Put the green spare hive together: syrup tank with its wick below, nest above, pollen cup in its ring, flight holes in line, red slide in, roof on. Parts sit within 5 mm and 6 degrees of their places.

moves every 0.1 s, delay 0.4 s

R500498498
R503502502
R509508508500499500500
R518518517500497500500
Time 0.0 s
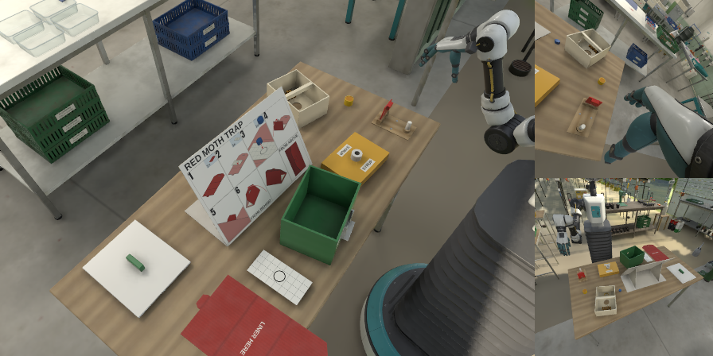C553 R636698504500600500430500572096t515488623i521606624m504606625r487607622l472604602e679713450

R527527526500496500500
R534535533500495500500
R538540537500495500500
R538540538501495501500
R537539537501495501500
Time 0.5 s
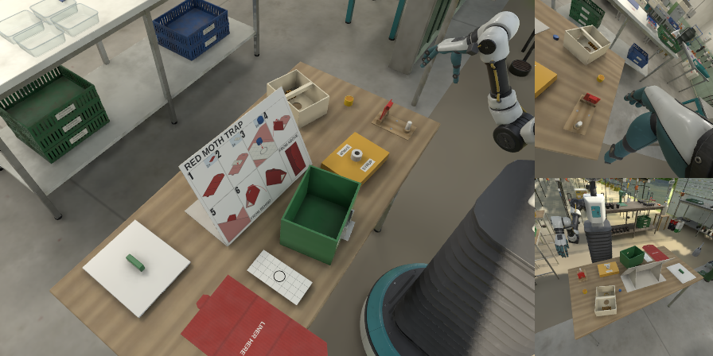C553 R642704510500600500428500570096t515488623i521606624m504606625r487607622l472604602e695714454

R533535533501496501500
R528530528501496500500
R523524523
R517517517500498500500
R511510510500499500500
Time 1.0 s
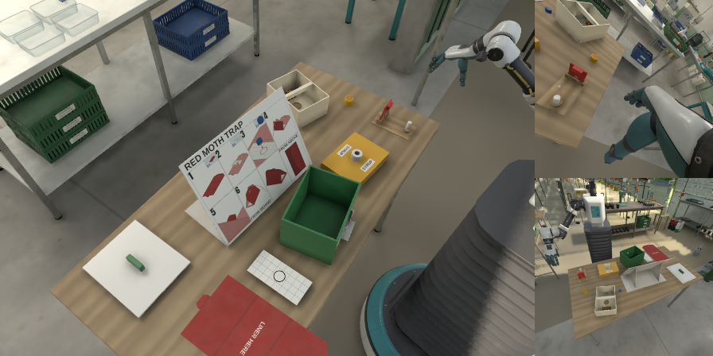C553 R659723528500600500423500563096t515488623i521606624m504606625r487607622l472604602e729705459

hold
R501500500
hold
hold
R499498499
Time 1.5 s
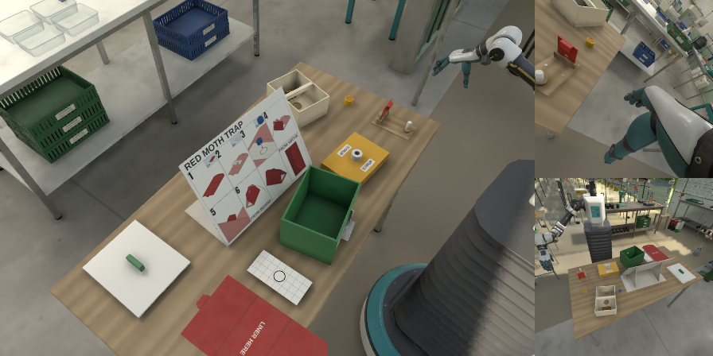C553 R667731535500600500421500561096t515488623i521606624m504606625r487607622l472604602e734702460

hold
R499497499
R499496498
hold
hold
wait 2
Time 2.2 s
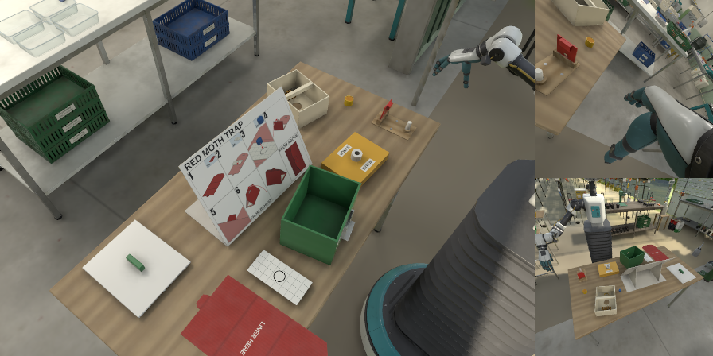C553 R667731535500600500421500561096t515488623i521606624m504606625r487607622l472604602e734702460

Rr500499500
Ri501500500m501500500r500482501l500495503
Ri502500500r501452490l503467506
Rm502500500r502437461l507440489
Ri502500500r502454449l507441461
Rr502480458l502468454
Rr501497482l501493468
Rl501501490
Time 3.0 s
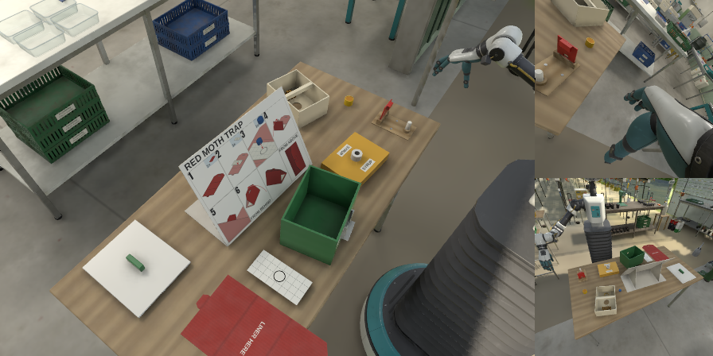C553 R667731535500600500421500561096t515488623i522605624m505606625r488573619l474585609e734702460

Rr500500495l501501495
B499501505
Rl500500498 B496503516
B493506530
B490509542
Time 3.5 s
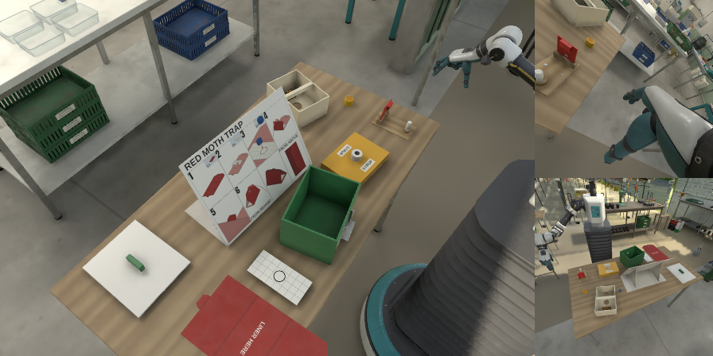C553 R667731535500600500421500561096t515488623i524605624m506606625r490540570l479539562e734702460

B488511552
B486513562
B484514571
B482515577
B481515580
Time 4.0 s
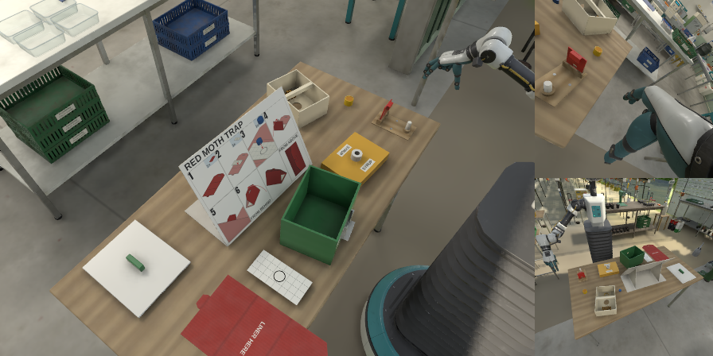C553 R652731530500600500416500553096t515488623i524605624m506606625r490540566l479539560e724702461

B480516581
B481516580
B482516578
B483514573
B484513565
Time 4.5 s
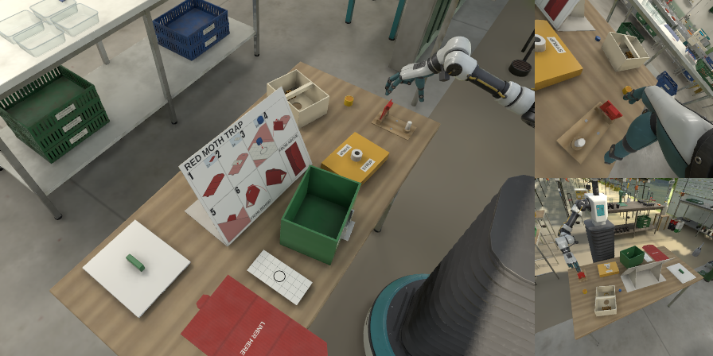C553 R612730507500600500404500530096t515488623i524605624m506606625r490540566l479539560e699702459

B487511555
B490509545
B492507534
B495504521
hold
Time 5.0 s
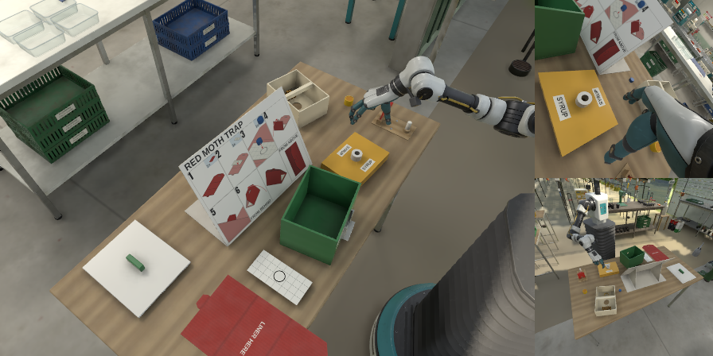C553 R581731474500600500400500504096t515488623i524605624m506606625r490540566l479539560e678702451

hold
hold
hold
hold
hold
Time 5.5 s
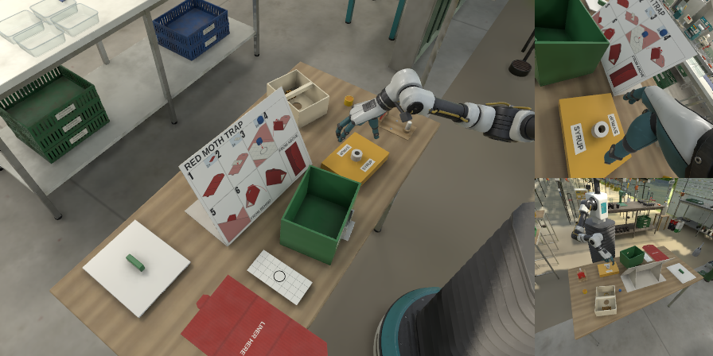C553 R573730462500600500400500495096t515488623i524605624m506606625r490540566l479539560e672702449

hold
hold
hold
hold
R503507497t500505501i500493501m500494500
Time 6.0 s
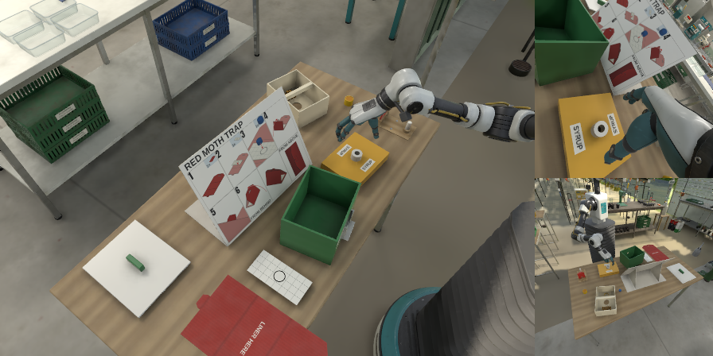C553 R573730463500600500400500495096t515488623i524605624m506606625r490540566l479539560e672702449

R505516494t500512501i500485501m500488500
R507527492t500512501i500486501m500488500
R507532492t500513500i500489500m500488500
R505533494t500512500i500489500m500488500
R502529497t500513500i500489500m500488500
R501521499t500506500i500496500m500490500
R500514499t500505500i500497500m500495500
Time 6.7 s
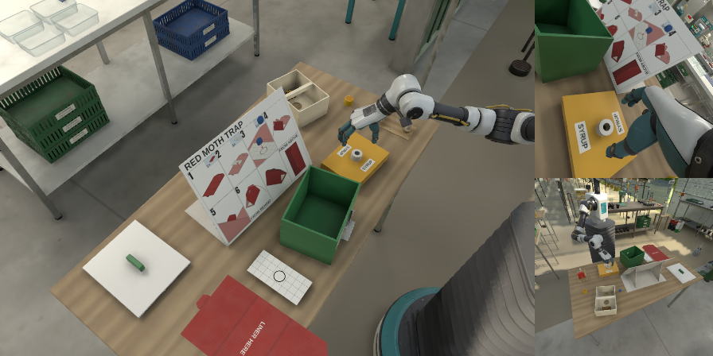C553 R574738461500600500400500495078t515499624i524591626m506595625r490540566l479539560e675706446

R501507499i500498500m500499500
Rt500513499i499492499m500495499r500501498l500501498
Rt500503500i500498500m500497500r500501500l500500499
R500498499t501512499i500494499m500493499r500501498l500500498
Rt500495500i500503500m500502500r500500501l500500501
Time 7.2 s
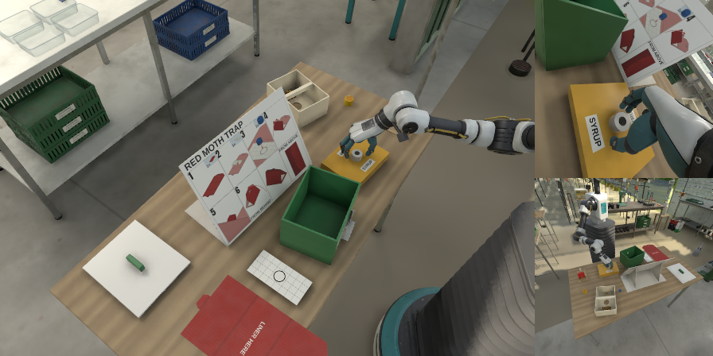C553 R575750460500600500400500495054t515512624i524581626m506581625r490540566l479539560e676710442

Rt500510500i500488500m500490500
Rt499509501m500489501
Ri500488500
Rt500500499i500499500m500496500
Rt501515495i499492498m500495497r500500499l501500499
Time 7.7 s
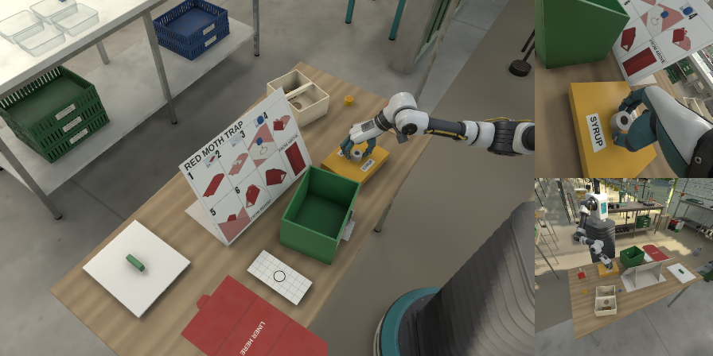C553 R575750460500600500400500495041t516520624i523576625m506576625r490541565l478539559e676710442

Rt503531488i498485495m500488494r500500497l501500497
Rt505541482i497479492m500482491
Rr500500497
Rt505540482i497478492m499481492r500500497l501500498
Rt504540482l501500498
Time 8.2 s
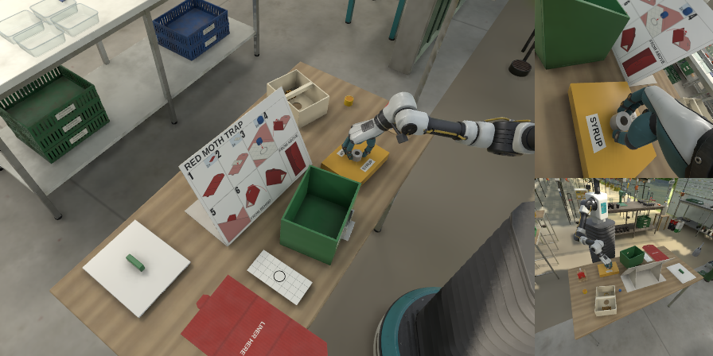C553 R575750460500600500400500495028t515525624i524568626m506568625r490540565l479539559e676710441

Rr500500497l500500498
Rr500500497l500500498
hold
Rr500501498l501499500
hold
hold
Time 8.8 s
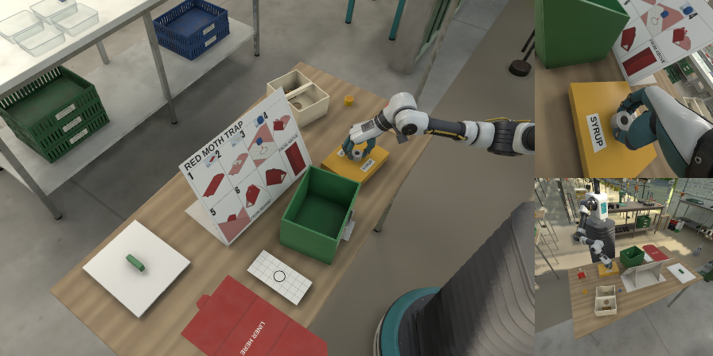C553 R575750460500600500400500496026t516526624i525567625m506567625r490540560l479540555e676710441

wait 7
R500486499
R500473499
R499452499
R500435499
R500424498
R499424496500499500500
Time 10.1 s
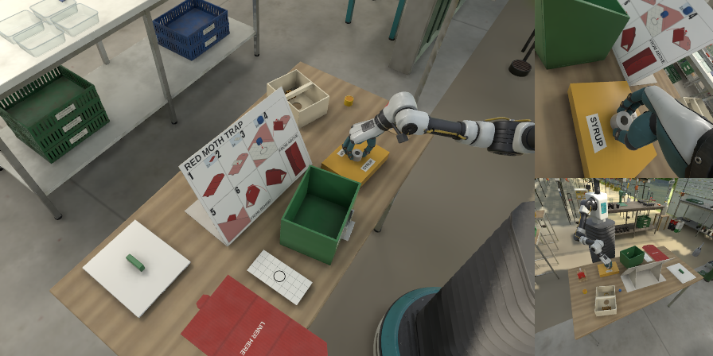C553 R575747460501600500400501496026t515527624i525567625m506568625r491541558l479539554e676709443

R493428488500498500500
R484434478500497500500
R473447464500495500500
R464462453500493500500
R458479445500492500500
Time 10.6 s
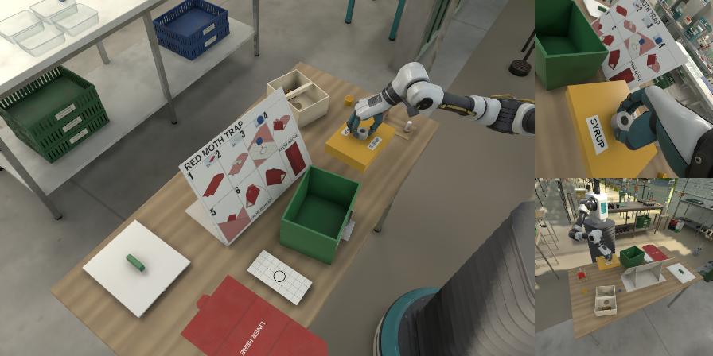C553 R574717459500600500400500494026t514527624i525566625m506568625r491541558l479539554e673696453

R456489442500491500500
R457495442500491500500
R458495443500491500500
R458495443501491500500
R459495444501492501500
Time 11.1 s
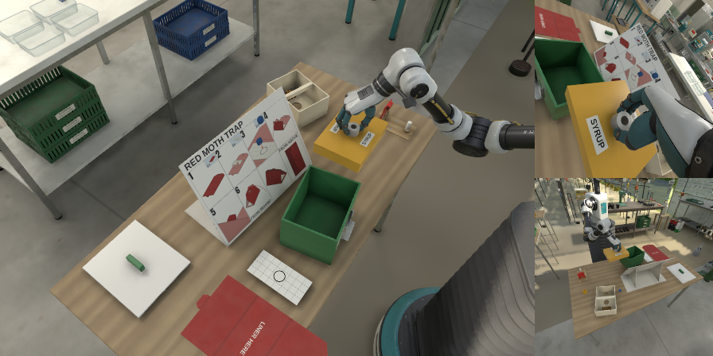C553 R557702439500600500401500484025t514527624i525566625m506568625r491541558l479539554e641704429

R462495449500492501500
R468495456500494501500
R476495467500495501500
R483495476500497501500
R491495486500498501500
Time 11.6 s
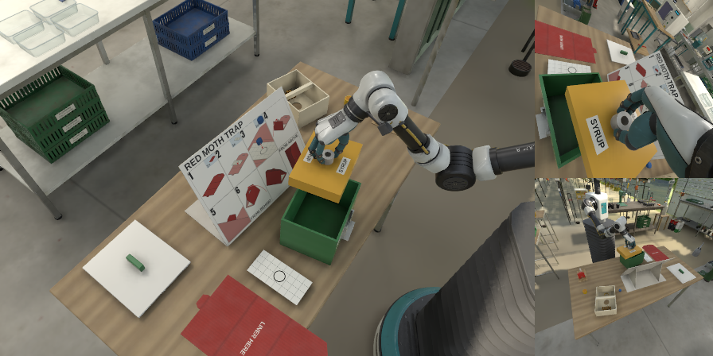C553 R537702413501600500404501470026t514527624i525566625m506568625r491541558l479539554e621698401

hold
hold
hold
hold
hold
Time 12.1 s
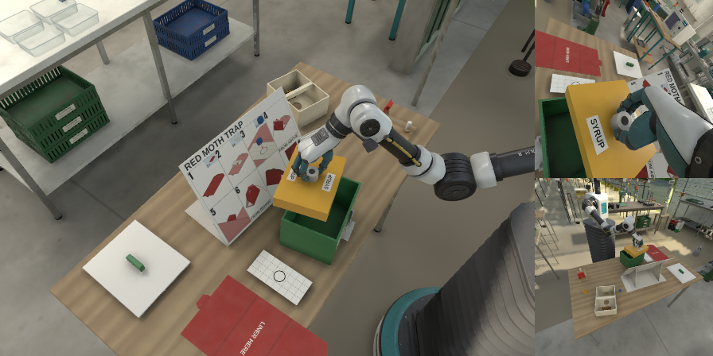C553 R529702403500600500406500465025t514527624i525566625m506568625r491541558l479539554e616693393

R502496499
hold
hold
R502495499
hold
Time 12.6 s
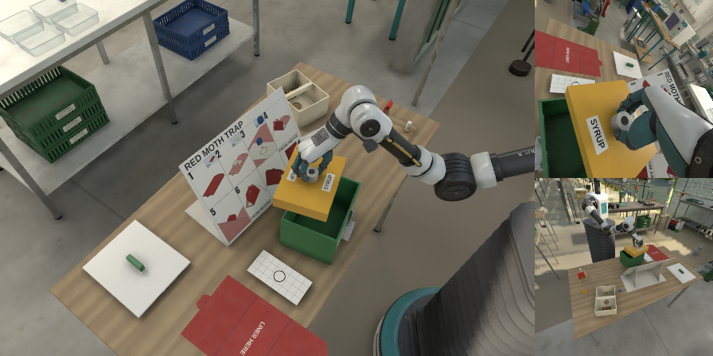C553 R529702403500600500406500465025t514527624i525566625m506568625r491541558l479539554e616693393

hold
R510500495500502500500
R519505491500504500500
R526513487501506500500
R526515487501506500500
R519516490
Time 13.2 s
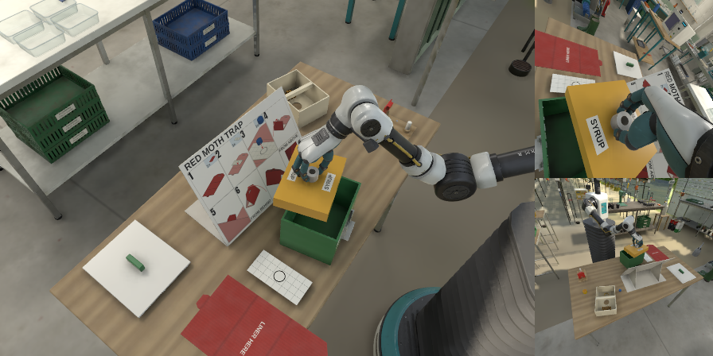C553 R530702403500600500406500466025t514527624i525566625m506568625r491541558l479539554e617694393

R510514495500502500500
R502512498
R500512499
R501517499
R502524499
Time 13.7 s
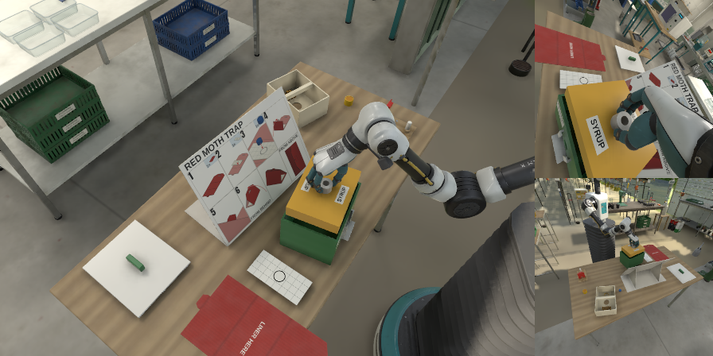C553 R540711399500600501404500473025t514527624i525566625m506568625r491541558l479539554e625705387

R502536499
R501546499
R501551498
R501548498
R501537499
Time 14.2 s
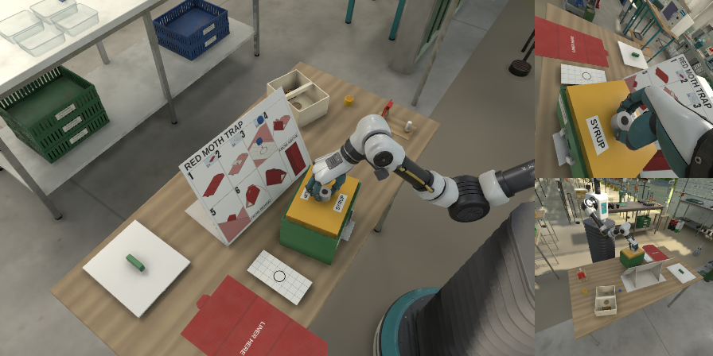C553 R539723399500600501404500473025t514527624i525566625m506568625r491541558l479539554e630709387

R501527499
R501517499
R501511498
R501504499
R501498499
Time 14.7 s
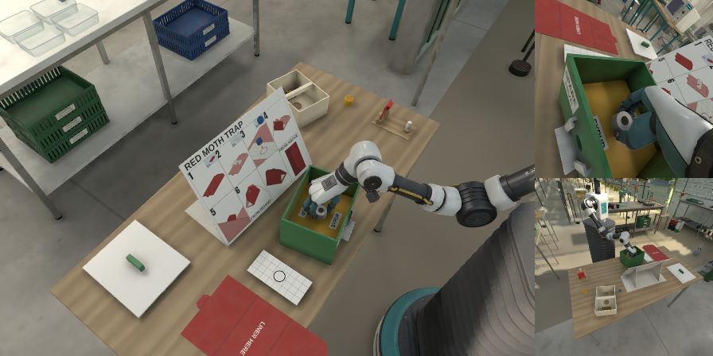C553 R539745399500600501404500473025t514527624i525566625m506568625r491541558l479539554e636715387

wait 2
R501500499t503521494i498489497m500490497
Rt500501500i500500501m500499500
R501499499t500498500i500502500m500502500
R501497499t500496500i500504500m500504500
R501488499t501490499i500510499m500510499r500500502l500500501
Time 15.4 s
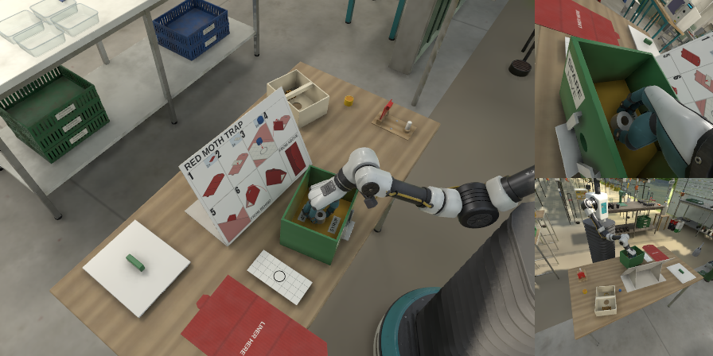C553 R539749399500600501404500473026t514526624i525566625m506568625r491541558l479539554e637715387

R501476499i499510499m500510499r500498503l500500503
R501459499t501495500i499506500m500504500r500499506
R502448499i499501500
R501442499l500500502
R502443500t500501500i500499500r499500502
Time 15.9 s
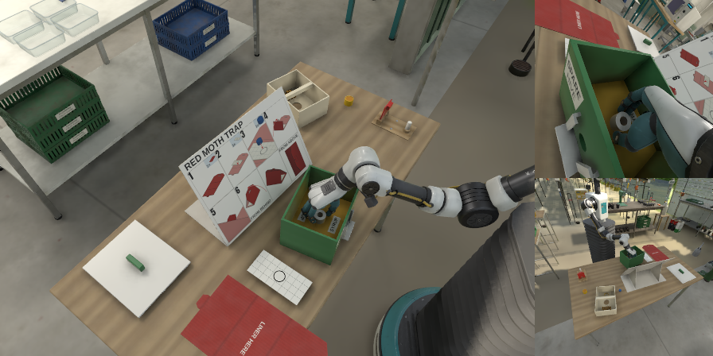C553 R539745399500600501404500473044t514517624i525576625m506577625r491540560l479539555e636715387

R506454504
R514466512500501499500r500500502l500500501
R527483525500502499500
R538492537500503500500l500501501
R547498547500503500500
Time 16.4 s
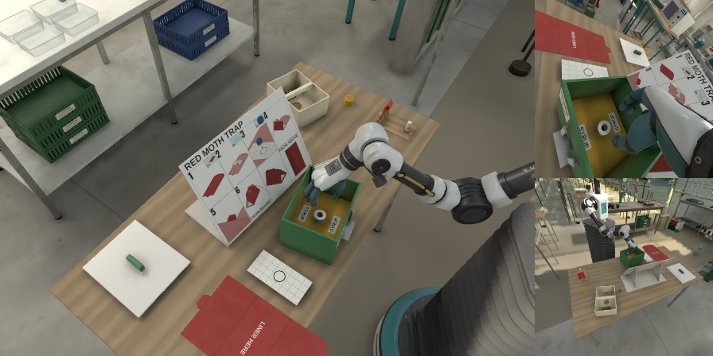C553 R540721399499600501404500473045t515516624i524577625m506577626r490540565l479538558e630709388

R551499551499504500500
R550500550499504500500
R548501547500503500500
R545506543500503500500
R543515541500503499500
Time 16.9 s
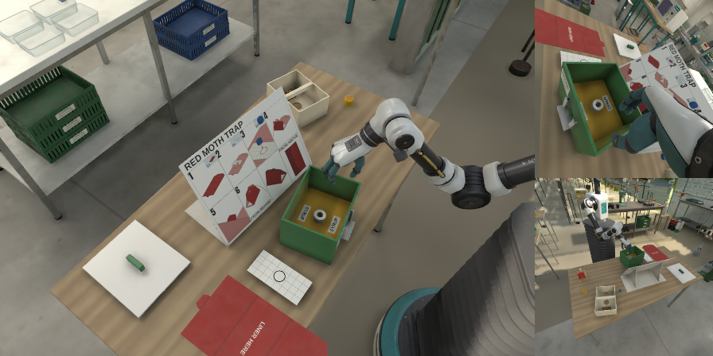C553 R557717417500600501403500478045t515517624i524577625m506577626r490540566l479539559e642715407

R536524534
R525531524
R514532513500501500500
R506529505500501500500
R502519501
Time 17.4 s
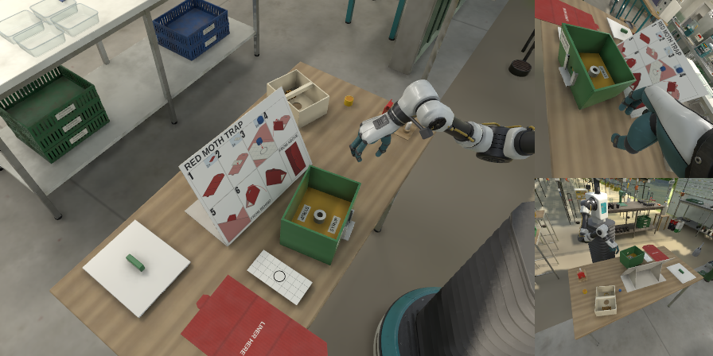C553 R578723438500600501402500482045t515517624i524577625m506577626r490540566l479539559e674708443

hold
R500501500
hold
hold
hold
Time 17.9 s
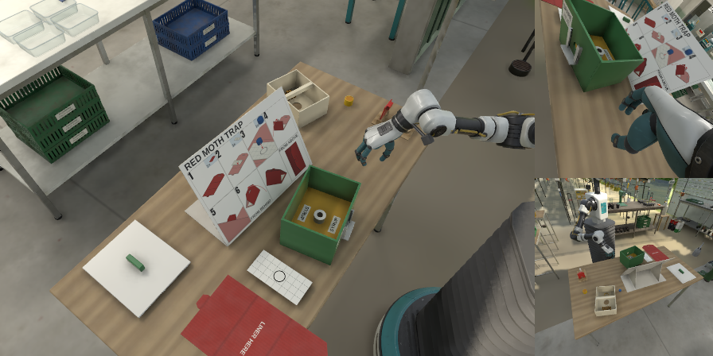C553 R582734441500600500401500483045t515517624i524577625m506577626r490540566l479539559e682707445

hold
R499499499
hold
R499499499
hold
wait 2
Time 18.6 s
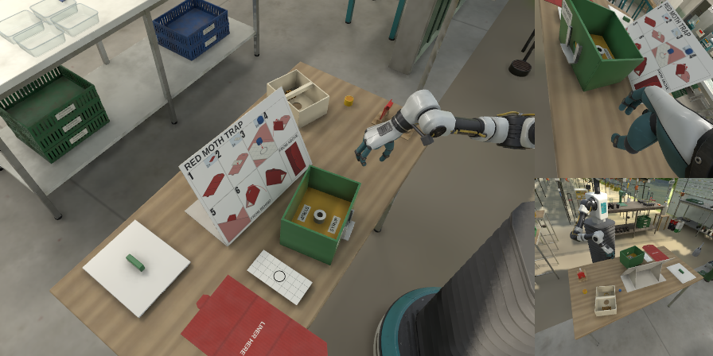C553 R582734442500600500401500483045t515517624i524577625m506577626r490540566l479539559e682707445

B499499500
B497495500
B495490500
B492485500
B489481500
B486476499
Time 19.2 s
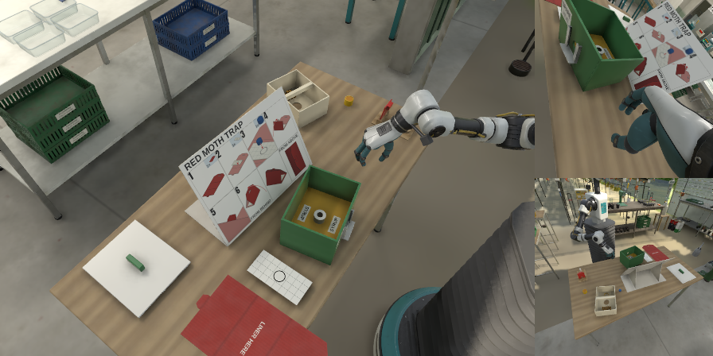C553 R582734442500600500401500483045t515517624i524577625m506577626r490540566l479539559e682707446

B484472499
B482469499
B480466500
B479464500
B478462499
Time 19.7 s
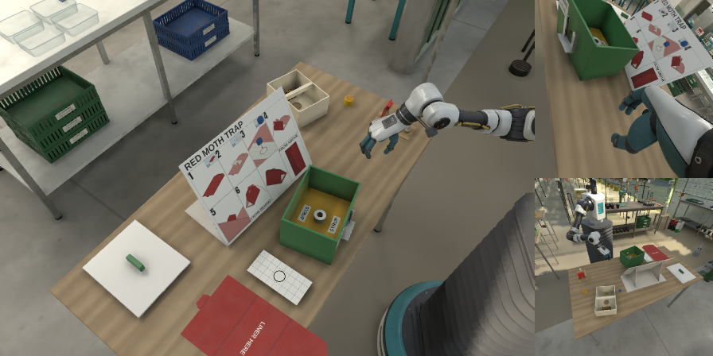C553 R589735452500600500401500483045t515517624i524577625m506577626r490540566l479539559e690707456

R500498498 B477460499
B476459499
B477460500
B477460499
B478462499
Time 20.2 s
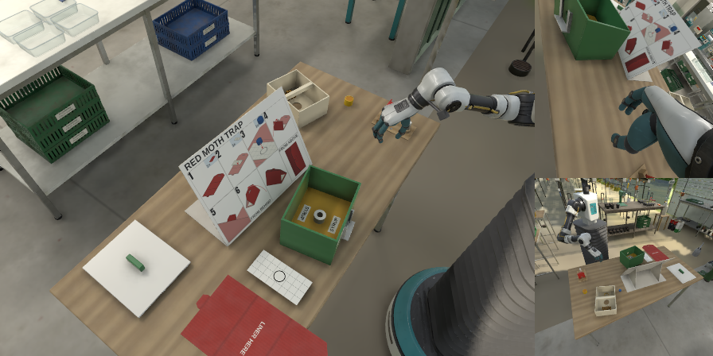C553 R602734470500600500401500484045t515517624i524577625m506577626r490540566l479539559e703707473

B479465499
B481467500
B482469500
B485473500
B487478499
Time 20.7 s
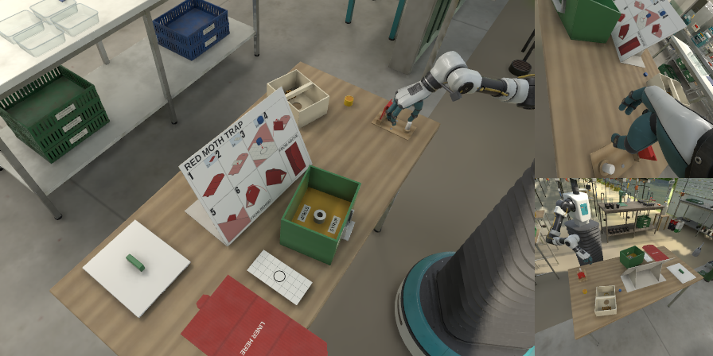C553 R616734489500600500401500484045t515517624i524577625m506577626r490540566l479539559e716708491

B490483499
B492487500
B495491500
hold
hold
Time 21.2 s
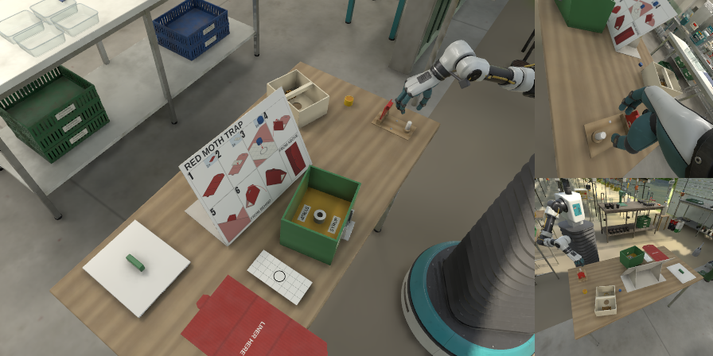C553 R625734501500600500401500484045t515517624i524577625m506577626r490540566l479539559e725708503

hold
hold
hold
hold
hold
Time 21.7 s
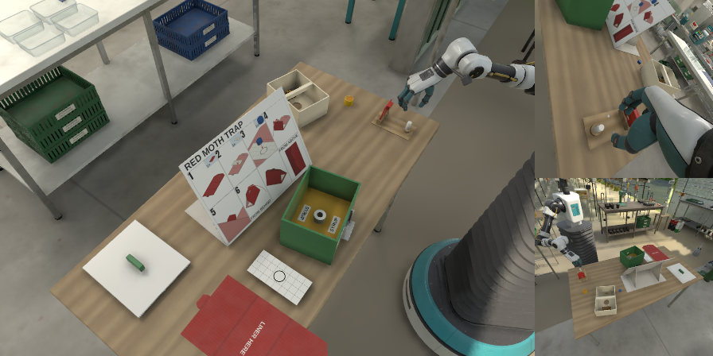C553 R626734503500600500401500484045t515517624i524577625m506577626r490540566l479539559e727708505

hold
hold
R502506496t500504501i500495500m500495500
R504515494
R506526492t500504500i500495500m500495500
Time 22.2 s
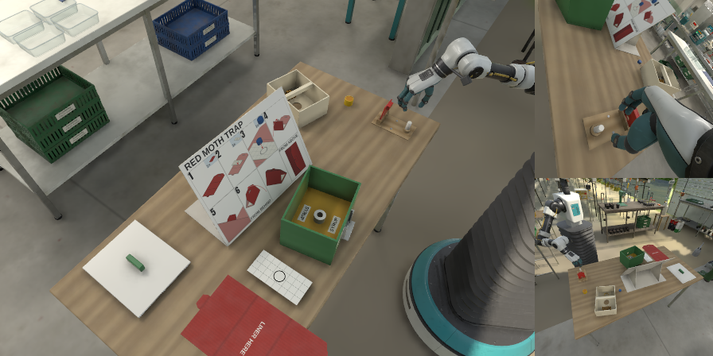C553 R627734503500600500401500484045t515517624i524577625m506577626r490540566l479539559e727708506

R506531493t500505500i500496500m500496500
R504532494t501508499i499496500m500496499r500501499
R502527497t500503500i500498500m500498500
R500520499t500508498i499496499m500495498l500500499
R500514499t499499500i500501500m501500500l501500500
R500508499r500500501
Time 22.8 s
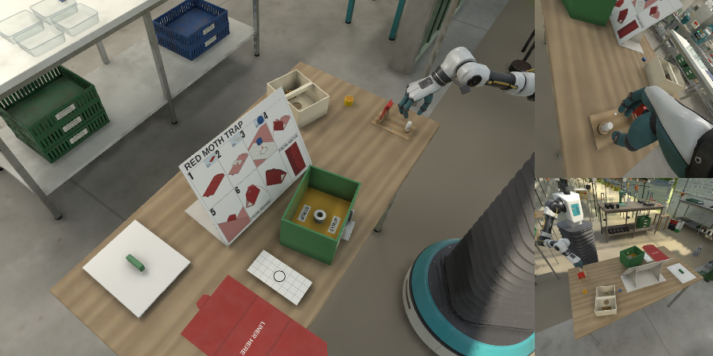C553 R628745501500600500401500484033t515522624i524570625m506570626r490540566l479539559e730714499

Rt500496501l500500501
hold
hold
Rt500505500i500496500m500496500
hold
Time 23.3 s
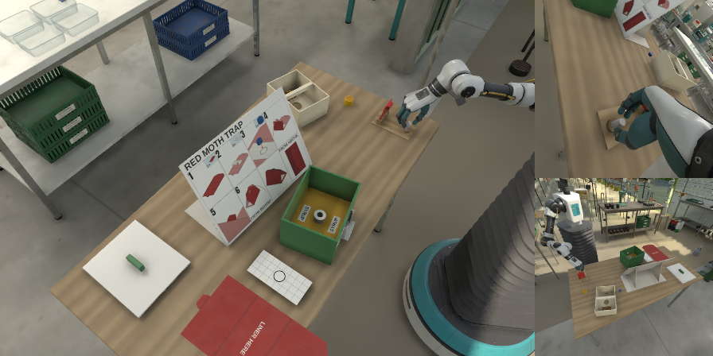C553 R629753501500600500401500484028t515526624i523569625m507568625r491541566l479539559e730716495

Rt500505500i500495500m500495500
Rt500504500i500495500m500495500
Rt500504500i500495500m500496500
Rt500504500i500495500m500495500
Rt500504500i500495500m500495500
Rt500504500i500495500m500495500
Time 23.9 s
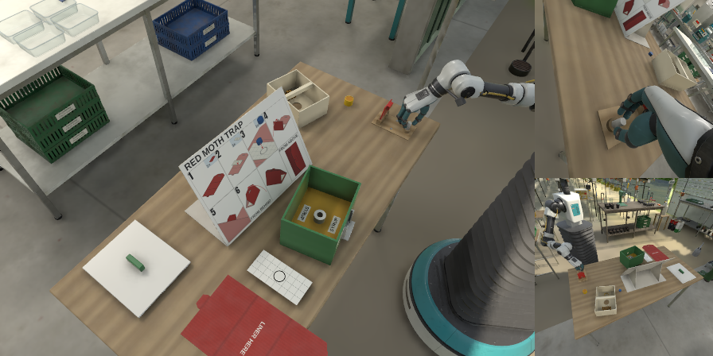C553 R629753501500600500401500484020t515530624i523565625m507564625r490541566l478539560e730716495

Rt500502500i500499500m499499500
Rt500507498i500499499m499498499r500500498l500500498
Rt501512496i499497498m499496497r500500497l501500497
Rt501510496
Rt500509497i499494499m500494498r499500497l501501497
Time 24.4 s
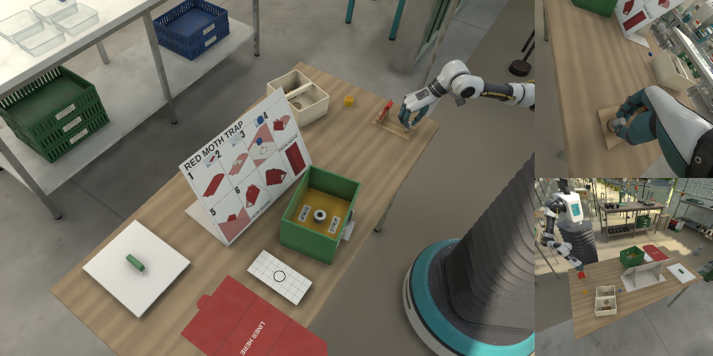C553 R629753501500600500401500484010t515533625i524558626m507559626r490541566l478539560e730716495

Rr499500497
Rl500500498
Ri499495498r500500497l500500498
hold
Ri499496498r500501497l500501498
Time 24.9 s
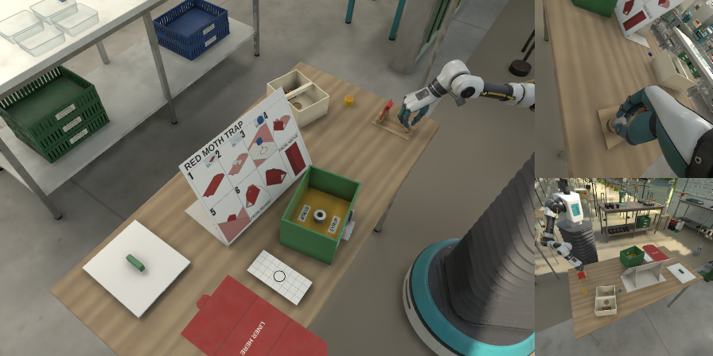C553 R629753501500600500401500484008t516535624i524558625m506559625r490541563l479540556e730716495

Rl501498500
Rl501499500
hold
Rl501499501
hold
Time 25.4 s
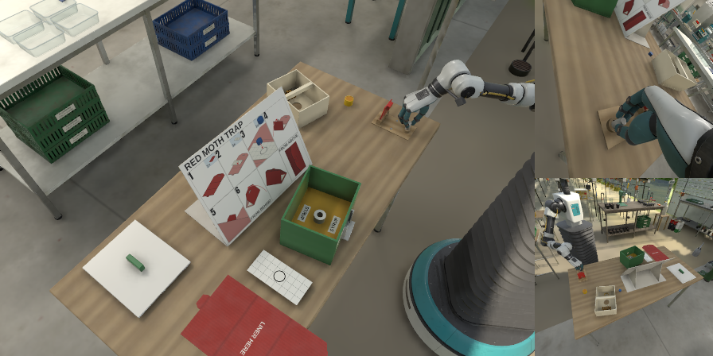C553 R629753501500600500401500484008t515535624i524558625m506558625r490541559l478541553e730716495

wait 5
R500491499
R499482499
R497468498
R493459496
R482453491500501500500
R469453486500502500500
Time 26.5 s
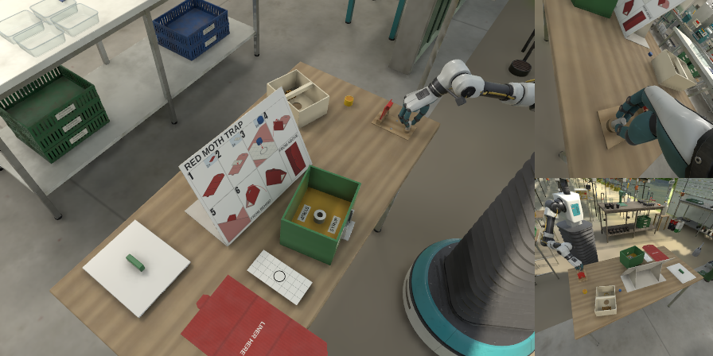C553 R629750501500600500401500484008t515535624i523558625m506558625r490541558l479538554e730715497

R457454481500503500500
R452456478500503500500
R452458477
R455462479500502500500
R462467483501502500500
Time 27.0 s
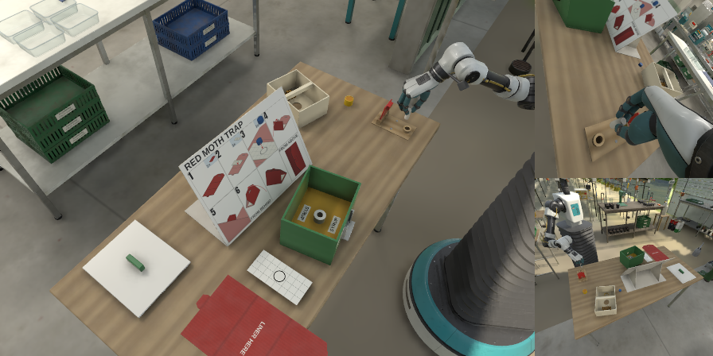C553 R619731497500600500401500486008t515535624i523558625m506558625r490541558l479538554e714716493

R469472486501502500500
R477478489501502500500
R483483491
R491490494500501500500
hold
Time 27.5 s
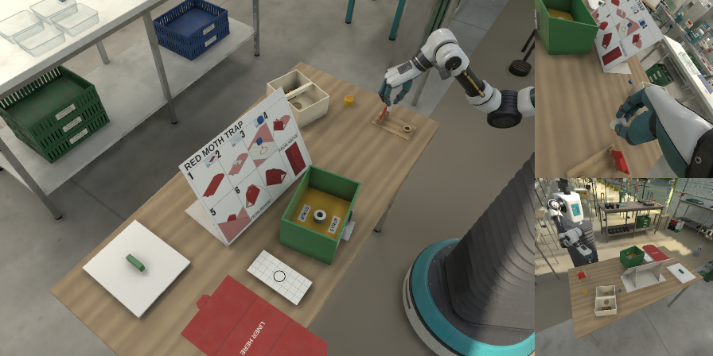C553 R598714488500600500401500490008t515535624i523558625m506558625r490541558l479538554e684712474

hold
R501498499
hold
B502500503
B506500513
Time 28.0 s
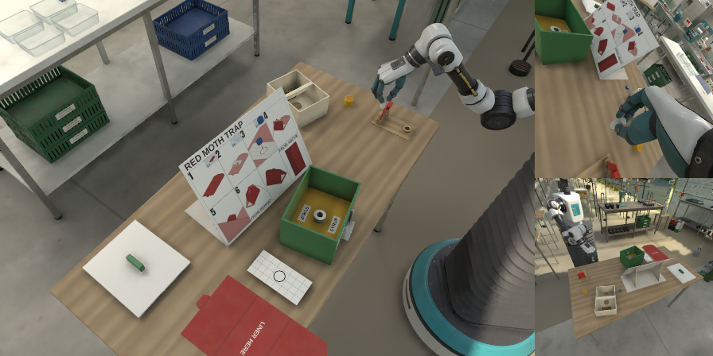C553 R593710486501600500400501491008t515535624i523558625m506558625r490541558l479538554e677708470

B513500528
B520501543
B526501556
B530502566
B533502573
B535502577
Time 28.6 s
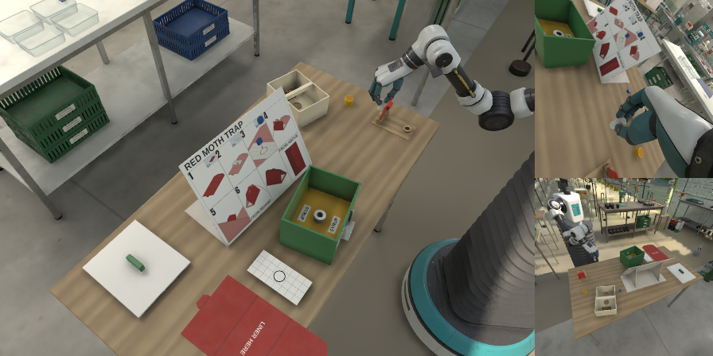C553 R587710479500600500401500486008t515535624i523558625m506558625r490541558l479538554e668708466

B535502577
B534502576
B531502569
B527502560
B522501547
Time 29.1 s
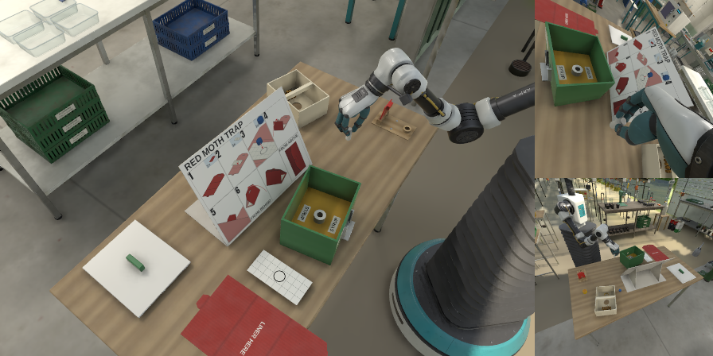C553 R555710441501600500407501462008t515535624i523558625m506558625r490541558l479538554e637708448

B516501534
B509500519
hold
hold
hold
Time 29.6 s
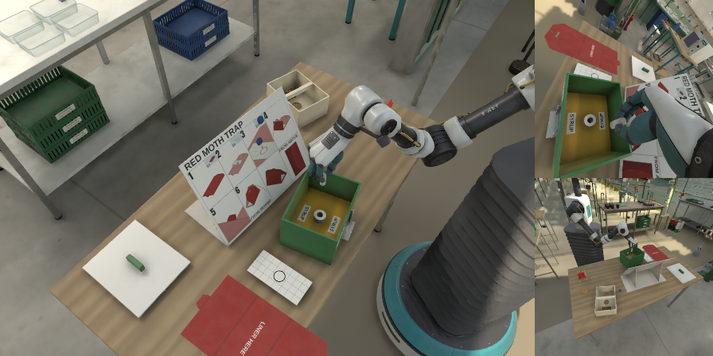C553 R537710403501600501418501443008t515535624i523558625m506558625r490541558l479538554e617708430

hold
hold
hold
hold
hold
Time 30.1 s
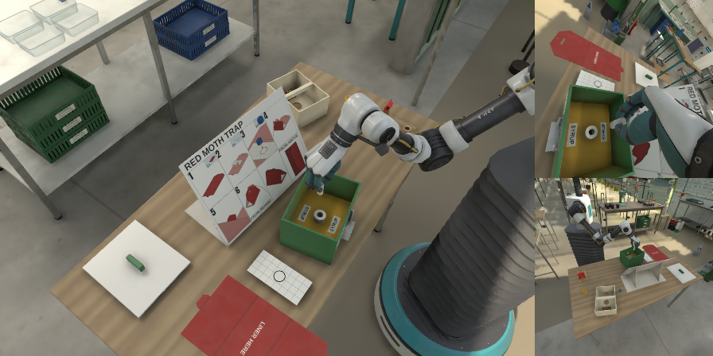C553 R536710400500600500419500442008t515535624i523558625m506558625r490541558l479538554e616708429

hold
R502498500
hold
hold
hold
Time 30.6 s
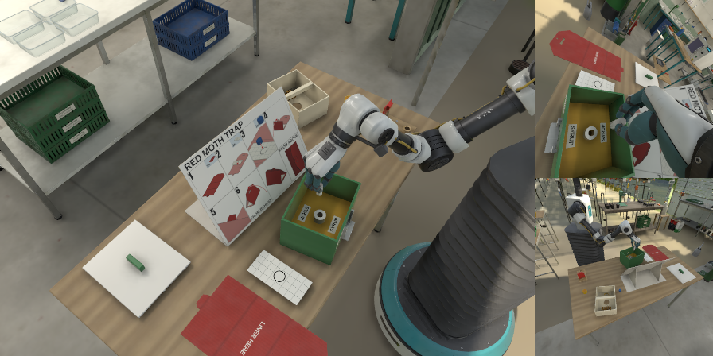C553 R536710399500600500419501442008t515535624i523558625m506558625r490541558l479538554e616708429

hold
R503498500
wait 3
R504509499499500501500
R507522499499500502500
R510535499499500503500
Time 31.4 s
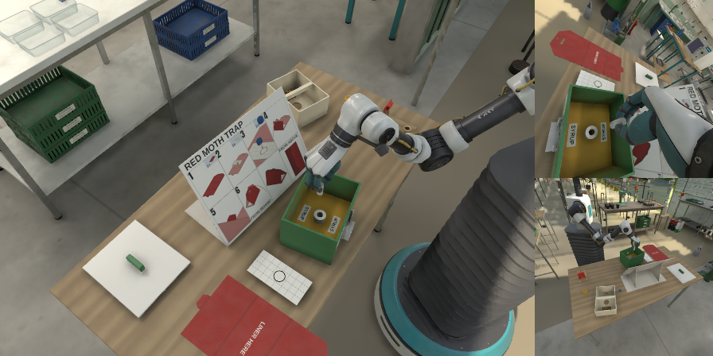C553 R536710400500600500419501442008t515535624i523558625m506558625r490541558l479538554e616709429

R510538498499501503500
R507541498499501502500
R504538498499500502500
R502532499
R502522499
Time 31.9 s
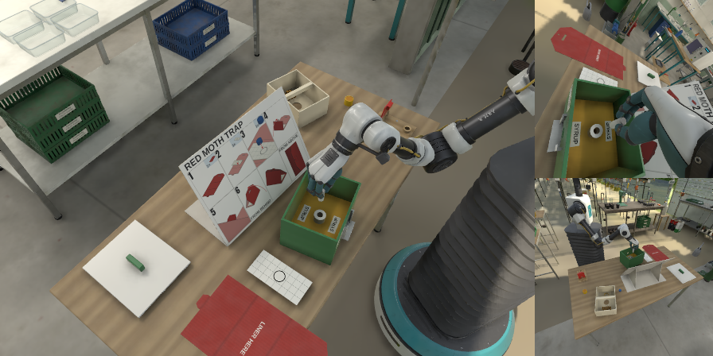C553 R539722399498600499419497442008t515535624i523558625m506558625r490541558l479538554e624715431

R501511500
hold
hold
hold
hold
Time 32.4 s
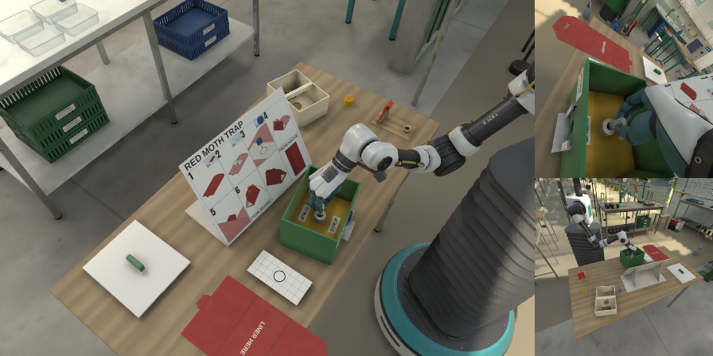C553 R539735399496600498419496442008t515535624i523558625m506558625r490541558l479538554e630719433

R502499499501500500500
R502500498501500499500
R502502498
R501503499
R501504500
R502504500
R502504500
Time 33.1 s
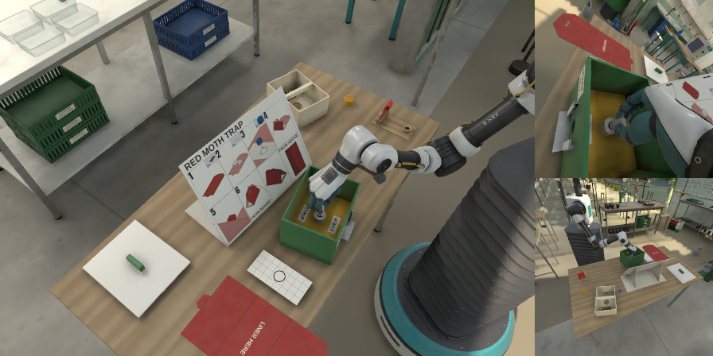C553 R539736399497600499419497442008t515535624i523558625m506558625r490541558l479538554e630719432

R501504499
R501504499
R501504499
R501504500
R501504500
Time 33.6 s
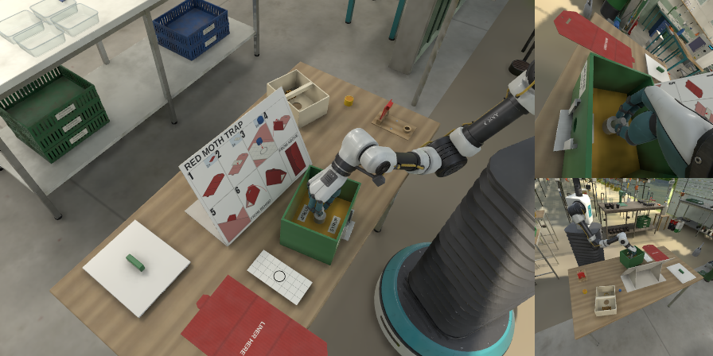C553 R539739399497600499419497442008t515535624i523558625m506558625r490541558l479538554e631720433

R501504499
R501503499
R502502499
R502500500
hold
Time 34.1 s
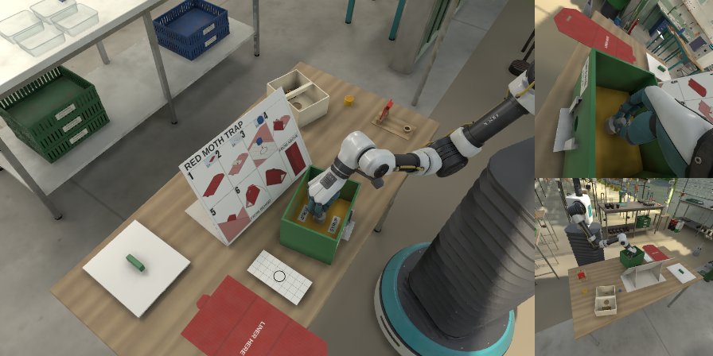C553 R539742399497600499419497442008t515535624i523558625m506558625r490541558l479538554e632720433

hold
Rt500505499i500498499m500497499
R501499499t500499500i500499500m500499500
Rt500498500i500502500m500502500
R501496499t500496500i500504500m500505500
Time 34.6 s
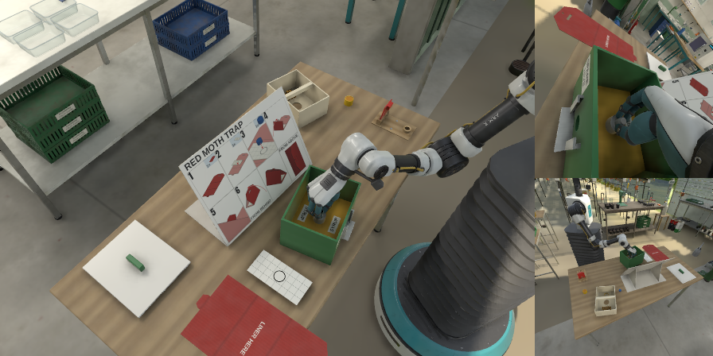C553 R539743399497600499419497442008t515535624i524558625m506558625r490541558l479538554e632721433

R501487500t500491500i500511500m500512500r500500502l500500501
R501475500t500491500i500510500r500499504l500500502
R501461500t500494500m500506500r500499504
R501450499r500499504l500500502
R501438499r500501503
R501431500r500500502l500500502
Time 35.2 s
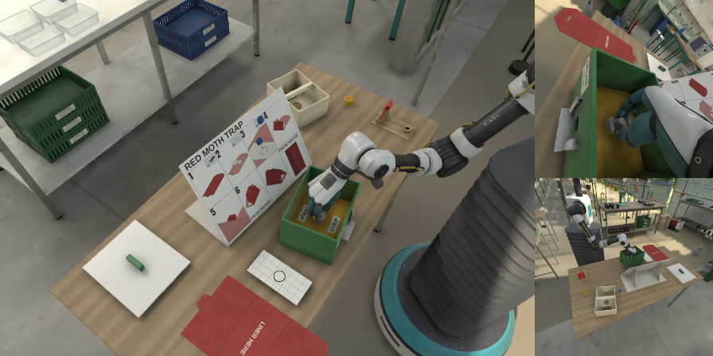C553 R539739399497600499419497442026t515526624i524567625m506568626r490541560l479538555e631720433

R500425502500501500500r500500502
R498426506501502500500
R493432517501506500500l500501501
R488443530500509500500r500500501
R480460546500514499500
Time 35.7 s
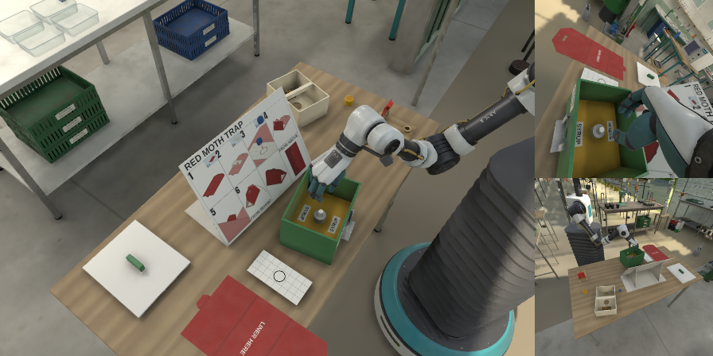C553 R539712399497600499419497442030t515524624i524569625m506570626r490540565l479538558e620712430

R475474558500517499500
R472487565500519499500
R473494566500520500500
R475497568500521500500
R477498569500521500500
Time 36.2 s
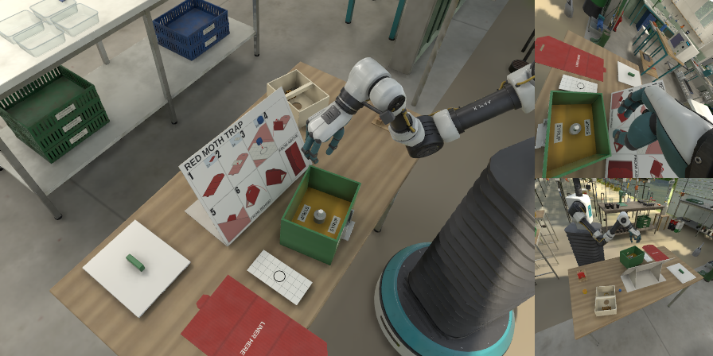C553 R532688415497600500410498457030t515524624i524569625m506570626r490540566l478539559e606698439

R480498571501522500500
R483498571501522501500
R487498572501523501500
R490498572500523500500
R495498573500524500500
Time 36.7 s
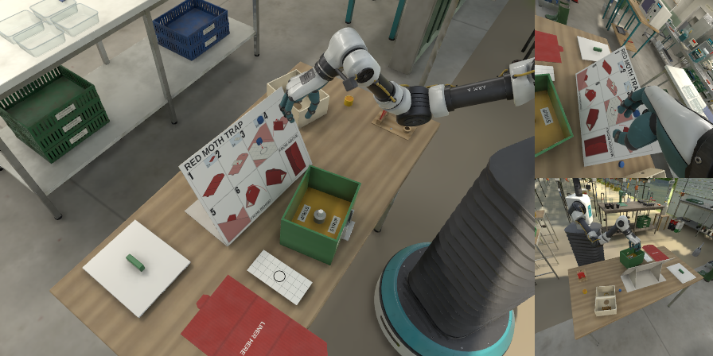C553 R519687448499600500401499489030t515524624i524569625m506570626r490540566l478539559e605690459

R499498572500524500500
R504498574501525500500
R509498573500525500500
R515498572500525500500
R520499571500525500500
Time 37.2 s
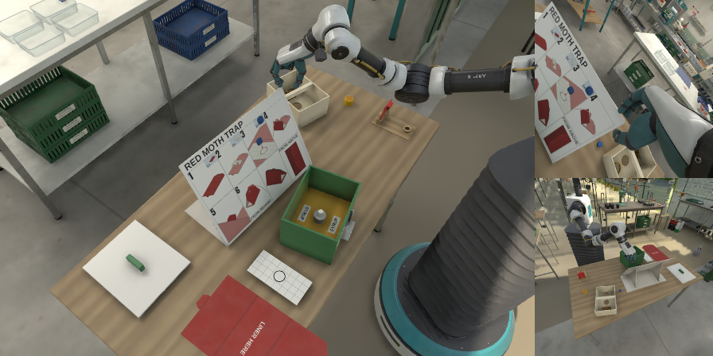C553 R515687482499600500404499527030t515524624i524569625m506570626r490540566l478539559e606682473

R524503569500525500500
R526510565500524500500
R524525555500520500500
R519538544501515500500
R513552528501510499500
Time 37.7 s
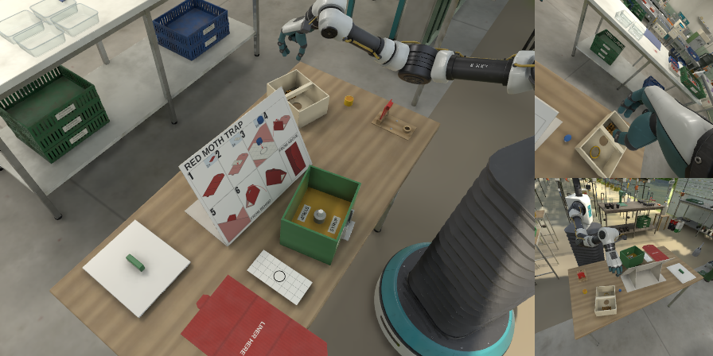C553 R521687517500600500423500563030t515524624i524569625m506570626r490540566l478539559e611675486

R508558515501506500500
R504556504500503500500
R503548500
R502536498
R502526498
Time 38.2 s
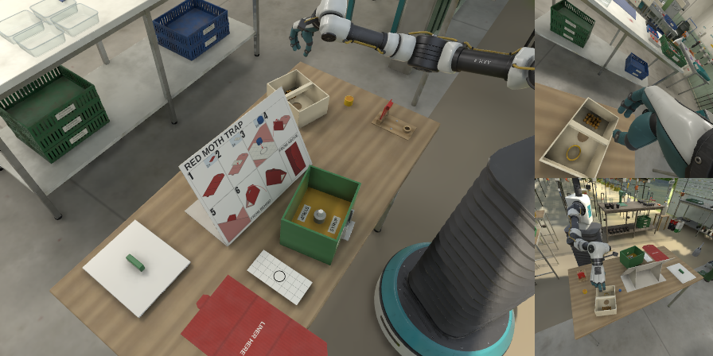C553 R528707536501600500439500580030t515524624i524569625m506570626r490540566l478539559e620677494

R502514499
hold
hold
hold
hold
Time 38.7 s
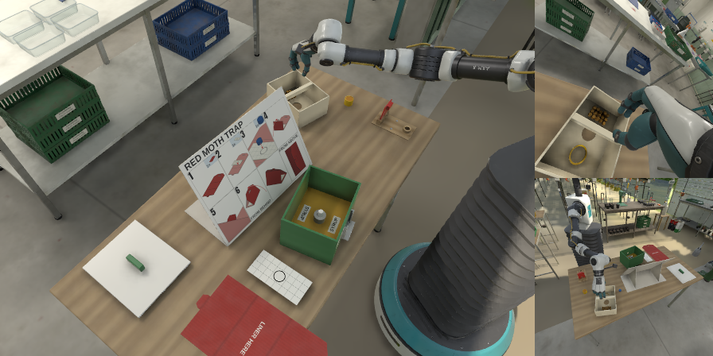C553 R529724537500600500440500580030t515524624i524569625m506570626r490540566l478539559e621683492

hold
R502497498
hold
R502497498
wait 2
R501506495
R500515491
R499526488500499500500
R499529489
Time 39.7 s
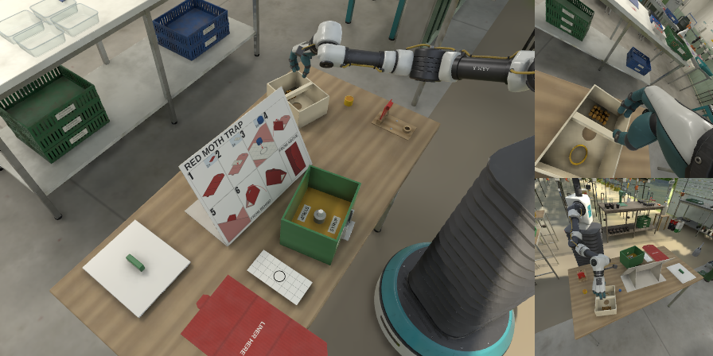C553 R529724536500600500440500580030t515524624i524569625m506570626r490540566l478539559e621683492

R500530492
R501526496
R502520498
R502514498
R502506499
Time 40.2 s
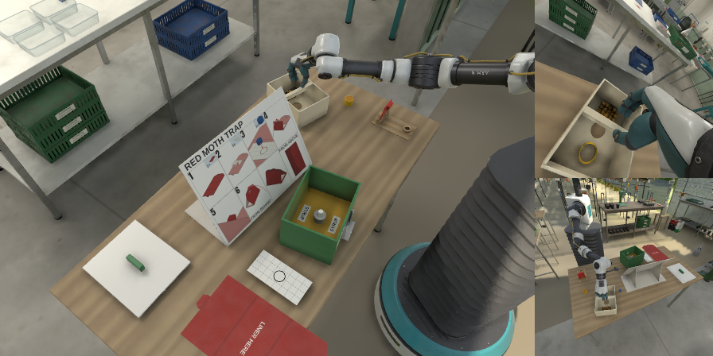C553 R528736532501600500440500580030t515524624i524569625m506570626r490540566l478539559e620689487

hold
hold
hold
Rt500505500i500496500m500494499
hold
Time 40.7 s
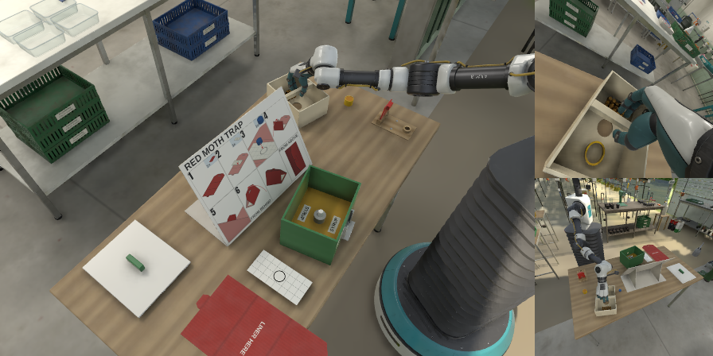C553 R527743532500600500440500580030t515524624i524569625m506570626r490540566l478539559e619691484

Ri500496500m500495500
Rt500504500i500496500m500496500
Rt500504500i500496500m500496500
Ri500496500m500495500
Rt500504500i500496500m501500500
Rt500504500i500496500m500501500
Rt500499500i500496500
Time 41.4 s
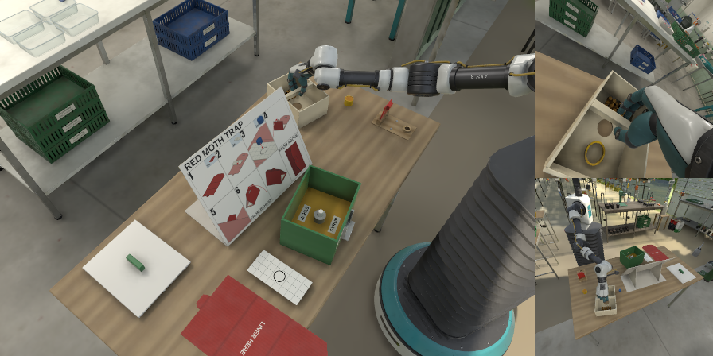C553 R527743532500600500440500580019t515530624i524564625m506563625r490540566l478539559e619691484

Rt500504498i499498499m499496499
Rt501513496i499494498m500492498r500500498l501500498
Rt502522492i498491496m500489495r500500497
Rt502523492l501501497
Ri498490496m499490495r500500497
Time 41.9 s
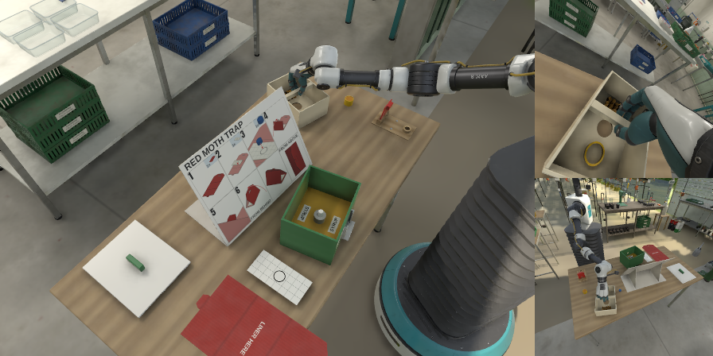C553 R528743532500600500440500580014t515531625i524560626m506562625r490540566l478539559e619691484

Rr500500497l501500498
Rl500500498
Rr500500497l500500498
Rl501499499
hold
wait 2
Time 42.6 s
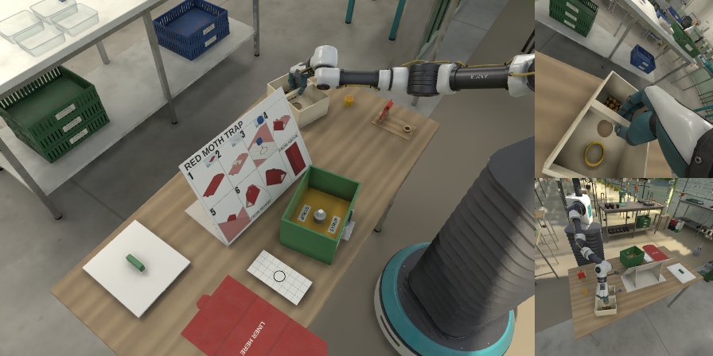C553 R527743532500600500440500580010t515534624i523560625m506560625r490540560l479540554e619691484

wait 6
R502486499
R502474499
R502455500
R503442500
R503433500
R502428499
R502427499
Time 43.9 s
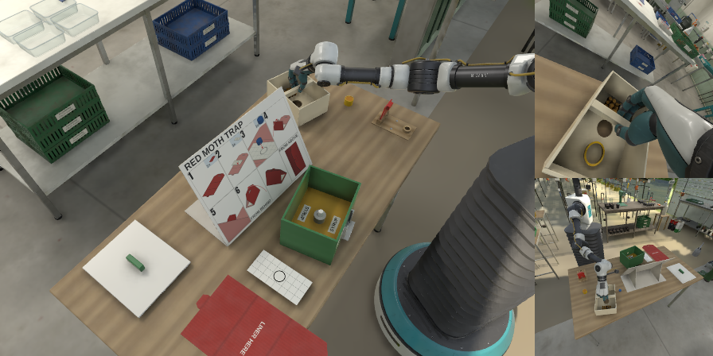C553 R527736532500600500440500580010t515534624i523560625m506560625r490540559l480539554e621689487

R502427499
R502428499
R502428497
R502430493500498500500
R502433486500495500500
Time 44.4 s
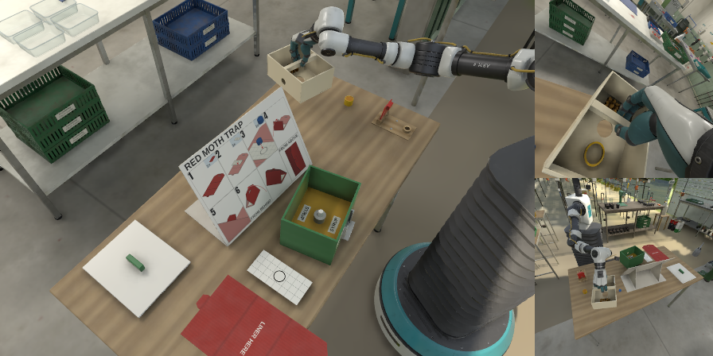C553 R528704533500600500440500580010t515534624i523560625m506560625r491540559l480539554e619677493

R502441474500489500500
R503452462500484500500
R503469451500479500500
R503484445500477500500
R502493440500474500500
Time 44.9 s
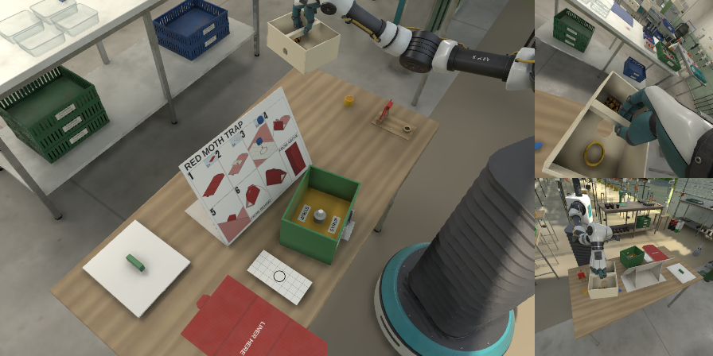C553 R527673528500600500435500576010t515534624i523560625m506559625r491540559l480539554e608667486

R502497439500474500500
R502498439499474500500
R502499439499474500500
R502499439499474500500
R502499438499474500500
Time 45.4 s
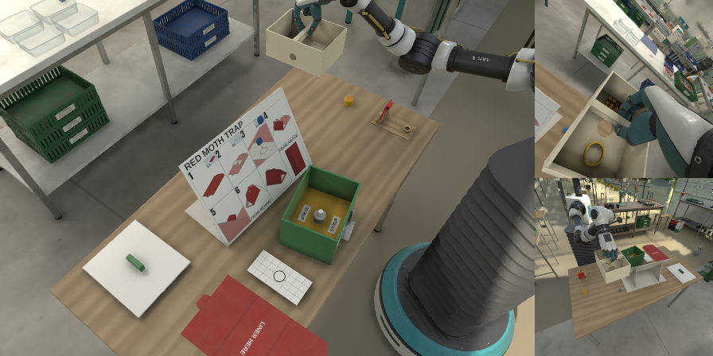C553 R528665503500600501411500546010t515534624i523560625m506560625r491540559l480539554e609670486

R502499439499474500500
R501498439499474500500
R502498440499474500500
R502497439500474500500
R502497440500474500500
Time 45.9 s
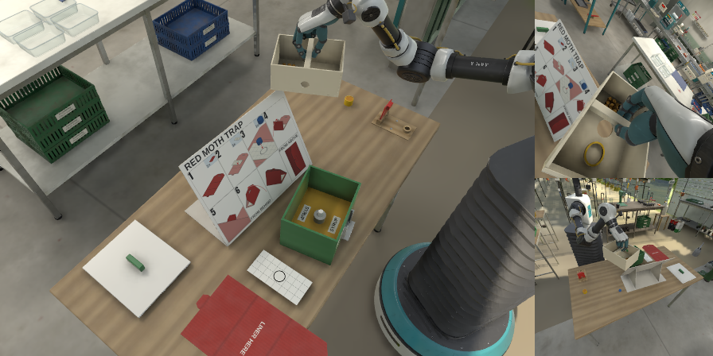C553 R528665475500600501400500506010t515534624i523560625m506560625r491540559l480539554e607675480

R502497440500475500500
R502498440499474500500
R502497439499474500500
R502497440500474500500
R503497440500475500500
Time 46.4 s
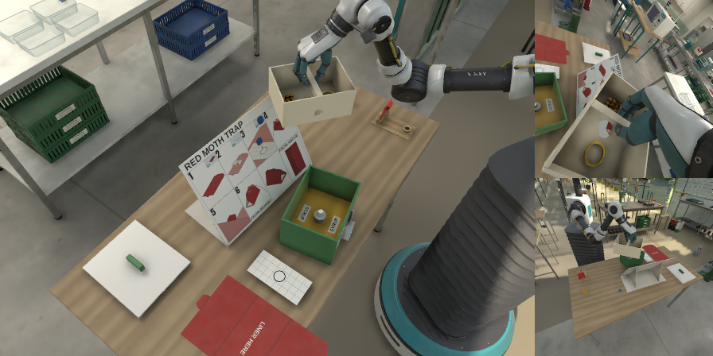C553 R529665447500600501406500465010t515534624i523560625m506560625r491540559l480539554e600678462

R503498441500475500500
R502500441499475500500
R502508444500476501500
R503520449500478501500
R503536459500482500500
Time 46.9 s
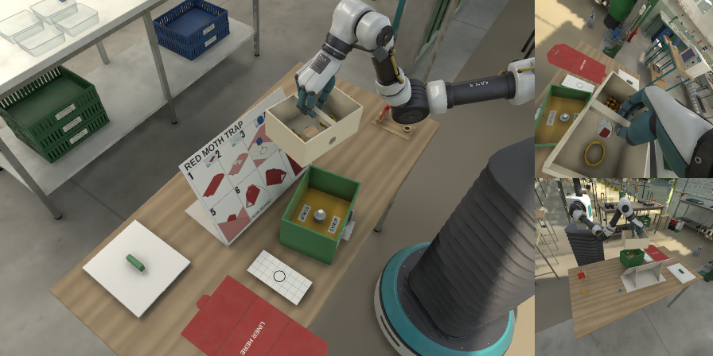C553 R529665418500600501429501429010t515534624i523560625m506560625r491540559l480539554e595677440

R502548471499488500500
R502551484499493500500
R502547493
R502535499
R502526500
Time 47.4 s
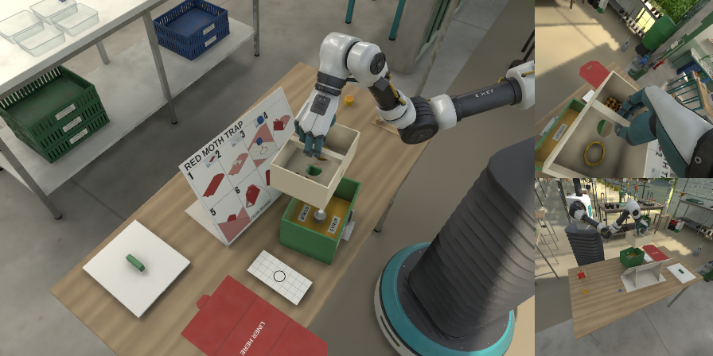C553 R529678396500600500456500410010t515534624i523560625m506560625r491540559l480539554e597680427

R502513500
R501504499
hold
hold
hold
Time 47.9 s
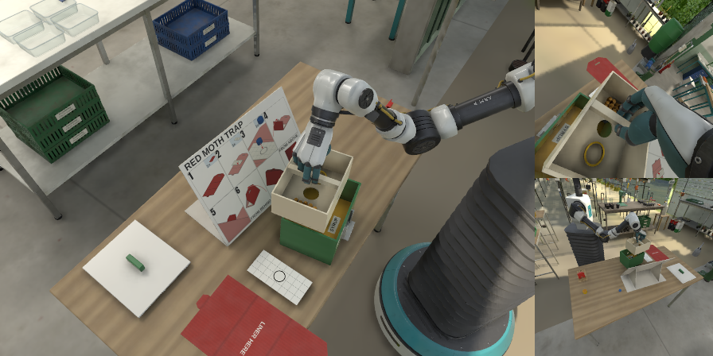C553 R529695395500600500458500409010t515534624i523560625m506560625r491540559l480539554e602690428

hold
hold
R502497500
hold
hold
R502498500
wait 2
R510502502
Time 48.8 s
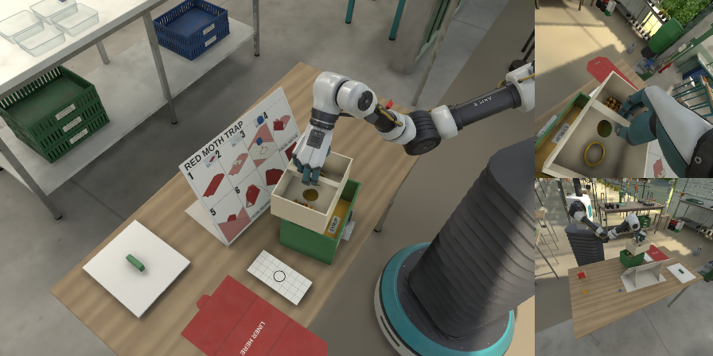C553 R529695395500600500458500409010t515534624i523560625m506560625r491540559l480539554e602690429

R518507505501499500500
R526513508
R526516509
R520518507
R511517503
R504514500
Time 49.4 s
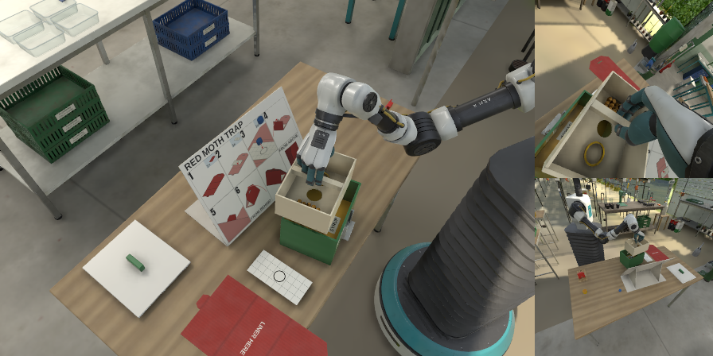C553 R534698397500600501459500409010t515534624i523560625m506560625r491540559l480539554e605695432

R502512499
R501514499
R501517499
R502526500
R502534500
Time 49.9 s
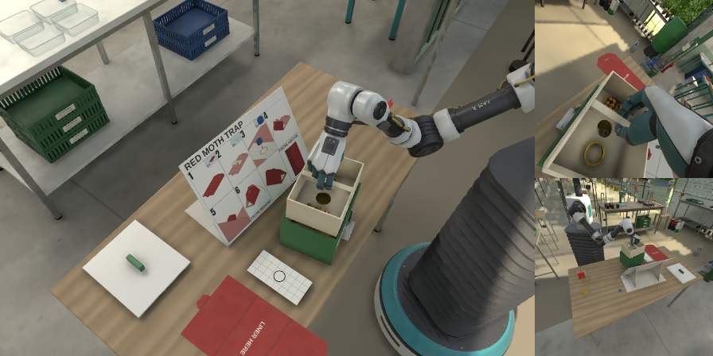C553 R539707399500600501459501409010t515534624i523560625m506560625r491540559l480539554e610703436

R502536499
R501531499500500501500
R501525499
R502521500
R501516500
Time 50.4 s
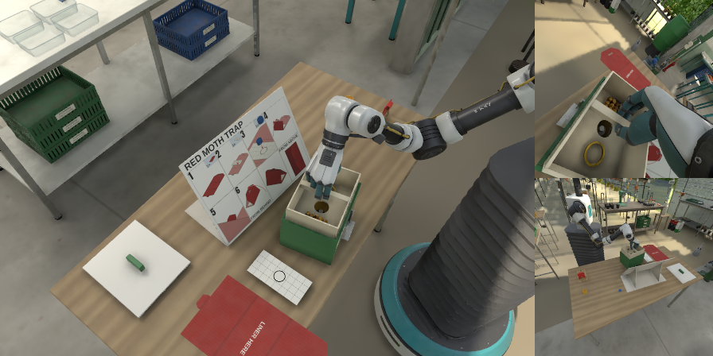C553 R539720399500600501459501409010t515534624i523560625m506560625r491540559l480539554e615708438

R502512500
R501506499
hold
hold
hold
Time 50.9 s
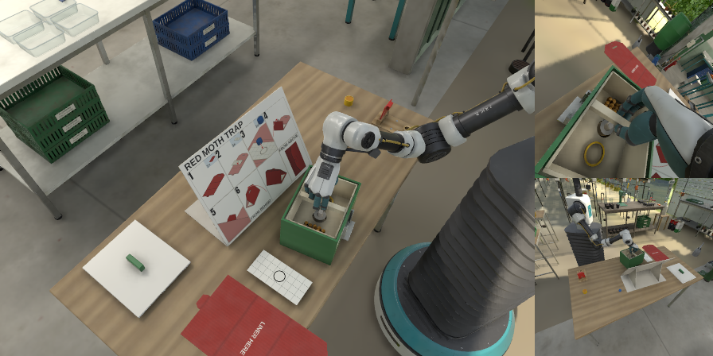C553 R539731399500600501459501409010t515534624i523560625m506560625r491540559l480539554e619711438

Rt501511497i499495498m500495498l500499500
R501500500t499500500i500499500m500499500l500500501
R502499500t500498500i500502500m500502500l500501500
R502497500t500496500i500504500m500504500l500501500
R502488500t500490500i500511500m500511500r500500502l500500501
R501475499t500482500i500519500m500518500
R501460499t500486500i500514500m500514500l500500502
R501449500r500500502l500500502
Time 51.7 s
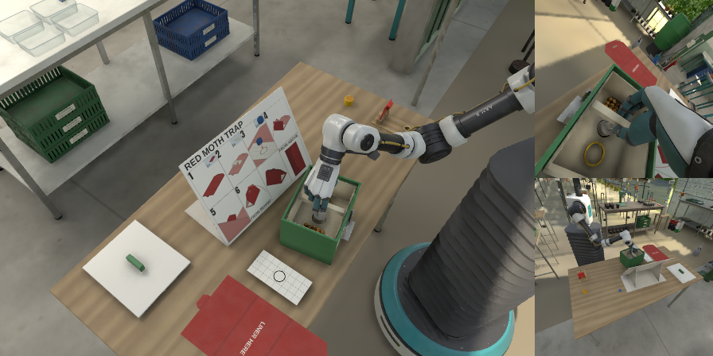C553 R539732399500600501459500409015t515531624i523562625m506562625r490540559l479539554e619711438

R501437502
R500430505500501500500r500500502l500500502
R499431515500504500500r500500502
R496438528501507501500l501500502
R493453546502510502500r500500502
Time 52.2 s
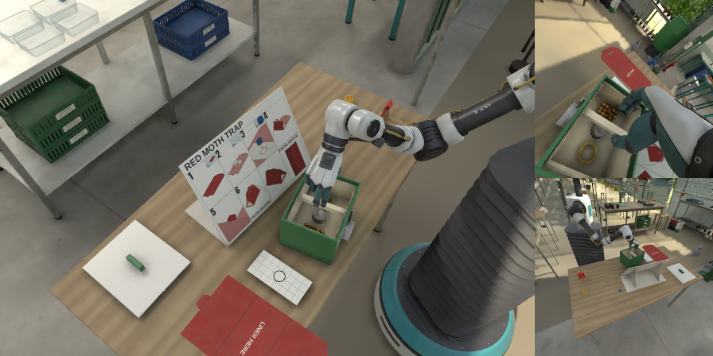C553 R539713399499600501459500409048t515515624i523578625m506578625r491540562l479539557e613706437

R491469559502513503500
R490485569502515503500r499500502l500500501
R489493573502517504500
R489497573503517504500
R488498573503517504500
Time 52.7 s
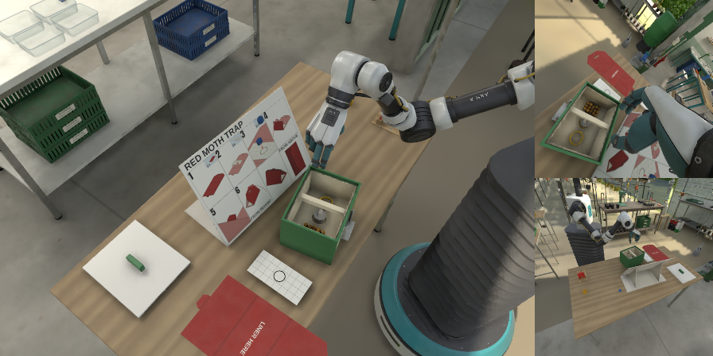C553 R536688414497600503448501414048t515515624i523578625m506578625r491540565l479539559e604693449

R488499573503516503500
R488499573503516503500
R488498574504517503500
R488498573504517503500
R488498573504517503500
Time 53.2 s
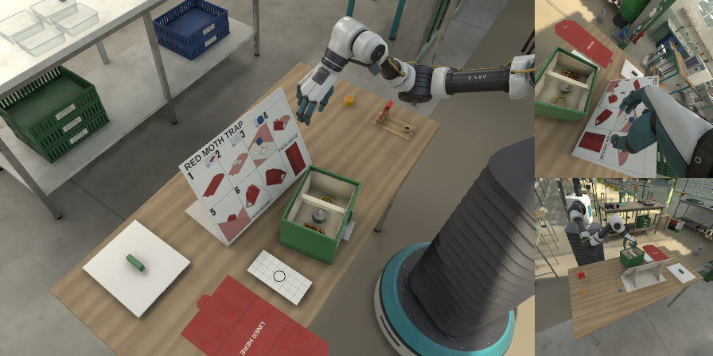C553 R530687450493599508427500431048t515515624i523578625m506578625r490540566l479539560e612685480

R488499573504517503500
R488503573505516503500
R488510569505515502500
R490524559504513501500
R492539547503511501500
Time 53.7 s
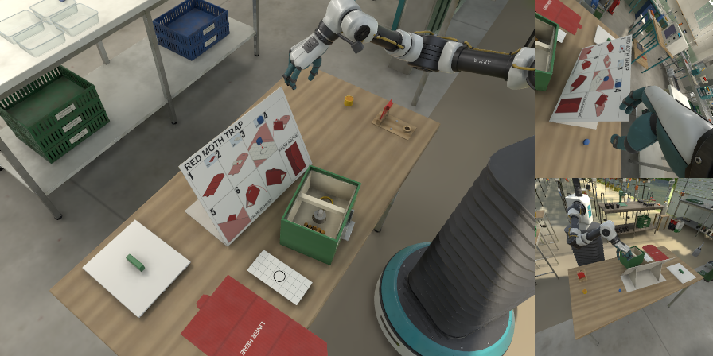C553 R524687485492598516411500454048t515515624i523578625m506578625r490540566l479539560e620673496

R495557530503508501500
R498568516
R500572505
R501568500
R502560498
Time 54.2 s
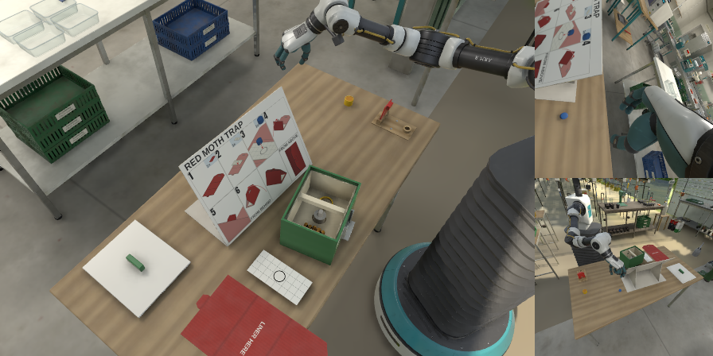C553 R518700512494597522404500473048t515515624i523578625m506578625r490540566l479539560e620674496

R502551497
R502538498
R502527498
R502514499
hold
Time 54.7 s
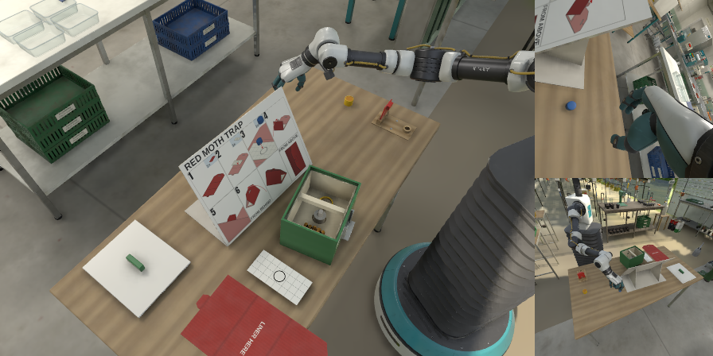C553 R518732514494597523403500474048t515515624i523578625m506578625r490540566l479539560e622686491

hold
hold
hold
B499501499
B495506490
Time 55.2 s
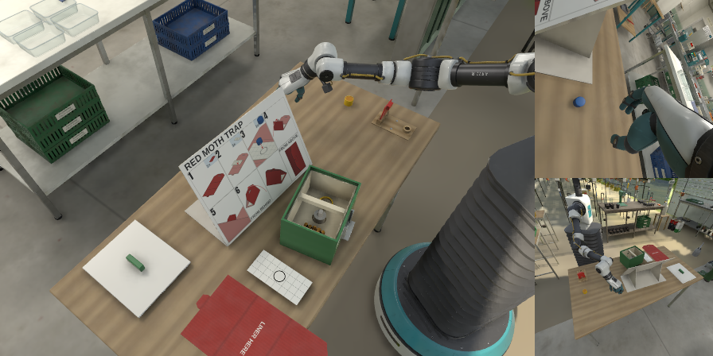C553 R518740514494597523403500474048t515515624i523578625m506578625r490540566l479539560e621689488

B489515473
B482526454
B477534441
B474537436
B475536438
B479530449
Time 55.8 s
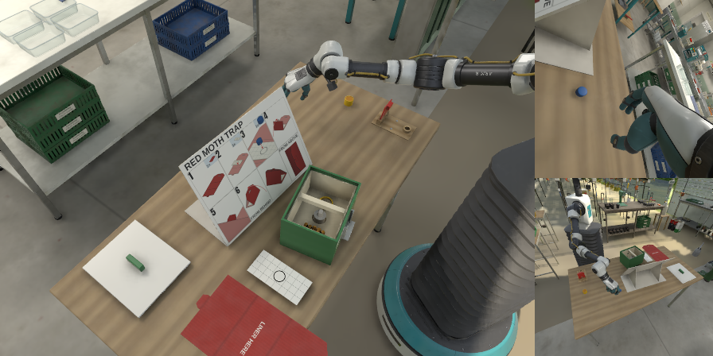C553 R531741523496597523402501481048t515515624i523578625m506578625r490540566l479539560e634689490

B486520465
B494509483
hold
hold
hold
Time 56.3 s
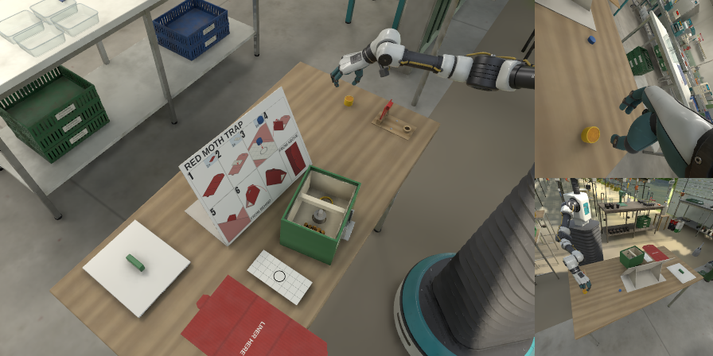C553 R578738540500597524400500500048t515515624i523578625m506578625r490540566l479539560e668689488

hold
R504494496
hold
hold
hold
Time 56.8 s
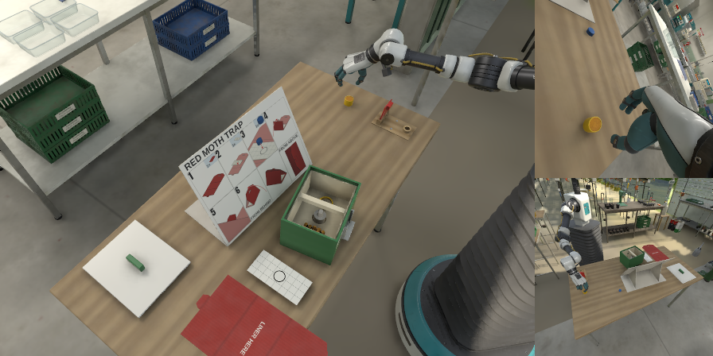C553 R577740541500597524400500501048t515515624i523578625m506578625r490540566l479539560e670689488

hold
hold
hold
hold
hold
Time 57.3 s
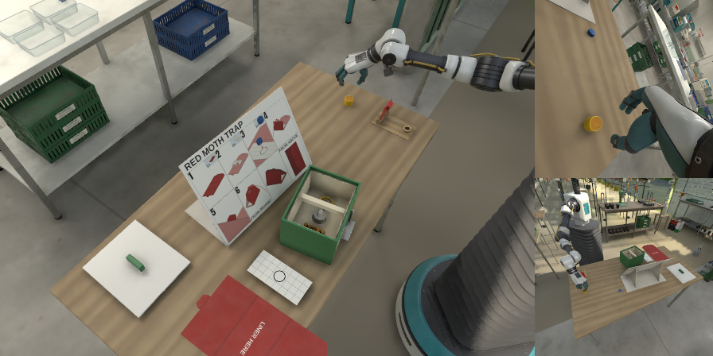C553 R577740541500597524400500501048t515515624i523578625m506578625r490540566l479539560e670689488

hold
R503506496
R505515492
R506526489
R506531490
R504531493
R503527496
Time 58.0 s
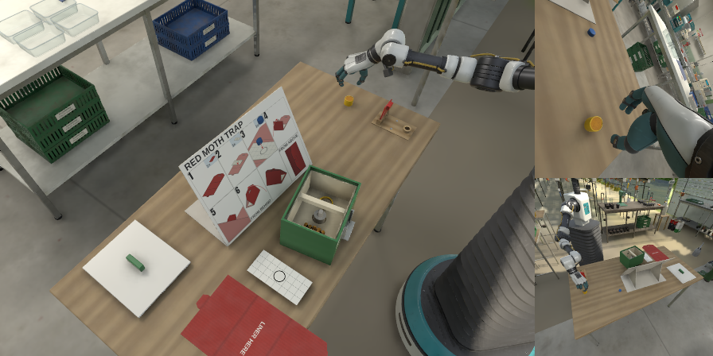C553 R578742540500597524400500501048t515515624i523578625m506578625r490540566l479539560e670690488

R501519498
R501514498
R501506498
hold
hold
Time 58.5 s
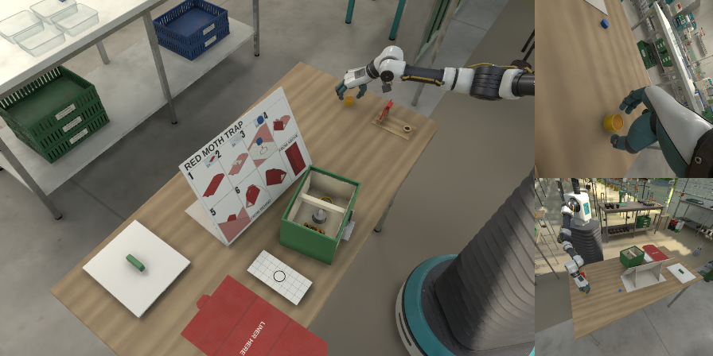C553 R579756537500597524400500501048t515515624i523578625m506578625r490540566l479539560e669695484

hold
R502498499
Rt500512500i500489500m500489500
hold
Rt500512500i500489500m500488500
Rt500501500i500499500m500499500
Rt500504499i500499500m500499499r500500499l500501499
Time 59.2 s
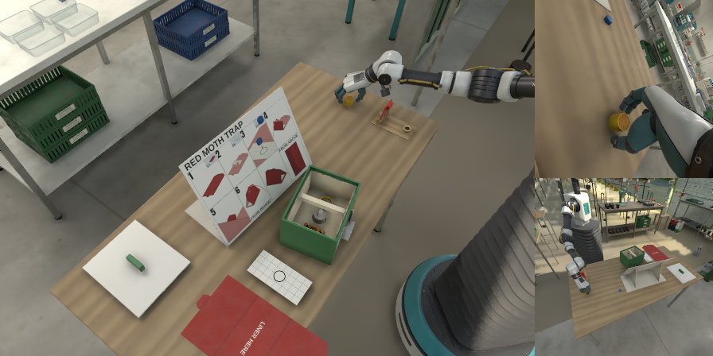C553 R579758537500597524400500501048t515515624i523578625m506578625r490540566l479539560e668695482

Rt501509497i500498499m500498498r500500497l501500497
Rt501511497i500496499m500496498
Rt501509498r500500497l501500497
Rt501509498i499494499m499494499r500500497l501500497
hold
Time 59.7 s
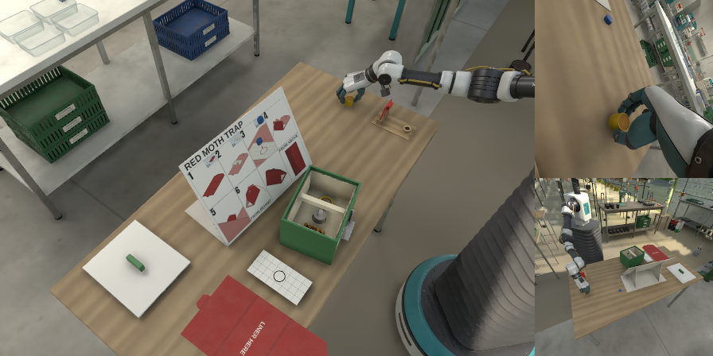C553 R579758538500597524400500501030t515524625i523569625m507569625r490540566l479539560e668695482

Ri499494499r500500497l500500498
Rr500501497l500500498
hold
Rt500510498r500500498l501499500
hold
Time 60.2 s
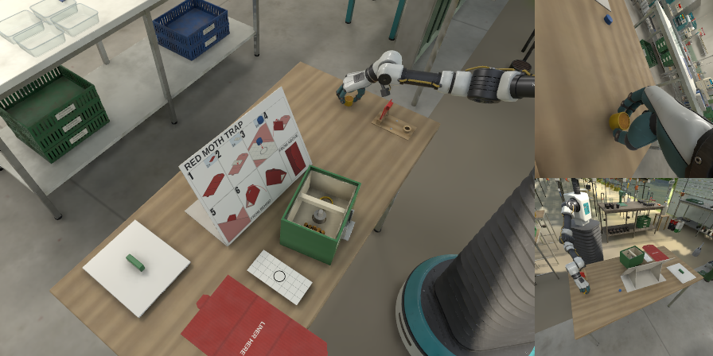C553 R579758538500597524400500501027t515526624i523569625m506568625r490540561l479539555e668695482

Rr500500499
hold
hold
hold
hold
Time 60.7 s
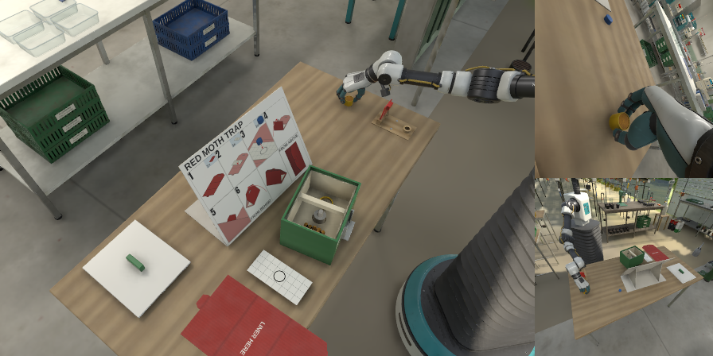C553 R579758538500597524400500501027t515526624i523568625m506568625r490540558l479538554e668695482

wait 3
R501486498
R502474497
R504461489
R507457476500501500500
R510459459
R511466446500502500500
R510472438
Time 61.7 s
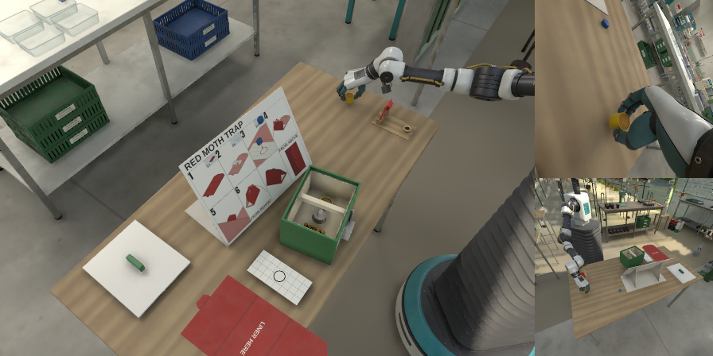C553 R579751536500597524400500501027t515526624i523568625m506568625r490540558l479538554e672694486

R508473434499502500500
R504473433499503500500
R501474432
R496475432499503500500
R493477433
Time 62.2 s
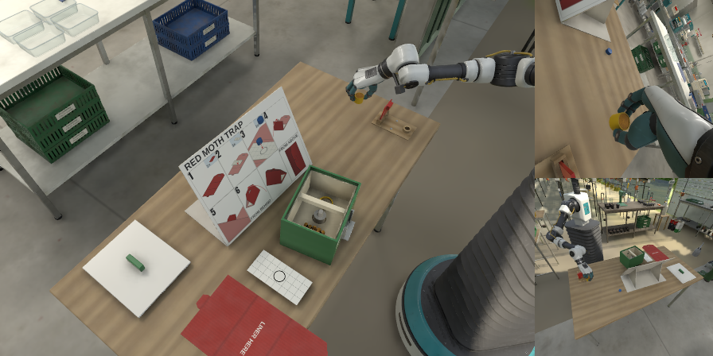C553 R583736512501597525400500503027t515526624i523568625m506568625r490540558l479538554e688689496

R489478432500502499500
R486480432500502499500
R481481432500503499500
R478483434500503500500
R474485435
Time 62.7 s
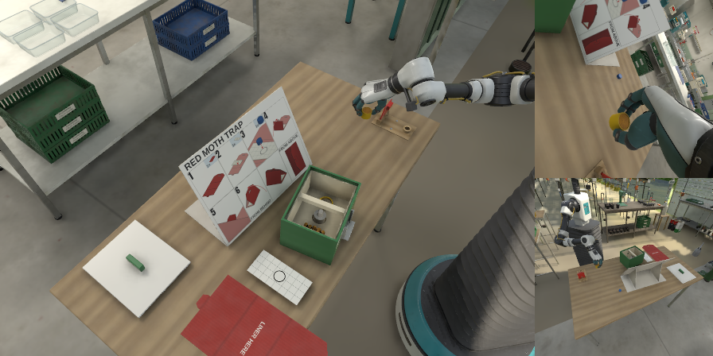C553 R582725481501597524400500507027t515526624i523568625m506568625r490540558l479538554e679707478

R472487437500502500500
R468488438500502500500
R465490440501503500500
R462491442501503500500
R461493445
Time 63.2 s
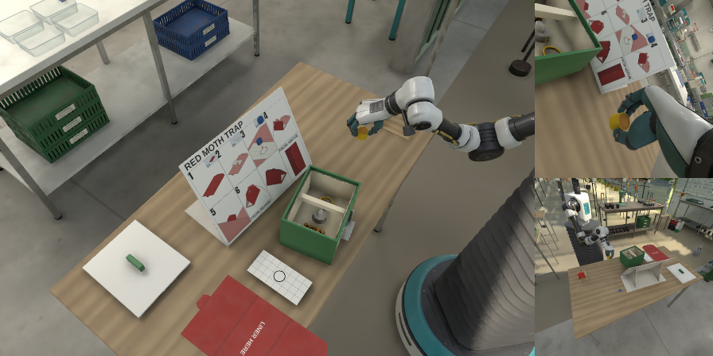C553 R570718450503597523401500511027t515526624i523568625m506568625r490540558l479538554e658715436

R463494451500502501500
R467496460
R474497470
R481498478500501501500
R489498487
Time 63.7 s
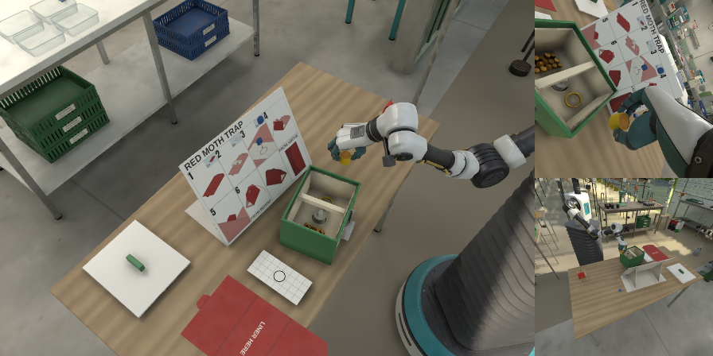C553 R552715424504597524401501515027t515526624i523568625m506568625r490540558l479538554e645702410

hold
hold
hold
R504507495499500502500
R506516491498500503500
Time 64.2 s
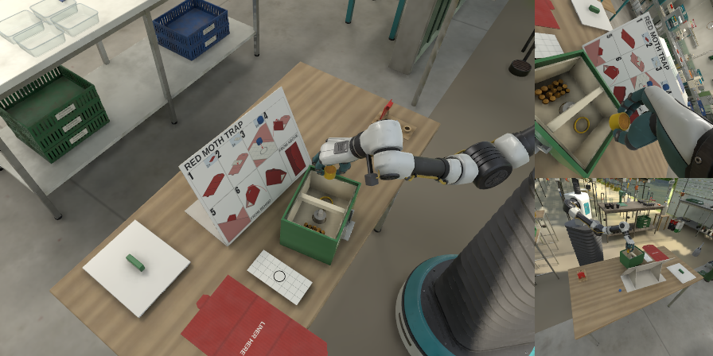C553 R543714414504597524401500517027t515526624i523568625m506568625r490540558l479538554e640694404

R507527490498500503500
R506531493499500503500
R504537496
R502539498
R501537499
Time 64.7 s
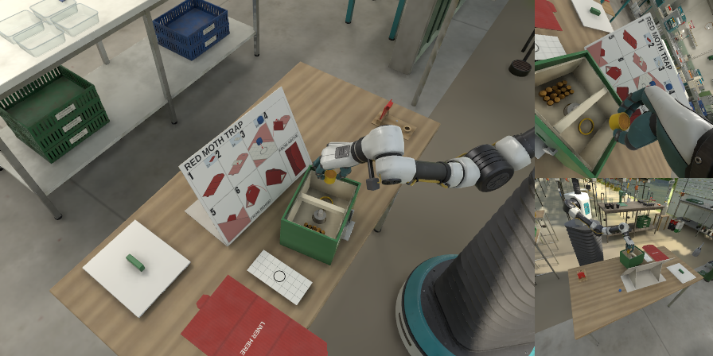C553 R545718413502597522401498517027t515526624i523568625m506568625r490540558l479538554e642696403

R502533500
R501524500
R502516500
R501508499
hold
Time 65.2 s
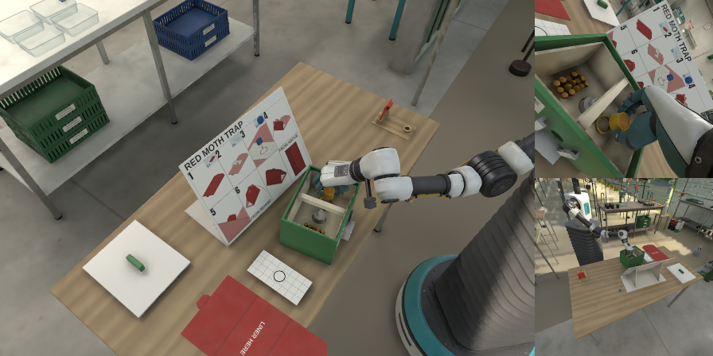C553 R545738411500598522402496517027t515526624i523568625m506568625r490540558l479538554e648704404

hold
hold
hold
hold
R501499499
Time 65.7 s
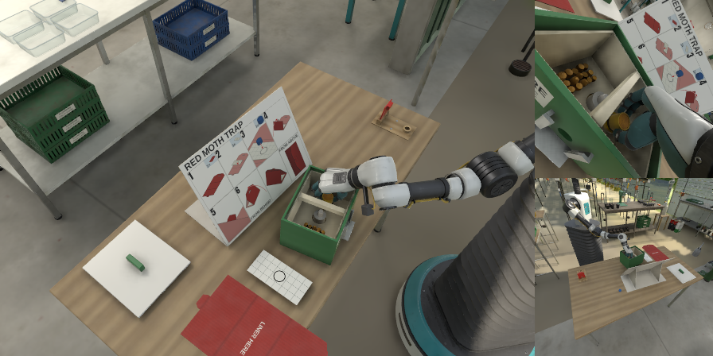C553 R545743411500598522402496517027t515526624i523568625m506568625r490540558l479538554e649704405

R501500499
R501501500
R501502500
R501503500
R501503499
R501503499
R501503499
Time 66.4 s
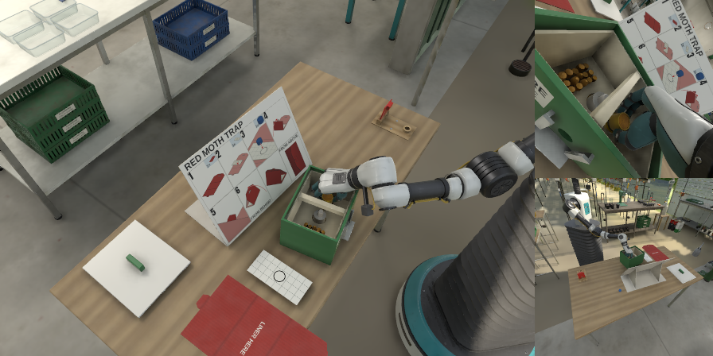C553 R545744411500598522402496517027t515526624i523568625m506568625r490540558l479538554e649704405

hold
hold
hold
Rt500508498i500496499m500496499
R501499499t500503500i500499500m500499500
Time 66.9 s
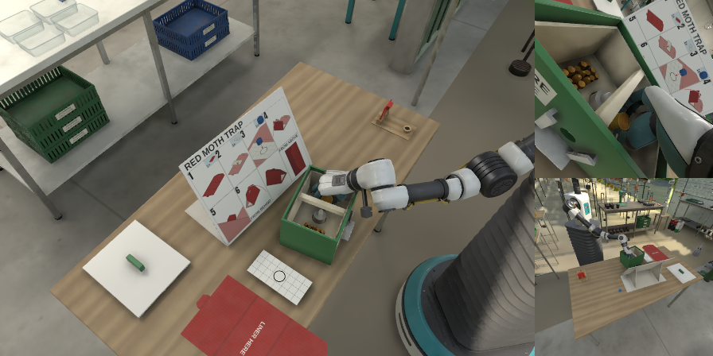C553 R545746411500598522402496517027t515526624i523568625m506568625r490540558l479538554e649705405

R501498499t500499500i500501500m500501500
R501496499t500497500i500503500m500503500
R502487499t500495500i500505500m500505500
R501476499t500494500i500505500m500506500r500500502l500500503
R501461499t500496500m500504500r500501505
R501451500
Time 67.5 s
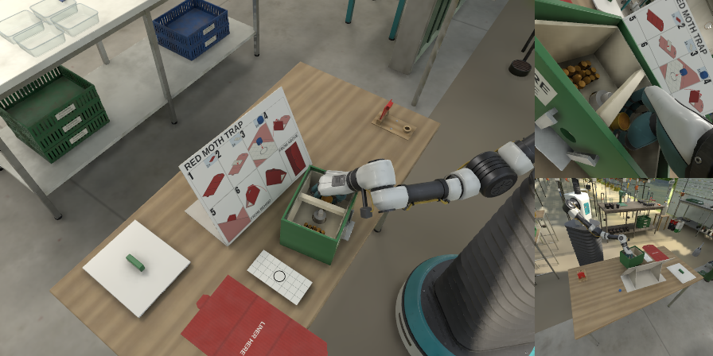C553 R545746411500598522402496517031t515524624i524570625m506569625r490540558l479538554e649705405

R502444500r500499503l500500502
R502443500500499500500r500500502
R503451503500497500500m501500500r500500502l500500501
R505465507500493500500r500500502l500501501
R510483514500488499500r500500502
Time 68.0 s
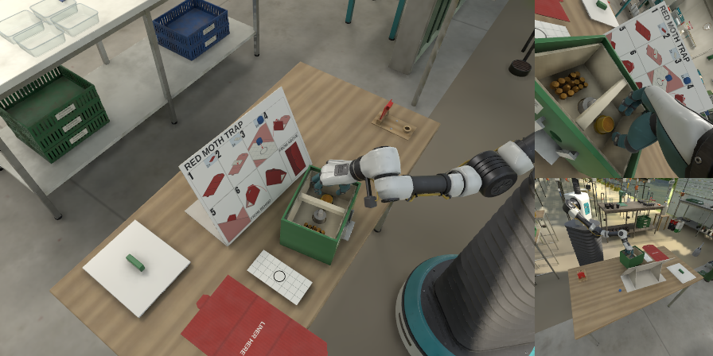C553 R545729412499598522402496517041t515519624i524575625m506575625r490540563l479538557e646702403

R514494521500482499500l500501501
R518503529501475499500l500500501
R521506536501470499500
R523509540500466499500
R524509540500465499500
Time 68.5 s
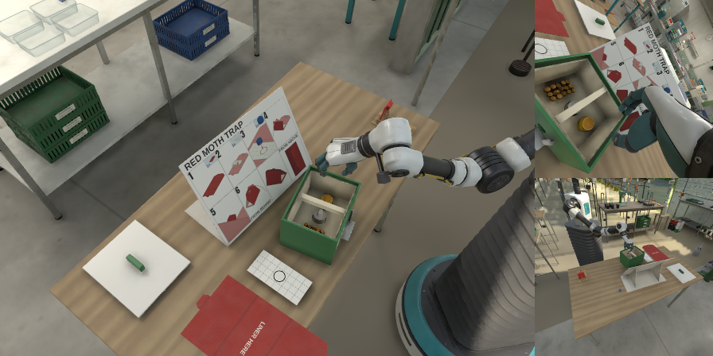C553 R548715416497598521400496502041t515519624i524575625m507575625r490540566l478539558e645702407

R525509541500464499500
R525508540501465499500
R523508538500467499500
R521508535500469499500
R519507532500472499500
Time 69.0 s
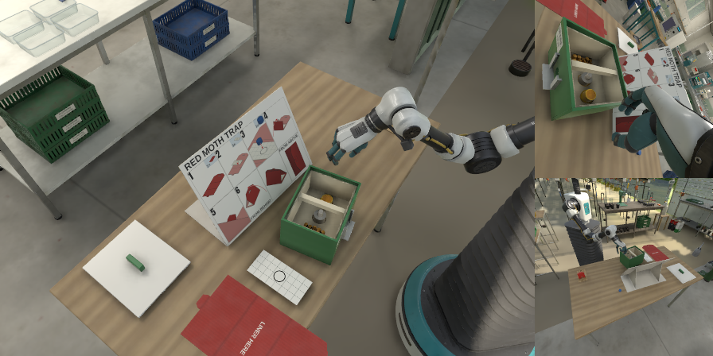C553 R557719432488597519410498456041t515519624i524575625m507575625r490540566l478539559e651710428

R517505528500476499500
R514504523500480500500
R512503519500484500500
R509503514500488500500
R507501510500491500500
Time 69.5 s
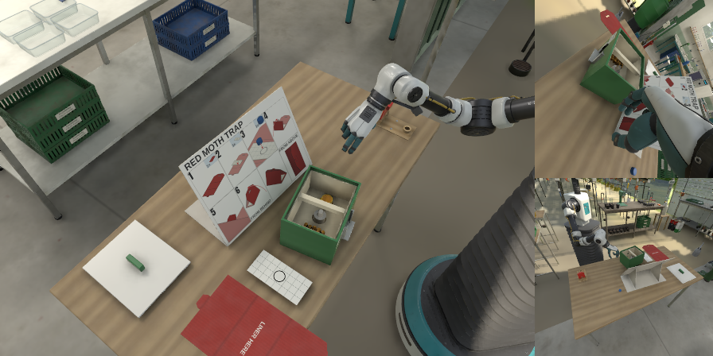C553 R567723450481597512447500415041t515519624i524575625m507575625r490540566l478539559e660706464

R504500505
R503498502500498500500
hold
R501498499
hold
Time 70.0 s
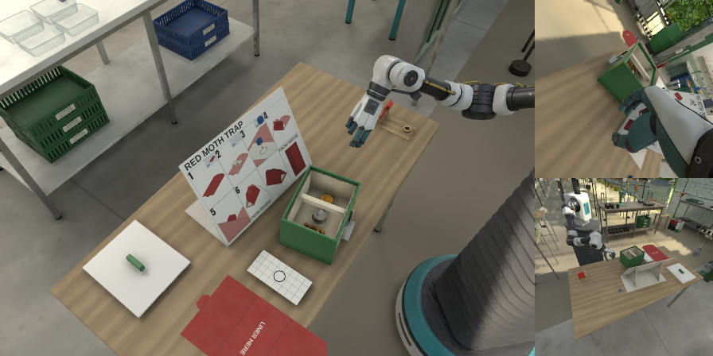C553 R570725457478597508463500407041t515519624i524575625m507575625r490540566l478539559e662702471

Rt501499500i500501500m500499500
Rt500493502i498509502m499490495
Rt500482501i495520501m498477480
Rt500474500i495523500m499471461
Rt500476498i494522497m501480456
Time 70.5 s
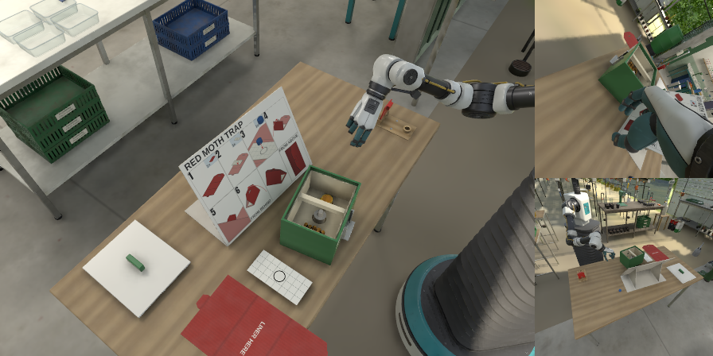C553 R571725457479597508464500407041t515519624i524575625m507575625r490540566l478539559e662701472

Ri495512497m501492471
hold
Rm500500496
hold
Ri500501500 B499498497
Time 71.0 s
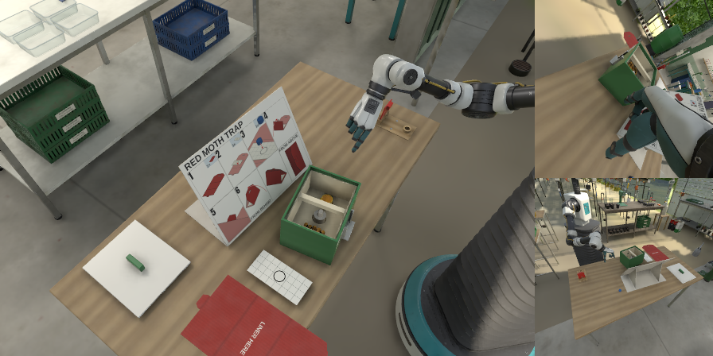C553 R571725457479597508464500407068t515490624i517603625m506544578r490540566l478539559e662701472

B495493487
B489485471
B484477456
B480472446
B478469442
B479470444
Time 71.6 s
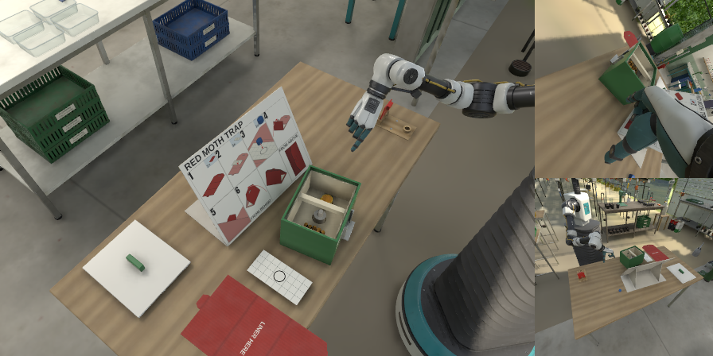C553 R573725461479597509462500407071t515488623i515604624m506544575r490540566l478539559e667701477

B482474451
B487481463
B492489479
hold
hold
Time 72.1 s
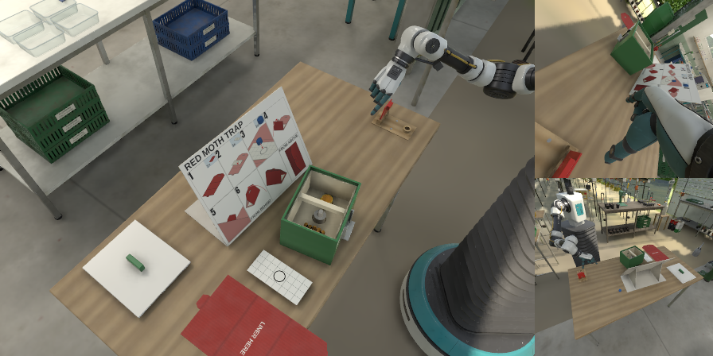C553 R600725505481597512445499416071t515488623i515604624m506544575r490540566l478539559e695701501

hold
hold
hold
hold
hold
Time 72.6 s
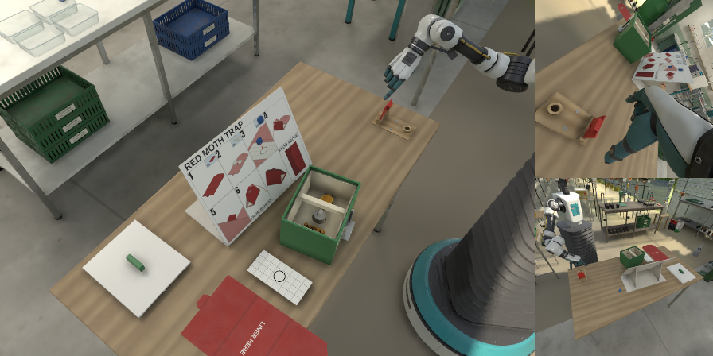C553 R608725513481597513441500419071t515488623i515604624m506544575r490540566l478539559e700701504

hold
hold
hold
hold
hold
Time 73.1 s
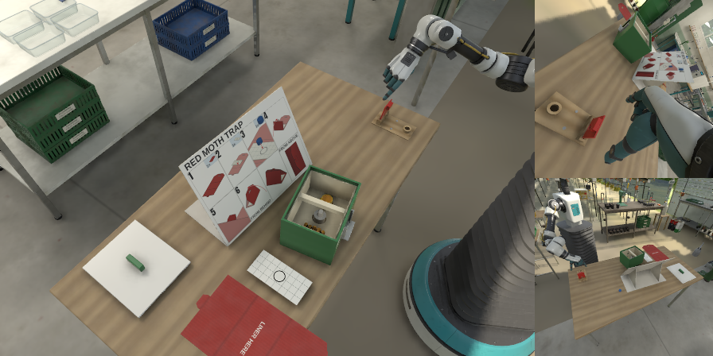C553 R608725514481597513441500419071t515488623i515604624m506544575r490540566l478539559e700701504

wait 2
R504506498501500501500t500511501i500493501
R508516498t500516501i500488501
R510527497502501502500t500515501i500488501
R510531498502501502500t500512500i500493499
R507531498t500513500i500492499
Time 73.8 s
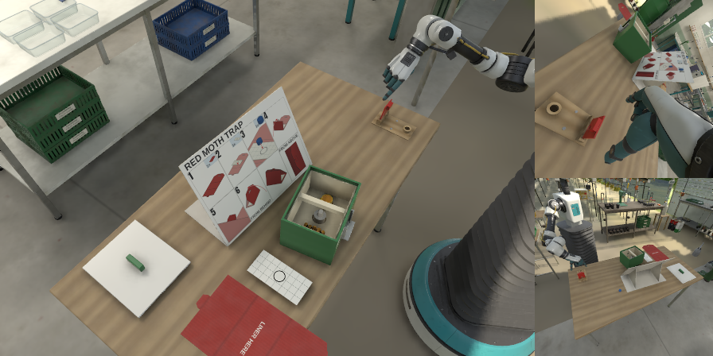C553 R608725514481597513441500419068t515490624i515603625m506544575r490540566l478539559e701701504

R503527498t500513500i500490500
R500520498t500505500i500488500
R500514498t500503500i500495500
R501507499t500502500i500495500
Ri500497500
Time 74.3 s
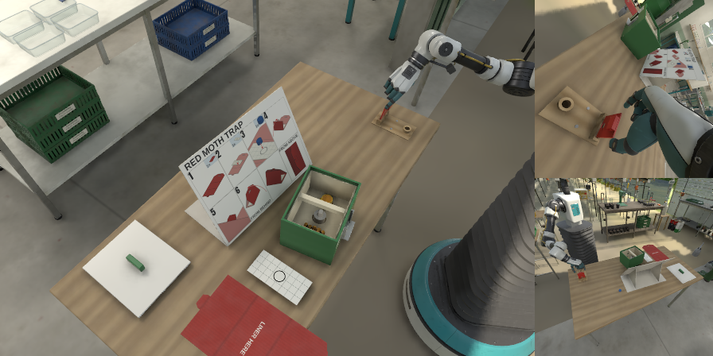C553 R612739513479597516440500420037t515513624i515585625m506544575r490540566l478539559e708706503

Rt500499500i500498500
Rt500504499i500494499m500500499r500500499
Rt501500500i500499500m500499500r499500500
Rt500505500i500495500m500500499
Rt500500501i500502500m500500501r500500501
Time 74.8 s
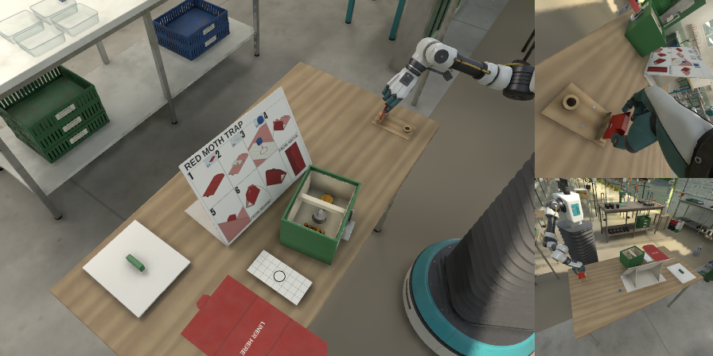C553 R612744513479597516440500420029t515516624i515577626m506544575r490540566l478539559e708708501

R500498499
Rm500500501
hold
hold
Rt500514499i500489500
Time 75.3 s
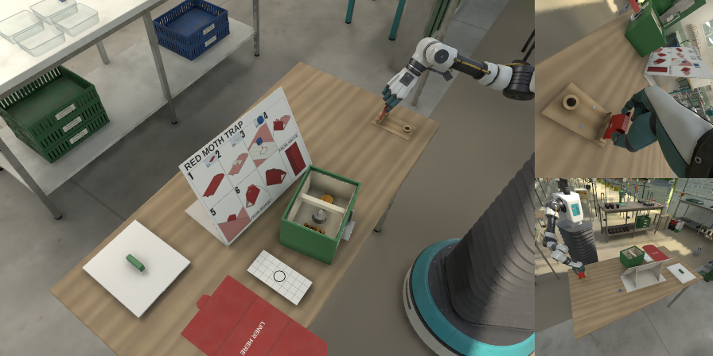C553 R612744513479597516440500420026t515518625i515575625m506544574r490540566l478539559e708708501

hold
Ri500489500
Rt500500499i500499500
Rt501504499i501495499m500500499r500500499
Rt501509497i501490497m500500497r500500497l501501498
Rt501513497i501487497l501501497
Rm500500497r500500497
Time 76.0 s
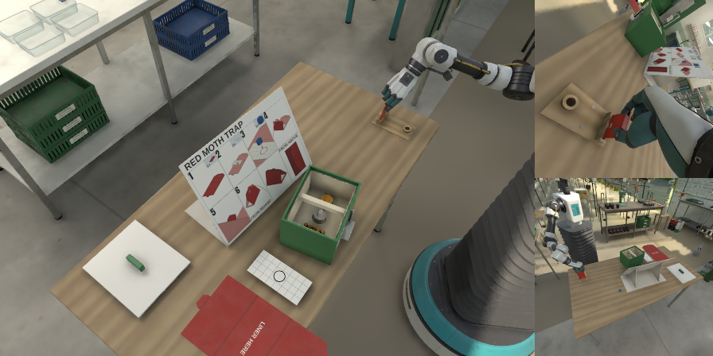C553 R611744513479597516440500420014t515527625i515569626m506543575r490540566l478539559e708708501

Rt501513497i502488497m500500497r500500497l501501498
Rm500500497r500500497l501501498
Rm500500497r500500497l500500498
Rm500500497r500500497l500500498
hold
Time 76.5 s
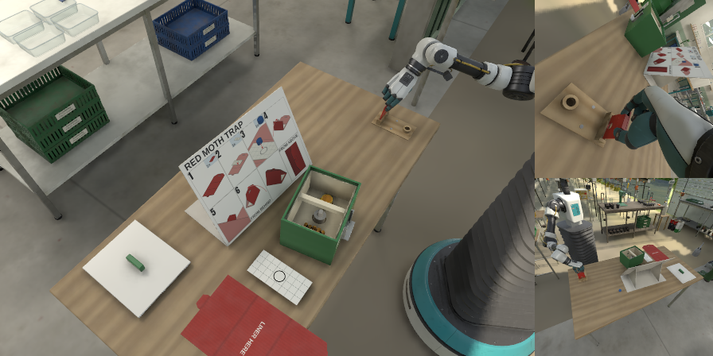C553 R611744513479597516440500420013t515527624i515567625m506544571r490540563l479540556e708708501

R500497499m500500497r500501497l500501498
R500491499
R501482499m500500497l500501498
R502469498
R503457495500502500500m500501498r499501499
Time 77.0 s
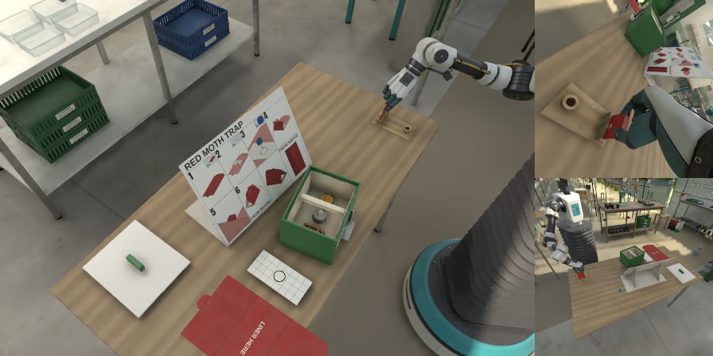C553 R611744513479597516440500420013t515527624i516567625m506544567r490540559l479540553e707708501

R508446487499506499500
R514441477499512498500
R519442469498516498500r500502499
R520447465498517498500
R519455468497516498500
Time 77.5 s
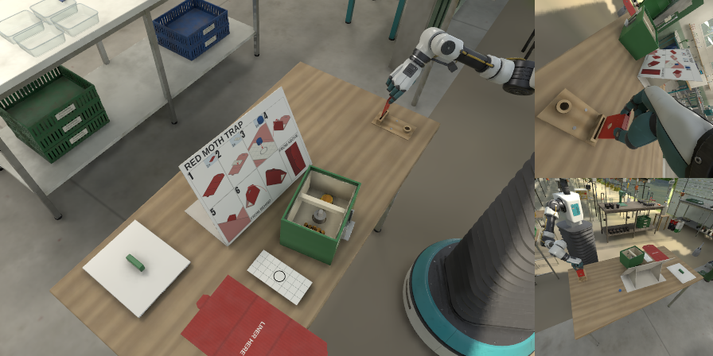C553 R612729512480597516438500422013t515527624i516567625m506545563r490542557l478541551e708703506

R516462473498514498500
R512470479498511498500
R508478484498507499500
R504487491499504499500
hold
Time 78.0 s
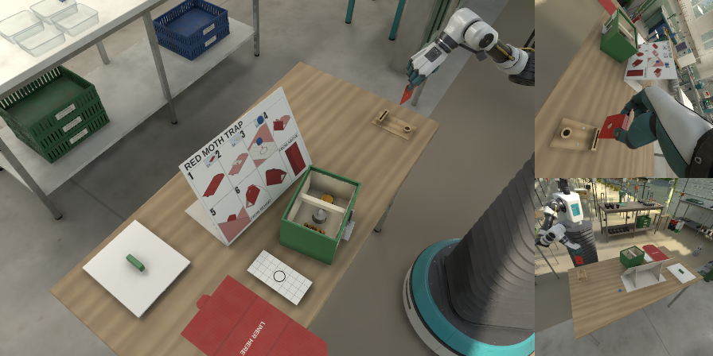C553 R621706498487598517420500440013t515527624i516567625m506545563r490543556l478541551e712700510

R500498498
hold
hold
hold
hold
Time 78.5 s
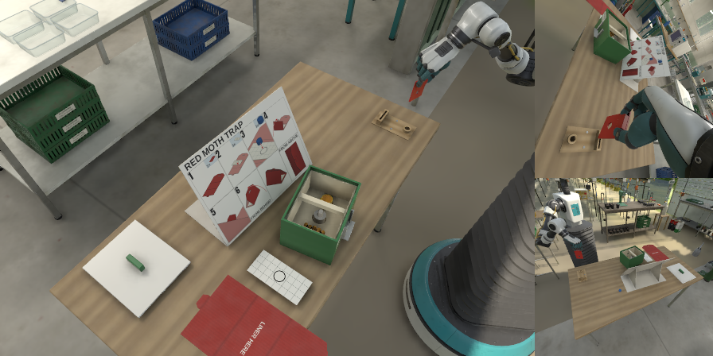C553 R623700494490598517416500445013t515527624i516567625m506545563r490543556l478541551e710700510

R500499498
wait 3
B500500501
B503504508
B509510520
B516518536
B522525550
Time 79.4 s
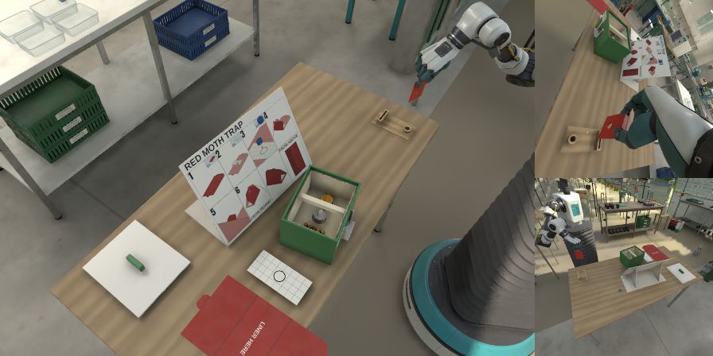C553 R623701494490598517416500445013t515527624i516567625m506545563r490543556l478541551e710700509

B527532562
B530536569
B531538575
B532540579
R501498499 B531538576
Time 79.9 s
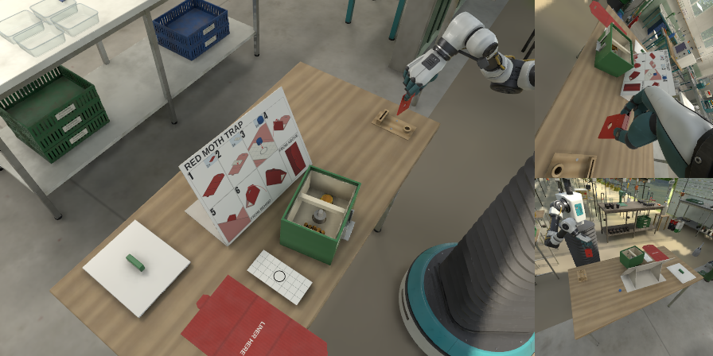C553 R603701469487598515425500434013t515527624i516567625m506545563r490543556l478541551e685701495

B530536571
B526531562
B522526552
B516519538
Rt502513497 B510512524
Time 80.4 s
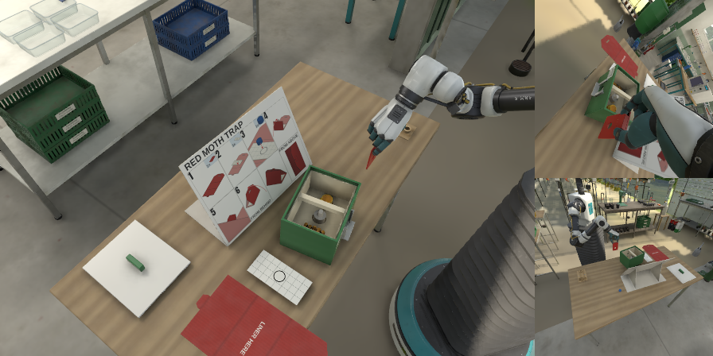C553 R572701414484598512445501417013t515527624i516567625m506545563r490543556l478541551e646700462

hold
hold
hold
hold
hold
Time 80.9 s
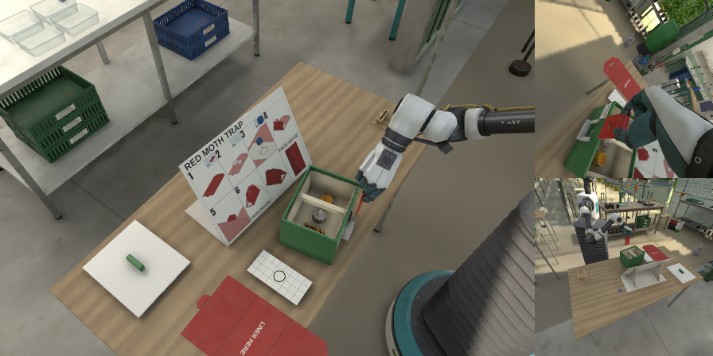C553 R564701386483598510455501411013t515528624i516567625m506545563r490543556l478541551e632699445

hold
hold
hold
hold
hold
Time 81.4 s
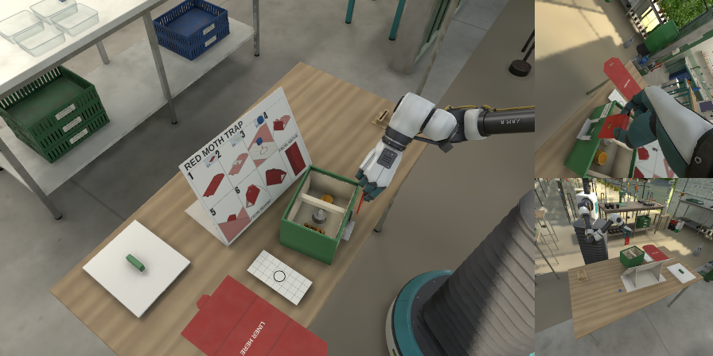C553 R564701387483598509455501411013t516528624i516568625m506545563r490543556l478541551e631700444

hold
R501498498
hold
hold
hold
R501489499
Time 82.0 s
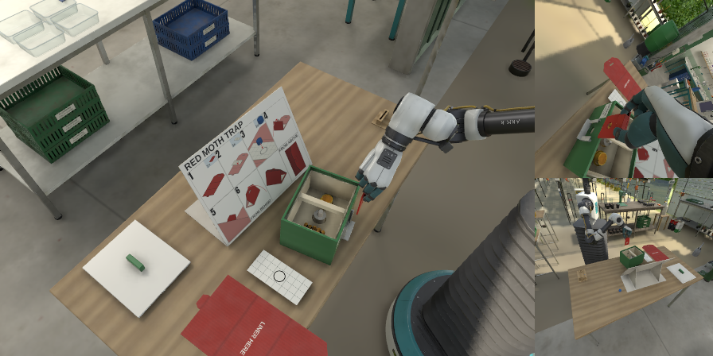C553 R564701388483598509455500411013t516528624i516568625m506545563r490543556l478541551e631700444

R501480499500499501500
R500477499500499503500
R500483500501498504500
R500499500501498505500
R500515500501497504500
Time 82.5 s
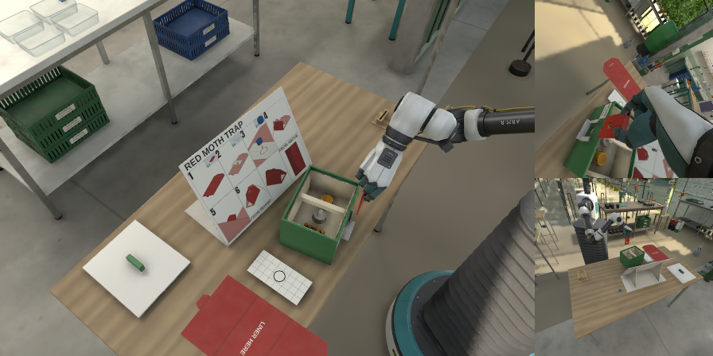C553 R564698387482598509455500411013t516528624i516568625m506545563r490543556l478541551e630699444

R499531500500498503500
R499538500
R498538500
R497533501
R496525501
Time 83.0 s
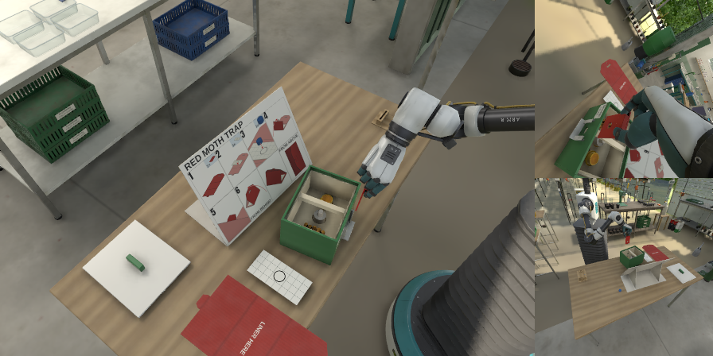C553 R564700388476597509459498409013t516528624i516568625m506545563r490543556l478541551e633699447

R497518501
R499508500
R500503499
hold
hold
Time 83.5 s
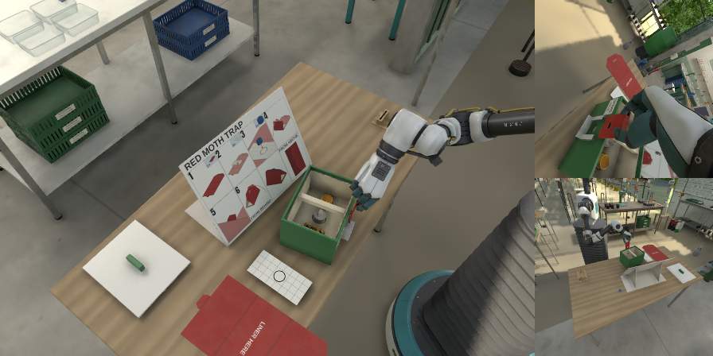C553 R562715389475597509459498409013t516528624i516568625m506545563r490543556l478541551e639705446

hold
R500498499501501500500
R499499499501502500500
R499500499501503500500
R499502499
R500504499
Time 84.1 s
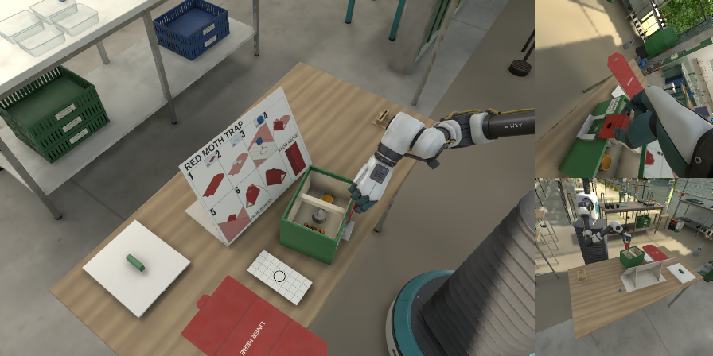C553 R562716389475597509459498409013t516528624i516568625m506545563r490543556l478541551e640706445

R501505499
R501505500t500512497i501487496
R501505499
R501504499
hold
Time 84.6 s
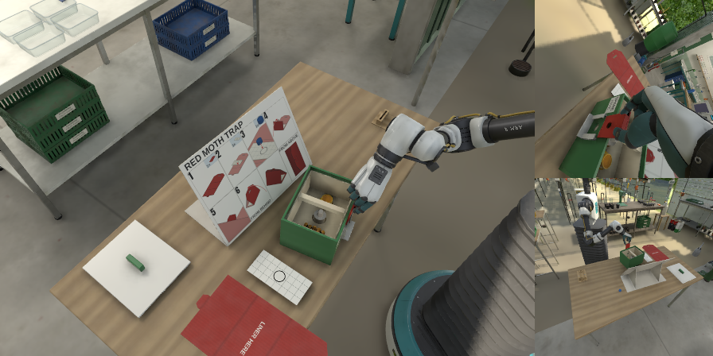C553 R561717389476596511456499410013t516528624i516568625m506545563r490543556l478541551e640708443

hold
hold
R500506499499500499500
R499515500498500497500
R499524500
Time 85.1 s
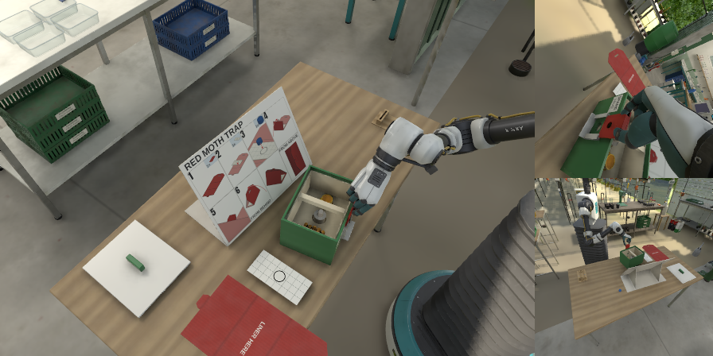C553 R561720389476596511456499410013t515527624i515567625m506545563r490543556l478541551e641709442

R500526500
R501523499
R501516499
R501508499
hold
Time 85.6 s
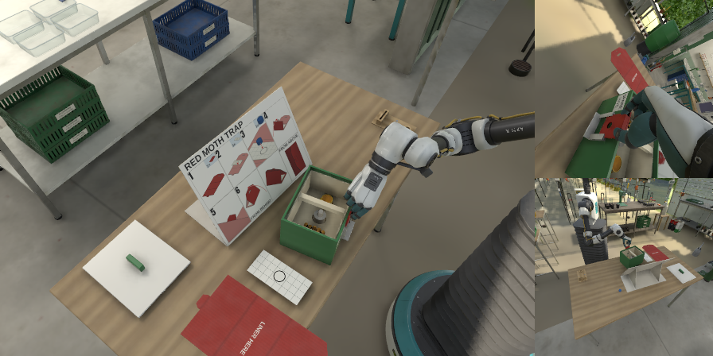C553 R561728389479597509456499410013t515527624i515567625m506545563r490543556l478541551e644711441

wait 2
Rt500506499i501494499
R500499499t500499500i500499500
Rt500498500i500502500
R501496499t500496500i500504500
R501487499t500493500i500507500m500499503r500499502l500499502
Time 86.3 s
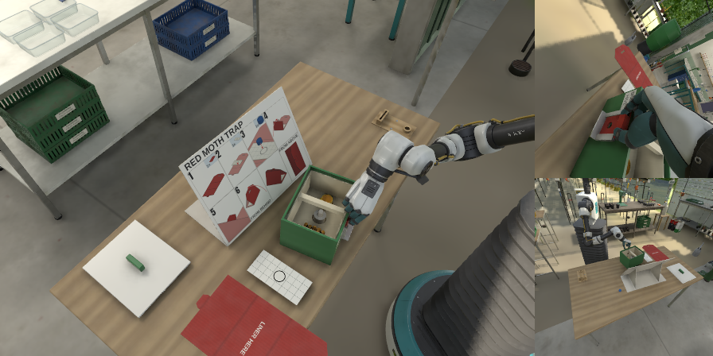C553 R561732389478597509456498410014t515527624i515567625m506545563r490543556l478541551e646713440

R501477499m500500506r500500504l500499504
R500466499i500503500m500500506r500499504l500499503
R501462499m500500506r500497504l501499505
R501464499t501500500m500499505r500497504
R501471499m500499505r500499504l501499504
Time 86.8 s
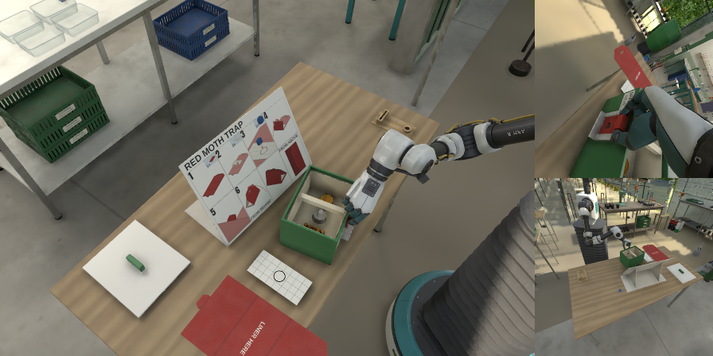C553 R561729389478597509456498410023t514521624i515574625m506544566r490543558l478541553e644712441

R501482499m500500502r500500504l500500502
R501492499m500500502r500500502l500500502
Rr500500502l500500501
Rm500500501
hold
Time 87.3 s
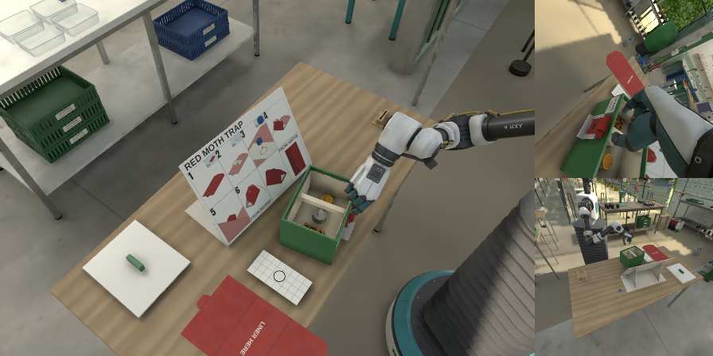C553 R561715389478597509456498410025t515519624i515575625m506543574r490540564l479539559e638706444

Rt500499500i500501500
Rt500493501i501509501m499501511
Rt500481501i503519501m498513533
Rt500473500i507525500m498541548
Rt500475497i504520498m500555539
Rt500485497i506513498m502549519
Rm502529502
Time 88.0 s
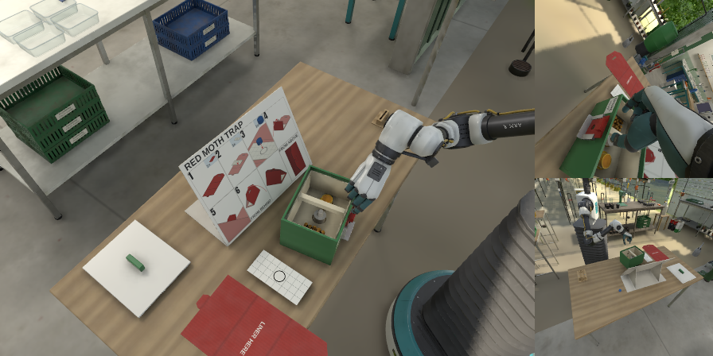C553 R561714389478597509456499410036t515513625i516584626m506544587r490540566l479539560e638706444

Rm501513499
hold
B501500500
B505499502
B510498504
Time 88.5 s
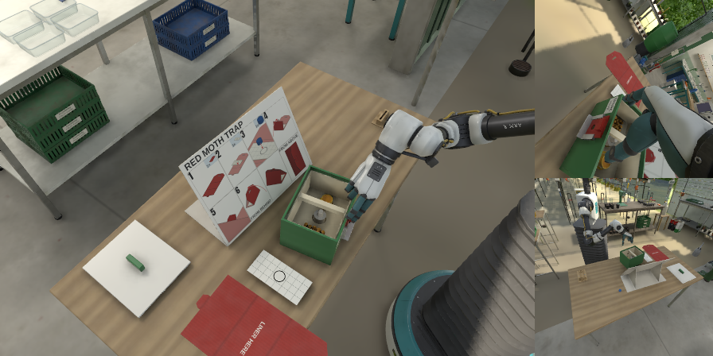C553 R561714389478597509456499410096t515488623i523604625m506604625r490540566l479539560e638706444

B516497506
B522497508
B527496510
B532495512
B537494514
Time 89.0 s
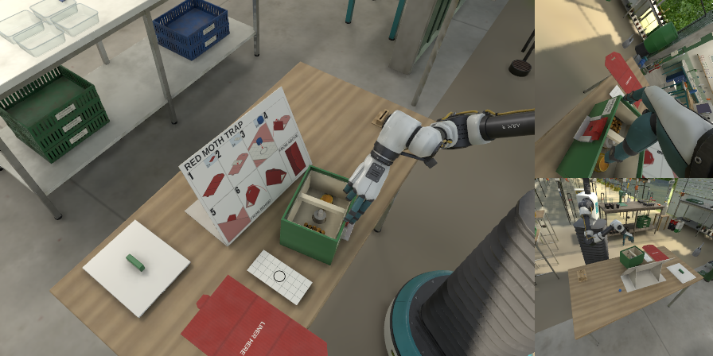C553 R558714387478597509457498410096t515488623i523604625m506606625r490540566l479539560e634705443

B542494516
B544494517
B548493519
B551492519
B553492520
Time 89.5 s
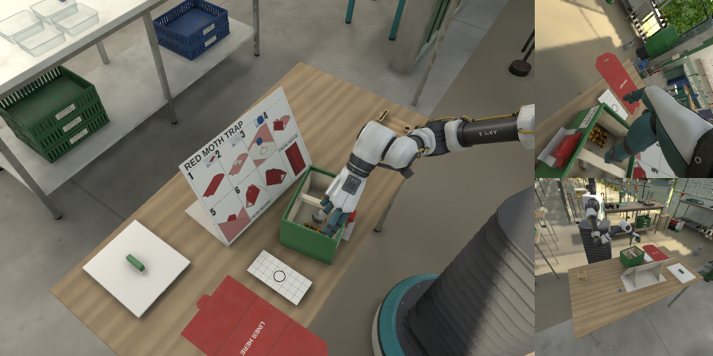C553 R540714376478597508461498408096t515488623i523604625m506606625r490540566l479539560e614705435

B554492520
B554492521
B554492521
B554492521
B553492520
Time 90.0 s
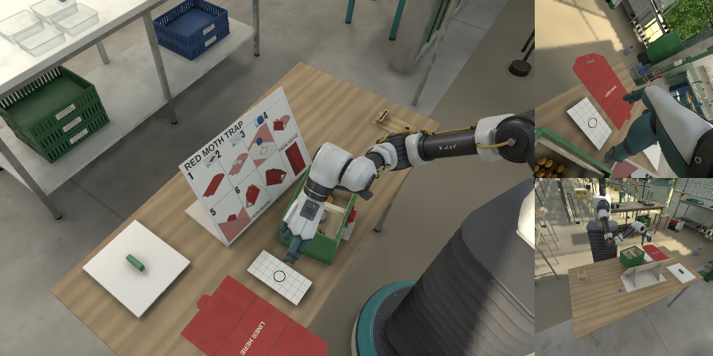C553 R513715357477597506467498405096t515488623i523604625m506606625r490540566l479539560e583706421

B551493519
B548493518
B545493517
B542493516
B537494514
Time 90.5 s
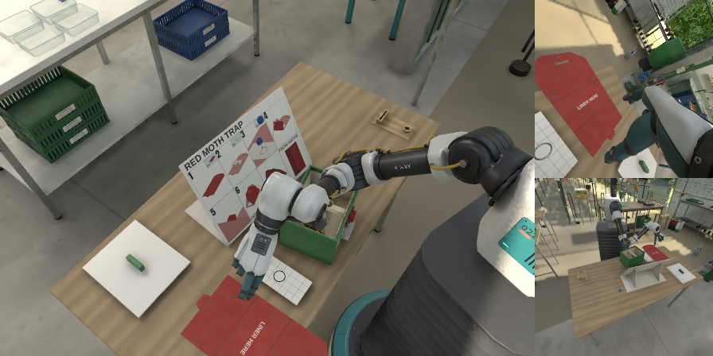C553 R487715335477597505474499403096t515488623i523604625m506606625r490540566l479539560e553706404

B533495513
B528496511
B523497509
B517497506
B511498504
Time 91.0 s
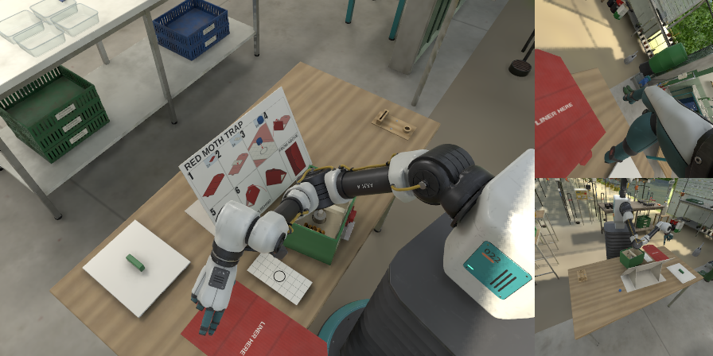C553 R469715317477597503480499402096t515488623i523604625m506606625r490540566l479539560e531705391

hold
hold
hold
hold
hold
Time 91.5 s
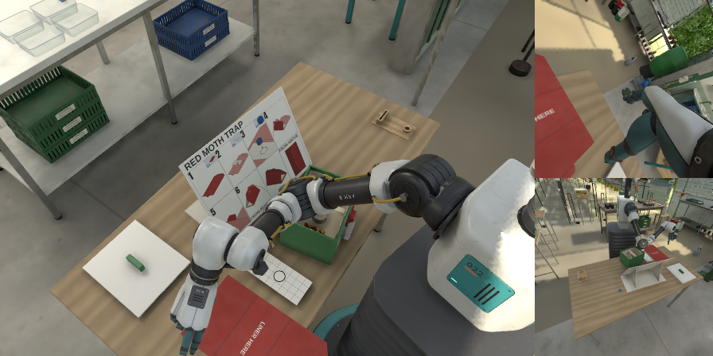C553 R462715310477597503482499402096t515488623i523604625m506606625r490540566l479539560e522705385

hold
hold
hold
hold
R494501506500502501500t500508501i500496500m500495500
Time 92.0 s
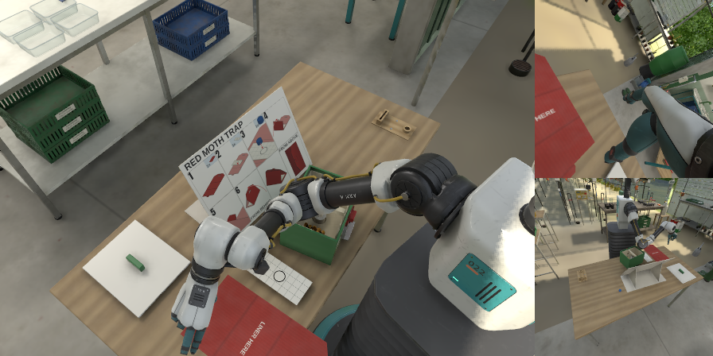C553 R463715310477597503482498402096t515488623i523604625m506606625r490540566l479539560e522706385

R485505514500504501500t500517501i500488500m500488500
R472510526501506501500t500517501m500488500
R463513534501508502500t500514500m500488500
R455516540501510503500t500514500i500492499m500488500
R451518544501511503500t500515500i500487500m500488500
R450518545501511503500t500514500i500487500m500488500
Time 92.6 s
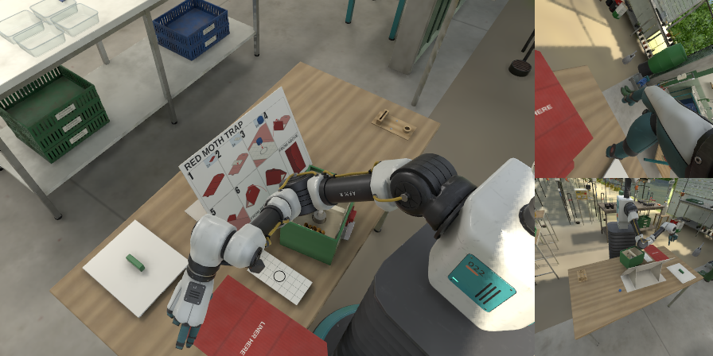C553 R457717315476597504478499403077t515502624i523592626m506596625r490540566l479539560e522702390

R450518545502511503500t500511500i500488500m500488500
R449518545502511503500i500488500m500488500
R449518545502512503500t500501500m500490500
R450518544502511503500t500501500i500495500m500495500
R454517541502510503500t500499500i501500500m501500500
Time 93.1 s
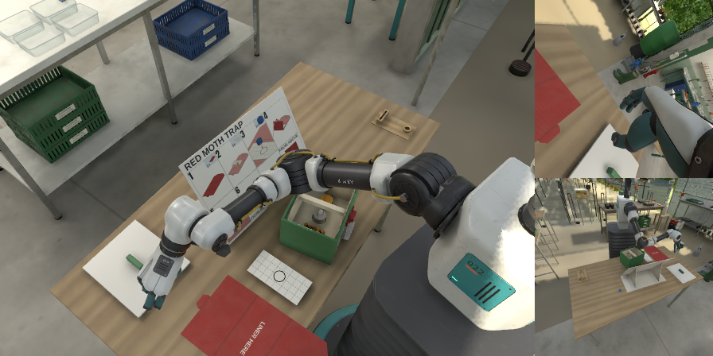C553 R434725336474596510461499408041t515522624i523578625m506579625r490540566l479539560e519693397

R460515536502509503500t500505499i500498499m500499499r500500499l500500499
R467512529502508502500t500501500i500499500m500499500r499500500l501500500
R475508522502506502500t500505499i500497499m500496499r500500499l500500499
R482505515501504502500t501508498i500495499m500494499r500500497l501500497
R491502508t500501500i500501500m500499500r500500501l500499500
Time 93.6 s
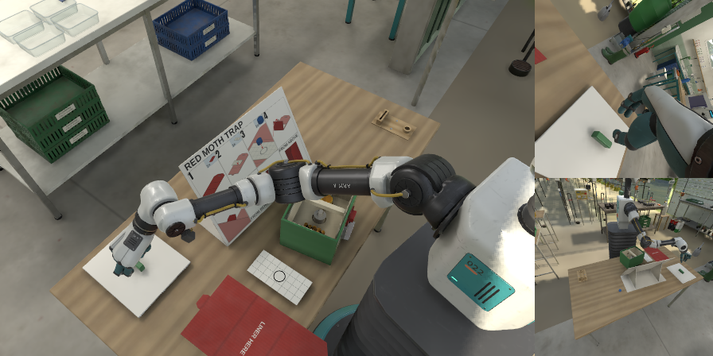C553 R411734357473595517446500416030t515525624i524569625m507571625r490540566l479539560e513694387

Rt500504500i500499500m500499500r500500499l500500499
Rt499494502i500503501m500503501r500500502l500500502
hold
hold
hold
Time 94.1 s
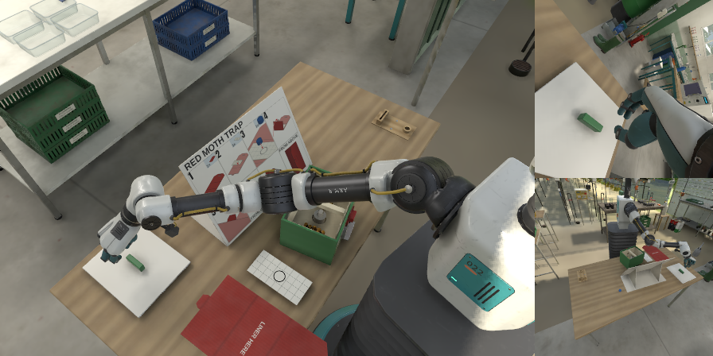C553 R402738364472594520441500419022t515530623i524567625m506566624r490540565l479539558e508692380

hold
R503497500
hold
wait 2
R506506499
R510514499
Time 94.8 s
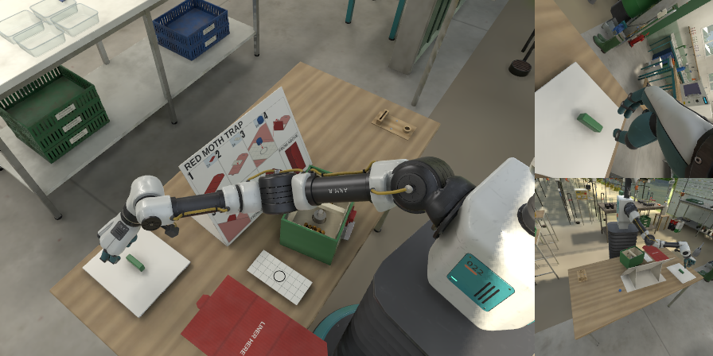C553 R403738364472594520441500419027t515526625i524568625m506568625r490540566l479539559e509692380

R513525499500500499500
R512529499
R509531499
R505526499
R502519499
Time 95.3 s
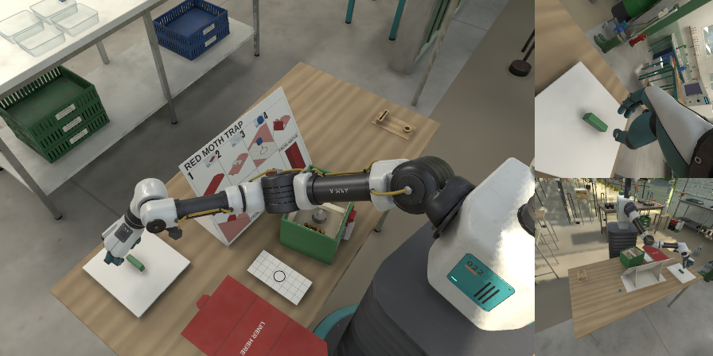C553 R405742364472594520441500419027t515525625i524568625m506568625r490540566l479539559e511694381

R502513500
R502507500
hold
hold
hold
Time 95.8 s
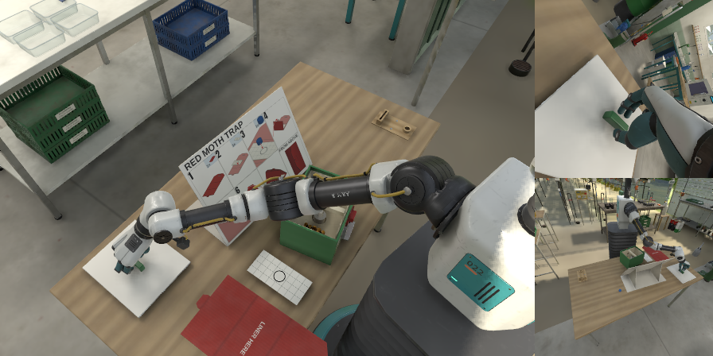C553 R407755364473594520441500419027t515525625i524568625m506568625r490540566l479539559e512697378

hold
Rt500507500i500496500m500496500
hold
Ri500496500m500495500
Rt500506499i500496500m500495500
Rt500505500i500496500m500495500
Ri500496500m500495500
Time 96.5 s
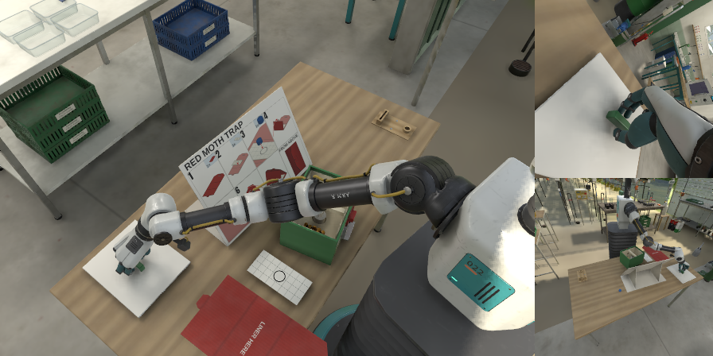C553 R407756364473594520441500419020t515530625i524565625m506566625r490540566l479539559e512698378

Rt501500500i500499500m500499500
Rt501509497i499497499m500496498r500500499l500500499
Rt502517493i499493497m499493496r500500497l501500497
Rt502523491i498490497m499489495
Ri499490496r500500497
R502497499r500500497l501500497
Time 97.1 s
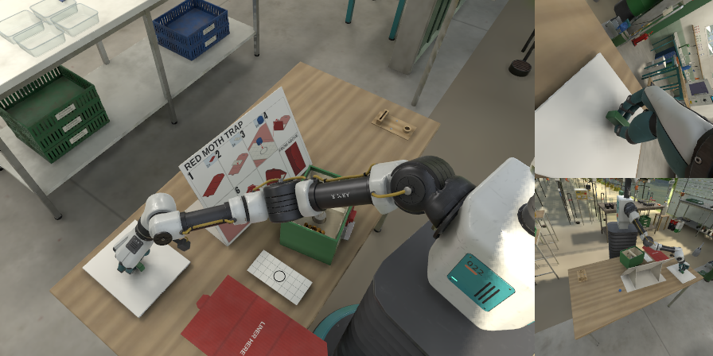C553 R407756364473594520441500419013t515533625i524562625m506561626r490540566l479539559e512698378

hold
Ri498490497r500500497
Rr500500497l500500498
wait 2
Rr500501498l500501499
hold
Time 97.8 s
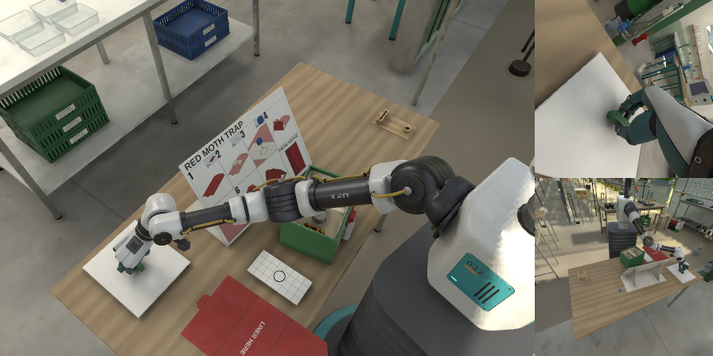C553 R407756364473594520441500419011t515535624i523561625m506561625r490540559l479539554e512698378

R502496500
Rr499501499l500501499
hold
R502497500
Rr500502499l500501499
R502491500
R502481500
R502465500
R502451500
R502439500
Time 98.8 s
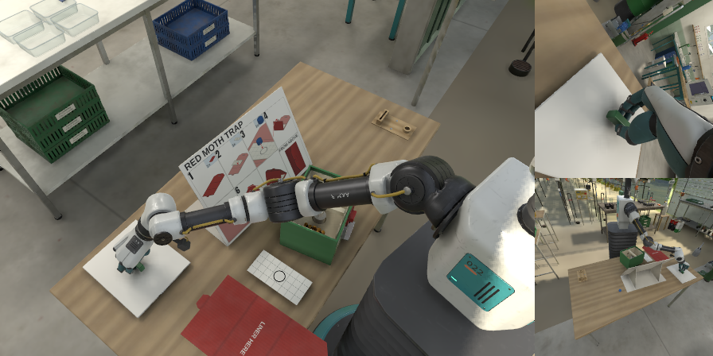C553 R407756364473594520441500419011t515535624i523561625m506561625r490542556l478542551e512698378

R502432500
R502430500
R501428500
R502429499
R502429499
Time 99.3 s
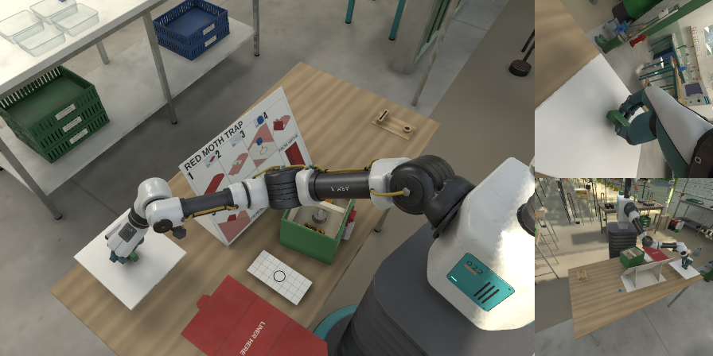C553 R407737364473594520441500419011t515535624i523561625m506561625r490543556l478542551e512694385

R502431500
R502431500
R502436500
R502444499
R502455499
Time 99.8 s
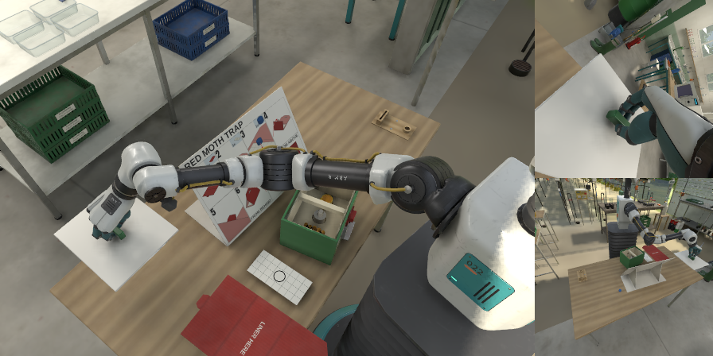C553 R407702364473594520441500419011t515535624i523561625m506561625r490543556l478542551e507681390

R502464499
R502476500
Rt501521492
R502495500
hold
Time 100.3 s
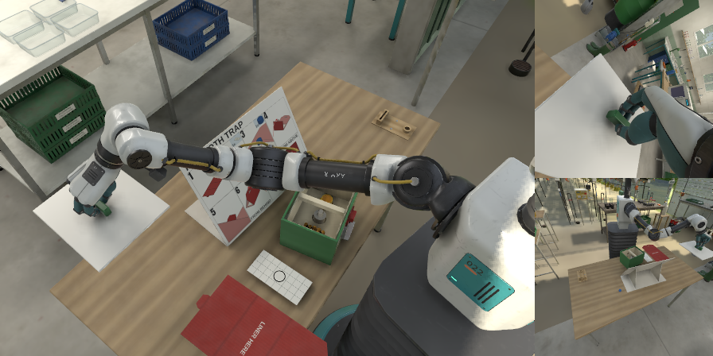C553 R407678364473594520441500419011t515535624i523561625m506561625r490543556l478542551e500672382

hold
hold
hold
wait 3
B498502497
B493507487
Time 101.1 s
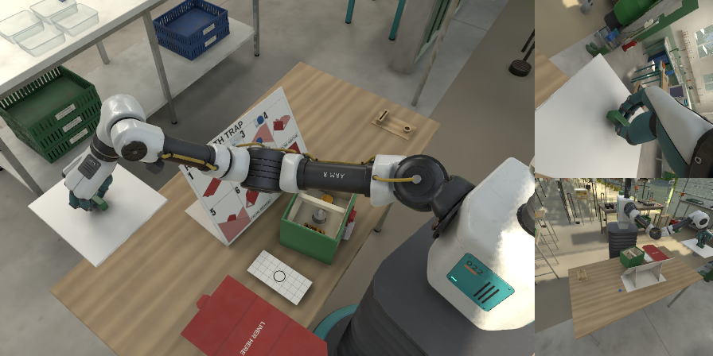C553 R407675364473594520441500419010t515535624i523561625m506561625r490543556l478542551e499671380

R504497500 B487516472
B480524457
B473532444
B468538434
B466542427
B465545422
B465544423
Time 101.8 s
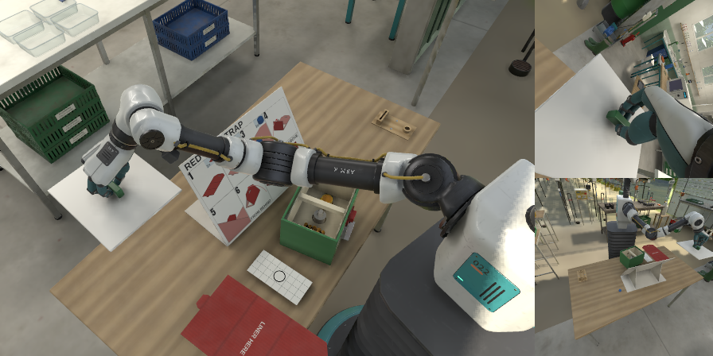C553 R420676380475594523434501425010t515535624i523561625m506561625r490543556l478542551e518671391

B466543426
B469539432
B474533442
B479526454
B484518467
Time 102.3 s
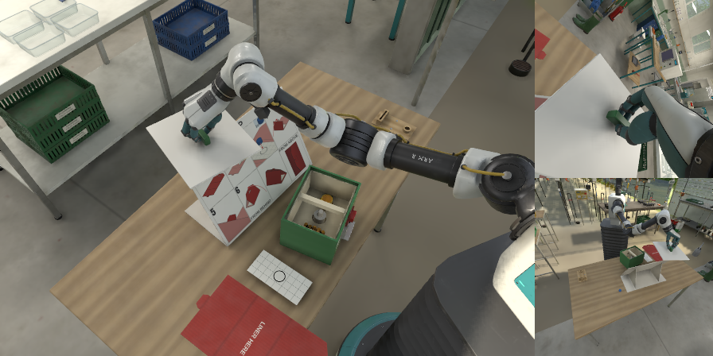C553 R470675419481594528417500445010t515535624i523561625m506561625r490543556l478542551e567671404

R497500499 B491509482
hold
hold
hold
hold
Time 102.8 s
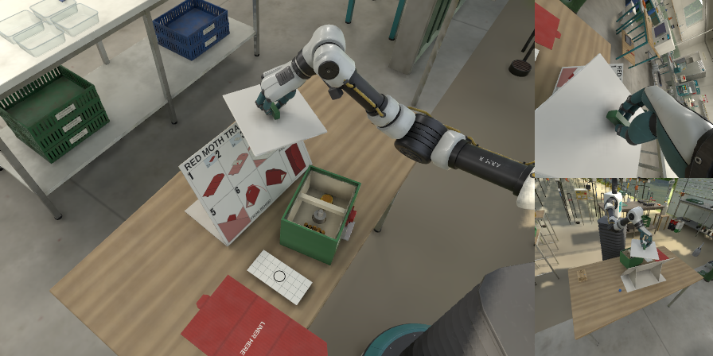C553 R507675437486594531408500460010t515535624i523561625m506561625r490543556l478542551e594671405

hold
hold
hold
hold
hold
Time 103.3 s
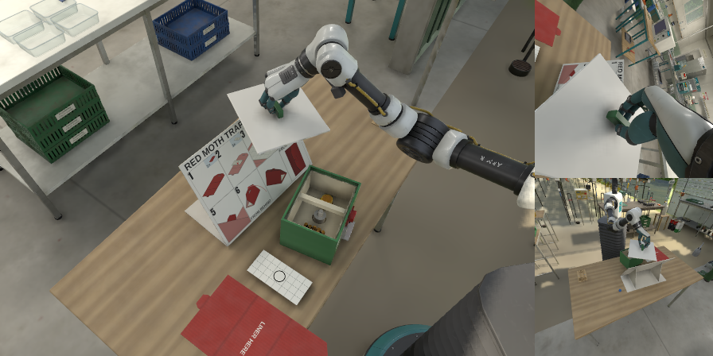C553 R506676438487594531408500460010t515535624i523561625m506561625r490543556l478542551e594671406

hold
hold
R506497495500504500500
R511497491500508500500
R517497485500514501500
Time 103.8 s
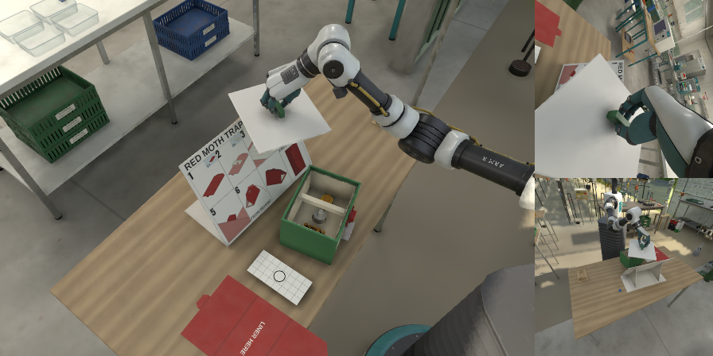C553 R507675438487594531408500460010t515535624i523561625m506561625r490543556l478542551e594671405

R522497481500518501500
R525497476500521501500
R527497474499523501500
R527497473499524501500
R528498473499525501500
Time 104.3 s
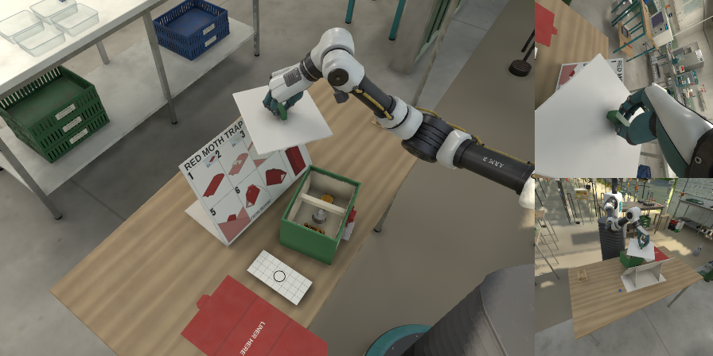C553 R511675434490594533404500472010t514535624i523561625m506561625r490543556l478542551e602674410

R527501474500525501500
R526506475499524500500
R523517477499522500500
R519528481500518500500
R514543486500513500500
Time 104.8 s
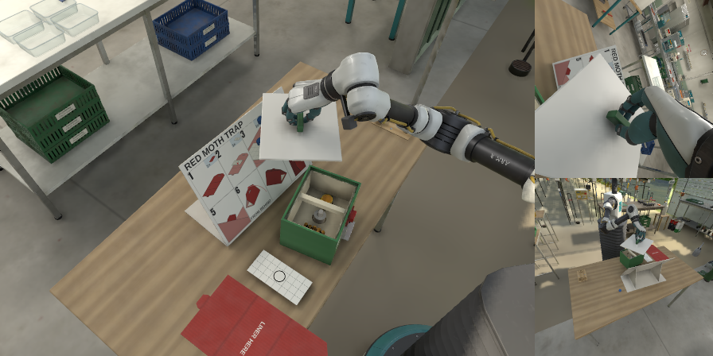C553 R523675423501594534400498510010t514535624i523561625m506561625r490543556l478542551e612676415

R510552491500509500500
R506552495
R503546497500502499500
R500534498t500520492m500489495
R500525498
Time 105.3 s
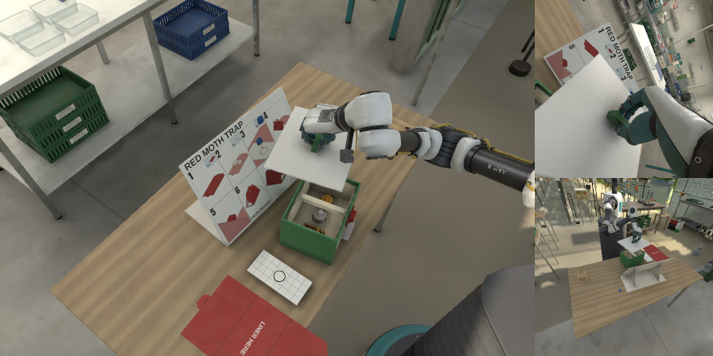C553 R533689414510594532408497538010t514535624i523561625m506561625r490543556l478542551e616687411

R500513498
hold
hold
hold
R500497499
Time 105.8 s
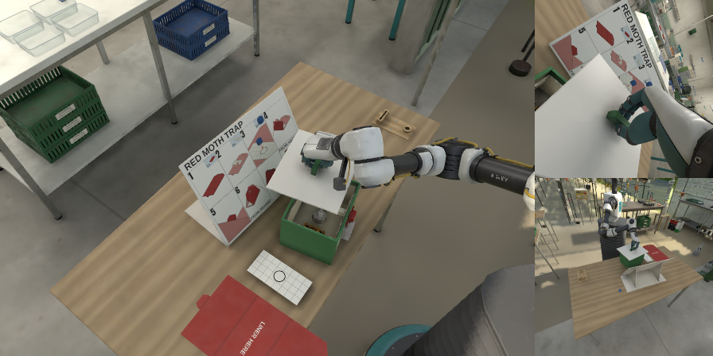C553 R534707413512594531409498541010t514535624i523560625m507561625r490543556l478542551e621695409

hold
R499497499t502520493
R499497499
hold
hold
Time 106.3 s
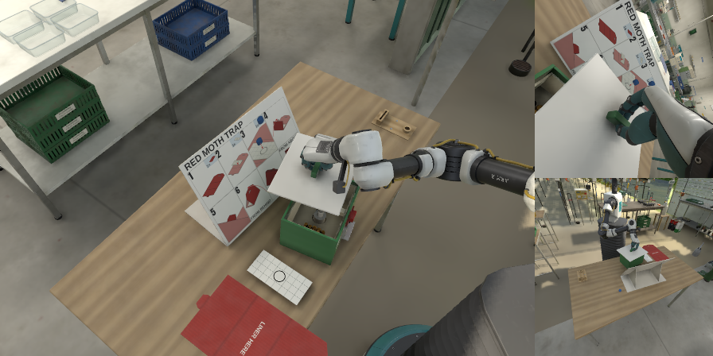C553 R534708413512594531409498541010t514535624i523560625m507561625r490543556l478542551e621695408

hold
R503500490
R506504481500501501500
R510508469500502501500
R512510464
R511512466500502500500
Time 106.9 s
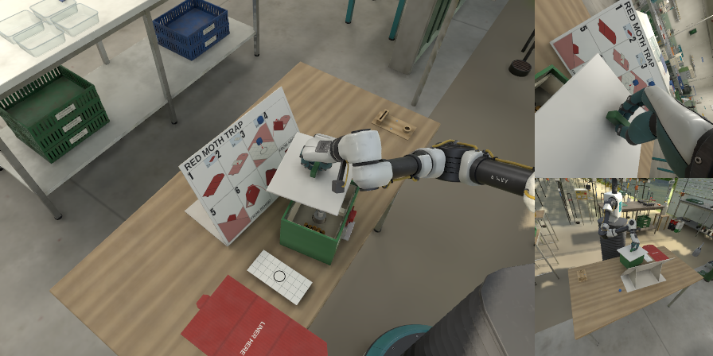C553 R533708414512594531409498541010t514535624i523560625m507561625r490543556l478542551e621696407

R509514474
R505514485
R503513494
R501508499
Rt503521492
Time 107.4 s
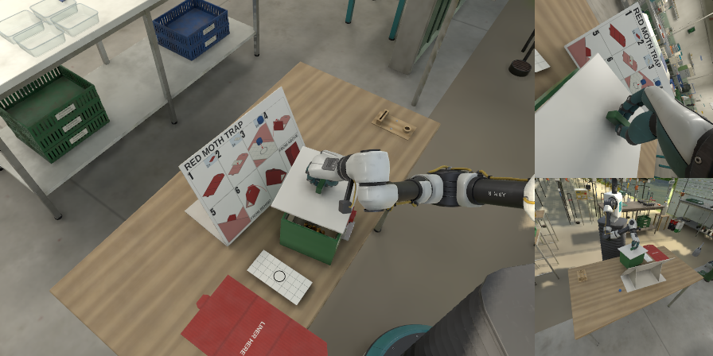C553 R538713400511594531410497544011t514535624i523560625m507561625r490543556l478542551e619712390

hold
hold
hold
hold
hold
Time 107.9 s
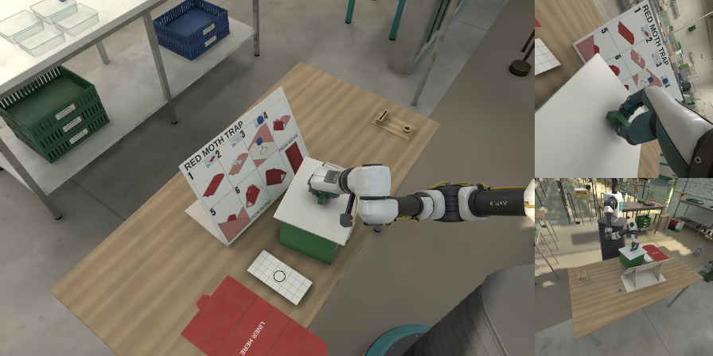C553 R539718398512594531410497544011t514535624i523560625m507561625r490543556l478542551e621715388

R501499499500499499500
R501501499
R501502499
R500502499
R500502498
R500503498
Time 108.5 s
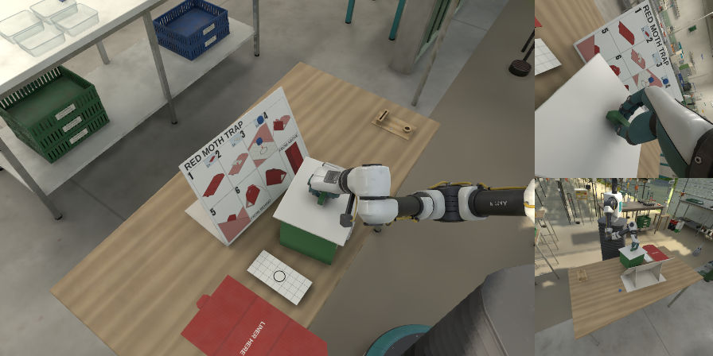C553 R539719398512594531410498543011t515535624i523560625m507561625r490543556l478542551e621715388

R501503498
R501501499
hold
hold
hold
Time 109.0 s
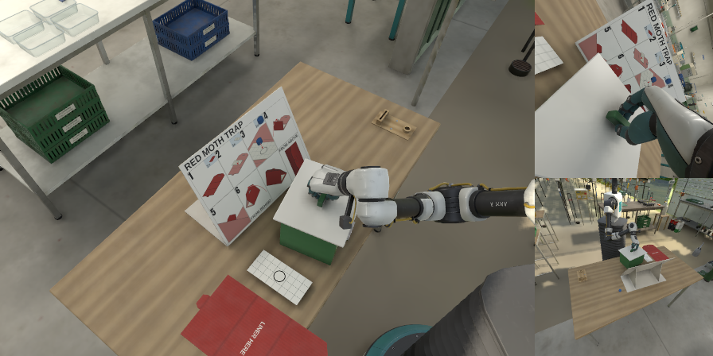C553 R539721398513594531410498543011t515535624i523560625m507561625r490543556l478542551e622715387

hold
R501499499
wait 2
R501500499t502516494i499493497m499491496
Rt500505499i500497500m500497499
Rt500499500i500501500m500501500
R500498499t500497500i500503500m500503500
R500491499t500495500i500505500m500505500
R500481499t501482500i500518500m500517500r500498504l500498504
R501468498t501478500i500519500m500519500r500499504l500499503
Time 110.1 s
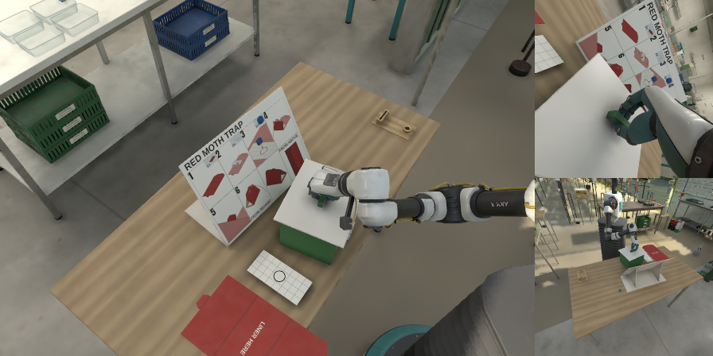C553 R539722398512594531410498543012t515534624i524561625m507561625r490543556l478542551e623715387

R501461498t500483500r500498507l501498506
R500462499
R500469499t500498500m499502500r500500504l500500503
R500482499r500500502l500500502
Rr500500502l500500502
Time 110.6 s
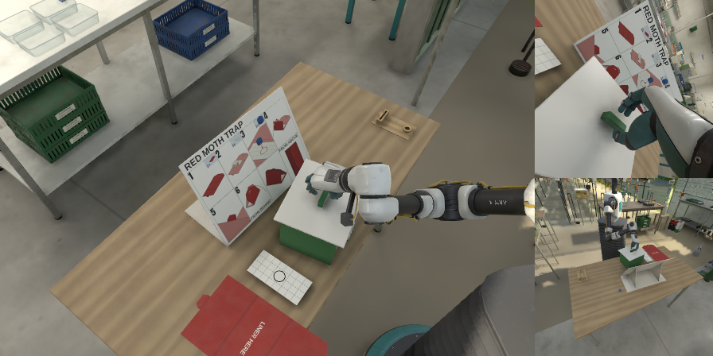C553 R539714398512594531410498543048t515515625i524579625m507579625r490541559l478540554e618712389

R501497498
Rr500500502
Rl501500501
hold
hold
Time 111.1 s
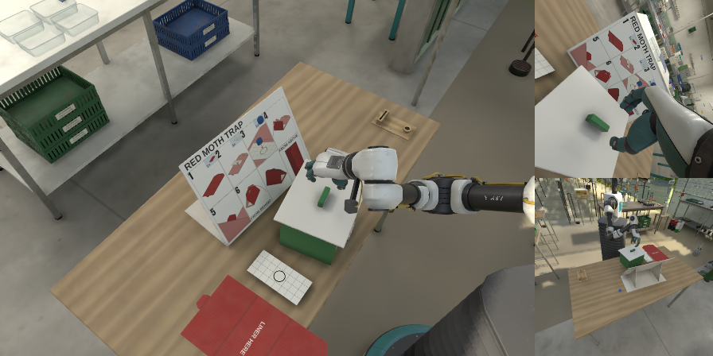C553 R539704398512594531410498543056t515511625i524582625m506582625r490541565l478539558e614709390

hold
hold
hold
hold
hold
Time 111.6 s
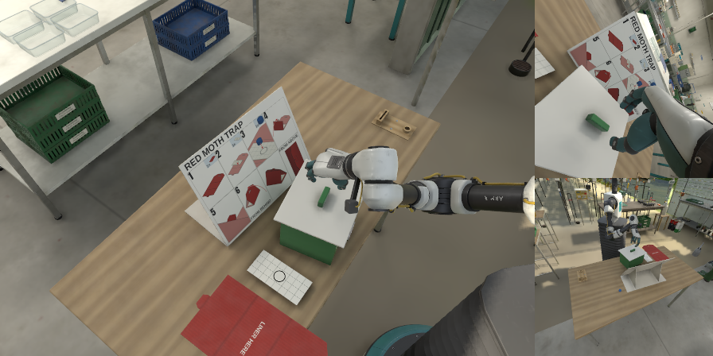C553 R539704398513594531410498543056t515511625i524582625m506583625r490541566l479539560e614709390

hold
hold
hold
hold
hold
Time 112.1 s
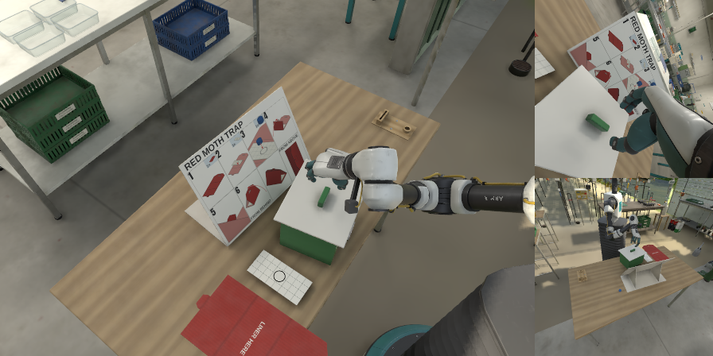C553 R539704398513594531410498543056t515511625i524582625m506583625r490541566l479539560e613709390

done
